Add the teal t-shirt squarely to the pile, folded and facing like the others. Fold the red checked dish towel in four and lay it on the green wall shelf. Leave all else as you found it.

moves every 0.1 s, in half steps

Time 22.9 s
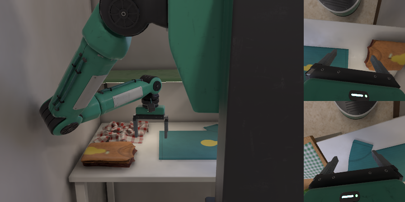C515 R592606494499600500401499512110e662561433 L499607505500600499401500513110e434560440

R500500498 L500500498
B500495502
B502482508
B504466516
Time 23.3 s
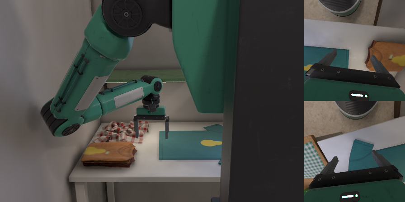C515 R594606494500600500401500511110e664561434 L500608504500600499401500511110e436560439

B505454522
B505450524
B505453522
B504464518
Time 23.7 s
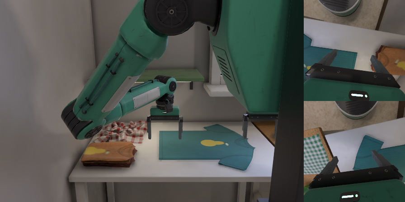C515 R606606497499600500400499505110e680561441 L513607501499600499400499505110e452560431

B502479510
hold
hold
hold
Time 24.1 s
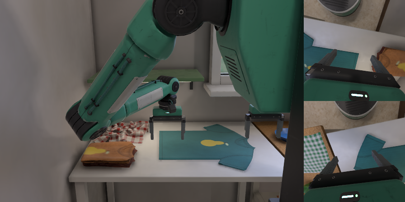C515 R609606497499600500400499503110e684561443 L515608500500600499400500503110e457560429

hold
hold
hold
hold
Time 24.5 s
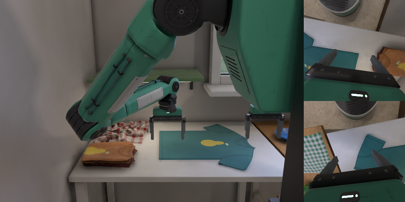C515 R609606497499600500400499503110e684561443 L515607500500600499400500503110e457560429

R500500500500498500495 L500500500500502500495
R501504504500486500500 L499504504500514500500
R501508510500472500494 L499508510500528500494
R500512514500466500500 L498510516500536500500
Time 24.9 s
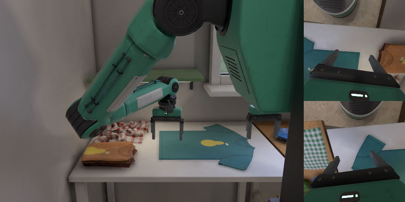C515 R609607499499600500400499490099e685560444 L515609501500600499401500517099e456559430

R500512518500464500494 L498512518500536500495
R499512520500464500500 L497512520502536500500
R499514522500464500495 L497514522502536500494
R499516522500464500500 L497514524500534500500
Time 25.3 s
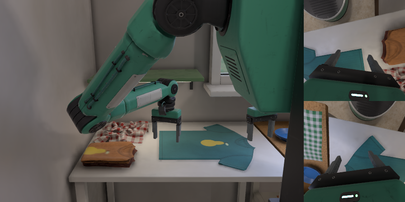C515 R609610504500600500407500464088e684557448 L514612506499600500409500542088e456556434

R501518524500464500494 L497516526500534500495
R501518526500466500500 L496516528500536500500
R500518528502466502495 L496516528500536500494
R499518526500464500500 L496516528502534500500
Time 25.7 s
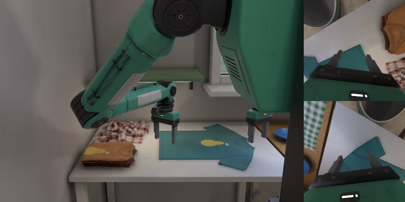C515 R609614509499600500417499444077e683555452 L513615512499600499421500561077e457555439

R499518526500464500494 L496518528502534498495
R498518528500464500500 L496518528500536500500
R500520528502464500495 L496518528500536500494
R500518528502466500500 L496516530502536500500
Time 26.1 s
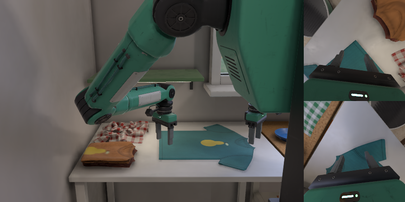C515 R609618515500600500435500424066e680552456 L513618518500600499440500580066e459553443

R501518526500466500494 L495516528502536500495
R501516526500464500500 L496516528500534500500
R501518526500464500495 L499516526500534500494
R501518524500464500500 L497514526502536500500
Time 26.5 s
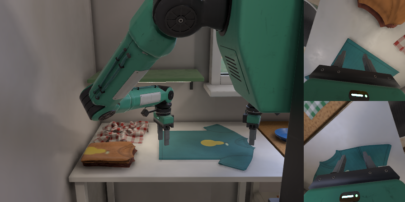C515 R609622522500600499459500409055e677551460 L512622525500600499465501594055e462552448

R499514522502466500494 L495514522502536500495
R499512520502466500500 L497512520500536500500
R500512518500464500495 L500512518500534500494
R500512516500464500500e490486517 L500510518500534500500
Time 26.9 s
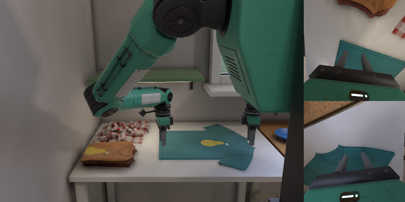C515 R608625526500600500481500402044e674549463 L511625529500600499487501599044e464551452

R500510512500466500500 L498508514502534500500
R501506506500480500500 L497504506502522500500
R500500502
hold
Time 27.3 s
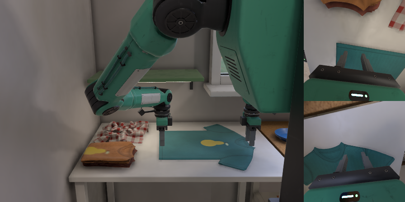C515 R608626528500600500497500400044e673547465 L511626531500600500504500600044e464550453

hold
L500500500
hold
hold
R502500496
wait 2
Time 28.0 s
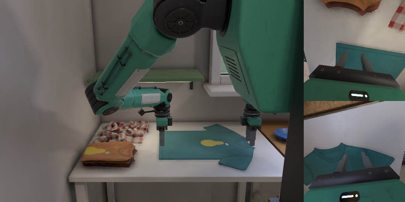C515 R609626528500600500496500400044e673547465 L511626531500600500503500600044e464550453

hold
R500504498 L500506498
R500510498 L500512498
R502516498 L500516498
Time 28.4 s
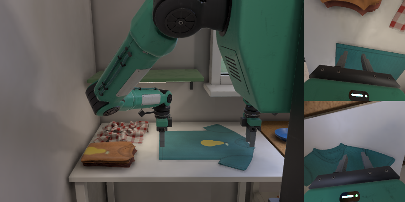C515 R609628527500600500496500400044e673548465 L511628531500600500503500600044e465550453

R504520499 L500518498
R504522499 L500520498
R502522496 L500522498
R502520496 L500522498
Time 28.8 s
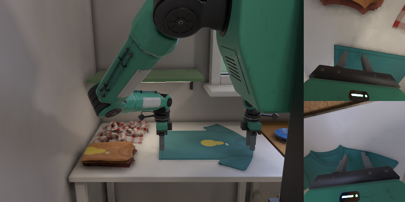C515 R609632527500600500496500400044e671549464 L510632531500600500503500600044e466552453

R502520498 L500520498
R502516498 L500516498
R502514498 L500514498
hold
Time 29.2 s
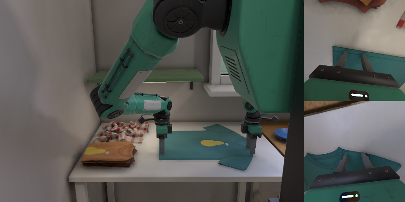C515 R610636527500600500496500400044e670550463 L510636531500600500503500600044e468553453

hold
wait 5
R500502498 L500502498
R500506498 L500504498
R500508498 L502506498
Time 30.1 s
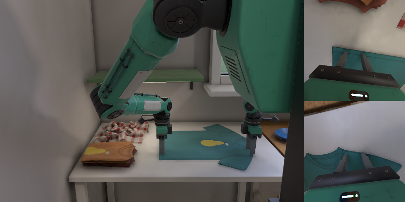C515 R610636527500600500496500400044e670550463 L510636531500600500503500600044e468553453

L502504498
R502502498
L500500498
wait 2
R500504498 L500502498
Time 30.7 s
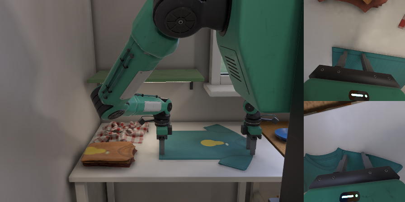C515 R610637527500600500496500400044e670551463 L510637531500600500503500600044e468553453

R500504498500498500492 L500504498500500500492
hold
hold
hold
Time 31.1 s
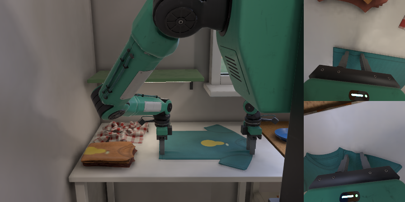C515 R610637527500600500497500400036e669551463 L510637531500600500503500600036e469553453

R500504498500500500493 L500502498500500500493
hold
R500504498500500500492 L500502498500500500492
hold
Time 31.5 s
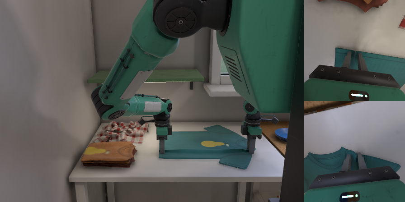C515 R610637527500600500497500400021e669551463 L510637531500600500503500600021e469553453

hold
hold
R500504498500500500493 L500502500500500500493
hold
hold
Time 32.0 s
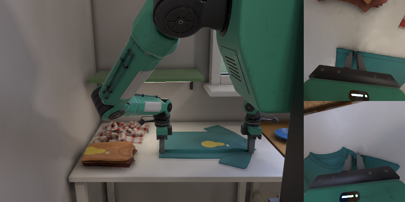C515 R610637528500600500497500400015e669551463 L510637531500600500503500600014e469553453

R500504498498500500494 L500502498500500500494
hold
R500504498500500500500
hold
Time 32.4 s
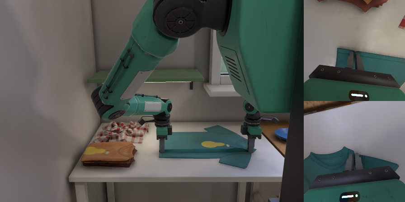C515 R610637528500600500497500400007e669551463 L510637531500600500503500600007e469553453

R502504496500500500495 L500502498500500500495
hold
hold
hold
R500504498
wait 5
R502492498502500500500 L500490500502500500500
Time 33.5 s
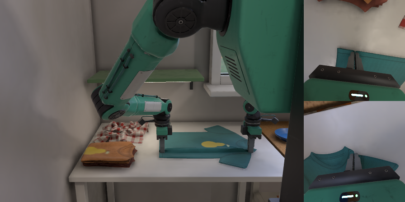C515 R610637528500600500497500400003e669551463 L510637531500600500503500600003e469553453

R502480498506500499500 L500478500506500499500
R502472500508500499500 L500470500508500499500
R500470502508500501500 L498470500508500499500
R501470504508500501500 L498470504508500501500
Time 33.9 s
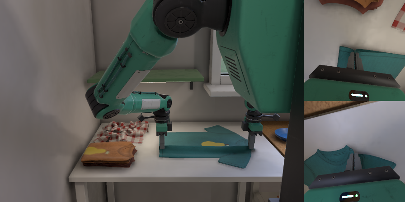C515 R610631528500600505497505400003e673550463 L510631531501600505503495600003e465552452

R501472504506500499500 L499470506506500501500
R501470504506500499500 L499468506506500499500
R501470504508500499500 L499468504508500499500
R499468504510500499500 L500468502510500499500
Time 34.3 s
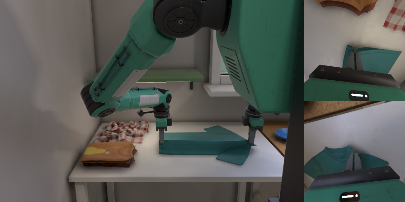C515 R610625529500600510497510401003e676548463 L510626532501600510504490599003e462550450

R499468504512500500500 L501466504512500500500
R501466506514500500500 L499466506512500500500
R503466508514500500500 L501466508514500500500
R501466508512500500500 L499466508514498500500
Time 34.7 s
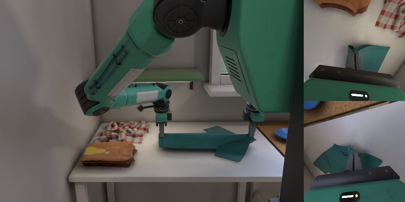C515 R610618531501598520497520402003e680546462 L510618534501598520503480598003e458548449

R501466508512500500500e516484504 L499466508514500500500
R503466510514500500500 L501466510512500500500
R502466512514500500500 L500464512514500500500
R500464512514500500500 L500464512514500500500
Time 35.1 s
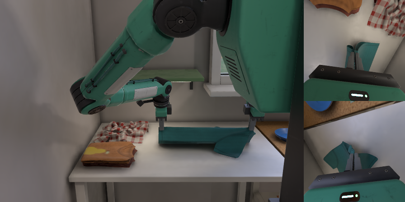C515 R610610533501596529497529404003e683543463 L510610537501596529503471596003e455547447

R500462512514500500500 L500464512514500500500
R502462514514500500500 L500462512514500500500
R502462514512500500500 L500462514514500500500
R500460514514500500500 L500460514514500500500
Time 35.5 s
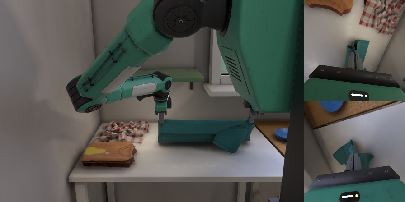C515 R611603536501593537497537407003e686541463 L510603540501593537503463593003e453545446

R500462514514500500500 L502460516512500500500
R502462516514500498500 L500460516512500500500
R502462516512500498500 L500462516512500500500
R501474510508500499500 L501476510510500499500
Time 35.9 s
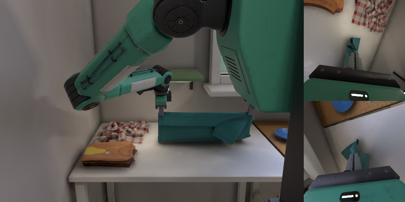C515 R611594540502589546497547412003e687539464 L510594544502589546503454589003e451543446

L500490502
hold
hold
hold
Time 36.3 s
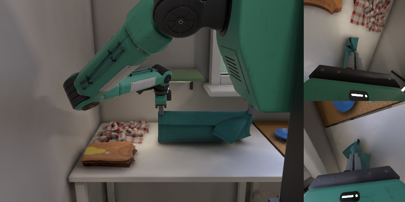C515 R611594540502588547497547412003e687539464 L510594544502588547503453588003e451543446

hold
hold
hold
hold
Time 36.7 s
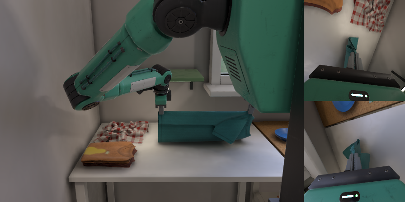C515 R611594540502588547497547412003e687539464 L510594544502588547503453588003e451543446

hold
hold
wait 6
R501510492502500500500 L501510492
R500520484 L500520484502500500500
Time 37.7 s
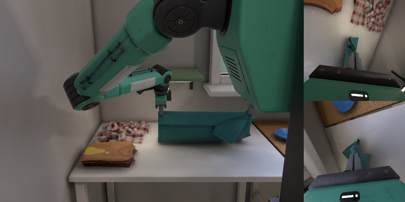C515 R611595540502588547497547412003e687539463 L510595543502588547503453588003e451543446

R501526478504500501500 L499524480504500501500
R501522478 L499524478504500501500
R499524476504500501500 L501524476504500501500
R499524478504500499500 L501524476504500499500
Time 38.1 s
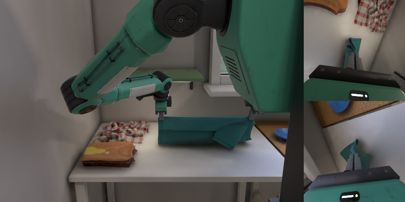C515 R611600536501587549497549413003e689542460 L510600539502587549503451587003e450545442

R499524476504500499500 L499524476504500499500
R500524472504500501500 L497524473504500501500e490502481
R500524470504500501500 L498524469504500501500e488500480
R500524468504500501500 L500524468504500501500
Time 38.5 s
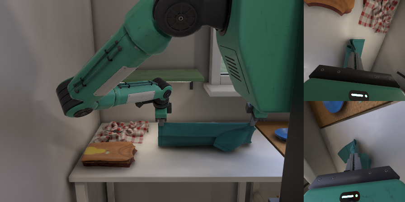C515 R610605530502586551497551414003e690545457 L510605534502586551503449586003e447546437

R500524466506500499500 L500524466504500499500
R501524464 L499522464506500501500
R499524464504500501500 L499522464506500501500
R499522464504500501500 L501524464
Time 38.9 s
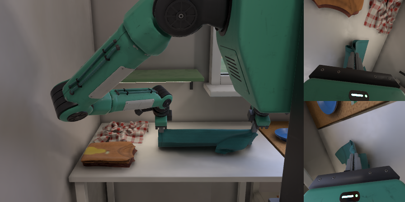C515 R610610523502584554497554416003e691549452 L510610527502584554503446584003e445547432

R499524464504500501500 L500524466504500499500
R500524466504500499500 L498524466
R500522468506500499500e506508485 L498522466504500501500
R500522470 L498522469506500501500
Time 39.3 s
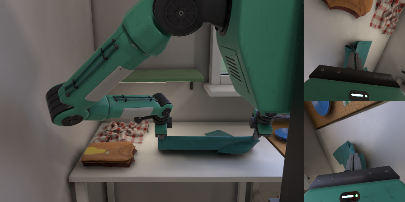C515 R610615517502583556497556417003e692551449 L510615521503583556503444583003e444548426

R500524472504500501500 L500524470
R500524472 L500524472
R502522472 L499522474502498500500
R502522472502500500500 L499522474504500501500
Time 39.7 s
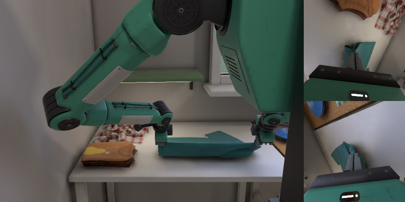C515 R610619511502582558497558418003e693554445 L509619515502582557503443582003e443549422

R499522474 L501520474
R499522476504500499500 L499522474502500500500
R499522476 L499522476
R499522476 L499522476502500500500
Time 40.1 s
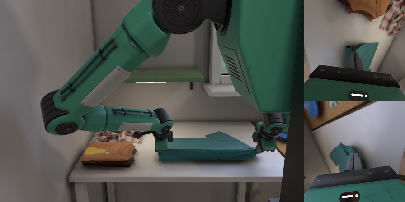C515 R610625506502580559498559420003e692556442 L509625509502581559503441581003e443551418

R499522476502500500500 L499520476504500499500
R499522476 L499522476
R501520478504500501500 L499522478
R501522478 L501522478502500500500
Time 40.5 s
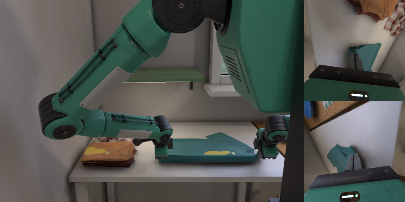C515 R609629501502580560497560420003e692559438 L509629505503580560502440580003e443552414

R501522480 L501520480504500501500
R501518480502500500500 L499520480
R500512486 L500512488
hold
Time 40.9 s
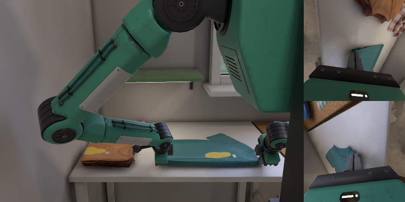C515 R609633497502579561497561421003e692561436 L509633501503579561503439579003e444553411

hold
hold
hold
R501500494502500500500 L499500494502500500500
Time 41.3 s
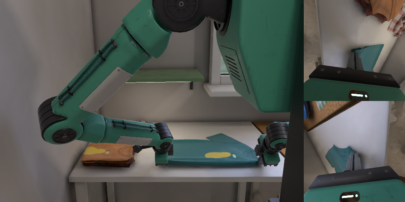C515 R609633497502579561497561421003e692561436 L509633501503579561503439579003e444553411

R501500492504500499500 L499500492504500501500
R500502488 L499500490
R500502488504500501500 L500502488504500501500
R500502488504500501500 L500502488504500501500
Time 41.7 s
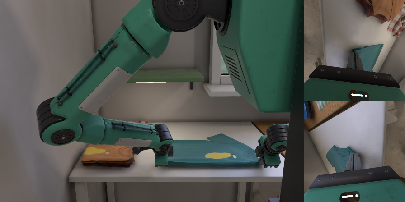C515 R609633496502578563497563422003e692561434 L509633499502578563503437578003e444554409

R501502490504500501500 L501502490504500501500
R501500494 L501500494
hold
R500500498
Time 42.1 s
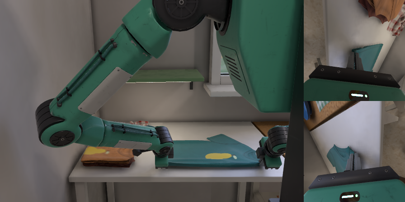C515 R609633495502577564497564423003e692562433 L509634498502577564503436577003e444554407

hold
R500500498500500500510 L500500498500498500510
R500498498500500500506 L500498498500498500505
hold
hold
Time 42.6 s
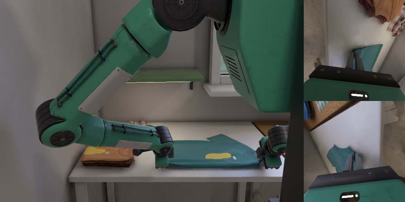C515 R609633494502577564497564423008e692562433 L509633498502577564502436577007e444554407

hold
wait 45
R500500498500500500507 L500498498500500500508
R501498496
R501496496500500500507 L498496498502500500508
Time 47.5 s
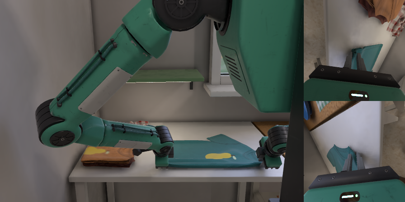C515 R609633494502577564497564423022e692562433 L509633498502577564502436577022e444554407

R501494496 L499494496
R501492496500500500503 L501492494500500500500
R501490494 L501490494498502500500
R499488494498500500500 L501488492496502499504
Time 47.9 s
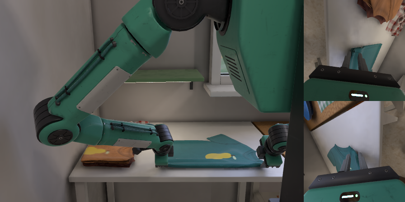C515 R609631493502577564497564423025e693561433 L509631497502577563503436577026e443553407

R499486490496500499500 L499486490496500499500
R500482488494500499505e509490509 L500482488496500499503
R502480484 L500478486496500499500
R500476484496500501500 L500476484494500501500
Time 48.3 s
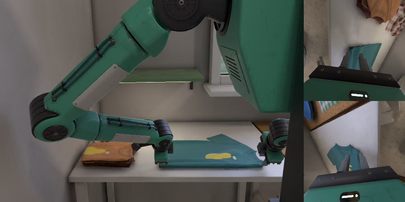C515 R609627491502579561498561421030e694560434 L509627494503579561502439579029e440550407

R501476480494500501500 L501474480
R501474480 L501474480496500499500
R500484486498500500500 L500484486
R499494494498500500503 L501494494498500500503
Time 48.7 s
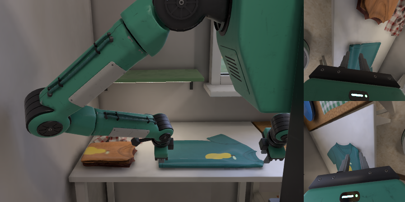C515 R609623488502581559497559419030e696559434 L509623491503581559502441581029e438547407

hold
hold
hold
hold
R500490516494500499500 L502488516494500501500
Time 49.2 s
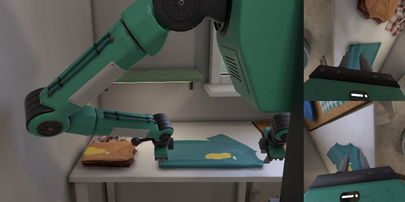C515 R609623488502581558498558419033e696559434 L509623491502581558502442581032e438547407

R500478534488500500505 L504478535488500500505
R500474544484500502500 L502474545484500500500
R499478542482500502503 L503478543484500500504
R499480540484500500500 L503480541484500502500
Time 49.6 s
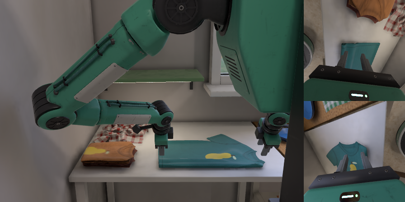C515 R609618498501588548497548412041e695555441 L509618501502587548503451587041e439546416

R499482540484500500503 L505484541484500502500
R501488542484500502500e489478539 L503488543482500500500
R502494545484500502500 L503492543482500500500
R502496545484500500500 L503498543484500500500
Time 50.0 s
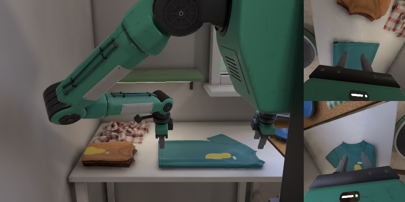C515 R609616507501593537497537407044e693551448 L510616510502593537503463593041e443547426

R501498542482500500500 L503500543484500502503
R501502542482500502500 L502502545484500502500
R503506543484500502500 L502504545484500500500
R502506545484500500500 L502506545482500500500
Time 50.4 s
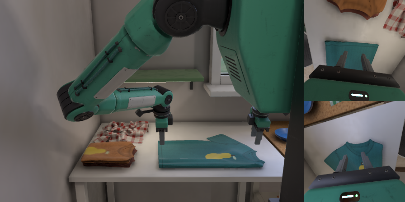C515 R609617517501597525497525403044e688549455 L510617520501597525503475597044e449548436

R502508545482500500500 L502508545482500502500
R502510547482500502500 L502512547484500502500
R502514545484500502500 L500514546484500500500
R502518545484500500500 L500516546484500500500
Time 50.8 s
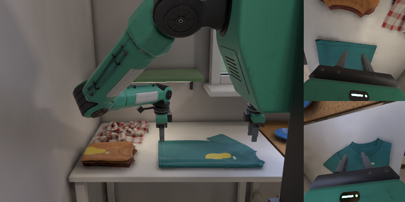C515 R610619525500599514497514401044e681547461 L510619529501599514503486599044e457549447

R502520545484500500500 L502518547484500502500
R500524546484500500500 L504524545484500502500
R500524544484500502500 L503524543484500500500
R501516526 L501516526
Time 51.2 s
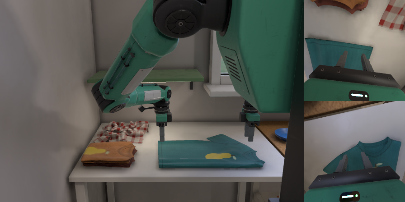C515 R610625536500600500497500400044e669546467 L511625540501600500503500600044e469549458

hold
hold
hold
R500514498 L498512498
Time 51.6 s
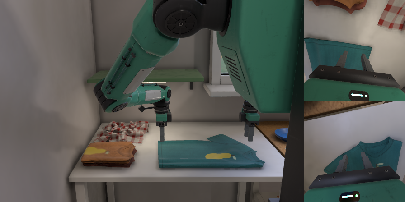C515 R610625536500600500497500400044e668546468 L511625540501600500503500600044e470549459

R500526498 L498526498
R499530496 L499530496
R498526498 L499528496
R501526496 L499526496
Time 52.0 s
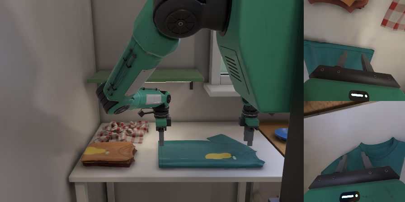C515 R609631536500600500497500400044e666547467 L510631539501600500503500600044e472551458

R501524496 L500522498
R498520498 L500518498
R498516498 L500516498
R500514498 L498514498
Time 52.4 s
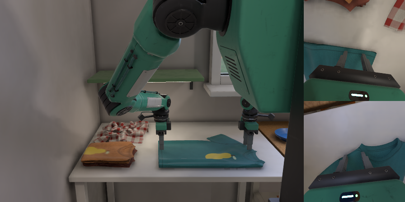C515 R609635536500600500497500400044e663549467 L510635539501600500503500600044e474552458

R500510498 L500510498
R500508498 L500508498
R500506498 L500508498
R500504498 L500506498
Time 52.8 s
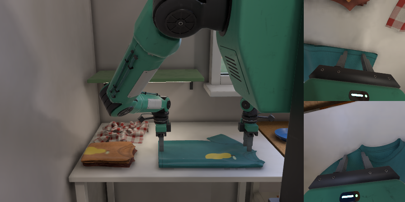C515 R609637536500600500497500400044e662550466 L510637539501600500503500600044e474553458

R500504498 L500504498500500500497
hold
R500504498500500500492 L500500498500500500495
hold
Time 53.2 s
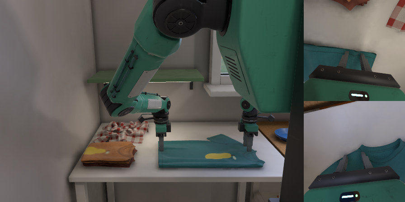C515 R609637536500600500497500400036e662550466 L510637539501600500503500600036e475553458

hold
hold
R502504498500500500493 L500502500500500502492
hold
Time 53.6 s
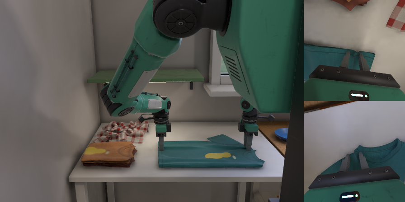C515 R609637536500600500497500400029e662550466 L510637539500600500503500600028e475553459

L502500498500500500500
hold
R500504498500500498492 L500502500500500500493
hold
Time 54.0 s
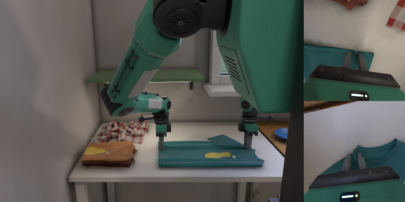C515 R609637536500600500497500400021e662550467 L510637539500600500503500600022e475553459

hold
hold
R500504498500500500493 L500500498500500500492
hold
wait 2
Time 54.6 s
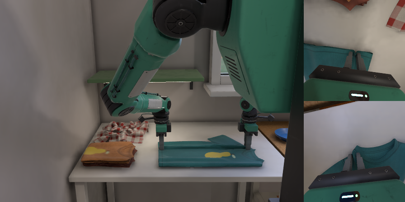C515 R609637536500600500497500400015e662549467 L510637539500600500503500600014e475553459

R502504498500500500494 L500502500500500500495
hold
hold
hold
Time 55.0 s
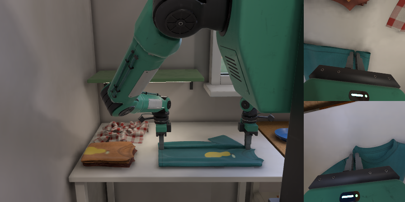C515 R609637536500600500497500400008e662549467 L510637539500600499503501600008e475553459

R500504498500500500495 L500502498502500500495
hold
L500502498500500500500
hold
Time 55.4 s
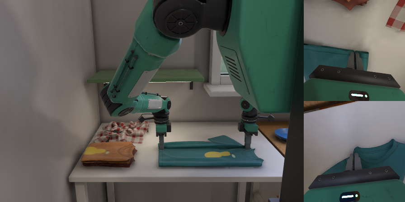C515 R609637536500600500497500400003e662549467 L510637539500600500503500600003e475553459

hold
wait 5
R501490494 L499488496498500500500
R501478490498500500500 L499474492
R502468488 L497466490496500499500
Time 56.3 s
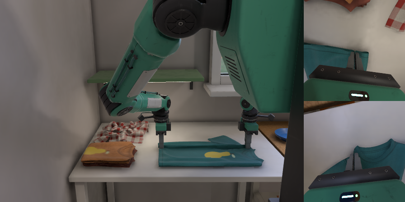C515 R609635535500600499497499400003e663549466 L510635539500600499503501600003e473552458

R502466486496500499500e520484504 L498466486
R502466486496500501500 L498466486496500499500
R502468484496500501500 L500468484496500501500
R500468482496502499500 L500468482496500501500
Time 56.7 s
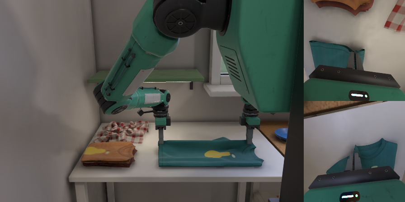C515 R610629533500600497497497400003e668547467 L509629536501600497503503600003e470550457

R501466480496500499500 L498466482496500499500
R501466480496500499500 L499466480496500499500
R501466476494500501500 L499464478496500501500
R499464474494500501500 L499464474494500501500
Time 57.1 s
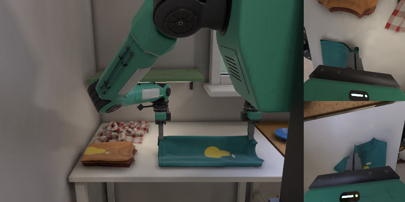C515 R609621528500600494497494400003e672545466 L509621532500600494503506600003e465548456

R500462472494500499500 L500462470494500499500
R498462468496500499500 L498462466494500499500e473484493
R498462466496500499500 L498464466
R501466464494500501500 L499466464494500501500
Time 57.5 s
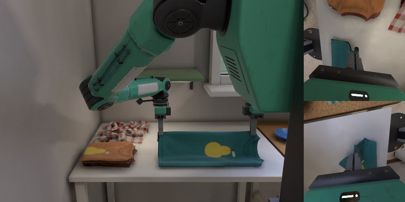C515 R609614523500600491497491400003e677544465 L509614526500600491503509600003e460546453

R499468464494500501500 L499468464494500501500
R501472464494500499500 L499470464494500499500
R499474464494500499500 L499474464494500499500
R498476466 L499476464
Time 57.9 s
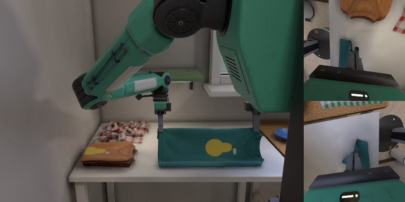C515 R609606515500599487497487401003e681543464 L509606518500599487503513599003e455544450

R500478466496500499500 L501478464496500499500
R501480464496500499500 L499480464496500499500
R499482464496500501500 L499482464496500501500
R499482464496500501500 L499482464496500501500
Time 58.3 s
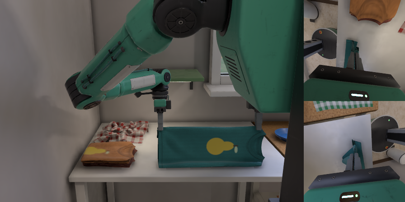C515 R609602508500599485497485401003e684543462 L509602511500599484503516599003e451543447

R501482462496500499500 L499482464496500499500
R501484462496500499500e513494496 L499484462496500499500
R499486462496500499500 L499486460496500499500
R499486462496500499500 L499486462496500499500
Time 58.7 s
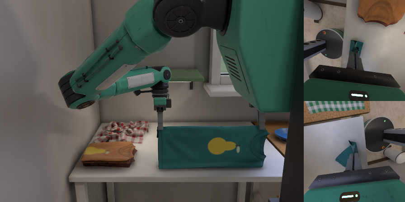C515 R608598500500598482497482402003e687543460 L508598503500598482503518598003e448541443

R499490460 L499488462496500501500
R499490460496500501500 L499490460496500501500
R499492462 L499494462
R501496476 L499496476498500500500
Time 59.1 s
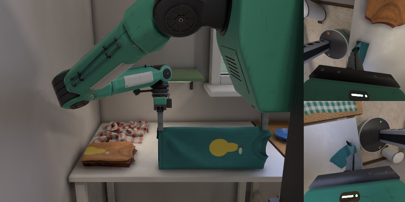C515 R608596492499598480497480402003e690544458 L508596496500598480503520598003e444540440

R501500490498500500500
hold
hold
hold
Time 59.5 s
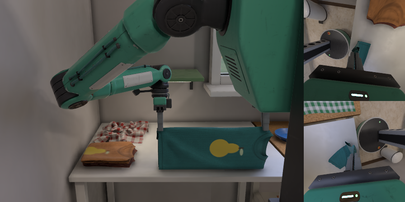C515 R608596491499598479497479402003e690544458 L508596495500598479503521598003e444540439

L501500496
hold
hold
hold
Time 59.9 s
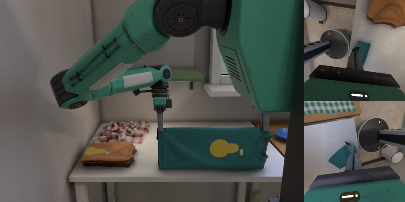C515 R608596491499598479497479402003e690544458 L508596495500598479503521598003e444540439

hold
hold
hold
hold
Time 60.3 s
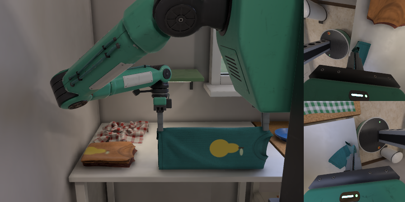C515 R608596491499598479497479402003e690544458 L508596495500598479503521598003e444540439

hold
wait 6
R500508500498500500500 L500506500498500500500
R500516500496500499500 L500514500496500501500
R502520502494500499500 L502520502494500501500
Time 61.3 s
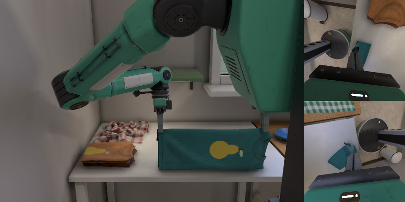C515 R608598491499597477497477403003e689544458 L508598495499597477503523597003e445541440

R501520504 L501522506
R501522510496500501500 L501522510494500499500
R500522516494500501500 L500522516494500499500
R501524524492500501500 L501524524494500501500
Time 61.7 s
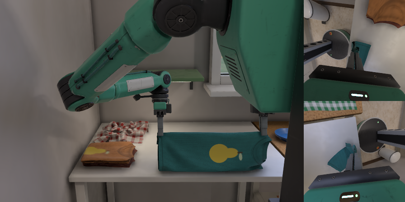C515 R608603495499596473497473404003e687545458 L508603498500596473503527596003e448543442

R502524531494500499500 L502524531494500501500
R504524533494500499500 L502524534494500501500
R502524532494500499500 L502524534496500501500
R502526531496500501500 L502526531496500501500
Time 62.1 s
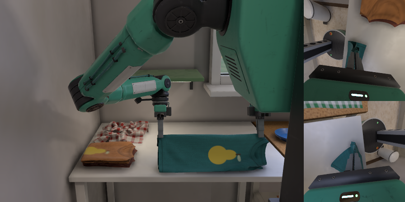C515 R608608502499595469497469405003e682546461 L508608505499595469503531595003e454545447

R500526530496500501500 L502524531496502499500
R502524531496500499500 L500524530496500499500
R502524531496500499500 L500526532496500499500
R502526531496500499500 L502526532496500501500
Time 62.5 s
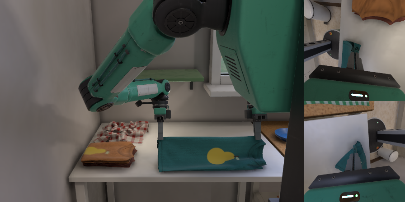C515 R609614509499594465497465406003e676546464 L508614512500594465503535594003e460546453

R502526532496500499500 L502526531496500501500
R502526531496500499500 L502524531496500501500
R502524529496500499500 L502524531
R502524529 L502524531498500500500
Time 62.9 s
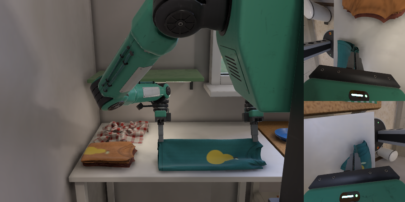C515 R609619515499593462497462407003e669546467 L509619519499593462503538593003e468547458

R502524531 L500524530
R500524530 L500524530
R500524530 L500524528
R501522526 L502522529
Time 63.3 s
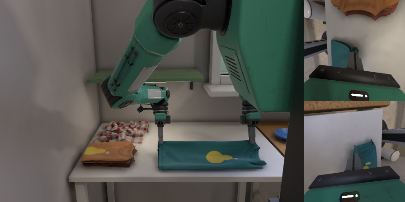C515 R609625522499593462497462407003e661545470 L509625526500592462503538592003e475547463

R503522525 L503520525
R503520523 L501520522
R499518520 L501518520
R500516518502500500500 L500516518502500500500
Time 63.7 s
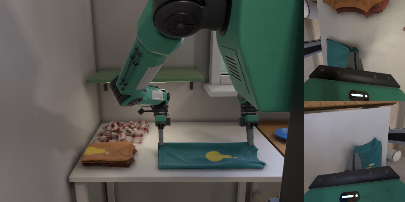C515 R609629527499593462497462407003e654545472 L509629531500592462503538592003e482547468

R502514518 L500514518
R502514516 L502514516504500501500
R500514514502500500500 L502512514
R501512510 L500512512
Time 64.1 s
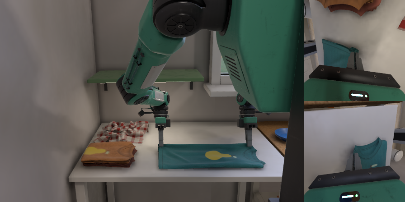C515 R609632531499593463497463407003e647543474 L509632534500593464503536593003e487547470

R503510508 L501510510
R501506504
L500502502
hold
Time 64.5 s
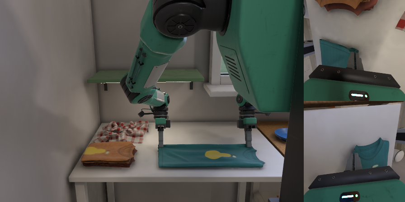C515 R609633532499593464497464407003e643543474 L509633536499593464503536593003e490546472

hold
hold
hold
R500498500502500500510 L500498498502500500510
R500498502504500501512 L502496500504500501512
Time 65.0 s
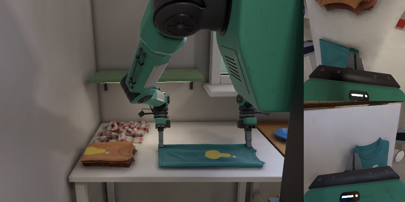C515 R609633532499593464497464407003e643543474 L509633536499593464503536593005e490546472

R502496502 L502496502
R502494500504500501508 L502494502502500500508
R502492502 L502494502504500501500
R502492502504500499500 L500492502
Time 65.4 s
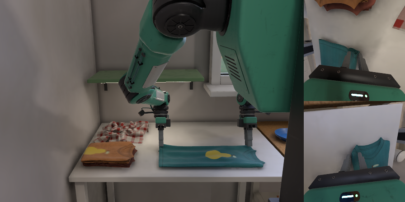C515 R610632533499594467497467406023e646543474 L510632537499594466503534594023e488546471

R500490502506500499500 L500490502506500499500
R500490502510500499504 L500488502510500499504
R502486502512500500500 L500484500512500500500
R500480502512500500500 L502480502512500500500
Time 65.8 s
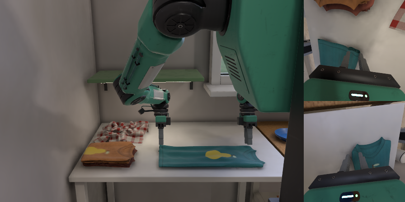C515 R609630534500596473497473404027e652544473 L510630537499596472503528596027e483547469

R502478502512500500500e540494499 L499478504512500500500
R500476502512500502505 L500476502512500500505
R502472502512500502500 L500472500512500500500
R502470502512500500500 L500472500510500499500
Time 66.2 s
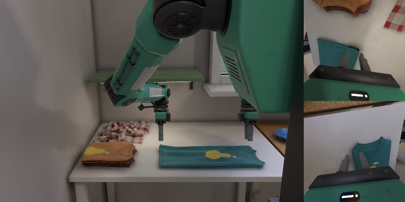C515 R610625535499598481497481402032e661543472 L509625538499598481503519598032e476547465

L502482500506500499500
R500494500
hold
hold
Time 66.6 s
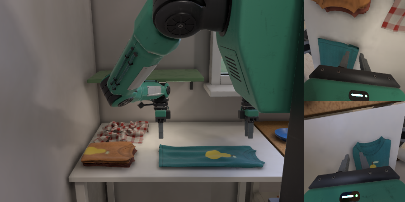C515 R610622535500599484497484401032e663542472 L510623539500599484503516599032e474546464

R488492497502514498503 L509488473506486501503
R476484497504530497505 L521480448510472501505e453510458
R468480496504536497500 L524478435512466502500e448512449
R468482496504534497500 L526480439510464501500
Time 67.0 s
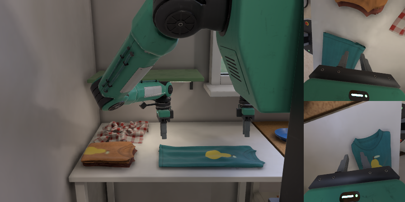C515 R606620535499599486480487403037e662542472 L513619530501599490487510599037e466548457

R470486498504534497500 L528484441510464499500
R470488498504534497505 L529486445510464499505
R468490496505536495500 L531486447510464501500
R468492496505536495503 L530488453510464501500
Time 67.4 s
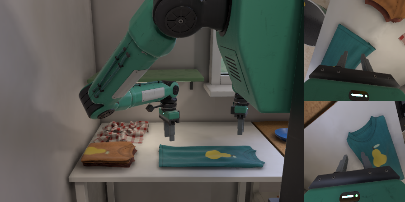C515 R599617535499599490456491411042e660543472 L519616519502600498462502592042e461551448

R468494498504534497500 L532492458510466501500
R468496498504534497500 L533496462510466501503
R468498498504532497500 L537498466510466497500
R468498498504532499500 L538500471509468495500
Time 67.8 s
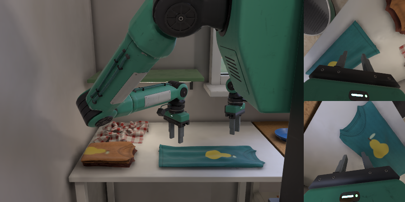C515 R592616535500600493435495424045e655545472 L526615511501600506440496580045e460556442

R466500498502532498500 L538502471509470493500
R468502498502532498500 L538502471509470493500
R466502496502530498500 L538502473509470493500
R466502496504530499503 L540504473509470493503
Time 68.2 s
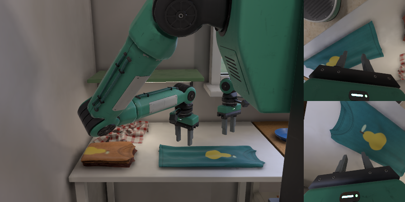C515 R585616535500600494419496441045e649546472 L534615506504599513423494564045e463561436

R466504498504532501500 L542506473509468493500
R466506498502532500500e470500500 L541506475509468493500
R466506498502530498500 L545506477509470493500
R464506497502530498500 L545508479509470493500
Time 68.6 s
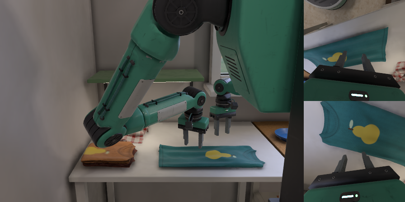C515 R578617534499600496408498461048e643547471 L543616501505598521410495544048e468567431

R464508497502532498500 L547510480509470493500
R464508497504532499500 L547512482511470493500
R462510497504530499500 L548514484511468493500
R464514497502530498500 L548516486509468493500
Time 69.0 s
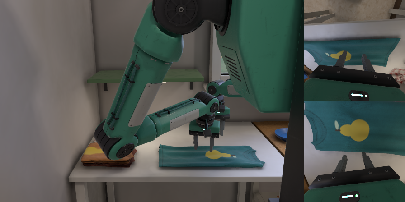C515 R571619534500600498402499481048e635547471 L551618497504596528403497526048e477574425

R464516497502532500500 L550518490509470495500
R466516498504530501500 L547518492509472495500e550524486
R478510497502518498500 L533510496506482497500
R492502499 L512504498
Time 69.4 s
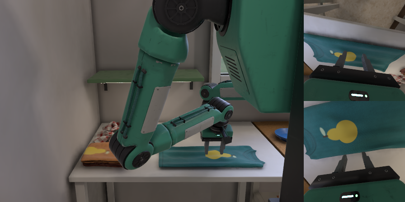C515 R563622534500600500400500503048e627548469 L561622496501594534400500504048e487578422

hold
hold
hold
R504500499 L502500498
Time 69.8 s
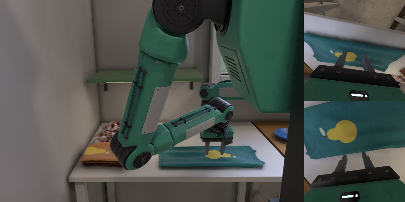C515 R563622534500600500400500503048e626547470 L562622496501594535400500503048e487579422

R506500497 L504500499 B500500502
R508500497500502500500 L508500499500502500500 B501500504
R510500497 L510500497 B501500505
R514500498500504502500 L512500498500502500500 B501500506
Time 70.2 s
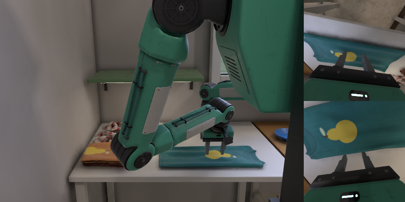C515 R563622534500600499400500503048e627548470 L562622496501594534400500503048e487579422

R521500497 L512500498500504500500 B502500508
R525498497502504500500 L517498496 B502500510
R525498497502504500500 L519500496500504500500 B502500511
R527500495500506500500 L521500497500506500500 B502500512
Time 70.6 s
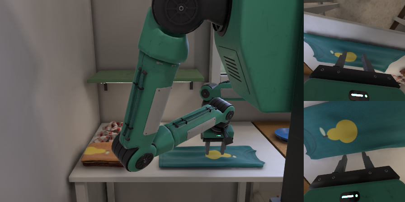C515 R564622534500600500400500503048e630550471 L562622496501594534400500503048e488579421

R531500496500506500500 L523498497500506500500 B503500513
R533500496500506500500e532502500 L527500497500506500500 B503501515
R537500495500506500500e538502503 L529500496500506500500 B503501516
R539500495500506500500e536506499 L529500496500506500500 B503500517
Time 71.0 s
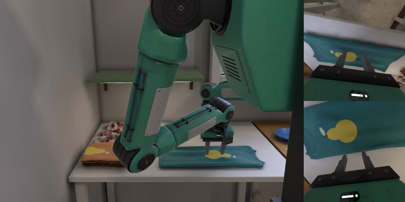C515 R563622534500600500400500503048e633551475 L562622496501594534400500504048e489579420

R541500493500508500500 L531500494500508500500 B503500518
R545500496500508500500 L535500494500508500500 B503500519
R545500496500508500500 L535500494500508500500 B504501520
R547500494500508500500 L535500494500508498500 B504501521
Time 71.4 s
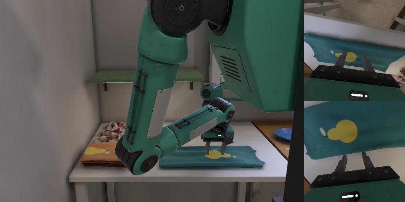C515 R564622534499600500400499503048e636553478 L562622496501594534400500504048e491580418

R549500494500510500500 L537500495500510498500 B504500522
R551500494500510500500 L537500495502510500500 B504500523
R553500493500508500500 L541498495502510500500 B505500523
R555502493500510500500 L541500495500510500500 B505501524
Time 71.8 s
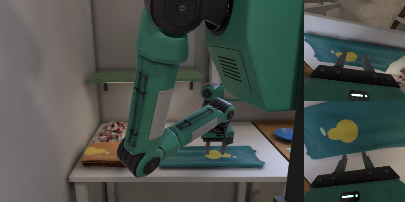C515 R564622534500600500400500503048e640555481 L562622496502594535400500504048e492580416

R553500493500510500500 L541500495500510500500e520500517 B505501525
R555500493500510498500 L543500493500510500500e520500517 B505501525
R555500493500510498500 L543500493500510500500e521500513 B504500525
R557500493500510500500 L543500493500510500500e523502511 B504500525
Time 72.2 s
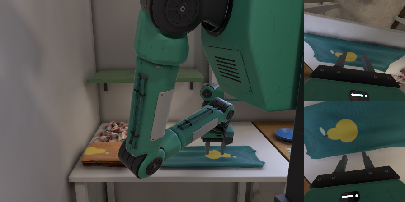C515 R564622534500600500400500504048e643557486 L562622496501594534400500504048e494580415

R558500491498510500500e555498493 L543498493500510500500e523502511 B505500525
R558500491498510500500 L543500493500510500500e521500511 B505501525
R557500495500510500500 L543500495500510500500 B505501526
R558500491500510500500 L543500493500510500500 B505500526
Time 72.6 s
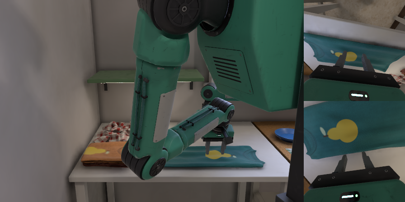C515 R564622534500600500400500503048e646557491 L562622496501594534400500504048e496581413

R558498491500510500500 L543500491500510500500 B505500525
R557500495500510500500 L543500493500510500500 B504500525
R555502493500510500500 L541498493500510500500 B505501525
R551500492500510500500 L541500493500510498500 B505501524
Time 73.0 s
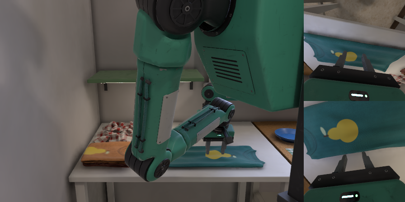C515 R564622534500600500400500503048e648557495 L563622496501594534400500504048e498581411

R551498494500510500500 L539500493500510498500 B505501523
R551500492500510500500 L537500495500510500500 B504500523
R551500492500510500500 L539498493502510500500 B504500523
R549500494500508498500 L537500495500508500500 B504500522
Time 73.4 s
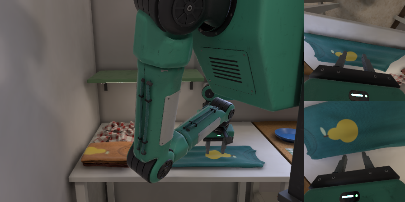C515 R565622534499600500400499504048e650556499 L563622496502594535400500504048e500581409

R545500494500508498500 L535502494500508500500 B504500521
R543500493500508500500 L533500496500508500500 B504501520
R541500495500508500500 L531500494500508500500 B503501519
R539500495500508500500 L529498494500508500500 B503500518
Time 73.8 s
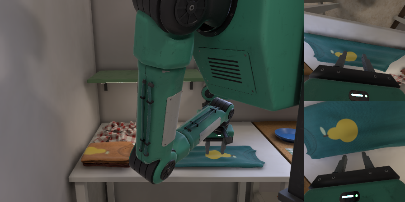C515 R564622534500600500400500504048e651554503 L562622496502594534400500504048e501580408

R537500493500506500500 L529500494500506500500 B503500517
R535500494500506500500e532486498 L527500495500506500500e507498509 B503500515
R533500496500506500500 L523502495500506500500e505498509 B503500514
R527498495500506500500 L521500497500506500500 B503500513
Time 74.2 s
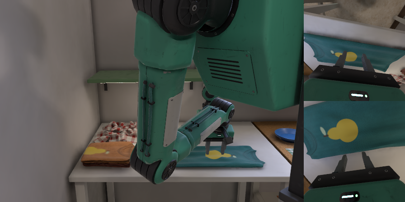C515 R565622534500600500400500504048e652552507 L562622496501594534400500504048e502580407

R527500495 L521498497 B502501512
R523500497500504500500 L519498496502504500500 B502500510
R521498497 L515500496502504500500 B502500509
R517500496500502500500 L512502498500504500500 B501500508
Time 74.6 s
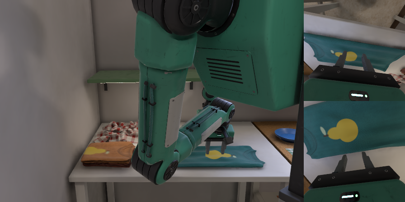C515 R564622534500600500400500504048e652551509 L563622496501594535400500504048e503580406

R512500498500502500500 L510500497 B501500506
R508498497 L506498497 B501500504
R506500497500502500500 L504500497500502498500 B501500503
L502500498
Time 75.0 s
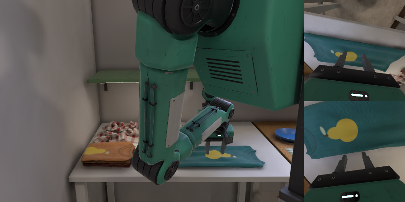C515 R564622535500600500400500504048e652550510 L563622496502594534400500504048e503580406

R502500498 L500500498500500500500
R500498498
L500500498
hold
R500500498
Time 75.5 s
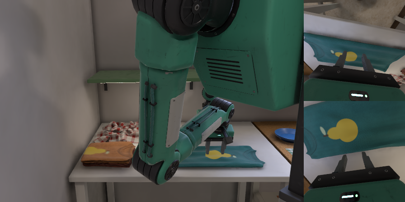C515 R564622535500600500400500504048e652550510 L563622496502594534400500504048e503580406

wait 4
R500498498
Re502506502 L500498498e500510502
Re503514504 Le499518504
Re503518506 Le499524506
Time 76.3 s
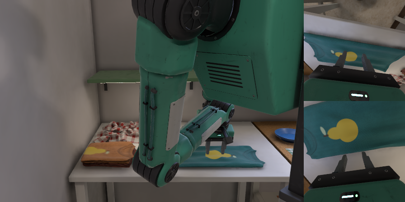C515 R565622534500600499400500504048e653551510 L563622496502594534400500504048e503582406

Re505520507 Le499528508
Re505524509 Le499532508
Re505526509 Le499536510
Re505528509 Le501536510
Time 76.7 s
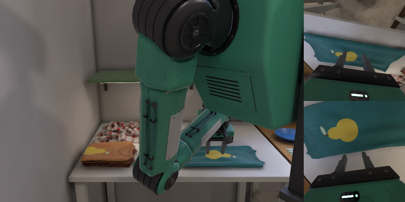C515 R565622535500600500400500504048e654556512 L563622496502594534400500504048e503588408

R498498498e503530508 Le501538510
Re503530508 Le500538512
Re503530508 Le500538512
Re503528508 L498500498e502536512
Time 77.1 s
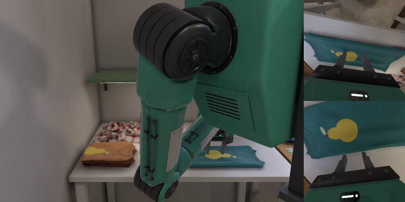C515 R564622534500600500400500504048e655562513 L563622496502594534400500504048e503596410

Re503524508 Le503532510
Re501522506 Le503526510
Re499518506 L500500498e503522508
R500502498e499514504 L501502496e501516506
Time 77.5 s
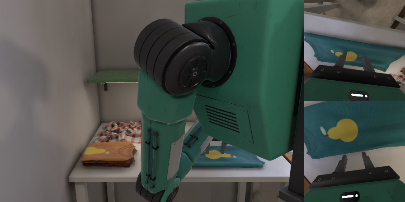C515 R564622535500600500400500504048e655567515 L563622496502594534400500504048e504602412

Re500510502 Le501510504
hold
hold
hold
R497514496 L498514500
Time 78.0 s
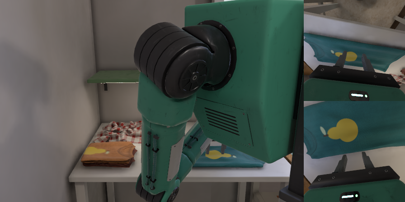C515 R565622535500600500400500504048e655568515 L563622496502594534400500504048e504603413

R495528491 L496528501498500500500
R493534491 L496534501
R493530491 L498530502498500500500
R495528491 L498528500498500502500
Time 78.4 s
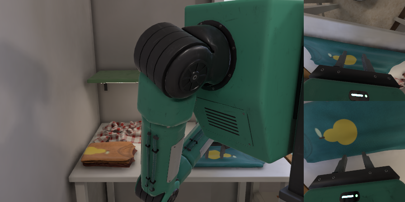C515 R563628533500600499400500504048e654571514 L562628497502594533400500504048e504604412

R497526494 L498524500496500501500
R497522494 L498522500
R497518494 L498520500498498500500
R499516496 L498516500498498500500
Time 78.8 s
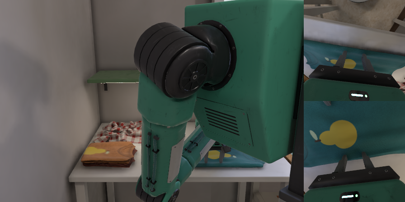C515 R563633532500600499400500504048e653573512 L562633497501595531400500504048e504604411

R498514498502498500500 L500514500498500500500
R500512498 L500512500
R500510498 L500510498
R500510498 L499508496
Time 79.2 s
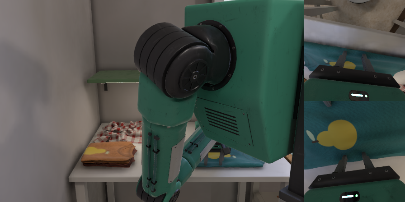C515 R562636532500600500400500503048e653573512 L562636497501596530400500504048e505604411

R500508498 L498506498
L500504498
hold
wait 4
L498502498
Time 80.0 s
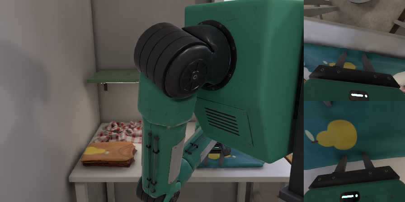C515 R562636532500600500400500503048e653574512 L561637497501596530400500504048e505605411

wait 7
L500504498
hold
L498504498
R500504498500500500494 L498506498500500500494
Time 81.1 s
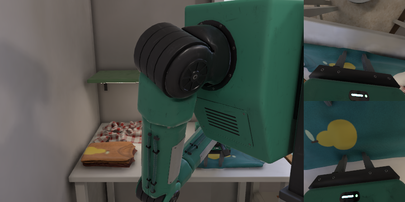C515 R562636532500600500400500503048e653574512 L561637497501595530400500504048e504605410

hold
hold
hold
R502504496500500498493 L500504498500500502492
hold
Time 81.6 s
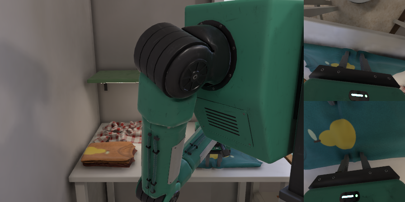C515 R562636532500600500400500503036e653574512 L561637497501595530400500504035e504605410

R500504498
R500504498500500500492 L498504498500500500493
hold
hold
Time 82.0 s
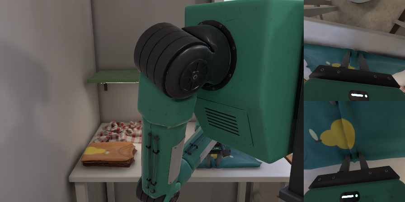C515 R562636532500600501400500503028e653574512 L561637497501595530400500504028e504605410

R502504498500500500493 L498504498500500500493
hold
hold
R500504498500500500492 L500506498498500502492
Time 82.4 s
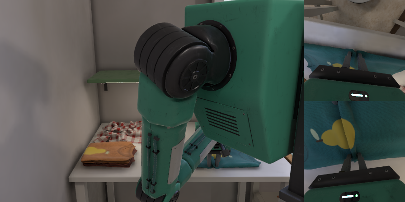C515 R562636532500600501400500503021e653574512 L561637497502595530400500504021e504605410

hold
hold
hold
R502504496498500498494 L498504500500500500495
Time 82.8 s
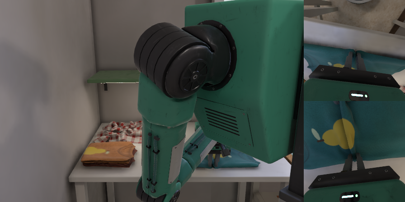C515 R562636532499600501400499503014e653574512 L561637497501596529400500504013e505605411

hold
R500506498500500500500
hold
hold
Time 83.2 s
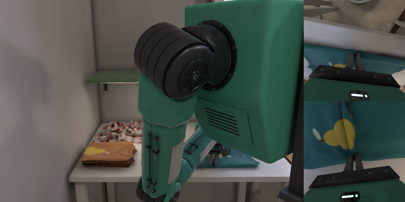C515 R562636532500600500400500503008e653574512 L561637497501596529400500504008e504605411

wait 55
R502494498 L500492498
R502482498 L500480498
R500472500 L500470498502500500495
R498466498 L501466496
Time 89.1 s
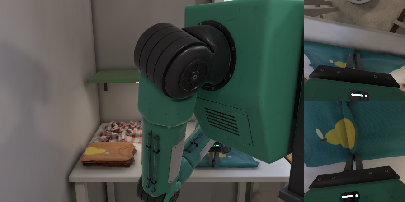C515 R563633532500600500400500503008e653573512 L561633497501596529400500504005e505604411

R500464498 L498464498
R500462500 L498462498e496492518
R498462500 L500462498e484486528
R498462498 L500460498e476482533
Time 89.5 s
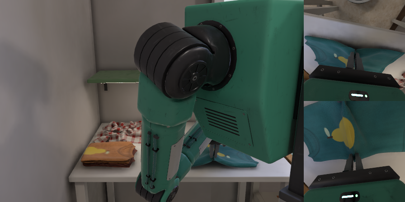C515 R563625533500600500400500503008e654571514 L561626497501595530400500504005e503603415

R500460498 L498458498e484484528
R500456500 L498456498e497488522
R498450500 L500452498e504490519
R498448498 L498450498e505488521
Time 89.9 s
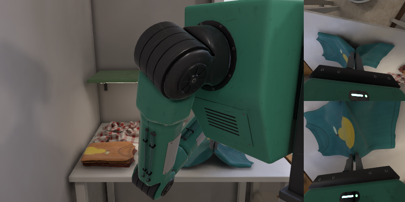C515 R562617533500600500400500503008e654568516 L561617497501595530400500504005e501600420

R498446498 L498446498e503486525
R496446498 L498446498e492480533
R496444498 L496444498e481472542
R496444498e492478519 L494444499e474466545
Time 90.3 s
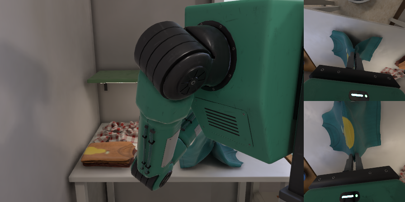C515 R562604533500600500400500503008e652565519 L561605497501595530400500503005e500596426

R494446499e493468523 L496446498498500500500e472462545
R494446499e495460528 L496448498e472460545
R494448499e496456528 L494450497e473460541
R494452497e495458526 L494454497e473460539
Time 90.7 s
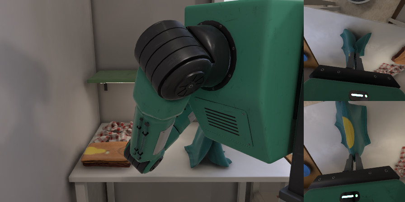C515 R561593533500600500400500503008e651557524 L560593497501596529400500503005e494588435

R490456499500500502500e492468519 L490456497500500502500e469458536
R486456498e490470519 L486458498e467456536
R480456499499500504500e485466522 L480458499502500502500e463454534
R474458499e481462524 L474458499501500504500e458452531
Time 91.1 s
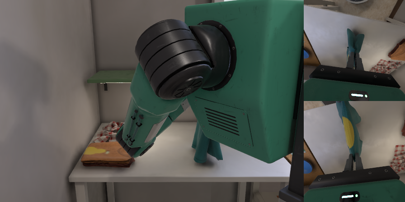C515 R559585533499600500400499503008e649550529 L558586498500596529400499503005e487579443

R468462500499500504500e475466523 L468460500499500504500e454448526
R464464499501500504500e467478520 L464464499499500504500e451448522
R462472499501500504500e466490516 L462472499499500504500e448452516
R460478497499500504500e466488516 L462480499499500504500e448452512
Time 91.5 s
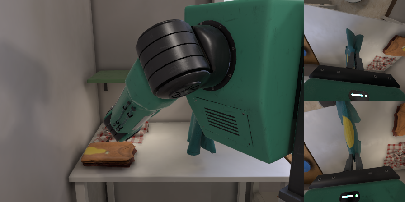C515 R551577533496600500400496503008e643545533 L550577498497595530400496503005e477568448

R460486499499500506500e472480515 L462486499499500504500e447452507
R460490501501500508500e474486511 L460492499501500506500e447450505
R460492501501500508500 L458494499501500508500e447448503
R458494501501500508500 L458494501499502508500e451446502
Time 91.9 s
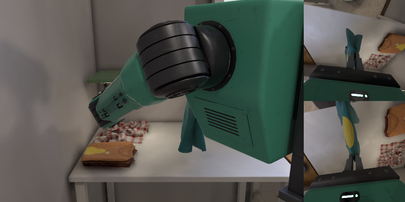C515 R543574534491600500400491503008e637542535 L541575498492595530400491503005e466557449

R454494500501500506500 L454494500499500506500e448446495
R452494500501500506500 L452494500501500506500e448442493
R448496497501500508500 L448496499501500508500e447446489
R448496499501500508500 L448496499499500508500e449444488
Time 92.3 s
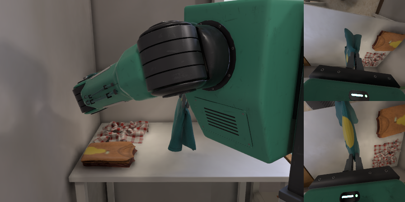C515 R532573534486599500401486503008e629544536 L531574499488595530401486503005e456546448

R445496501501500508500 L446496499499500508500e451440486
R441496501501500508500 L443496501501500508500e450438482
R439498500501500508500 L439498500501500508500e454444478
R443498501501500506500 L441498501499500506500e459460475
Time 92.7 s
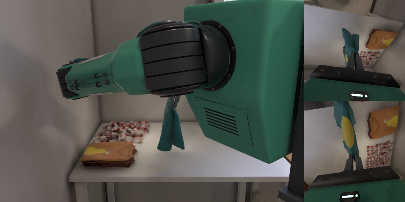C515 R520573535481598501402481503008e620545537 L519573500482594530402481503005e446533444

R464500499501500504500 L464500499499500504500
L488500498
hold
L502498498
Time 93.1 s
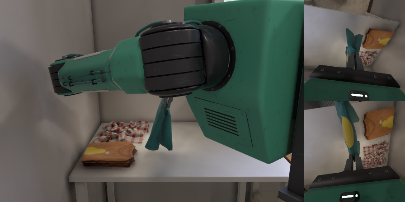C515 R516573535479598501402479503008e616545537 L514573500481594530402479503005e443531442

hold
hold
hold
R499500496
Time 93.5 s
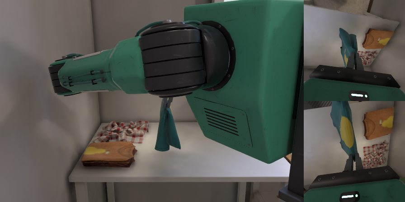C515 R515573535479598501402479503008e616545537 L514573500481594530402479503005e443531442

hold
L498500498
hold
R500498498
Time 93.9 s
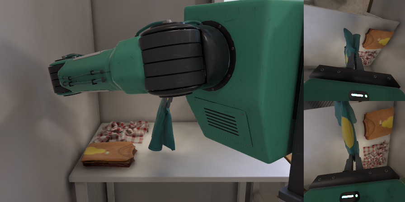C515 R515573535479598501402479503008e616545537 L514573500481594530402479503005e442531442

hold
hold
hold
hold
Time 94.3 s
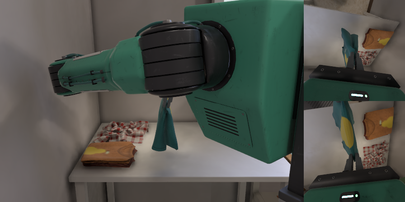C515 R515573535479598501402479503008e616545537 L514573500481594530402479503005e442531442

hold
hold
hold
hold
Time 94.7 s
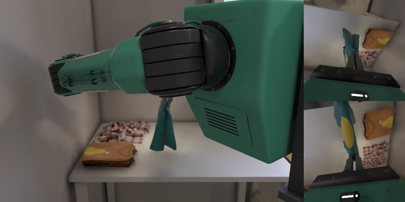C515 R515573535479598501402479503008e616545537 L514573500481594530402479503005e442531442

hold
hold
hold
hold
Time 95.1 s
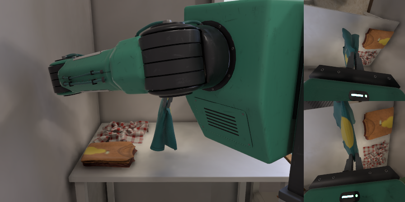C515 R515573535479598501402479503008e616545537 L514573500481594530402479503005e442531442

hold
hold
hold
hold
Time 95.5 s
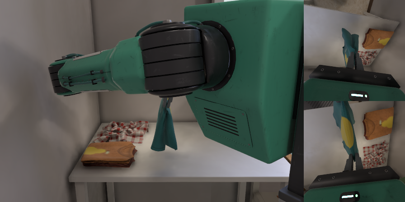C515 R515573535479598501402479503008e616545537 L514573500481594530402479503005e442531442

hold
hold
R504500501500502500500 L502500498 B500500501
R508500503 L506500503500502500500 B499500504
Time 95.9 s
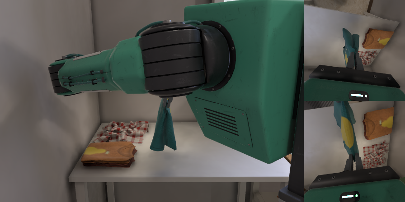C515 R515573535479598501402479503008e616545537 L514573500481594530402479503005e442531442

R511500507500504500500 L509500507500504500500 B497499507
R517498512500504500500 L511498511502504500500 B496499511
R522498515500506500500 L514498514502506500500 B495499514
R526500517500506500500 L518500518500508500500 B494498517
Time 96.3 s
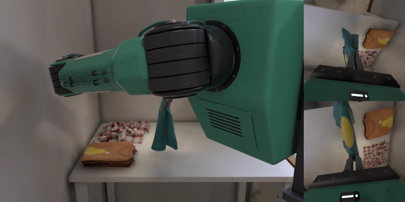C515 R515573535479598501402479504008e616545537 L514573500481593530402479503005e444531439

R528500520500508500500 L519500523500508500500 B494498519
R531500524500508500500 L521498525502508502500 B493498521
R533500526500508500500 L521500525502508502500 B493498522
R533498524500510500500 L523500525500510500500 B492497523
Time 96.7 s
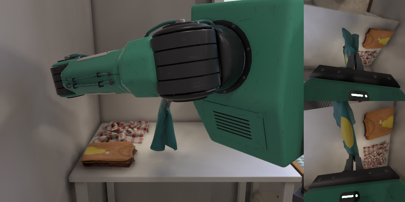C515 R515573535479598500402479503008e616545538 L514573500481593530402479503005e448531433

R533498524502510500500 L523498525500510500500 B492497522
R533500526502508500500 L521500525500508500500 B492498522
R533500524500508500500 L521500523502508500500 B493498521
R528500522500508500500 L520500521502508500500 B493498520
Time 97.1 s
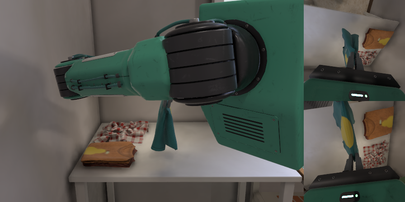C515 R515573535479598501402479503008e616544539 L514573500481593530402479503005e452530427

R526500519500508500500 L518500520500508500500 B494498518
R522498517500506500500 L514498516500506500500 B495499515
R517498512500504500500 L511498511500504500500 B496499512
R513500508 L507500509 B497499509
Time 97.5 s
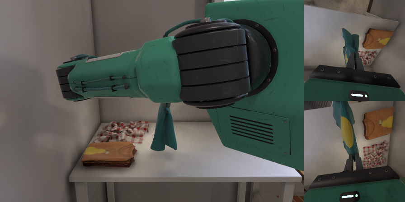C515 R515573535479598501402479503008e616543539 L514573500481594530402479503005e455530423

R508500503500502500500 L505500505502502500500 B498499506
R504500501
hold
hold
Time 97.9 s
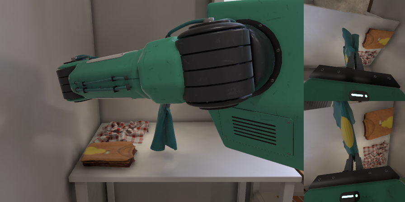C515 R515573535479598500402479503008e616543539 L514573500481593530402479503005e455530422

hold
hold
hold
hold
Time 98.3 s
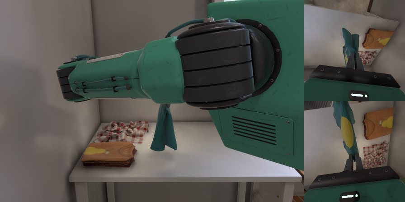C515 R515573535479598500402479503008e616543539 L514573500481593530402479503005e455530422

hold
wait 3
R488500498500500502500 L488500498499500504500
R474500497501500506500 L474500497501500506500
R466502496501500508500 L466502498501500506500
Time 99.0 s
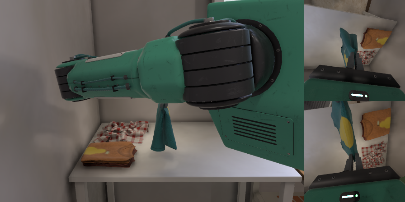C515 R512573535477597501403477503008e614544539 L511573500479593531403477503005e454530421

R468504496501500508500 L466504496501500508500
R470506498501500506500 L468504498499500508500
R468506498501500506500 L468506498499500508500
R466506498501500508500 L468508498501500508500
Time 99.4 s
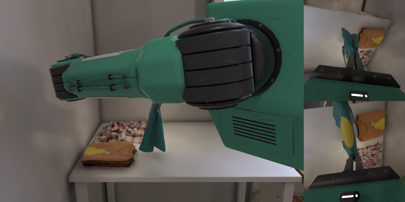C515 R505574535472596501404472503008e610546539 L504575500474592530404472503005e452529419

R466508498501500508500 L466508498501500508500
R468510498501500508500 L468508498501500508500
R470510498501500506500 L468510498501500506500
R468510498501500508500 L468512498499500506500
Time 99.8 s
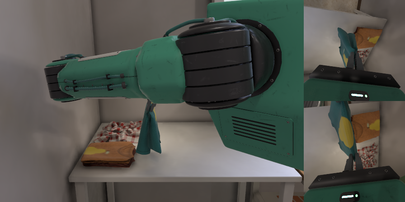C515 R499576535468595501405468503008e606548538 L498576500470590531405468503005e450529416

R466510498501500508500 L466510498499500508500
R466512498501500508500 L466510498501500508500
R468512498501500506500 L466512498501500508500
R468514500501500506500 L466514498501500508500
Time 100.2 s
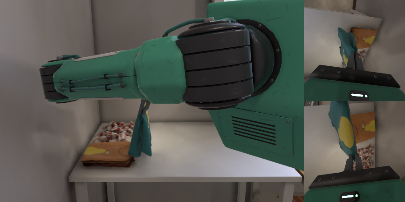C515 R491579535463593501407463503008e602550537 L489579500465589530407462503005e448529414

R466514500499500506500 L466514500501500506500
R466518500499500508500 L466516500501500506500
R466518498501500508500 L466518500499500506500
R466520498501500506500 L468520500499500508500e493498491
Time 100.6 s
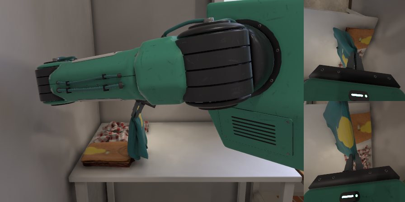C515 R483583535458591501409458503008e598553535 L482583500461587530409458503005e446529411

R466522500501500506500 L466522500501500508500e493498491
R466526500501500508500 L464524499501500508500
R466526500501500508500 L466528498501500506500
R466526500501500506500 L466528498501500506500
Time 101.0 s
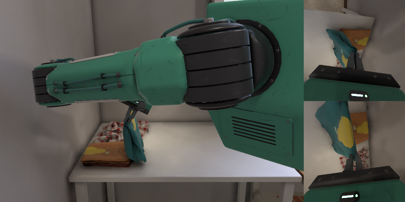C515 R477588536454589501411454503008e593556533 L475588500457585531411454503005e445530409

R466528498501500506500 L464528499501500506500
R466530498501502506500e477510489 L464530499501500506500
R468528500501500506500 L468528500501500506500
R480516499 L480518499
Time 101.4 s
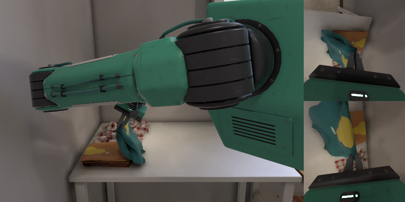C515 R469595536450587502413450502008e588558530 L467595500454583531413450503005e444533407

R492506497500500502500 L494506499500500502500
R500500498 L502500498500500502500
hold
hold
hold
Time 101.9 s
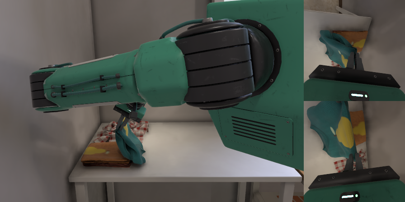C515 R468595536450587502413450503008e588559530 L467595500453583531414450503005e444533407

L502498498
hold
L502498498
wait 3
R486510500500500502500 L484512498500500502500
R468522500499500504500 L468522500499500504500
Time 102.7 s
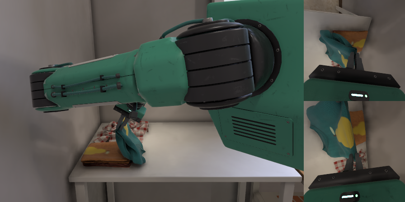C515 R467596536450586502414450503008e587559529 L466595500453583531414449503005e444533406

R460530499501500506500 L460530499501500506500
R462528499501500506500 L462528499501500506500
R466526500501500506500 L464526499
R466524498 L464524499501500504500
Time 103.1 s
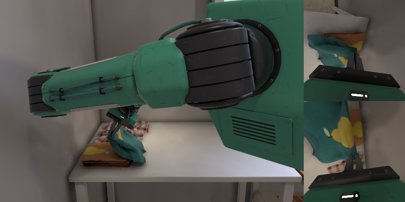C515 R459602536446584502416446503008e581562526 L458602501450581531415447503005e443536404

R466524498501500504500 L466524500501500506500e499504496
R466522500501500506500 L468524500501500506500e500502500
R470522500499500506500 L470520500499500506500
R472522500499500506500 L470520498499500506500
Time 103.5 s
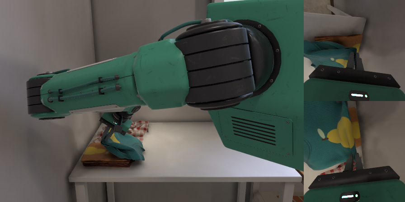C515 R452606536444583502417444502008e575563522 L451606501447579531417444503005e443536403

R472520498 L472520500
R474518499 L474520501502500502500
R474518499502502502500 L474520499502500502500
R476518499 L474518499
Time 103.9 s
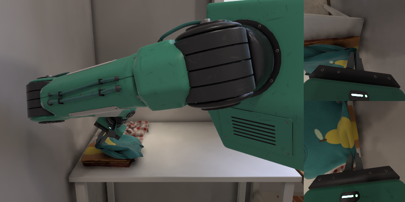C515 R446611536442582502418442503008e569564519 L445611501445578531419442503005e443538402

R476518499501500504500 L476518499499500504500
R476516499 L476516499
R478516499 L478516499
R478514499500500502500 L476516499502500502500
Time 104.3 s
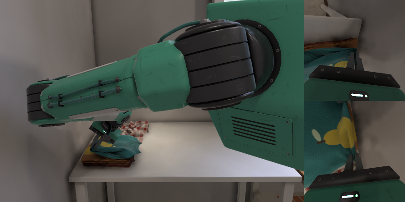C515 R440615536441581502419441503008e564564515 L439615501444577531419441503005e443540402

R478514499 L478516499501500504500
R480516499499500504500 L480516499
R480514499 L482514500
R482514498 L482512500500500502500
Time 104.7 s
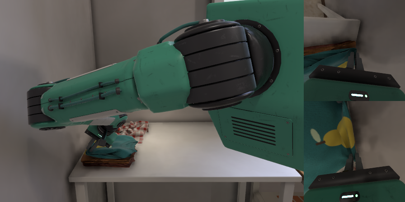C515 R436618537439580501421439503008e559564512 L435618501443576531420440503005e443542401

R482510498502500502500 L482512500499500504500
R486512498 L484510498
R492506499 L492506499
hold
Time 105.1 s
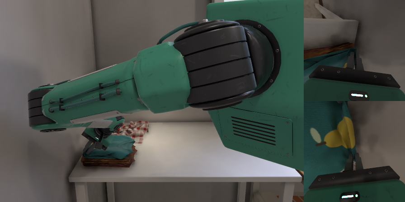C515 R433621537439579502421439502008e555563509 L432620501442575531421438503005e443543401

hold
hold
R500502500 L498502500
R496504499500500498504 L496504499501500496510
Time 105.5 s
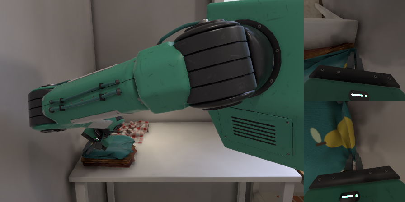C515 R432621537439579502421439502008e554563509 L431621502442575531421438503005e443543401

R494502499 L496502499501500496507
R494496497500500498511 L494498497500500498508
R494494499500500498500 L492494499
R494494499500500498511 L492492499500500498516e496488499
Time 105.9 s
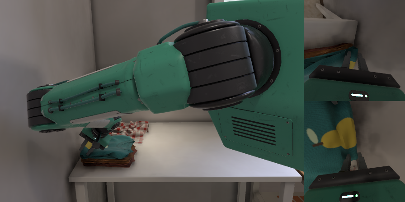C515 R430620537440580502420440502033e551562508 L430620502444577531420440503032e443543401

R492492499500500498500 L492492499
R496492499 L494490499
R496486498 L496488499
R498484500 L496484499
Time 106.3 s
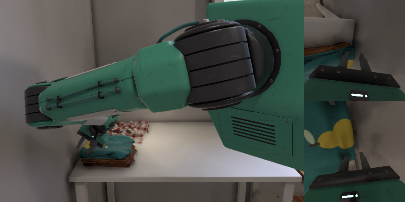C515 R429618537441581502419441502034e549560507 L428618502444577531419441503034e442541400

R498480500 L498482498
R498478500 L498480498
R498476498 L498476500
R498474498e497484508 L498474500
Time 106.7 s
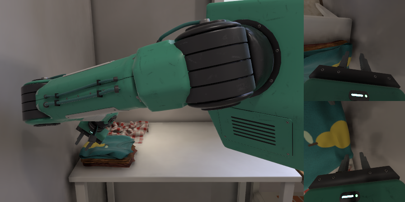C515 R428614537441581502419441502034e549559508 L427615502445577531419441503034e441539400

R500474498 L500474500
R500472500500500498504 L500474498500500498504
R504474499499500494500 L504474499499500494500
R508472497499500490505 L508472497499500490503
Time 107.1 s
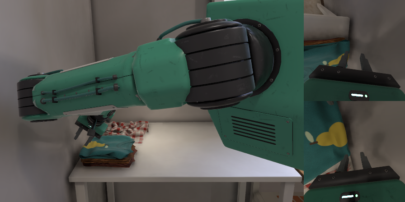C515 R428609537442582502418442502038e549555510 L427609502446578531418442503038e440536399

R516472498500500486500 L516470498500500486500
R524470499500500486503 L522470499500500486500
R531468498500500486500 L531470498500500486500
R539470497500500486500 L537470497500500486504
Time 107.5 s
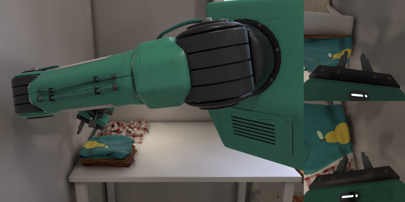C515 R434602537452588502412452503043e550552513 L433602501455584531412452503045e438533397

R543468497500500486500 L543468497500500486500e496480501
R547466498498500486504 L547468498500500486500
R553466499498500486500 L553466497500500486500
R557464497500500486503 L557466497498500486505
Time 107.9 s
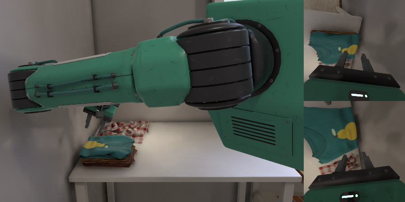C515 R444595536461592501408461503051e556550518 L443595501464588531408462503050e437530397

R561464496500500484500e532482530 L561464498498500486500
R559466497498500486500 L559466497500500486500
R538478499499500492500 L537478497
hold
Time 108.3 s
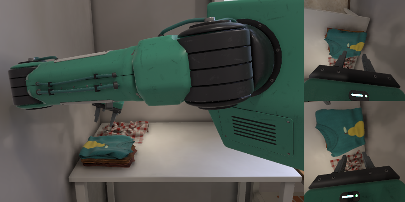C515 R453590536468595501405468503050e562548524 L452590501471591530405468503050e437528397

L502500498
R500500498
R504500499500500498497 L506500499
R521506509505500495500 L523502497501500496500
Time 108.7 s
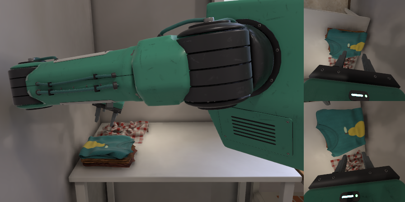C515 R454590536469595502405469503048e562548524 L453590501471591530405469503050e437528398

R536514521509502493500 L539506493501500492497
R545518528509504491500 L547508492501500492500
R545520526509502489497 L549508492501500492500
R543522524511502489500 L549508492499502492500
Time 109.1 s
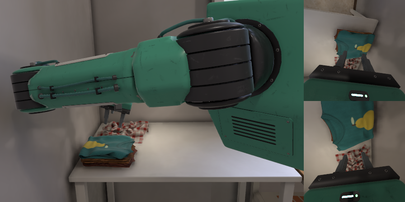C515 R461593541475597508403475503044e567548526 L461591500476592531403474503047e438530398

R539524523511502489500 L547510492499502490497
R535524523511502491500 L549510492501500490500e505508507
R533524522511502491496 L547510492501500492500
R530526518511504489500 L547510492501500492500
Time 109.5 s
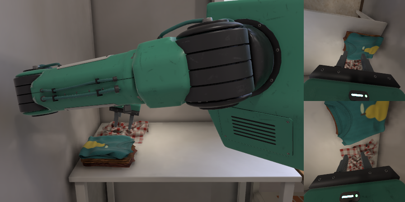C515 R470599547483597517402482502040e571550528 L472593498483593531402481503044e439532399

R528528518511504489500 L547512492501500492497
R524530517507502491500e506500503 L545512492501500492500
R524530517503500492500 L545512492501500492500
R522530517501500494500 L545512492501500492500
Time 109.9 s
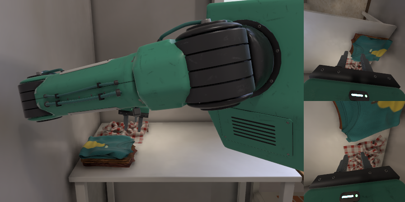C515 R475606551489597522401488503040e573550529 L482596497488594532401487503041e441536400

R520534515501500494497 L545514492501500492500
R519536512503500494500 L546516490501502492500
R519536512503500494500 L545516492501502492497
R517538512501500494500 L543514491503500492500
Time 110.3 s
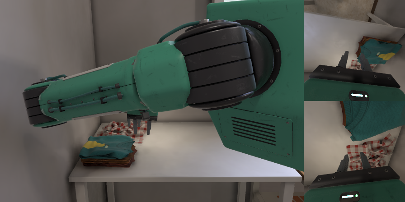C515 R479613554494597523400493503037e574553528 L491599495494594533400492504038e442540401

R515540512501500494500 L543516491503500494500e507514505
R513542510501500492500 L543516491501500494500e509512507
R513544510503500492497 L543518491501500492500e509516505
R509544509503500494500 L544518489501500492500
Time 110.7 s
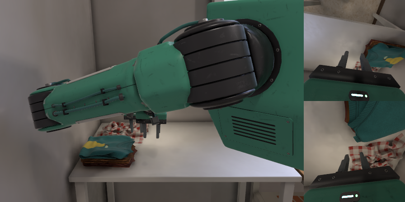C515 R481623557499597524400498503034e572555526 L500603494498594534400497503038e444543402

R507542507502500496500 L540518489501500492497
R504524502501500496500 L525510495501500496497
L510504497
R500500498 L502500498500500500497
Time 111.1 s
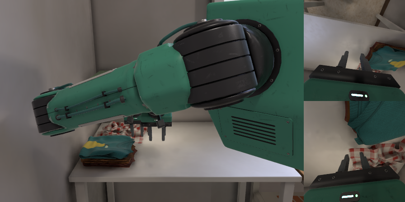C515 R481627557501597524400500503034e570557524 L504605493501594534400500503038e446546403

L500500498500500500497
hold
hold
hold
R500508500
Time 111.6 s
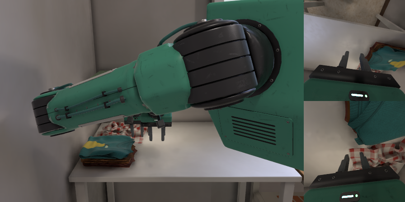C515 R481628557501597524400500503034e570557524 L504605493501594534400500503035e446546403

R498520502
R498524502
R498522500
R500518500
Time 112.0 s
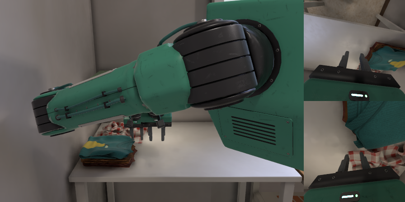C515 R481633558501597524400500503034e568558522 L504605493501594534400500503035e446546403

R498518500
R498514500
R500512500
R502510500
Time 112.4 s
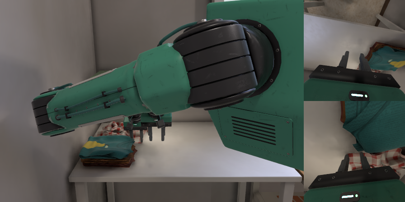C515 R481636558501597524400500503034e567560521 L504605493501594534400500503035e446546403

R500508498
R500506498
R502504498
R502504498
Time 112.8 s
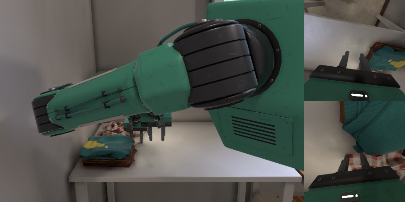C515 R480637558501597524400500503034e567560520 L504605493501594534400500503035e446546403

R502502498500500500493
hold
hold
hold
R502502500500500500493
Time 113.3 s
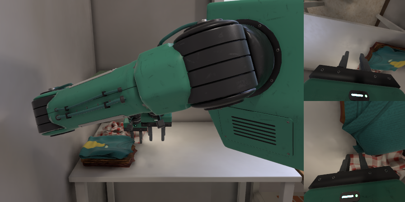C515 R480637558501597524400500503027e567560520 L504605493501594534400500503035e446546403

hold
hold
R500502498500500502493
hold
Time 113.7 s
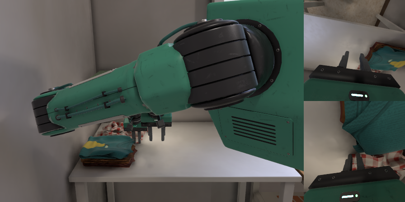C515 R480637558501597524400500503014e567560520 L504605493501594534400500503035e446546403

hold
hold
R502502498500500500495
hold
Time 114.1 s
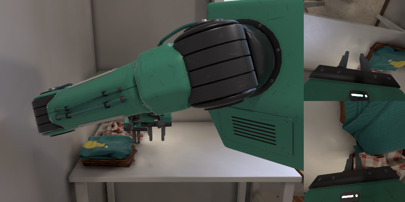C515 R480637558500597524400500503007e567560520 L504605493501594534400500503035e446546403

hold
hold
R502502498500500500495
hold
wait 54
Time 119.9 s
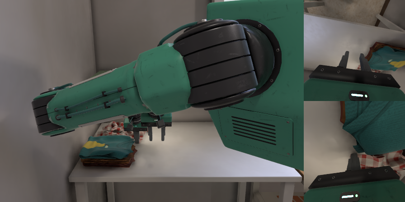C515 R480637558500597524400500503000e567560520 L504605493501594534400500503035e446546403

R500494500500500500510
R500486500498500500518
R500484502
R500486502498500500507
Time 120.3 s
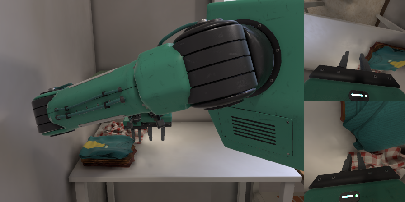C515 R480635559501597523400500503018e567559521 L504605493501594534400500503035e446546403

R499492504496500499500
R497496506494500501508
R499500510494500501500
R498500512494500501507
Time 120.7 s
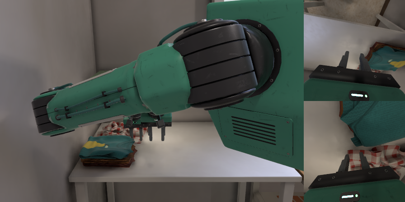C515 R480634561500598519400500503040e566558520 L504605493501594534400500503035e446546403

R499498510494500501500
R497498506494500499500
R500502502
R500506500
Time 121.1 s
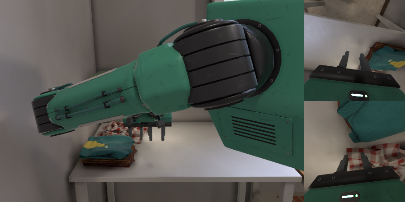C515 R479634562501599515400500503040e563557519 L504605493501594534400500503035e446546403

R502510498
R502510498
R502508498
R500506498
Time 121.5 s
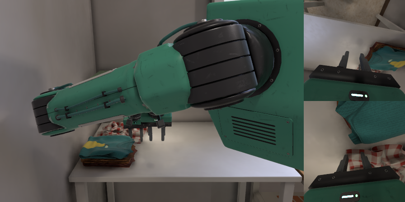C515 R479636562501599516400500503040e562558518 L504605493501594534400500503035e446546403

R500506498
R500504498
R502504498
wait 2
R502504498500500500493
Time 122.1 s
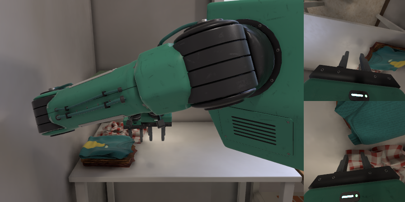C515 R479637562501599516400500503040e562558518 L504605493501594534400500503035e446546403

hold
hold
hold
R502504498500500500493
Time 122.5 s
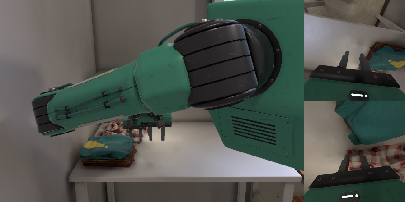C515 R479637562500599516400500503026e562558518 L504605493501594534400500503035e446546403

hold
hold
hold
R502504498500500500493
hold
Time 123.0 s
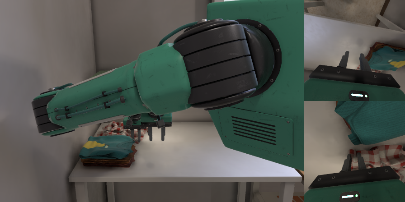C515 R479637562500599515400500503019e562558518 L504605493501594534400500503035e446546403

hold
hold
R502504498500502500493
hold
hold
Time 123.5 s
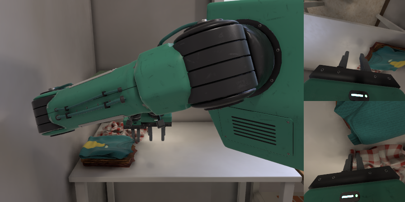C515 R479637562500599515400499503012e562558518 L504605493501594534400500503035e446546403

hold
R502504498500500498496
hold
hold
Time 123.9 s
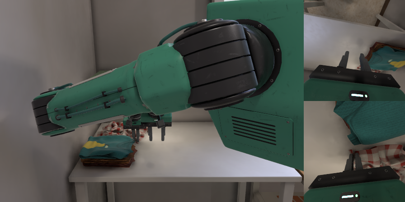C515 R479637562501599515400500504007e561558518 L504605493501594534400500503035e446546403

hold
R502504498500500500495
hold
hold
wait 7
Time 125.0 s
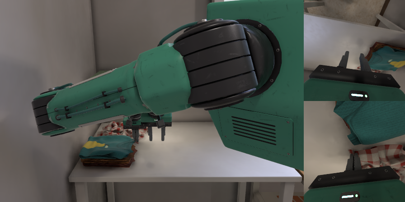C515 R479637562501599515400500503002e561558518 L504605493501594534400500503035e446546403

R516498498502500500500e522498515
R529494498504500501500
R536490499504500501500
R535486496
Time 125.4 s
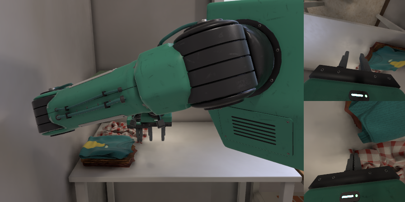C515 R485635562500598518400500503002e569559522 L504605493501594534400500503035e446546403

R535486496504500501500
R535488496
R539492497504500499500
R541492495
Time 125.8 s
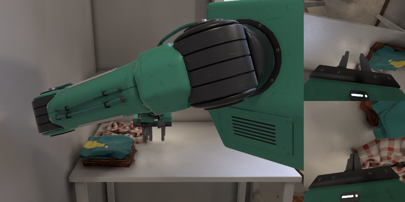C515 R492633561501598520400500503002e579559526 L504605493501594534400500503035e446546403

R541494495504500499500
R541494497506500501500
R543496495506500501500
R545496494504500499500
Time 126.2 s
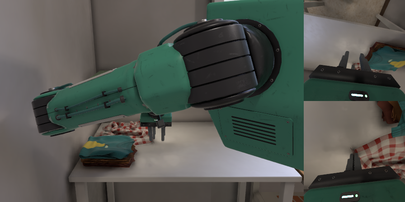C515 R500632561500597524400500503002e589560530 L504605493501594534400500503035e446546403

R545496494506500499500
R547496496e549494512
R547496494506500501500e547492512
R549494494506500501500
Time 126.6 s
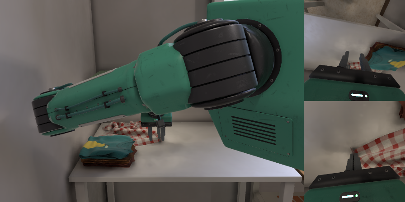C515 R511631559500596528400499503002e599559532 L504605493501594534400500503035e446546403

R549496492506500499500
R551496494504500499500
R551498492504500499500
R553496493506500501500
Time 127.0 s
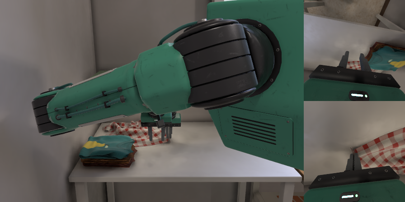C515 R521631558501595532400500503002e610558533 L504605493501594534400500503035e446546403

R553496493506500501500
R555498493506500499500
R556498491506500499500
R558498491506500499500e550484502
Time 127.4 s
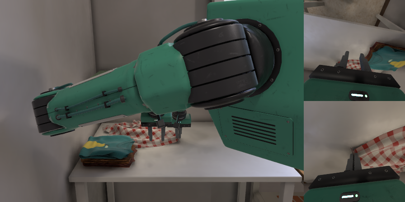C515 R532630557501594535400500503002e621556534 L504605493501594534400500503035e446546403

R560498491506500501500e552482503
R562498492506500501500e553484499
R564500490506500499500e553484497
R560498491
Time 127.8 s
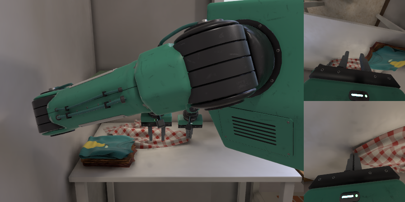C515 R544630556501592540400500503002e633552534 L504605493501594534400500503035e446546403

R537500495
R514500498502502500500
hold
hold
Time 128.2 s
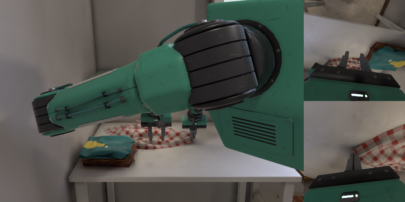C515 R549630555501591541400500503002e637551533 L504605493501594534400500503035e446546403

hold
R512500498 L506500499
R526500499 L510500499500500500503
R538500499502500500500 L516502500
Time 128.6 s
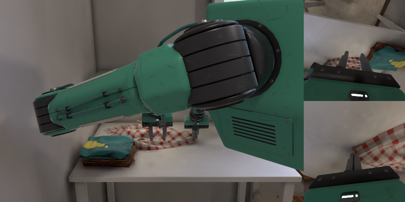C515 R552630555501591541400500503002e639550533 L505605493501594534400500503038e446546404

R542500499 L518502500498500500500
R548500500 L520502503
R552500501 L520502503498500500500
R557500499502500498500 L522502503
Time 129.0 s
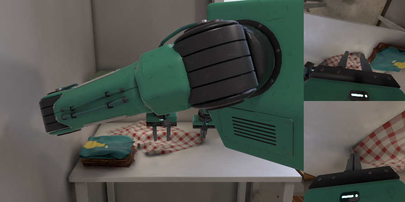C515 R563630555501591542400500503002e647546531 L510605494501595532400500503038e448547406

R559500499 L522502503498500500500
R561500498502500500500 L524502503
R561500500 L524502503498500500500
R563502498502500500500 L524502503
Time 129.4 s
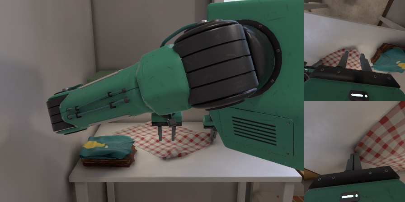C515 R574630555501590543400500503002e657541529 L514606495501595531400500503038e451548410

R563502500 L524502503498500502500
R561502498 L522504501
R559500499502500500500 L524502501498500500500
R557500499 L522502503
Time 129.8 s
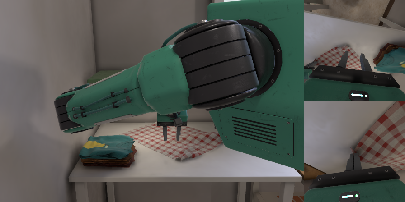C515 R588631556501590544400500503002e665534526 L520607496501596529400500503038e454549413

R553500499 L520502503
R551500498502500498500 L518502500498500500500
R545500498 L516502500498500500503
R538500499 L516502502e510494513
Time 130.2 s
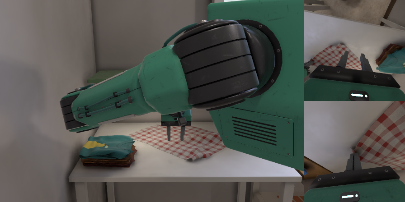C515 R598631556502589545400500503002e671527523 L523607497501596528400500503041e457549416

R532500498502500500500 L514502500498500500500e509494511
R520498499 L508500499
hold
hold
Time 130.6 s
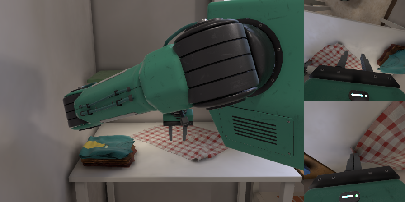C515 R602631556501589545400500503002e673524522 L525607497501596527400500503041e458549418

hold
hold
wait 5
L507506507500492500497
L516512516498484500500
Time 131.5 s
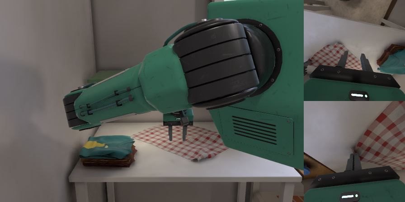C515 R602631556502589545400500503002e673524522 L525607497501596527400500502041e459549418

L523516523498482500500
L525518525498482500500
L527520530498480500500
L530522532498480500497
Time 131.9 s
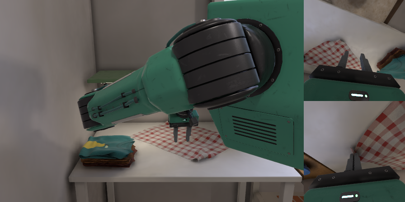C515 R602631556502589545400500503002e673524522 L530612504497597525401500487038e467552424

R500500498 L534524535498480500500
L534524537500480500500
L534524537500480500500
L532524536498482500500e557506531
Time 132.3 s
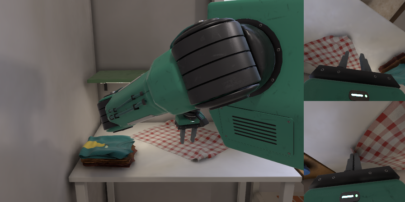C515 R602631556502589545400500503002e673524522 L536616511494597523403500474035e479556431

L532522534498482500500e557504529
L530520532500482498497e551502525
L520512519500488498500e532490520
Le506472517
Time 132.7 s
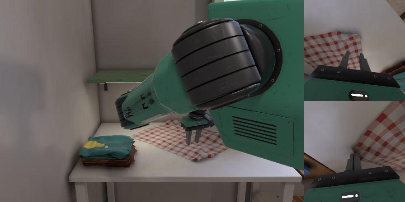C515 R602631556502589545400500503002e673525522 L543621518492598521408500462032e489555436

L500500500e496464516
L509506507500494500500e514478516
L518512516498486500500e538496517
L516512516498488500497
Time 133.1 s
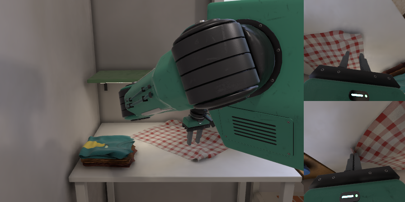C515 R602631556502589545400500503002e673525522 L544623521491598519410500457032e492551439

L507504507
hold
hold
hold
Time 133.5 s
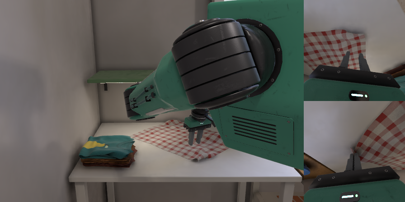C515 R602631556502589545400500503002e673525522 L545623522490598519411500455029e494551440

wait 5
R498498498
R496498499 L498500498 B500500499
R492500499500498500500 L494500497502498500500 B499500498
R492500501 L492500497 B499500496
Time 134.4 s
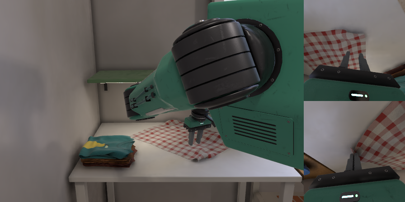C515 R601631556502589545400500503002e673525522 L545623522490598519411500455029e494551440

R488498500 L491498495500498500500 B499500495
R486498502500498500500 L488498497500498500500 B499501494
R482500502500496500500 L484500496500496500500 B499501493
R480498501 L482500496 B499500492
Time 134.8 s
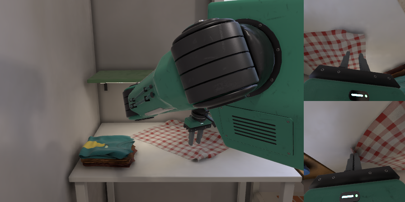C515 R601631556502589545400500503002e674527521 L545623522490598519411500455029e493551440

R477498503502496500500 L480500496500496500500 B499500491
R475500505 L480500497500496500500 B498501490
R473498505500496500500 L478498495500496500500 B498501488
R467498504500494500500 L474498495500496500500 B498501487
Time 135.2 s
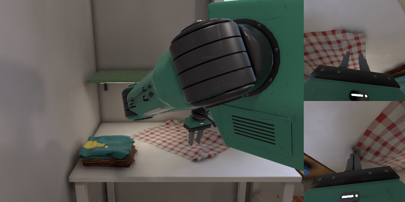C515 R601631556502589545400500503002e676530519 L545623522490598519411500455029e493551441

R467500504500494500500 L472500495500494500500 B498501487
R465500506500494500500 L472500495500494500500 B498501486
R461498505500494500500 L470498494500494500500 B498500485
R461498507500494500500e478516513 L467498494500494500500 B498500484
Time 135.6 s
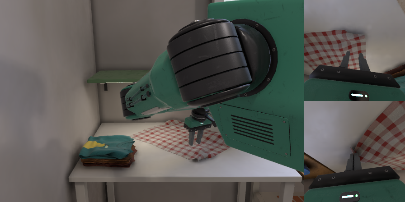C515 R601631556502589545400500503002e678534516 L546623522490598519411500455029e491552443

R457500507500494502500e472516517 L465500494500494500500 B497501483
R457498509502494500500e474518515 L465500494500492500500 B497501482
R453498506502492500500 L463500493502492500500e475494493 B497501481
R453500508500492500500 L461500493502492500500 B497501481
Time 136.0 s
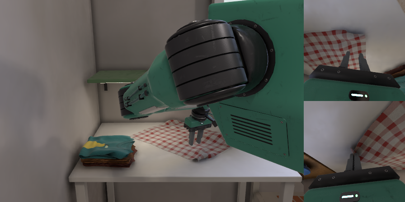C515 R602631556502589546400500503002e680538513 L546623522490598519411500455029e489551444

R451500508500492500500 L459500493500492500500 B497502480
R449498508500492500500 L459498493500492500500 B497501479
R446498509500492500500 L457500492500492500500 B497501478
R444498511500490500500 L457500492500492500500 B496501478
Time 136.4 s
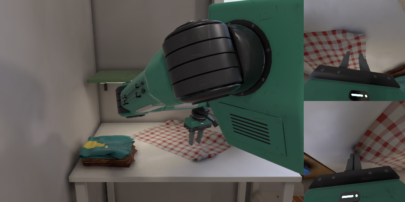C515 R602631556502589545400500503002e682543509 L546623522490598520411500455029e487551446

R442500511502490500500 L455500492500490500500 B496502477
R440498509502492500500 L453498492500490500500 B496502477
R440498509500492500500 L453500492500492500500e469494490 B496501476
R440498511500490502500 L450500494500490500500 B496501476
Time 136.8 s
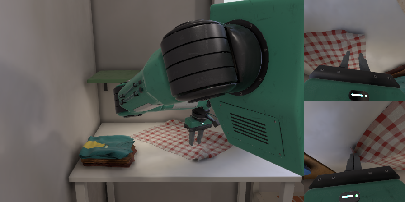C515 R602631556502589545400500504002e683548504 L546623522490598519411500455029e485551449

R440500511500490502500 L450498494500490500500 B497501475
R438500510500490500500 L449498491500490500500 B497502475
R436498512500490500500 L449500491500490500500 B496502475
R436498510500490500500 L449502491500490500500 B496502475
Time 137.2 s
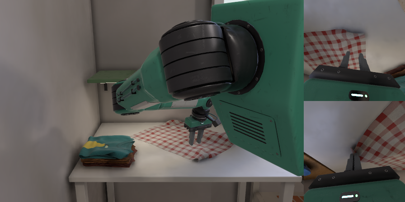C515 R602631556501589545400500503002e683552499 L546623522490598519411500455029e483550451

R436498510502490500500e453512524 L449500491500490500500 B496501474
R436500512502490500500 L449500491500490500500e465492488 B496501474
R436500512500490500500 L448500493500490500500 B496501474
R434498510500490500500 L449498491500490500500 B496502474
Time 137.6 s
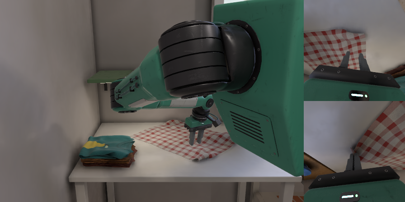C515 R603631556501589545400500504002e683555495 L546623522490598519411500455029e481549454

R434498510500490500500 L449500491500490500500 B496502474
R436498512500490500500 L447500491500490500500 B496502474
R436498512500490500500 L447500491500490500500 B496501474
R438500512500490500500 L448500493500490500500 B496501474
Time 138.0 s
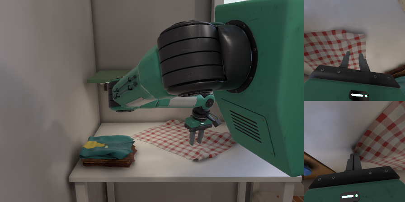C515 R603631556502589545400500504002e681558490 L546623522491598519410500455029e479550456

R438500512502490500500 L450500494500490500500e468494486 B496501475
R436500512502490500500 L450500494500490500500e466492486 B496502475
R436498510500490500500 L450500494500490500500 B496502475
R438498510500490500500 L451500492500490500500 B496502475
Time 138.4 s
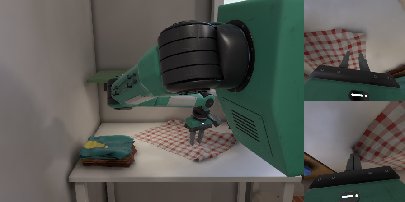C515 R603631556502589545400500504002e680560485 L547623522491598519410500456029e478549459

R442498511500490500500e453502520 L451500492500490500500 B496501476
R442500511500490500500e455498521 L453500492500490500500 B496501476
R444498511500492500500 L454500494500492500500 B496501477
R444500509500492500500 L454500494500492500500 B497501478
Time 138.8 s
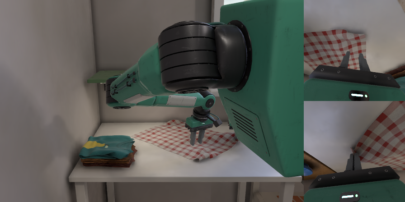C515 R604631555502589545400500504002e678560480 L547623522491598519410500456029e477548462

R444498509502490502500 L454500494500492500500 B497501478
R448500512502490502500 L459500493500492500500 B497502478
R450500510500492500500 L461498493500492500500e473492489 B496502479
R449498508500492500500 L460498495500492500500e475490491 B497501480
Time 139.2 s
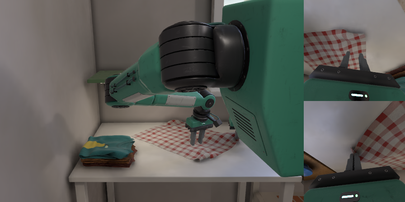C515 R604631555501589545400500504002e675561476 L547623522491598519410500456029e476548464

R453498508500494500500 L460500495500492500500 B497501481
R457500509500494500500 L465502494500492502500 B497501482
R457500509500492500500 L464500495500492502500 B497501482
R459498507502492500500 L467498494500494500500 B498501483
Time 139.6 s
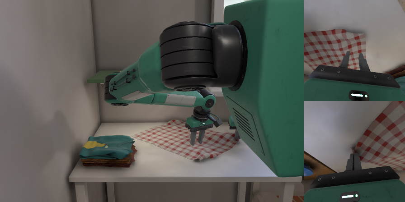C515 R604631555502589545400500504002e673562473 L547623522490598519410500456029e475547466

R463498507502494500500 L468500496500494500500 B498501484
R463500507500494500500e466494514 L470500496500494500500 B497501485
R465498508 L472500496500494500500 B497501486
R469498506500496500500 L474498495500494500500 B498500487
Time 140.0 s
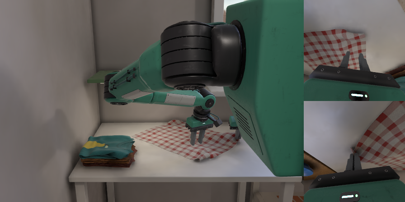C515 R604631555502589545400500505002e670561470 L547623522490598519410500456029e474546467

R471500504500496500500 L476500497 B499500488
R475500505500496500500 L480500497500496500500 B499501489
R475498503500496500500 L482500496500496500500 B498501490
R478498501502496500500 L482500496500496500500 B498501491
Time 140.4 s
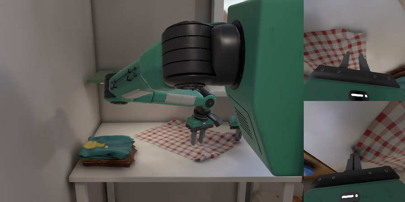C515 R604631555502589545400500505002e669561468 L548623522490598519410500456029e474546468

R482500502502496500500 L484500496 B499500492
R486502502 L486500498502498500500 B499500493
R488500502500498500500 L490500499 B499500495
R490498501 L492500497500498500500 B499501496
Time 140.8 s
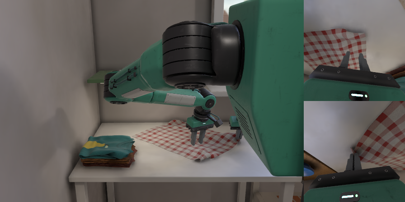C515 R605631555502589545400500505002e668562466 L548623522490598520410500456029e474546469

R492498501 L494498497 B500500497
R496500499 L494500499e498494502
R498500500 Le500494502 B500500499
hold
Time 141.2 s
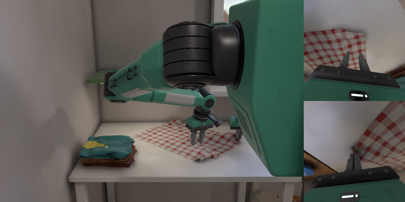C515 R605631555502589546400500505002e667562466 L548623522490598519410500456029e474545469

R498498498500498500500
L500500498
hold
hold
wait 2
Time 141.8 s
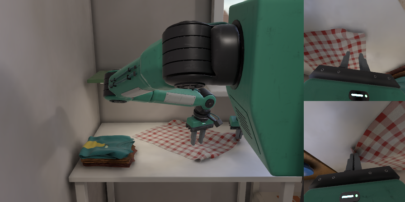C515 R604631555502589545400500504002e667561466 L548623522491598519410500457029e474545469

L504514501500498500500
L506530501498496500500
L506536501498494498500
L506532501498494498500
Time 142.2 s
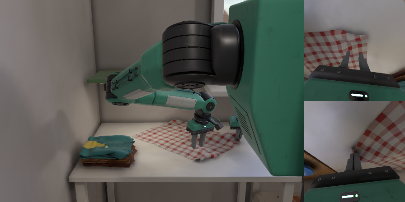C515 R604631555502589545400500504002e667561466 L549628522491598518411500454029e476548469

L506528501498496498500
L506526501498496498500
L504522501498494498500
L502518500498494500500
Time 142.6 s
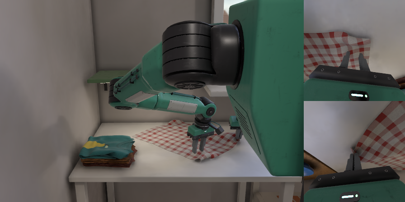C515 R604631555502589545400500504002e667561466 L549634523491598516413500451029e478551469

L500516500
L500514500
L500510500
L500508498
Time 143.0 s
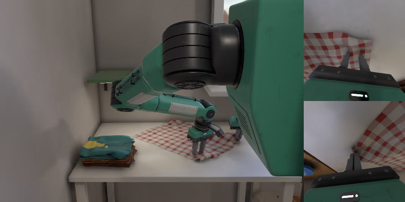C515 R604631555502589545400500504002e667561466 L550637523491598515414500450029e480553469

L498504500
L498500502
L495500505
L495500507
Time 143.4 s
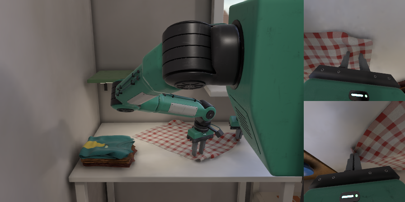C515 R604631555502589545400500504002e667561466 L549637524491598515414500450029e480553469

L495500509
L495500511e503492504
L492500513
L490500515
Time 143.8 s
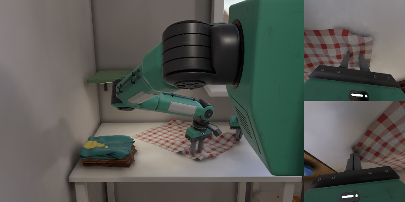C515 R604631555502589545400500504002e667561466 L548637526491598515414500450029e480552470

L490500519
L489500521
L489500523
L487500525
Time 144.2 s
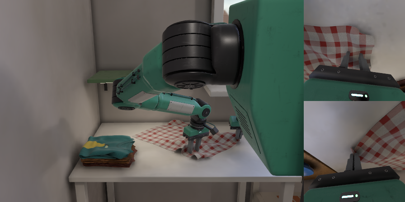C515 R604631555502589545400500504002e667561466 L546637530491598515414500450029e481552470

L485500524
L485500526
L484500530
L484500530
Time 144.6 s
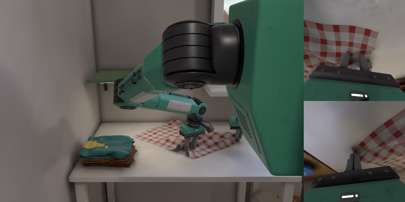C515 R604631555502589545400500504002e667561466 L542637537491598515414500450029e482551471

L482500532
L482500532
L487500521
hold
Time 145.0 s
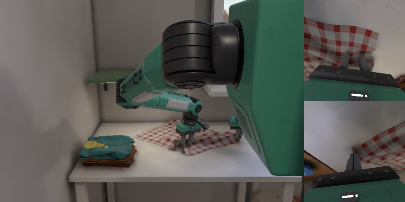C515 R604631555502589545400500504002e667561466 L539637543491598515414500450029e484551472

L500500498500500500500
hold
hold
hold
L501484496500500500503
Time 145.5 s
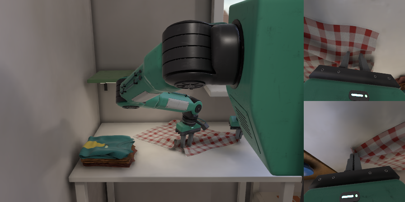C515 R604631555502589545400500504002e667561466 L539637543491598515414500450029e484551472

L501468496500502500505e489480505
L501462496498502498500
L501468492
L503476490
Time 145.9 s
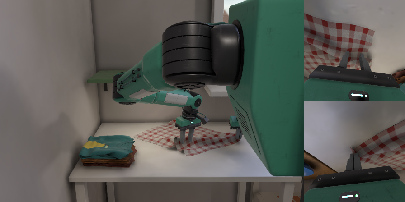C515 R604631555502589545400500504002e667561466 L539630542492599514413500451034e481548472

L503484488498502500503
L502492486
L502498484
L505502478500502500500
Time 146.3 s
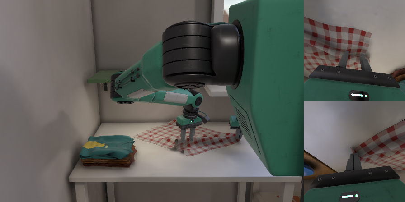C515 R604631555502589545400500504002e667561466 L539629539493599514413500451037e479547472

L505502474
L506502470498502500500
L506502467498500500503
L507504463498500498500
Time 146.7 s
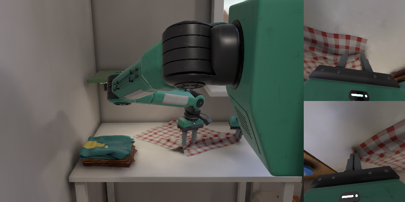C515 R604631555502589545400500504002e667561466 L541629533493599513412500452040e477548470

L507506463
L505504476500502500500e494498497
hold
hold
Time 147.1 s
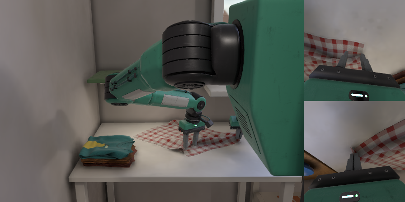C515 R604631555502589545400500504002e667561466 L542630529493599513412500453040e475548469

hold
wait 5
L502500498
hold
hold
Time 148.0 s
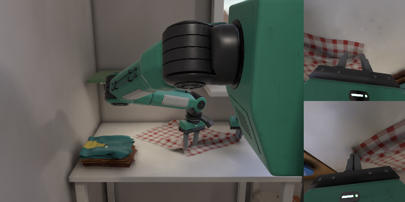C515 R604631555502589545400500504002e667561466 L542630529493599513412500453040e475548469

hold
L501508496498498500500
L503516494
L503520492498498498500
L503518492498498498500
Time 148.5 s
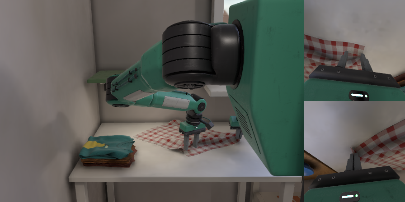C515 R604631555502589545400500504002e667561466 L542633529494599511412500452040e476549469

L501516494496498498500
L502516496
L502514498
L500512498
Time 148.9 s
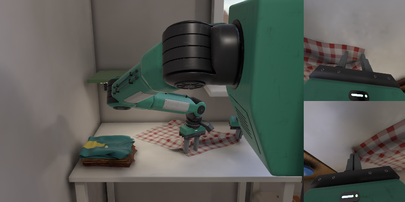C515 R604631555502589545400500504002e667561466 L543636528495599509413500451040e477551468

L500510498
L500508498
hold
L500504498500500500492
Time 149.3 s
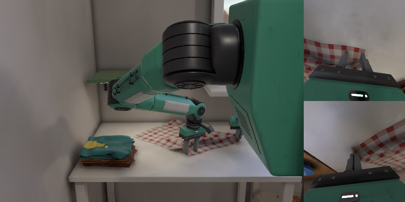C515 R604631555502589545400500504002e667561466 L542637528495599509413500451040e477552468

hold
hold
hold
L500504498500500500494
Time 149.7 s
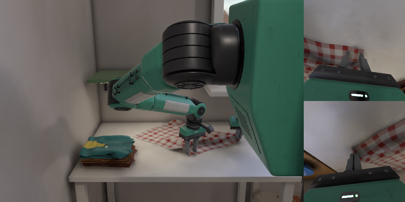C515 R604631555502589545400500504002e667561466 L542637528495599509413500451026e477552468

hold
hold
L500504498500500500493
hold
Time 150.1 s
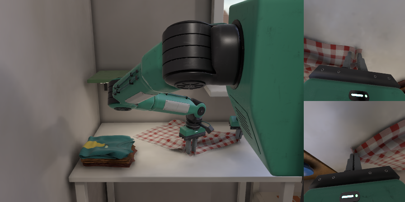C515 R604631555502589545400500504002e667561466 L542637528495599509413500451019e477552468

hold
L500502498500500500493
hold
L500504498500500500496
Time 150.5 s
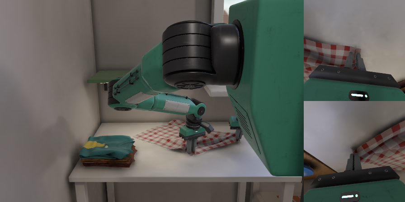C515 R604631555502589545400500504002e667561466 L543637528495599509413500451007e477552468

hold
L499502496500500500497
hold
L499504496500500500506
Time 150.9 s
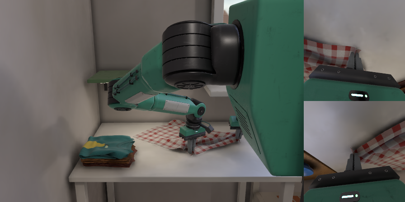C515 R604631555502589545400500504002e667561466 L543637528495599509413500451004e477552468

hold
L498502498500500500495
hold
hold
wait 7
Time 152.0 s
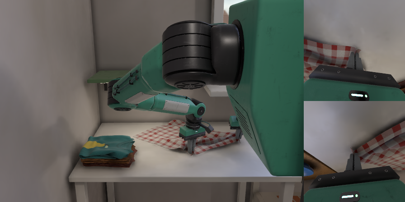C515 R604631555502589545400500504002e667561466 L543637528496599509413501451002e477552468

R503492488500496500500 L499488496504506502500
R505484478500494500500 L497474494507510505500
R506480470500494500500 L497464494509512505500
R504480468500494500500 L499462494509510505500e485474504
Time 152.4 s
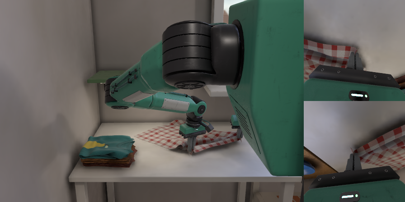C515 R605629552500589545400500501002e672561465 L542633528494599514410501456002e475550468

R506478469500494500500 L501462494509510505500
R504476468 L501462492507512505500
R504474468500496500500 L500462488508512503500
R502474466 L500462488510512503500
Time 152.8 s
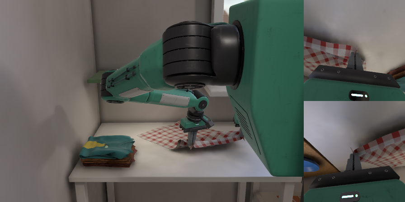C515 R606624546499589545400500498002e678560463 L542626527492598520407500463002e471545468

R504472466 L500464488510512503500
R505470464 L502464488508512503500
R506466465e527484495 L502464486508512503500
R505462462 L500462484510512503500
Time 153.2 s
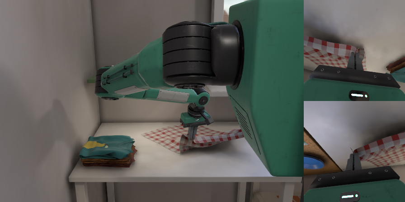C515 R607617538498589546400500497002e684559461 L542617524492596527404500472002e467541467

R505460458502500500500 L500460482510512503500
R504460456502502500500 L501460480510512503500
R506458454 L501458480510512501500
R506456454502502498500 L503458478510512501500e481476494
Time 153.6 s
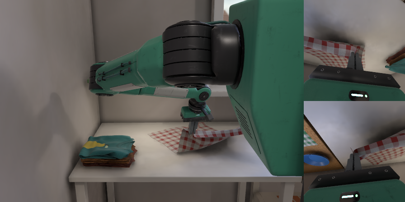C515 R608609529499589546400500498002e690556459 L542609520493593535402500480002e463538465

R506458452504504499500 L501458476508512501500
R504458452504504501500 L503458476508512501500
R504460452502504500500 L501458476508512501500
R504460456502502500500e516486498 L503460474508510501500
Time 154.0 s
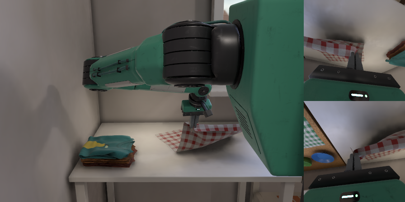C515 R609600520500587549400500500002e695555457 L543600516496591541401500489002e459533463

R503464458502502500500e512486500 L503464474508510501500
R503468460502502500500e512490498 L501468474508508501500
R501470462 L501470474506506501500
R503472464502502498500 L502472472506506501500
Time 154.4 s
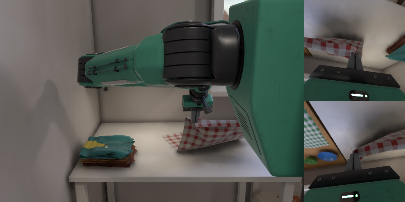C515 R609593511501587550400500502002e698552457 L543593510498589546400500495002e456531461

R502472466 L501472474506506501500
R502474466502502500500 L501474474504506501500
R500476468 L501476474504506501500
R500478468502500500500 L501478474504504501500e491488495
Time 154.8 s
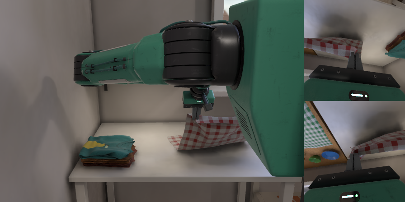C515 R610588505501586551400500503002e699552456 L543588506500587549400500499002e454529460

R500478468 L501478474504504501500e494484497
R502478468502502500500 L502478472504504501500
R502480468 L502480472504504501500
R500482470 L501482474
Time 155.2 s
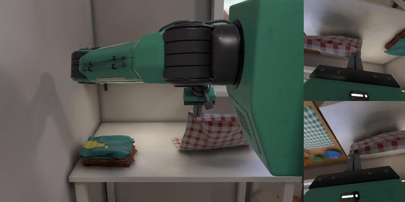C515 R610583498501585552400500503002e700551456 L544583500501586552400500502002e452527459

R500484470502500498500 L501484474502502500500
R501486474 L501486476502502500500
R500492482 L500490484
hold
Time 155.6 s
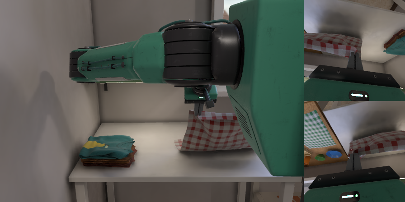C515 R610580493502585553400500503002e700551456 L544580496502585553400500503002e451526458

R500500498
hold
hold
hold
hold
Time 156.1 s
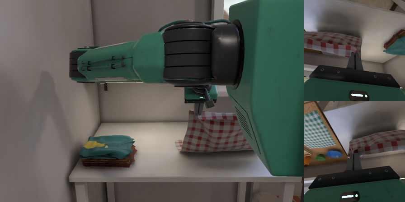C515 R610580493502585553400500503002e700551456 L544580496502585553400500503002e451526458

R502500498
hold
hold
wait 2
Re504492502
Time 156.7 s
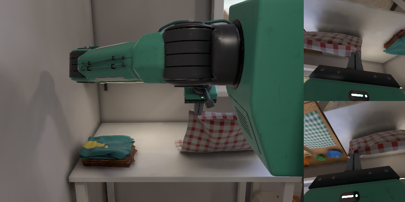C515 R610580493502585553400500503002e700551456 L544580496502585553400500503002e451526458

R501494496 L500494498
R500484498e502482500 L500484498e498484500
R500474498e500474498 L500474498e498472500
R500466498e502464498 L501466496e500462500
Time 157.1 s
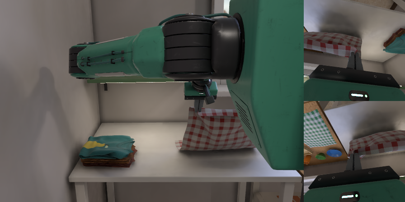C515 R610576493502585553400500503002e700547456 L544576496502585553400500503002e451523458

R501458496e502460500 L501460496e500458500
R500448498e500454502 L500448498e498452500
R500444498e500450502 L500444498e498450500
R500448498e500452502 L500448498e498452500
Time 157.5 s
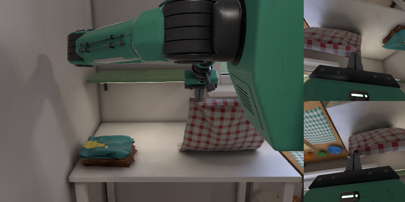C515 R610565493502585553400500503002e700537457 L544565495502585553400500503002e451513458

R500454498e502454500 L500454498e500456500
R500456498e502456500 L500456498e500456500
R500456498e502456500 L500456498e500456500
R500454498e500456500 L500456498e500456500
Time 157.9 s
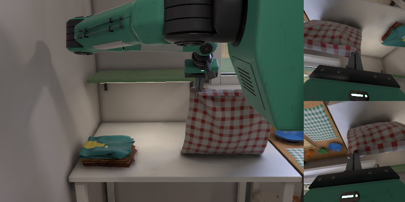C515 R610557493502585553400500503002e700528457 L544557496502585553400500503002e451504458

R500454498e500456500 L500454498e498456500
R500458498e502458498 L500458498e500456500
R500458498e502456498 L500458498e500456500
R500456498e502454498 L500456498e500454500
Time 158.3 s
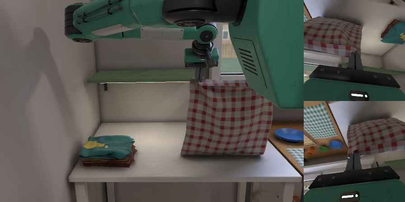C515 R610546493502585553400500503002e700518457 L544546496502585553400500503002e451494458

R500452498e502452500 L500450498e498452500
R500452498e502454500 L501452496e498454500
R500454498e502456500 L501454496e500456500
R500458498e502458498 L500458498e500458500
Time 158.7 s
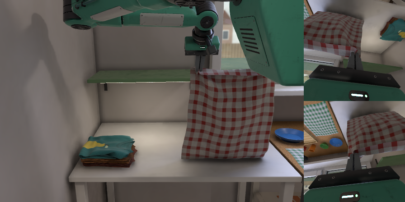C515 R610537493502585553400500503002e700509457 L544538495502585553400500503002e451485458

R500458498e502456498 L500456498e500456500
R500454498e502454500 L500454498e500454500
R500454498e502454500 L500454498e500454500
R501454496e500454500 L500454498e500454500
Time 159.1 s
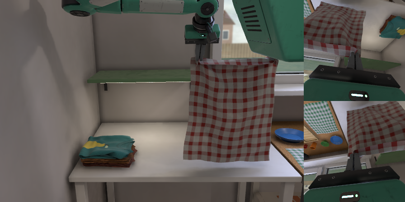C515 R610527493502585553400500503002e700499457 L544527496502585553400500503002e451475458

R500458498e502456498 L500458498e500454500
R500464498e502458496 L500464498e500458500
R500474498e502468496 L501474496e500468500
R501484496e502482498 L501484496e500482500
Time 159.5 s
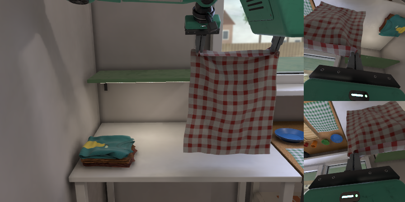C515 R610520493502585553400500503002e700490456 L544521495502585553400500503002e451467458

L500494498
hold
hold
R500498498
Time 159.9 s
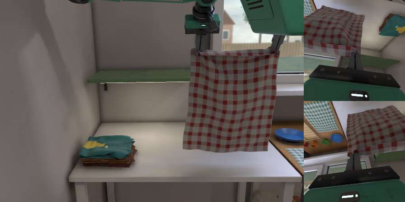C515 R610520493502585553400500503002e700490456 L544520496502585553400500503002e451466458

hold
hold
hold
hold
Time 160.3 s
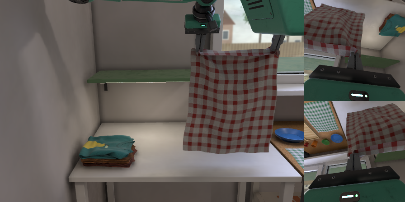C515 R610520493502585553400500503002e700490456 L544520496502585553400500503002e451466458

hold
hold
hold
hold
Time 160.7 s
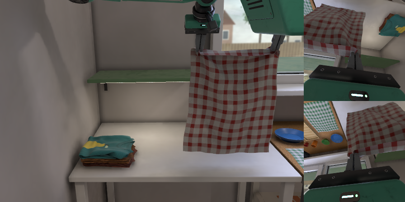C515 R610520493502585553400500503002e700490456 L544520496502585553400500503002e451466458

hold
hold
hold
hold
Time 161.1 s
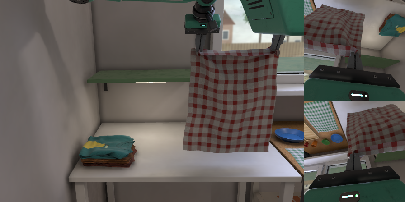C515 R610520493502585553400500503002e700490456 L544520496502585553400500503002e451466458

hold
hold
hold
hold
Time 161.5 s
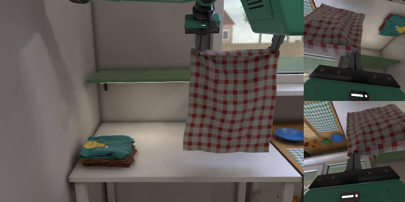C515 R610520493502585553400500503002e700490456 L544520496502585553400500503002e451466458

hold
hold
hold
hold
hold
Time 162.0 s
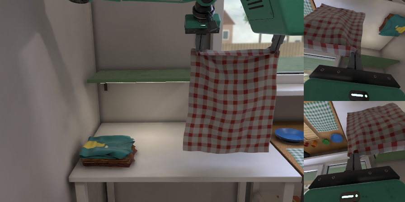C515 R610520493502585553400500503002e700490456 L544520496502585553400500503002e451466458

R500514482500500502500 L500514482502500500500
R498528468 L500528466
R499536464 L499534462
R498534471 L498534469
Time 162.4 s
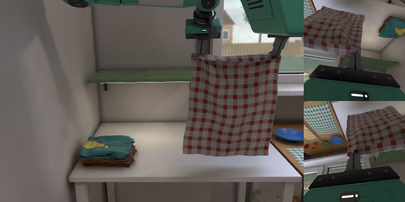C515 R610524488501585553400499503002e701493454 L544524491502585553400500503002e451469457

R499534480 L499534480
R500534486 L500534484
R501532490 L502532488
R501532494 L501532494e500508500
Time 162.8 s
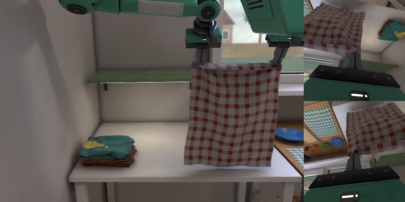C515 R610532486501585553400500503002e701497452 L543532488501585553400500503002e451474456

R500530502e502506496 L500530502e500508498
R501530510 L501528510e504510501
R501528520 L501528520
R502528529 L502528529
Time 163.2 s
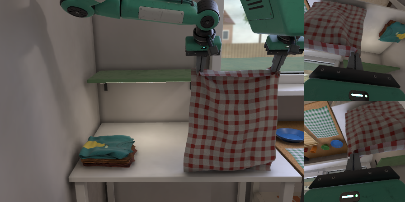C515 R610538488502585553400500504002e701498451 L543538490501585553400500503002e452476456

R502528532 L502528532
R500528534 L502530534
R502532534 L501532536
R501534536 L501534536
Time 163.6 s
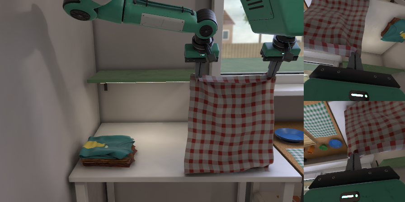C515 R610544496502585553400500503002e701500450 L544545498501585553400500503002e453478457

R503538539 L501536538e511508507
R503540541 L503540541e513510510
R502542545e491504505 L502542545e515512510
R502542545e487504506 L502542545e517514510
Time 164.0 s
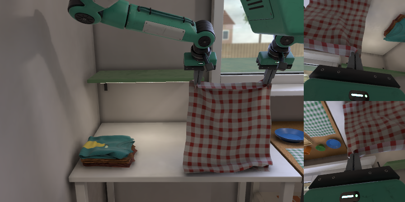C515 R611553505501585553400500504002e699501450 L544553507501585553400500503002e456481459

R502542547e485506506 L502542547e519514510
R502546545e483510506 L502544547e521516511
R502544547 L502544547e519516510
R502542545 L502542545e523518511
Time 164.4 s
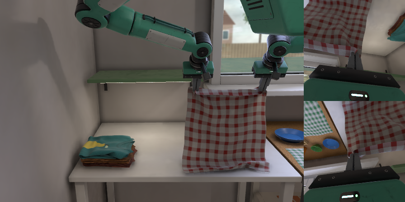C515 R611561514502585553400500504002e695503452 L544561516501585553400500503002e461484461

R503540543 L503540543e525514513
R503538541 L503538541
R501536538 L501538540
R501536536 L501536538
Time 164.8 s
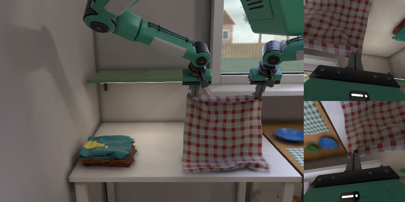C515 R611571524501585553400499503002e691505453 L545571527501585553400500503002e466487464

R501536536 L501536536
R501536536 L504536535
R502534534 L502534534
R502534532 L502532534e527510511
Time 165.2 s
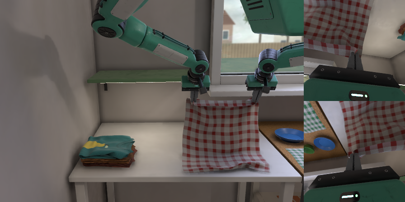C515 R611579533501585553400499503002e686507454 L545579535501585553400500503002e471491465

R502534532 L500532532e527510511
R502532532 L502532532e529512510
R502532532 L502534532e529516508
R500530532 L502532531e529514508
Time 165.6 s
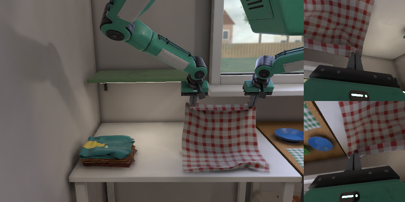C515 R612586540501585553400499503002e680509456 L545586542502585553400500503002e478494468

R502532531 L500532530e529514508
R501526526 L502526529
R502516514 L502516516
R499504504
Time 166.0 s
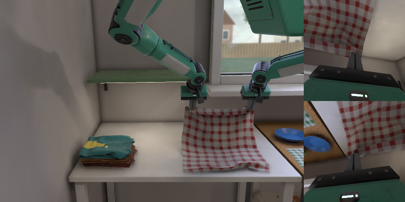C515 R612591546501585553400499503002e674511458 L546592548501585553400500503002e483496469

hold
hold
hold
hold
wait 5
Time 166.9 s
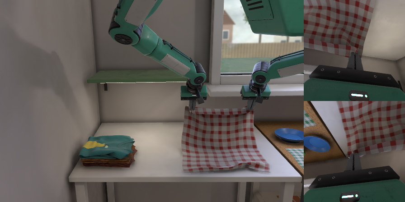C515 R612591546501585553400499503002e674511458 L545592548501585553400500503002e483496469

R500490498 L500490498
R501480496e507488505 L499480496
R499472494e513484506 L499472494
R497468492502500500500 L499468494502500498500
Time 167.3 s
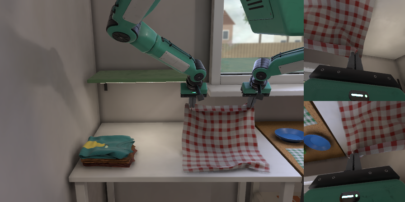C515 R612588546501585553400499503002e676509458 L545588547501585553400500503002e481495469

R499464492 L499464492
R501460494 L499460492502502500500
R499458492502500500500 L497458492
R497458492 L499458492502500500500e484474502
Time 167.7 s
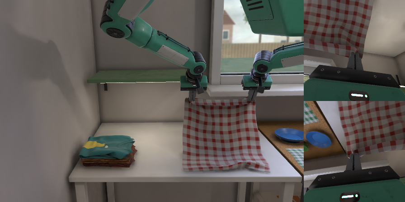C515 R611579544501584554400499503002e680506458 L545579546502584555400500504002e477491469

R499458492 L499458492
R499458492502500500500 L499458492502500500500
R499460492 L499458492
R499460492e511480507 L499458492
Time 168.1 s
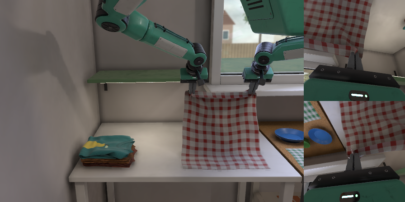C515 R611570543501583555400499503002e683504459 L545570545502583556400500504002e473486468

R499462494 L499462492502500500500
R499466494502500498500 L501466494
R499470494 L499472494
R499474494 L499476496
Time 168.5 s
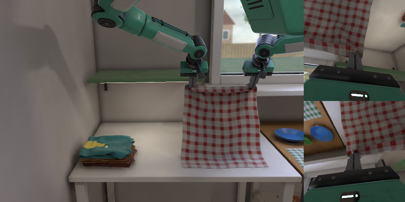C515 R611564542502583556400500503002e685500460 L545564544502583556400500503002e470483468

R501486496 L499486496
hold
hold
hold
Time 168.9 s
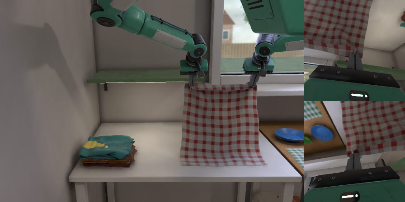C515 R611562542502583556400500503002e686500460 L544562544502583556400500504002e470483468

hold
hold
hold
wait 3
R499520510 L501520510e513502508
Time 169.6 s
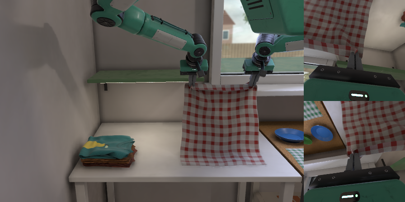C515 R611562541502583556400500503002e686500460 L544562544502583556400500504002e470483468

R497540522 L499540522
R497550524 L499550526
R497546522 L496548520
R498544514 L496544514
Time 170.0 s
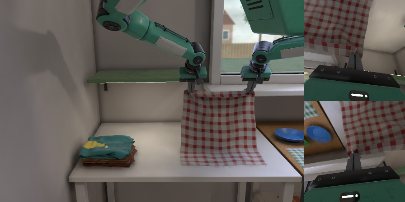C515 R610572547502583556400500503002e680503460 L544572548502583556400500504002e474486469

R499542510e478512501 L497540510
R497540506e480510501 L499540508
R495538505e480512499 L497540506
R498538502e480514497 L496538503
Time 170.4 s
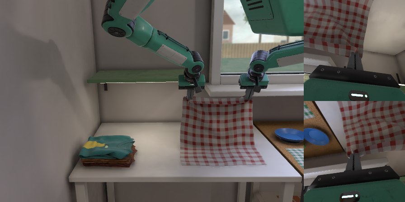C515 R610580549502583556400500503002e676506460 L543580551502583556400500504002e478491469

R498534500 L496534499
R498532498 L498530498
R498530498 L499530496
R497526494 L499528494
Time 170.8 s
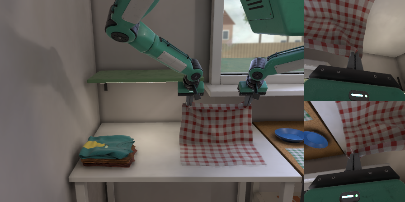C515 R609587549502583556400500503002e672509459 L543588551502583556400500504002e480495468

R496524487498500502500 L498524488498500500500e506508499
R497524477496500501500 L497522477e500504498
R498522469496500499500 L496520469496500499500
R498522466494500499500 L496522465494500499500
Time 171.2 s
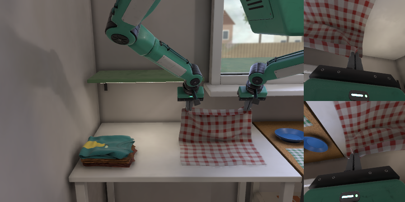C515 R608593545502584554400500503002e672511458 L542593547502584555400500503002e480497467

R497522463494500501500 L496522465494500501500
R497524463494500501500 L497524463494500501500
R499526462494500499500 L499526462492500501500
R499528460492500499500e503508492 L499528458492500501500
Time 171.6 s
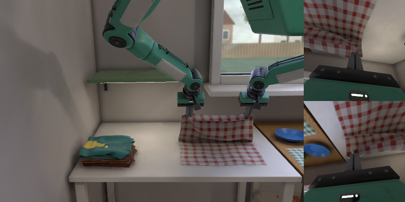C515 R608597539501586551400500503002e673514455 L541597541502586551400500503002e479499465

R498530455492500501500e503508492 L497530457492500501500
R498532455490500501500 L498532455492500499500
R498532453490500501500 L498532453490500499500
R500532456492500501500 L498534453490502501500
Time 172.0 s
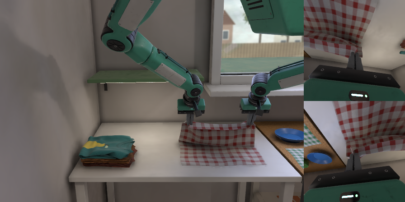C515 R607604529501590544400500503002e674516453 L541605531502589545400500503002e478502463

R499534458492500501500 L499532460492502501500e502508496
R499534462492500501500 L501534460492500501500
R499536462492500501500 L501536462492500501500
R499538462490500499500 L499538462490500501500
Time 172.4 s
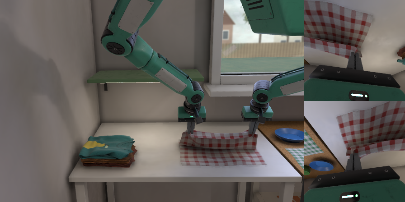C515 R607611522501592539400499504002e674520450 L541611523501592540400500503002e478504462

R499538464492500499500 L499538464492500499500
R498538466492500501500e491510493 L498538466492500499500
R500538466492500501500 L498538466492500501500
R500534470492500501500 L500534470492500501500
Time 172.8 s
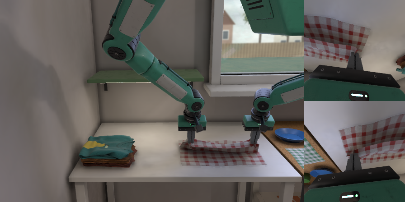C515 R607620513501595533400500503002e672522448 L540620516501594533400500503002e480508460

R500534472492500501500 L500534472492500501500
R499530476492500501500 L499530476494500501500e512510500
R499526478494500499500 L501528478494500499500e512508502
R501526480494500499500 L499526480494500499500
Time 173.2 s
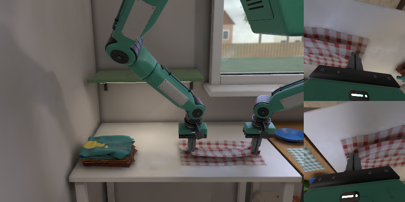C515 R607626508501596527400500503002e670525446 L540627510501596528400500503002e482511459

R501524480494500499500 L499524480492500501500
R500522482494500501500 L500522482
R498522482494500501500 L500522484494500499500
R500520486 L500520486494500499500
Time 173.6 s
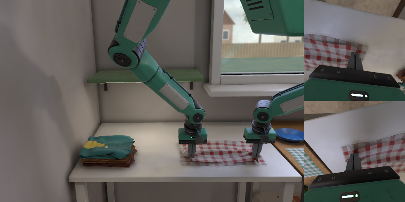C515 R607631505500597523400499503002e668527444 L540631507501597524400500503002e484513458

R500518488496500499500 L499516490
L501510492498500502500
hold
R500500498 L500500498
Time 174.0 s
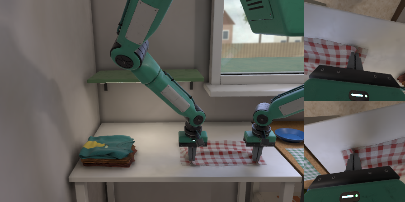C515 R606634503501598521400500504002e666528444 L540634505501598521400500503002e485514458

hold
hold
hold
R499504494496500501500 L501504496496502499500
R499506492494500501500 L501508492492502499500
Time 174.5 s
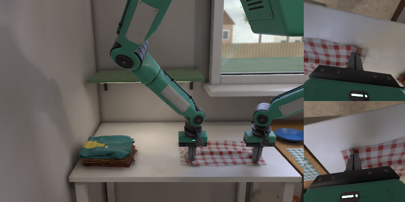C515 R606634503500598521400500503002e666528444 L540634505501598521400500503002e486514458

R499506492494500501500 L501510492490500501500
R501506492494500499510 L501506494492500501510
R503504494496500499507 L497504496496500499507
R504500497498500500508 L494502497498500500508
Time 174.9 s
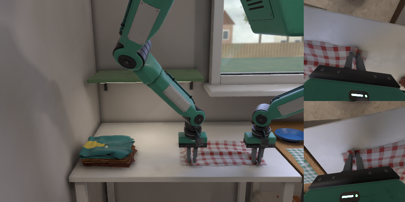C515 R606635502500599516400500503012e665528444 L540636504501599515400500504011e487515458

R508500499 L490500497
R512500500500500500513 L490498499500500500509
R514500498e510492503 L488500500
R512500498500500500522 L488500498500500500508
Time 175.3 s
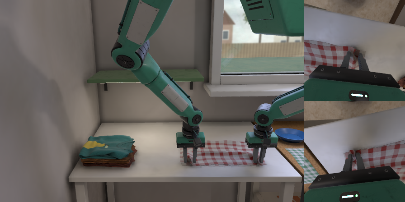C515 R609635502500599516400500504025e666528444 L538636504501599515400501504026e486514458

R510498499 L490500499
R508498497 L492500499
R506494497 L496494499502500500500
R504490499502500500503 L496488498502500500503
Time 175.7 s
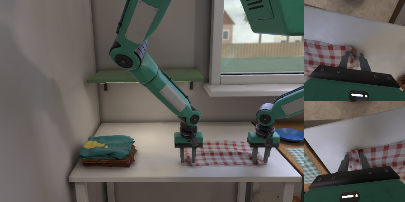C515 R610635502500599516400500504034e668527444 L536636504501599515400500504034e485514458

R502480498 L498480498502500500500e487484506
R500472498 L496472498502500500500
R502464498 L501462496504500501500
R502458496502500500503 L499456496504500501503
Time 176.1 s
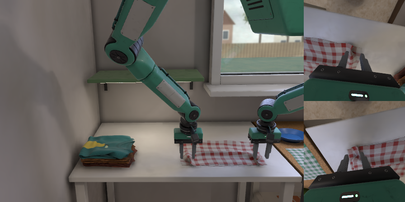C515 R611629502500599516400500504037e673525445 L536630504501599517400500504037e480510458

R501454496 L499452496
R500454498 L501452496
R500470498 L501470496
L500490498
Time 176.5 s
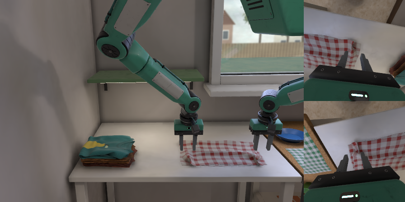C515 R611621501500598517400499504040e678523445 L535621504501598518400500504040e475506459

hold
hold
hold
R502500496 L502500496 B501500501
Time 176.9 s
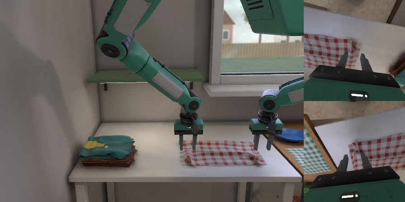C515 R611621501500599517400499504040e678523445 L535621504501598517400500504040e475506459

R505500493 L507500495502502500500 B502500503
R509500489500502500500 L511500493 B504500506
R514500484500504500500 L513500492500504500500e507498507 B506499508
R519500480500504500500e521496495 L517500492e509498507 B507499510
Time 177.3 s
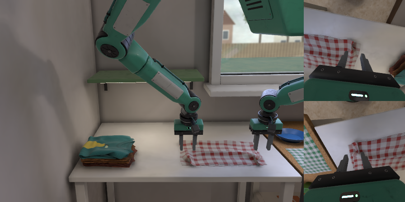C515 R611621501500599517400499503040e679523447 L536621503501598518400500504040e475506459

R523500479500506500500 L521500491500504500500e511502505 B508499512
R523500475502506500500 L526500487500506500500 B510500514
R526500469500506500500 L528500485500508500500 B512500516
R529500465500506500500 L530500486500508500500 B513499518
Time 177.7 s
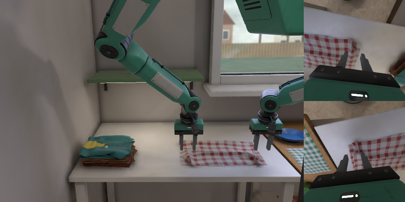C515 R611621501500598517400499503040e682522452 L536621504501598518400500504040e474507460

R533500464500508500500 L532500484500508500500 B513499519
R535502460500508500500 L536500482500508500500 B514499521
R537500460500510500500 L539500481500508500500 B515499522
R538500458500510498500 L537500480500508500500 B516499523
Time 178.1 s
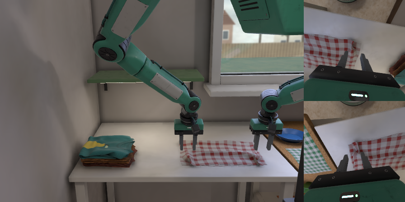C515 R611621501500598518400499504040e686522459 L536621504501598518400500503040e472508460

R538500456500510500500 L539500481500510500500e519504508 B517499523
R538502454500508500500 L541500481500510500500e519504510 B517499524
R540502455500508500500e539492479 L543500481500510500500e519506508 B517499525
R540502455500510500500 L541500479500508500500e519508506 B517499525
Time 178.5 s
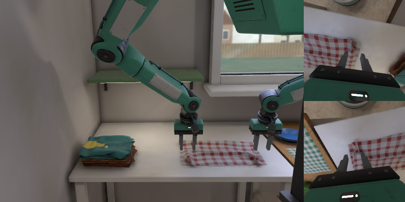C515 R611621501500598517400499503040e688522468 L535621504500598518400500504040e470510461

R540500455500510500500 L541500479500510500500e519508506 B517499524
R540500457500510500500 L541500479500510500500e519508506 B517499523
R538500456500510500500 L539500481500508500500e517508506 B516499523
R535500460500508500500 L536500482502508500500e517508506 B516499523
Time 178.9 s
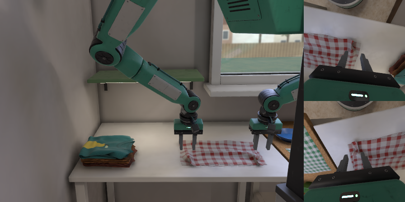C515 R611621502500598517400499504040e690520477 L535621504500598518400500503040e469511461

R535500460500508500500 L536500482502508500500 B515499522
R533500464500508500500 L535498482500508500500 B514499520
R531500466500508500500 L532500486500508498500 B513499518
R528500469500506498500 L528500485500508500500 B512500517
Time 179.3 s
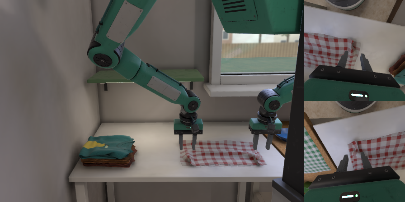C515 R611621502500598517400499503040e690519484 L535621504501598518400500503040e467513461

R524500471500506500500 L524500487500506500500 B511500515
R521502474 L520500488500504500500 B509499513
R519500478500504500500 L517500490500504500500 B508499511
R514500484 L517500492500504500500 B506500509
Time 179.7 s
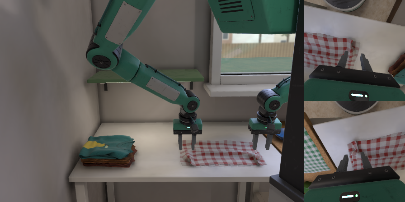C515 R610621502500599517400499503040e690519490 L535621504500598518400500503040e466514461

R511500489 L513500494 B504500506
R507500491500502500500 B503500504
L502500496
hold
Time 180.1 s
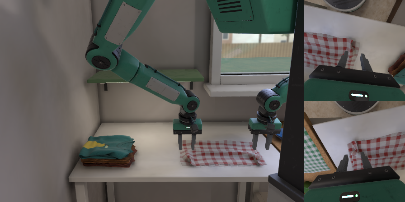C515 R610621502500599517400499503040e689518491 L535621504501598518400500503040e465515461

L500500498
hold
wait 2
R500500502500486498500 L508500497
R498500504499472496500 L517500496
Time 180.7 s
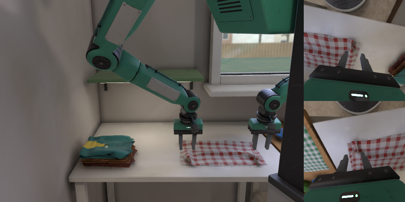C515 R610621502500599517400500499040e689518492 L535621504501598518400500503040e466515461

R497500506499464494500 L521500497
R495500507501464494500 L519500496
R495500507501466494500 L521500497
R495500507499466494500 L521500497
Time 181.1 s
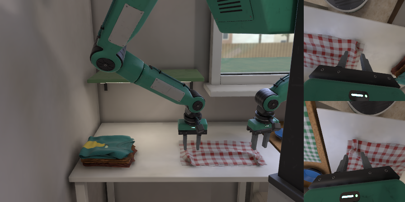C515 R609621504500599517404504474040e688517495 L540621504501598518400500503040e468517462

R495500507499464494500e487488527 L519500496
R493500509499464494500 L519500496
R493500509499466494500 L519500496
R493500507499466494500 L518500498500500500503
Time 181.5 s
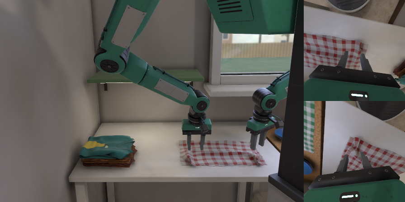C515 R608621507500599516415508447040e685515500 L544621503501598518400500503040e471518463

R491500509499466496500 L519500496
R491500511499464496500 L519500496
R493502511499464494500 L517502496
R491502511501466494503e479488526 L516502498e515500510
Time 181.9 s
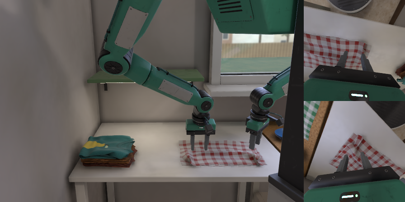C515 R606621509499599515430510429040e682513504 L547621503500598518400500503043e474519463

R491500511499466494500e479488526 L516500498
R488498513499466494500e481488524 L516500498
R490500513499464494500 L517502496
R491502511499464494500 L519500496
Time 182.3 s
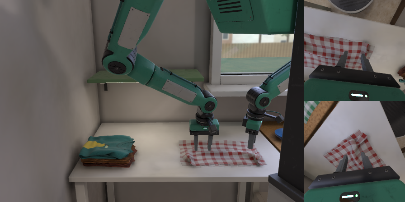C515 R604621512500599514454513412043e678510509 L551621503501598518400500503043e477520465

R490500513501466494500 L516500498
R488500513501466494500 L516500498
R488500513499466494500 L514500498
R488502513499466494500 L514500498500502500500
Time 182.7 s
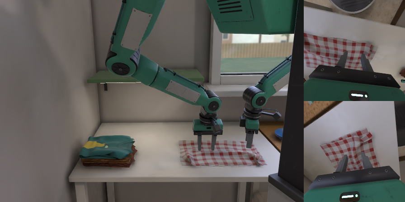C515 R602621515500599514478514404043e674509513 L555621503501598518400500503043e479521465

R488502515499464494500e473484525 L514502498
R488500513499464496500 L516502498
R488500517499466496500 L514502498
R488502515499466496500 L514500498
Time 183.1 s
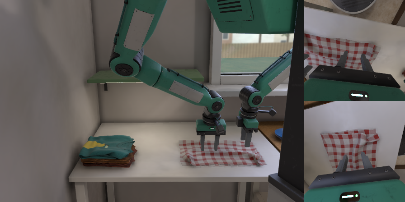C515 R600622518500599514500514401043e669506517 L558622503501598518400500504043e482521465

R486502514501464496500 L514500498
R486502516501464494500 L514502498
R484502518499466494500 L514504498
R484500518499466496500e467484522 L514502498
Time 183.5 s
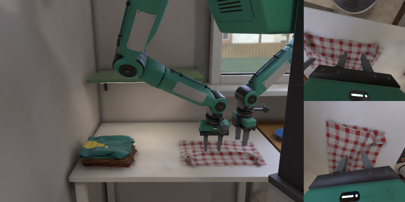C515 R597622522500599513526513404043e663504521 L561622503501598518400500504043e485522466

R484502518499464496500 L514502500
R484502518499464496500 L514502500
R483504520501466496500 L514502500
R481504520501466496500 L512502500
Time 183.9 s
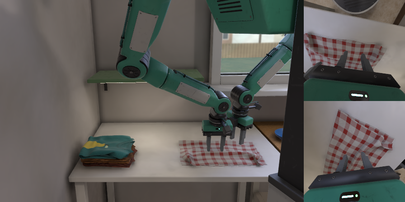C515 R593623526500599513553511416043e657501525 L564623503501598518400500504043e487523466

R479504520499466496500e471496508 L512504500
R479502522499464496500e479502503 L512504500
R481504522499464496500 L512504500
R479504522499466496500 L512504500
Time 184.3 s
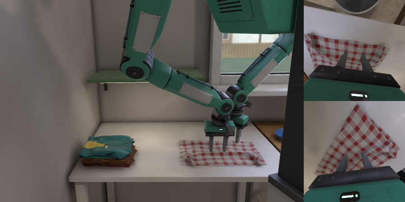C515 R589624531499599512571509430043e652500526 L566623503501598518400500504043e490524466

R477504523501466496500e471502504 L512504500
R477506525501464496500e480510497 L512504500
R477506523499464496500e476506501 L512504500
R477504525499466496500e469500504 L512504500
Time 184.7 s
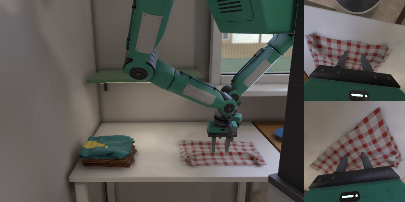C515 R584625537499599511588505454043e646501527 L569624504501598518400500504043e493525466

R477504525501466496500e472504500 L512506502
R477504525501464494500e478510495 L510504501
R477506525501464496500 L512504500
R477506525499466496500 L512504502
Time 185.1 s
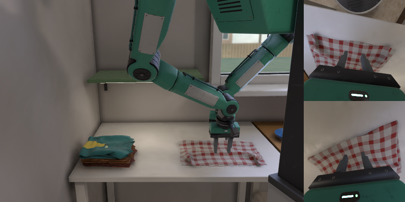C515 R579626542500599511597503475043e640502526 L571625504501598518400500504043e495525466

R474506527499466496500 L512504502e515498506
R475504525501466496500 L508504501
R484502516500478498500 L504504501
hold
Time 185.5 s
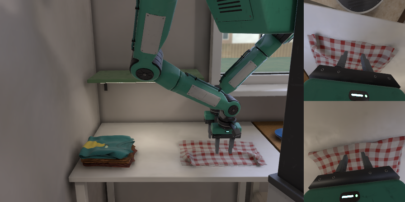C515 R575627547500599510600500497043e634502527 L573626505501598518400500504043e498525467

hold
hold
R500510502 L500510500498500500500
R501520506 L502522500
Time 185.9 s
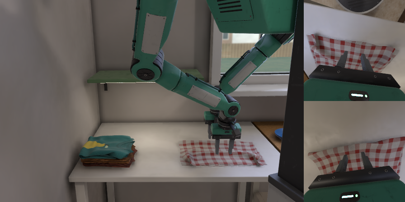C515 R575629548500599510600500497043e633503526 L573628505501599517400500504043e498526467

R501524506 L502528500496500501500
R501522504 L502526500496500501500
R499520504498500500500 L500524500
R499518504 L500520500498500500500
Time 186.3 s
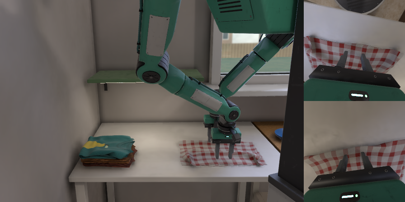C515 R575633549500600509600500497043e631507524 L573633505500599514400500504043e502528466

R500516502 L500518500496500499500
R502514500500500500500 L500516498496500499500
R500510500 L500514498
R500510498 L500512498
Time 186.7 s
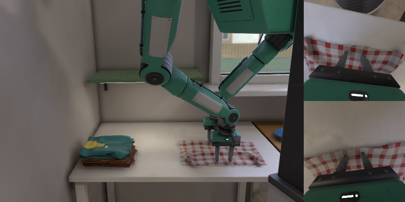C515 R575636550500600509600500497043e629509522 L574636505500599512400500503043e505529465

R498508498 L500510498
R500506498 L500508498
hold
hold
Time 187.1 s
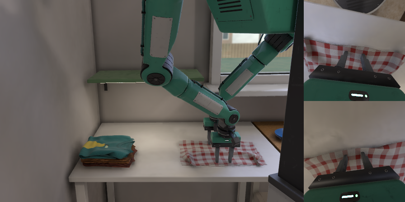C515 R575637550500600509600500497043e629510521 L574637505500599512400500504043e506529464

R500504498500500500493 L500504498500500500493
hold
hold
hold
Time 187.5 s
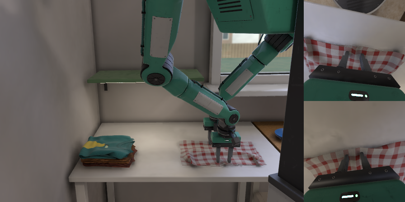C515 R575637550500600509600500497037e629510521 L574637505500599512400500504036e506529464

R502504498500500500492 L498504500500500500493
hold
hold
R500504498500500498493 L498504498500500500492
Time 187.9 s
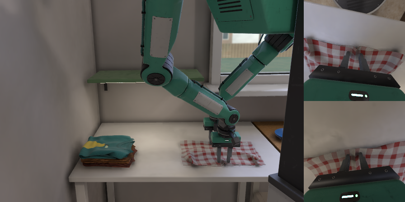C515 R575637550500600509600501496022e629510521 L574637505500599512400500504021e506529464

hold
hold
hold
R502504498500500500492 L498504498500498500493
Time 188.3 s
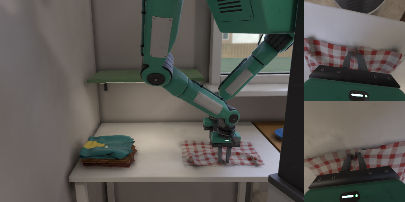C515 R575637550500600508600500496014e629510521 L574637505501599512400500504014e506529464

hold
hold
hold
R502504498502500500494 L498504500500500500494
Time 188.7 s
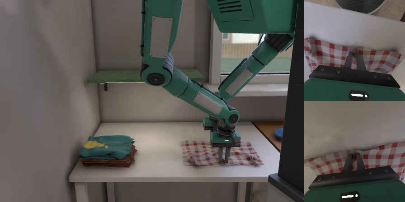C515 R575637550500600508600500496007e629510521 L574637505501599512400500503008e506529464

hold
hold
hold
R502504496500500498495 L498504498502500502495
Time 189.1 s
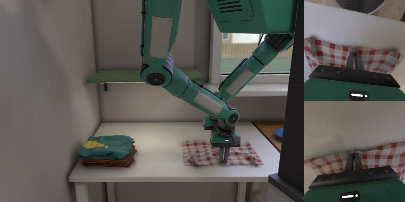C515 R575637550500600509600501496002e629510521 L574637505501599512400500503004e506529464

hold
R500504498 L498504498500500500500
hold
hold
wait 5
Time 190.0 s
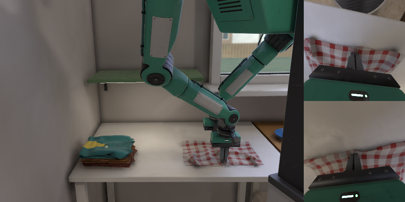C515 R575637550500600509600500496002e629510521 L574637505500599512400500503003e506529464

R500504498500498500510
R500504498500498500507
R500504498500500500500
hold
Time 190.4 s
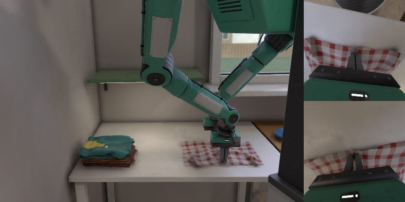C515 R575637550500600509600500497008e629510521 L574637505500599512400500503003e506529464

R502504496500500500509
hold
hold
R500504498
R500504498500500500509
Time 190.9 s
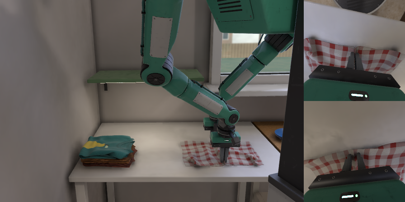C515 R575637550500600509600500497017e629510521 L574637505500599512400500503003e506529464

hold
hold
hold
R500504498500500498509
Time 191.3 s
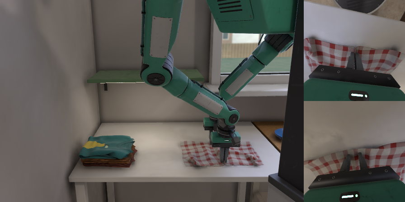C515 R575637550500600508600500497034e629510521 L574637505500599512400500503003e506529464

hold
hold
hold
R500504498500500500509
hold
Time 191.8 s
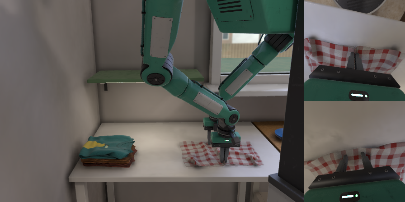C515 R575637550500600508600500497043e629510521 L574637505500599512400500503003e506529464

hold
R501502496
R500500498502500500503
R500494500
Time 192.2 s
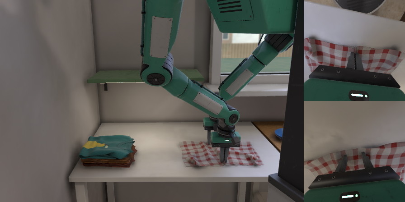C515 R575637550500600508600500497046e629510521 L574637505500599512400500503003e506529464

R500488500500500500504
R500486502
R501490504498500500500
R501494508496500499500e494496503
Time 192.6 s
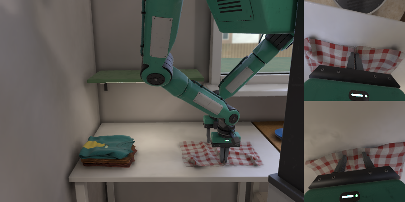C515 R575634551500600508600500497050e630509523 L574637505500599512400500503003e506529464

R501500510494500501500e492500501
R499502508494500501500e490506497 Le503496504
R499504506494500499503
R500504502
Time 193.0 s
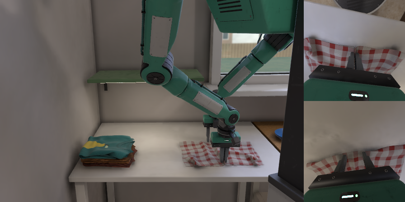C515 R575635553500600503600500497050e628509522 L574637505500599512400500503003e506529465

R500506498
R500508498
R500510498500500500503
R500512498
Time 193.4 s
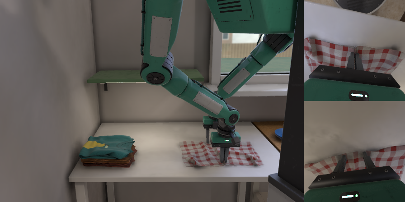C515 R575637552500600503600500497053e627511521 L574637505500599512400500503003e506529465

R500508500502500500497
R500506498
hold
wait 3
R502506498500500500494
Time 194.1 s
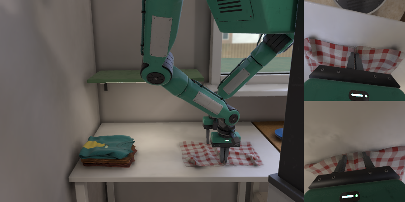C515 R575637553500600503600500497050e627511520 L574637505500599512400500503003e506529465

hold
hold
hold
R502506498500500498492
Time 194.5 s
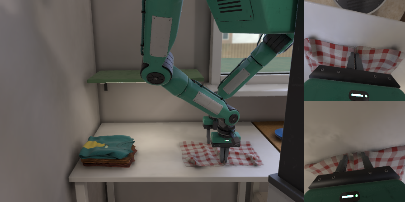C515 R575637553500600503600501497037e627512520 L574637505500599512400500503003e506529465

hold
hold
hold
R502506496502500500492
hold
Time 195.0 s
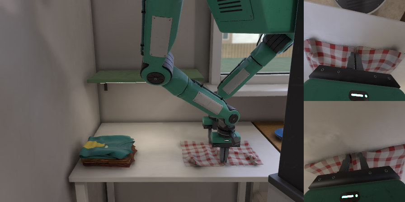C515 R575637553500600503600501497029e627512520 L574637505500599512400500503003e506529465

hold
hold
R502506496500500498493
hold
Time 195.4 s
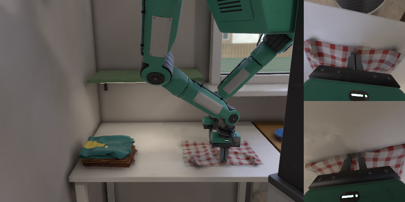C515 R575637553500600504600500497022e627511520 L574637505500599512400500503003e506529465

hold
hold
R502506498500500500492
hold
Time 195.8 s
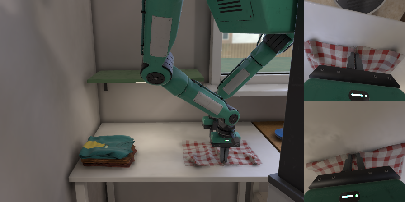C515 R575637553500600504600500496015e627511520 L574637505500599512400500503003e506529465

hold
hold
R502506496500500500494
hold
R502506496500500500497
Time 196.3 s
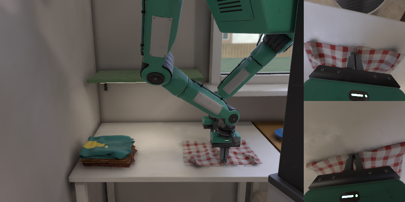C515 R575637553500600503600501496009e627511520 L574637505500599512400500503003e506529465

hold
hold
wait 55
R502496482 L498494484
R500486468 L498484468
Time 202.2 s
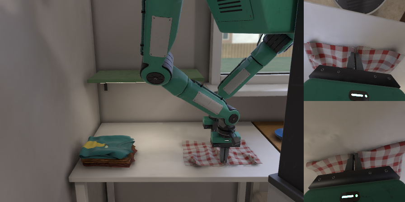C515 R575637551500600503600500496004e628511521 L573637504500599512400500503003e505529465

R499476464 L499476462
R497470463 L497472461
R501468464 L499470464
R500468468 L498470466
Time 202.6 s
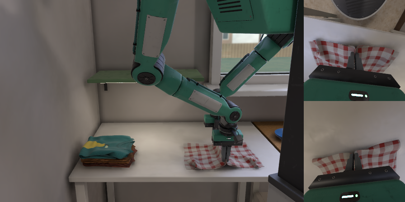C515 R575631544500600503600501496004e633506525 L573631497500599512400500503003e498528464

R500468470e512472518 L500468468e475492505
R498466471 L498466469e475490507
R498462471 L498462471e477490505
R502460472 L496462471500502500500
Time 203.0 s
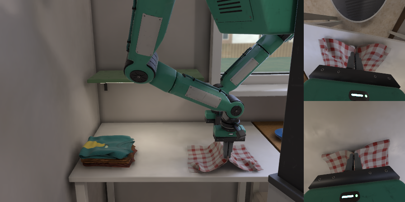C515 R574625539499600503600501496004e636499528 L573625491500599512400500503003e493527465

R502458472500502498500 L498460469
R502456470500504500500 L498456469500504500500
R502454472500504500500 L495454473
R503452474500504500500 L495452475500504502500e479482509
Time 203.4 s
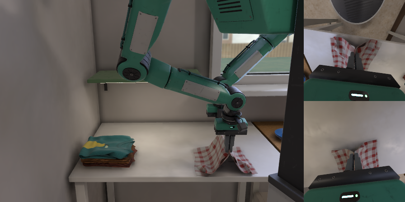C515 R575614532500600503600500494004e641494531 L572614485501599513400500506003e487525464

R505450478500506500500 L495452477500506502500e480480514
R504450480500506500500 L495450479500508500500e478480511
R506450485500506500500 L494450485498506500500e478480511
R505450489500508500500 L493452489498508500500e482478512
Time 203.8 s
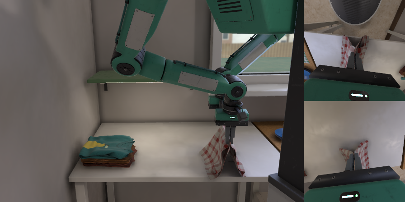C515 R576603528500600504600501490004e646487533 L571603481501599512400500510003e483520467

R507452495500510500500 L491452495500510500500e482474516
R508452499500512498500 L490452499500512500500
R512450500500514500500 L488452502500514500500
R514450500500518500500 L485452506502518500500
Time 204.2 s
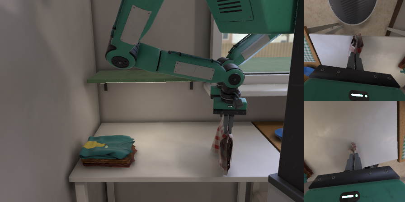C515 R578593528500600504598500482004e651481534 L569593481503599512402500518003e478515470

R518450498500522500500 L483450508502522502500
R518450498502524500500 L483450510502524502500
R522450499502526500500e530470500 L480450512500526500500e475450523
R522450499502528500500 L478450515500528500500e473446523
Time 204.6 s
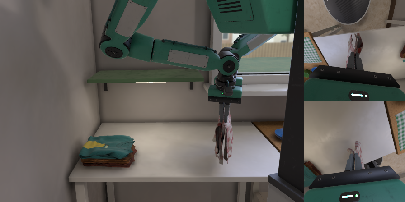C515 R582582528501600504594501465004e658476534 L565582484504599513406500535003e473506474

R522450499502530500500 L477450519502530500500e473444521
R523450497502530500500 L479450520502530500500
R523448497502530500500 L477448521502532502500
R523450495502532500500 L477450523502532502500
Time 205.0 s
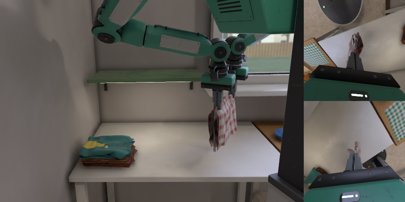C515 R587571528501600506584502446004e666470533 L560572488507599513416498555003e467494478

R521450495502532500500 L481450524502530500500
R519450494502530500500 L483450526504530501500
R517452494504528501500 L483452526504530502500
R517452494504528501500 L485452526504528502500e484440512
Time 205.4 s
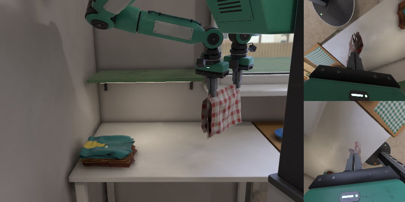C515 R591561528502600507570504428004e673466531 L557561494509599513430496572003e463483480

R515452494504526501500 L484452528504526501500
R512452498504526501500 L484452528504526502500
R508454497504524501500e515478496 L484454530504526502500
R506454497504524501500e512474498 L486454532506524503500
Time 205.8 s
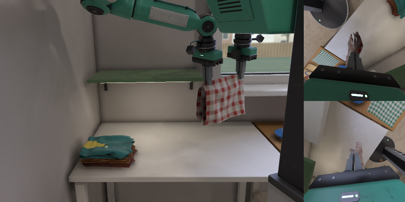C515 R593552527503600509557506418004e678462529 L554552500510599514443494582003e460472481

R504452499506524503500 L484454534506524501500
R502454498508526503500 L484454534508524503500
R500454498510526501500 L483454536508526503500
R498454500510524501500 L483454538510526503500
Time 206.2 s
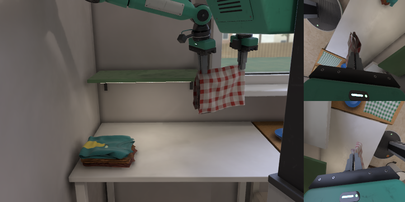C515 R594541527503599514539512408004e680458529 L550541509512598517461489592003e457463481

R496454501510524503500 L481454542510524503500
R494456501510524503500 L481454542510524503500
R492454501510524503500 L483454542511524505500
R492454503511524505500 L482454544511524505500
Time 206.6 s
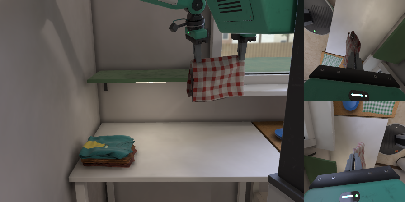C515 R593533528504598520524518405004e680455529 L547533517513597521476482596003e454455480

R489456505511524505500 L484456544511524505500e495464495
R489456505511524505500e485476506 L484456544513524506500e497460496
R487456506513524506500 L484456546513524506500
R487458506513522506500 L487458543511522505500
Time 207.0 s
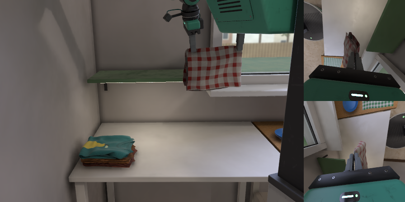C515 R591522530504596528504528404004e678450530 L543522528513595528497472596003e453447478

R490474501508514503500 L491474525507514505500
R496490498502506502500
hold
hold
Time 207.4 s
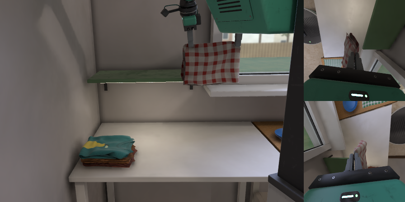C515 R589518530504595531497531405004e676449530 L542519532513594530503469595003e453445478

hold
hold
hold
R498500498 L499502496
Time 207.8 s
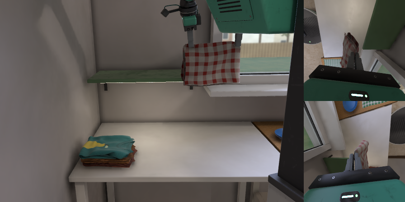C515 R589519530504595531497531405004e677449530 L542519532513594530503469595003e453445478

hold
hold
hold
hold
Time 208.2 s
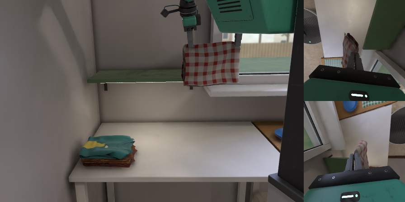C515 R589519530504595531497531405004e676449530 L541519532513594530503469595003e452445478

hold
hold
hold
hold
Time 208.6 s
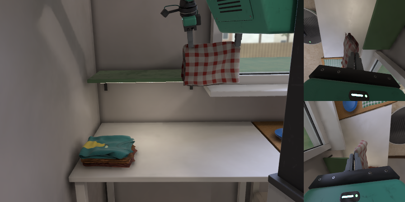C515 R589519530504595531497531405004e676449530 L541519532513594530503469595003e452445478

hold
hold
hold
hold
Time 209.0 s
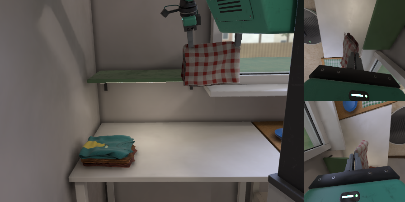C515 R589519530504595531497531405004e676449530 L541519532513594530503469595003e452445478

hold
hold
hold
hold
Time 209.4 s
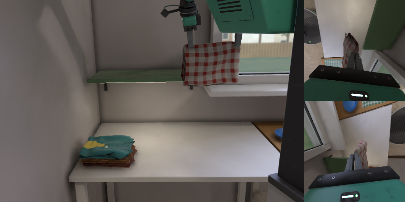C515 R589519530504595531497531405004e676449530 L541519532513594530503469595003e452445478

hold
hold
hold
hold
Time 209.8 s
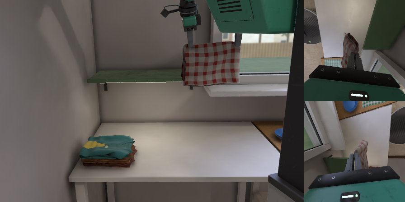C515 R589519530504595531497531405004e676449530 L541519532513594530503469595003e452445478

hold
hold
hold
R483492522504500499500 L485492522506500499500
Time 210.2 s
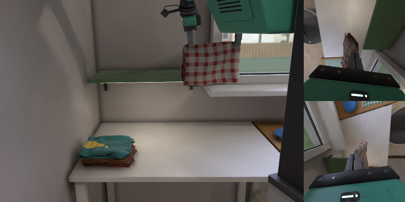C515 R589519530504595531497531405004e676449530 L541519532513594530503469595003e452445478

R468484546510500499500 L468484546510500499500
R458482559512500500500 L458480559510500499500
R460482557510500499500 L458482559510500499500
R465482556510500499500 L463482556512502500500
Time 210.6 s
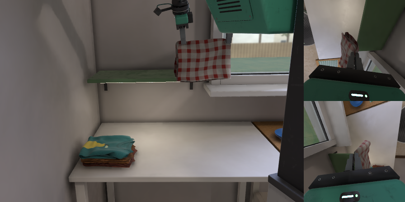C515 R581515541505593537497537407004e669448533 L534516543513592536503463593003e450445476

R467482556512500500500e466486512 L467482556512502500500e491494491
R465484556512500502500e466484510 L467484556512500500500
R465486556510500501500 L467486556510500499500
R467488556510500499500 L467488556510500501500
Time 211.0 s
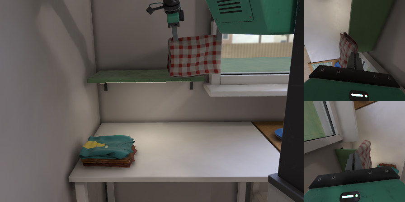C515 R575512552505590543497543410004e663445535 L528513554514589542503457590003e448445474

R469488557510500499500 L469488557510500501500
R471490555510500501500 L471492555510500499500
R473494553510500501500 L471492555510500499500e507504507
R473496553510500499500 L473494555510500499500
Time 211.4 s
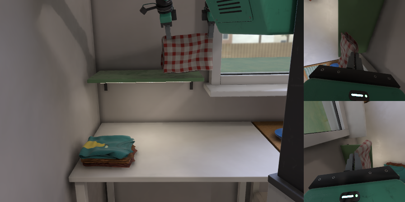C515 R568510566505587549497550413004e656445537 L520511568514586549503451587003e449446475

R475496555508500499500 L475494555510500501500
R475498557508500501500e467496506 L475500557508498501500
R476500560508500501500e467502506 L476498560510498499500
R476500563510500501500e467508506 L476500561510500499500
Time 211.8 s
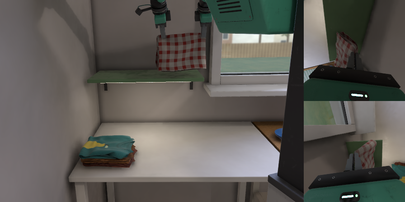C515 R562510579505584554497554416004e650445538 L515510580514583554502446584003e452448478

R476502565510500499500e463506505 L476502565510500499500
R475500567510500499500 L475500569508500499500
R475500569508500501500 L475502571508500501500
R477502570508500501500 L477502572510500501500
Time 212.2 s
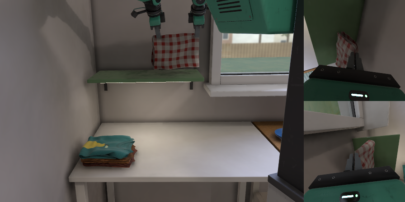C515 R557511594506581559497559419004e642447539 L509511595515580558503441581003e458452482

R479504570510500501500 L479502570510500499500
R480504566510500501500 L478504566508500499500
R478504562508500499500 L480504562508500501500e551518529
R481502556506500499500 L483506556508498501500
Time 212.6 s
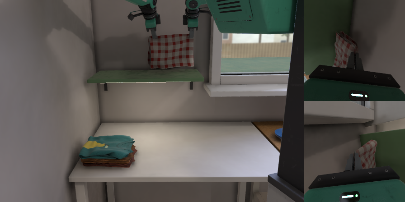C515 R552512608506577563497564423004e633450540 L504512610515577562503437578003e467457488

R484504548506498501500 L486502551508498501500
R487506541506498501500e468508498 L487504543506500501500
R492506533506500501500 L490506533506500501500
R493504523 L493506523
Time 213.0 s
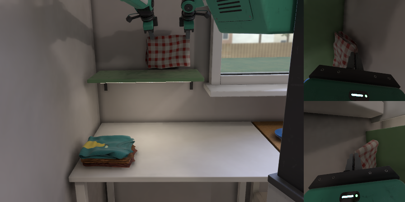C515 R549513617506575566498566425004e627452539 L502513619515575565503434575003e477461492

R496506514 L494508513
R498508504 L500508502
R501510496 L501508494
R501514490 L501510490
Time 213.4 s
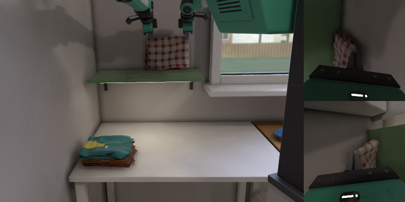C515 R548515620506575566498567425004e625453539 L501515621514574566503433574003e480463493

R500516488 L500514488
R500518486 L500518484
R500516484 L500518482
R501518476 L501518476
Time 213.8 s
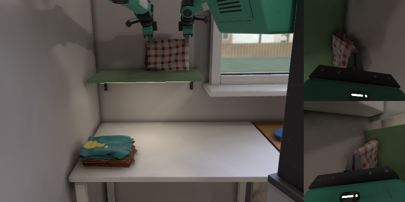C515 R548519618506575566497567425004e626455539 L501519619514574566503433574003e476464492

R500518470 L500518470
R499518462 L497520461
R499520458 L500520456e458496481
R500522456 L500520454e460494481
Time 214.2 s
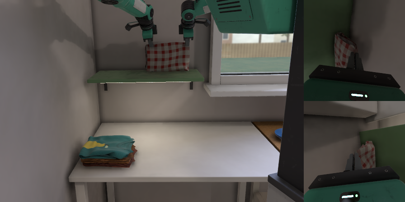C515 R548523611506574567498567426004e628457540 L500523612514574566503433574003e468464488

R499522458 L500520456e463498477
R499522460 L499522460e470504482
R499526462 L499526462e474506483
R501526464 L501526464
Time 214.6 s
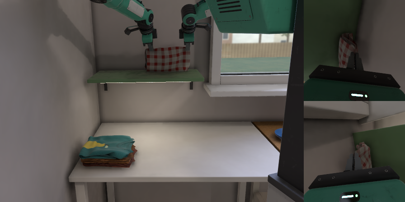C515 R548528602506575566497567425004e629458539 L500528604514574566503433574003e460464483

R500526466 L501526464
R500528466e496508499 L500526466
R500528468 L500528466
R500526468 L500528468498500500500
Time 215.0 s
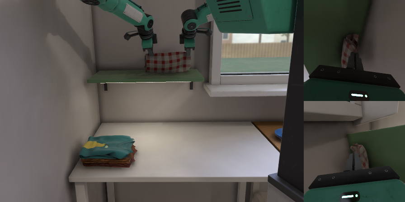C515 R548534596506574567497567426004e630460539 L500534597514574566503433574003e456466480

R500528468498500500500 L500528468
R500526470 L500526470
R500526472 L500526470
R500524472 L500524472498500500500
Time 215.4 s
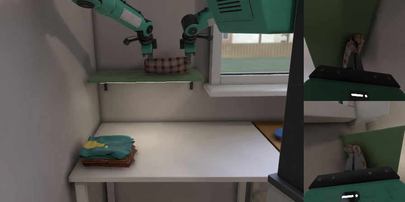C515 R547539590506575566498566425004e629463539 L500539592514575565503434575003e452468477

R500524472498500500500 L500524472
R499522474 L499522474
R499522474 L501522474e491506491
R501522474 L501522476
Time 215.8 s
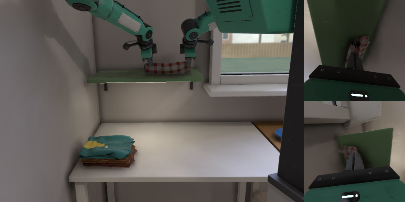C515 R547544585506576565498565424004e629466539 L499544586514575564502435576003e450470474

R501522476 L501520476
R501522478 L501522476498500500500
R499520478 L501520476
R501520478498500500500e492504499 L499520478
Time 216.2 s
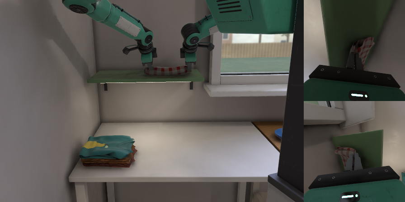C515 R547549580506576565498565424004e629469538 L499549581514576564502435576003e448472472

R501520478e492504499 L501518478
R501518480e496510498 L501518480
R503518480 L500518482
R502510488 L502512488
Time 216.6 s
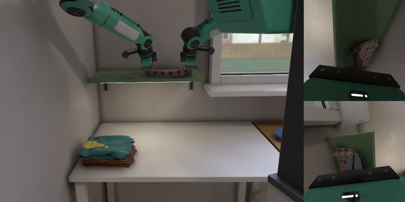C515 R547553576506576564498564424004e628471538 L499553577514576564502435576003e446475470

R501504494
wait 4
L502498498
R502498498
L502498498
hold
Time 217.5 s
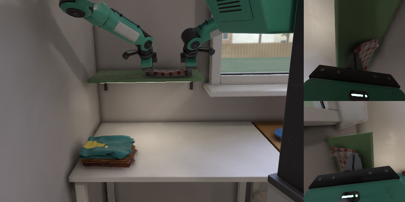C515 R547553575506576564498564424004e628471538 L499554577514576564502435576003e446475470

hold
R502502496 L501502496
R501506494 L501504494
R501506492 L501504492
R501502494500500500505 L501502492500500500510
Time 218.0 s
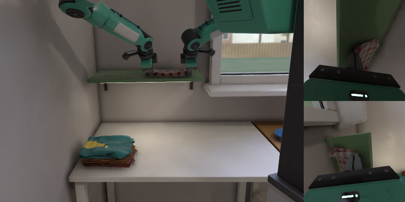C515 R547554575506576564498564424006e628472538 L499554576514576564502435576005e446475469

L501500494500500500506
R502498496500500500508
R501496496 L500496498500500500508
R501494496500500500508 L501494496500500500515
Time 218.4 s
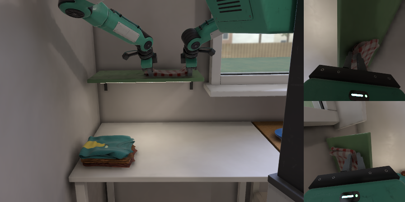C515 R547554574506577564498564423024e628472538 L499554576514576564502436576023e446475469

R501492496 L501492496
R502492496 L501492496
R501490494 L501488492
R501488490500500502504 L502486488498500500505
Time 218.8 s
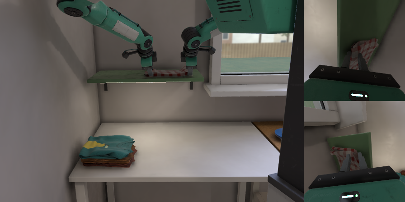C515 R547552574506577564498564423029e628471538 L499552575515576563502436577028e445474468

R500482484498500502500 L500484484
R501480480 L501480480498500502500
R501478478496500499500 L501478478496500501500
R501476478496500499504 L501476480496500499504
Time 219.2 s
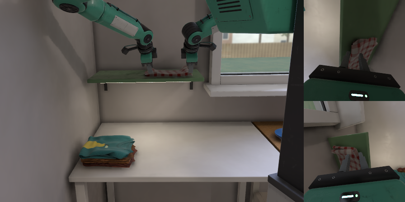C515 R547548570506578562497562422033e629469538 L499548571514578561503438578032e443472467

R500474484496500499500 L500476484496500499500
R500476488494500499500 L502474488494500499500
R501474494494500501500 L503472492494500501500
R502472496494500501503e508480503 L502472496494500501503
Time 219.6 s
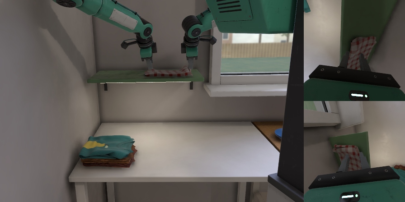C515 R547542568505580559497559420036e631466539 L499542569514580559503440580035e441468466

R504470499494500499500e508478503 L504470499494500501500
R506468499494500499500e508476503 L506468499492500499500e505470511
R506464499492500501500 L506464499492500499500
R506464499492500501503 L506464499492500501503
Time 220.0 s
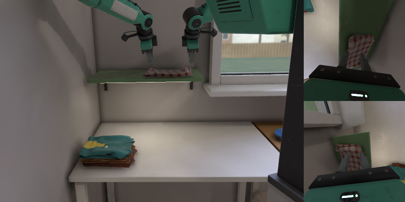C515 R548535568505583555498555416039e633461539 L500535570514583554502445583038e441462467

R506462501490500501500 L508462499492500501500
R508462501490500501500 L508460501490500501500
R508458501490500501500 L508458501490500501500
R508460501490500501500 L508460501490500501500
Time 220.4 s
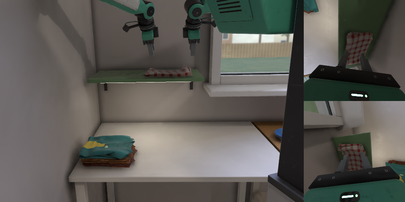C515 R549527569505587549498549413038e636457540 L501527570514586548503451587038e443457469

R506474501 L504474501
hold
R500498498 L500500498
hold
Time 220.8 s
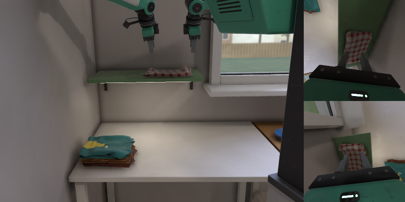C515 R549525569505588547497547412038e637455540 L502525570514587547502453588038e443455470

hold
hold
R516500488498500500509 L514498488498500500509
R529500475496500499517 L525498477496500499517
R540498467496500499500e534494498 L536498468496500501500e505490505
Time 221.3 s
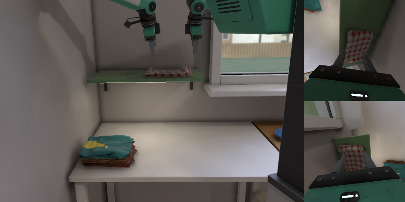C515 R551525568505589546497546411055e640455540 L503525569514588546502454589055e443455470

R547496464496500499508e541490497 L541498463496500501508e505488505
R551496460496500499500 L545496459496500499500e503490504
R556498459496500499508 L546498457496500499508e503496504
R558498455496500499500 L548498454496502499500e505496507
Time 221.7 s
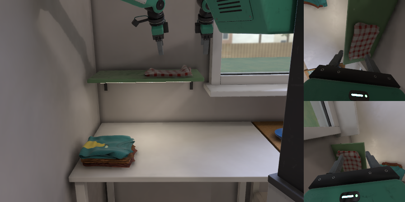C515 R562524559505590543498544410071e650453538 L513524561514589543502456590071e444453471

R563498451496502501508 L552498452494502501507e511492509
R565498450496502501500 L555496450e513490512
R565498450494500499507 L557496449496500499508
R565496452 L555496450496500499500
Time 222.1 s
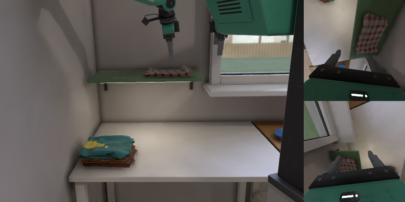C515 R574524550504591541497541409087e663454535 L523524552513590541503459591086e446451473

R562494453496500499508 L552496452494500499508
R560498453494500499500e555494479 L550498452
R556498455494500499508e553494478 L550498454496500499508
R552498458496500499500e551496478 L546498457496500501500
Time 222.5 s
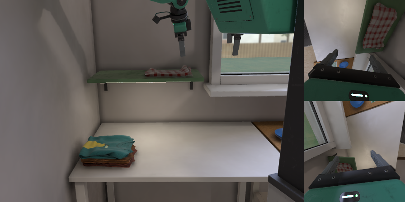C515 R588523540504593537497538407102e676453531 L535523541514592537503462592102e449450476

R547500462496500499508e545500479 L539500461494500501508
R540498467496500499500e537496478 L535498466
R534498472496500499500 L528498473496500499500
R520498482 L516498482
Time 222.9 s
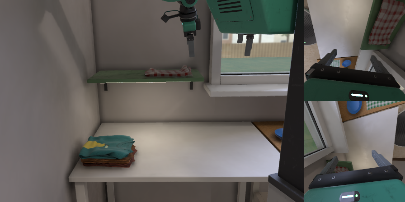C515 R597522533504594535497535406110e685452526 L542523535513593534503465594110e453450479

R507500493498502500500
hold
R498500498
hold
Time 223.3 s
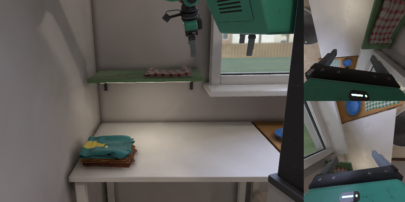C515 R598522532505594534497534406110e686452525 L543522534513593534503465594110e453450479

hold
hold
L500500498
hold
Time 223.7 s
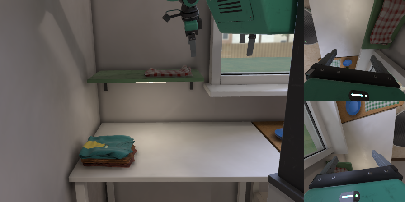C515 R598522532505594534497534406110e686452525 L543522534513593534503465594110e453450479

hold
hold
hold
hold
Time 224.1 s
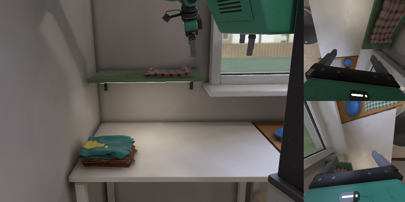C515 R598522532505594534497534406110e686452525 L543522534514593534503465594110e453450479

hold
hold
hold
hold
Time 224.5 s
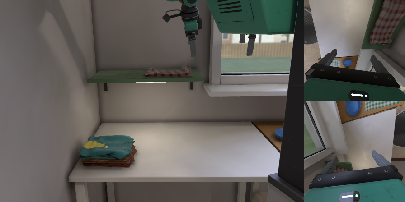C515 R598522532505594534497534406110e686452525 L543522534514593534503465594110e453450479

done
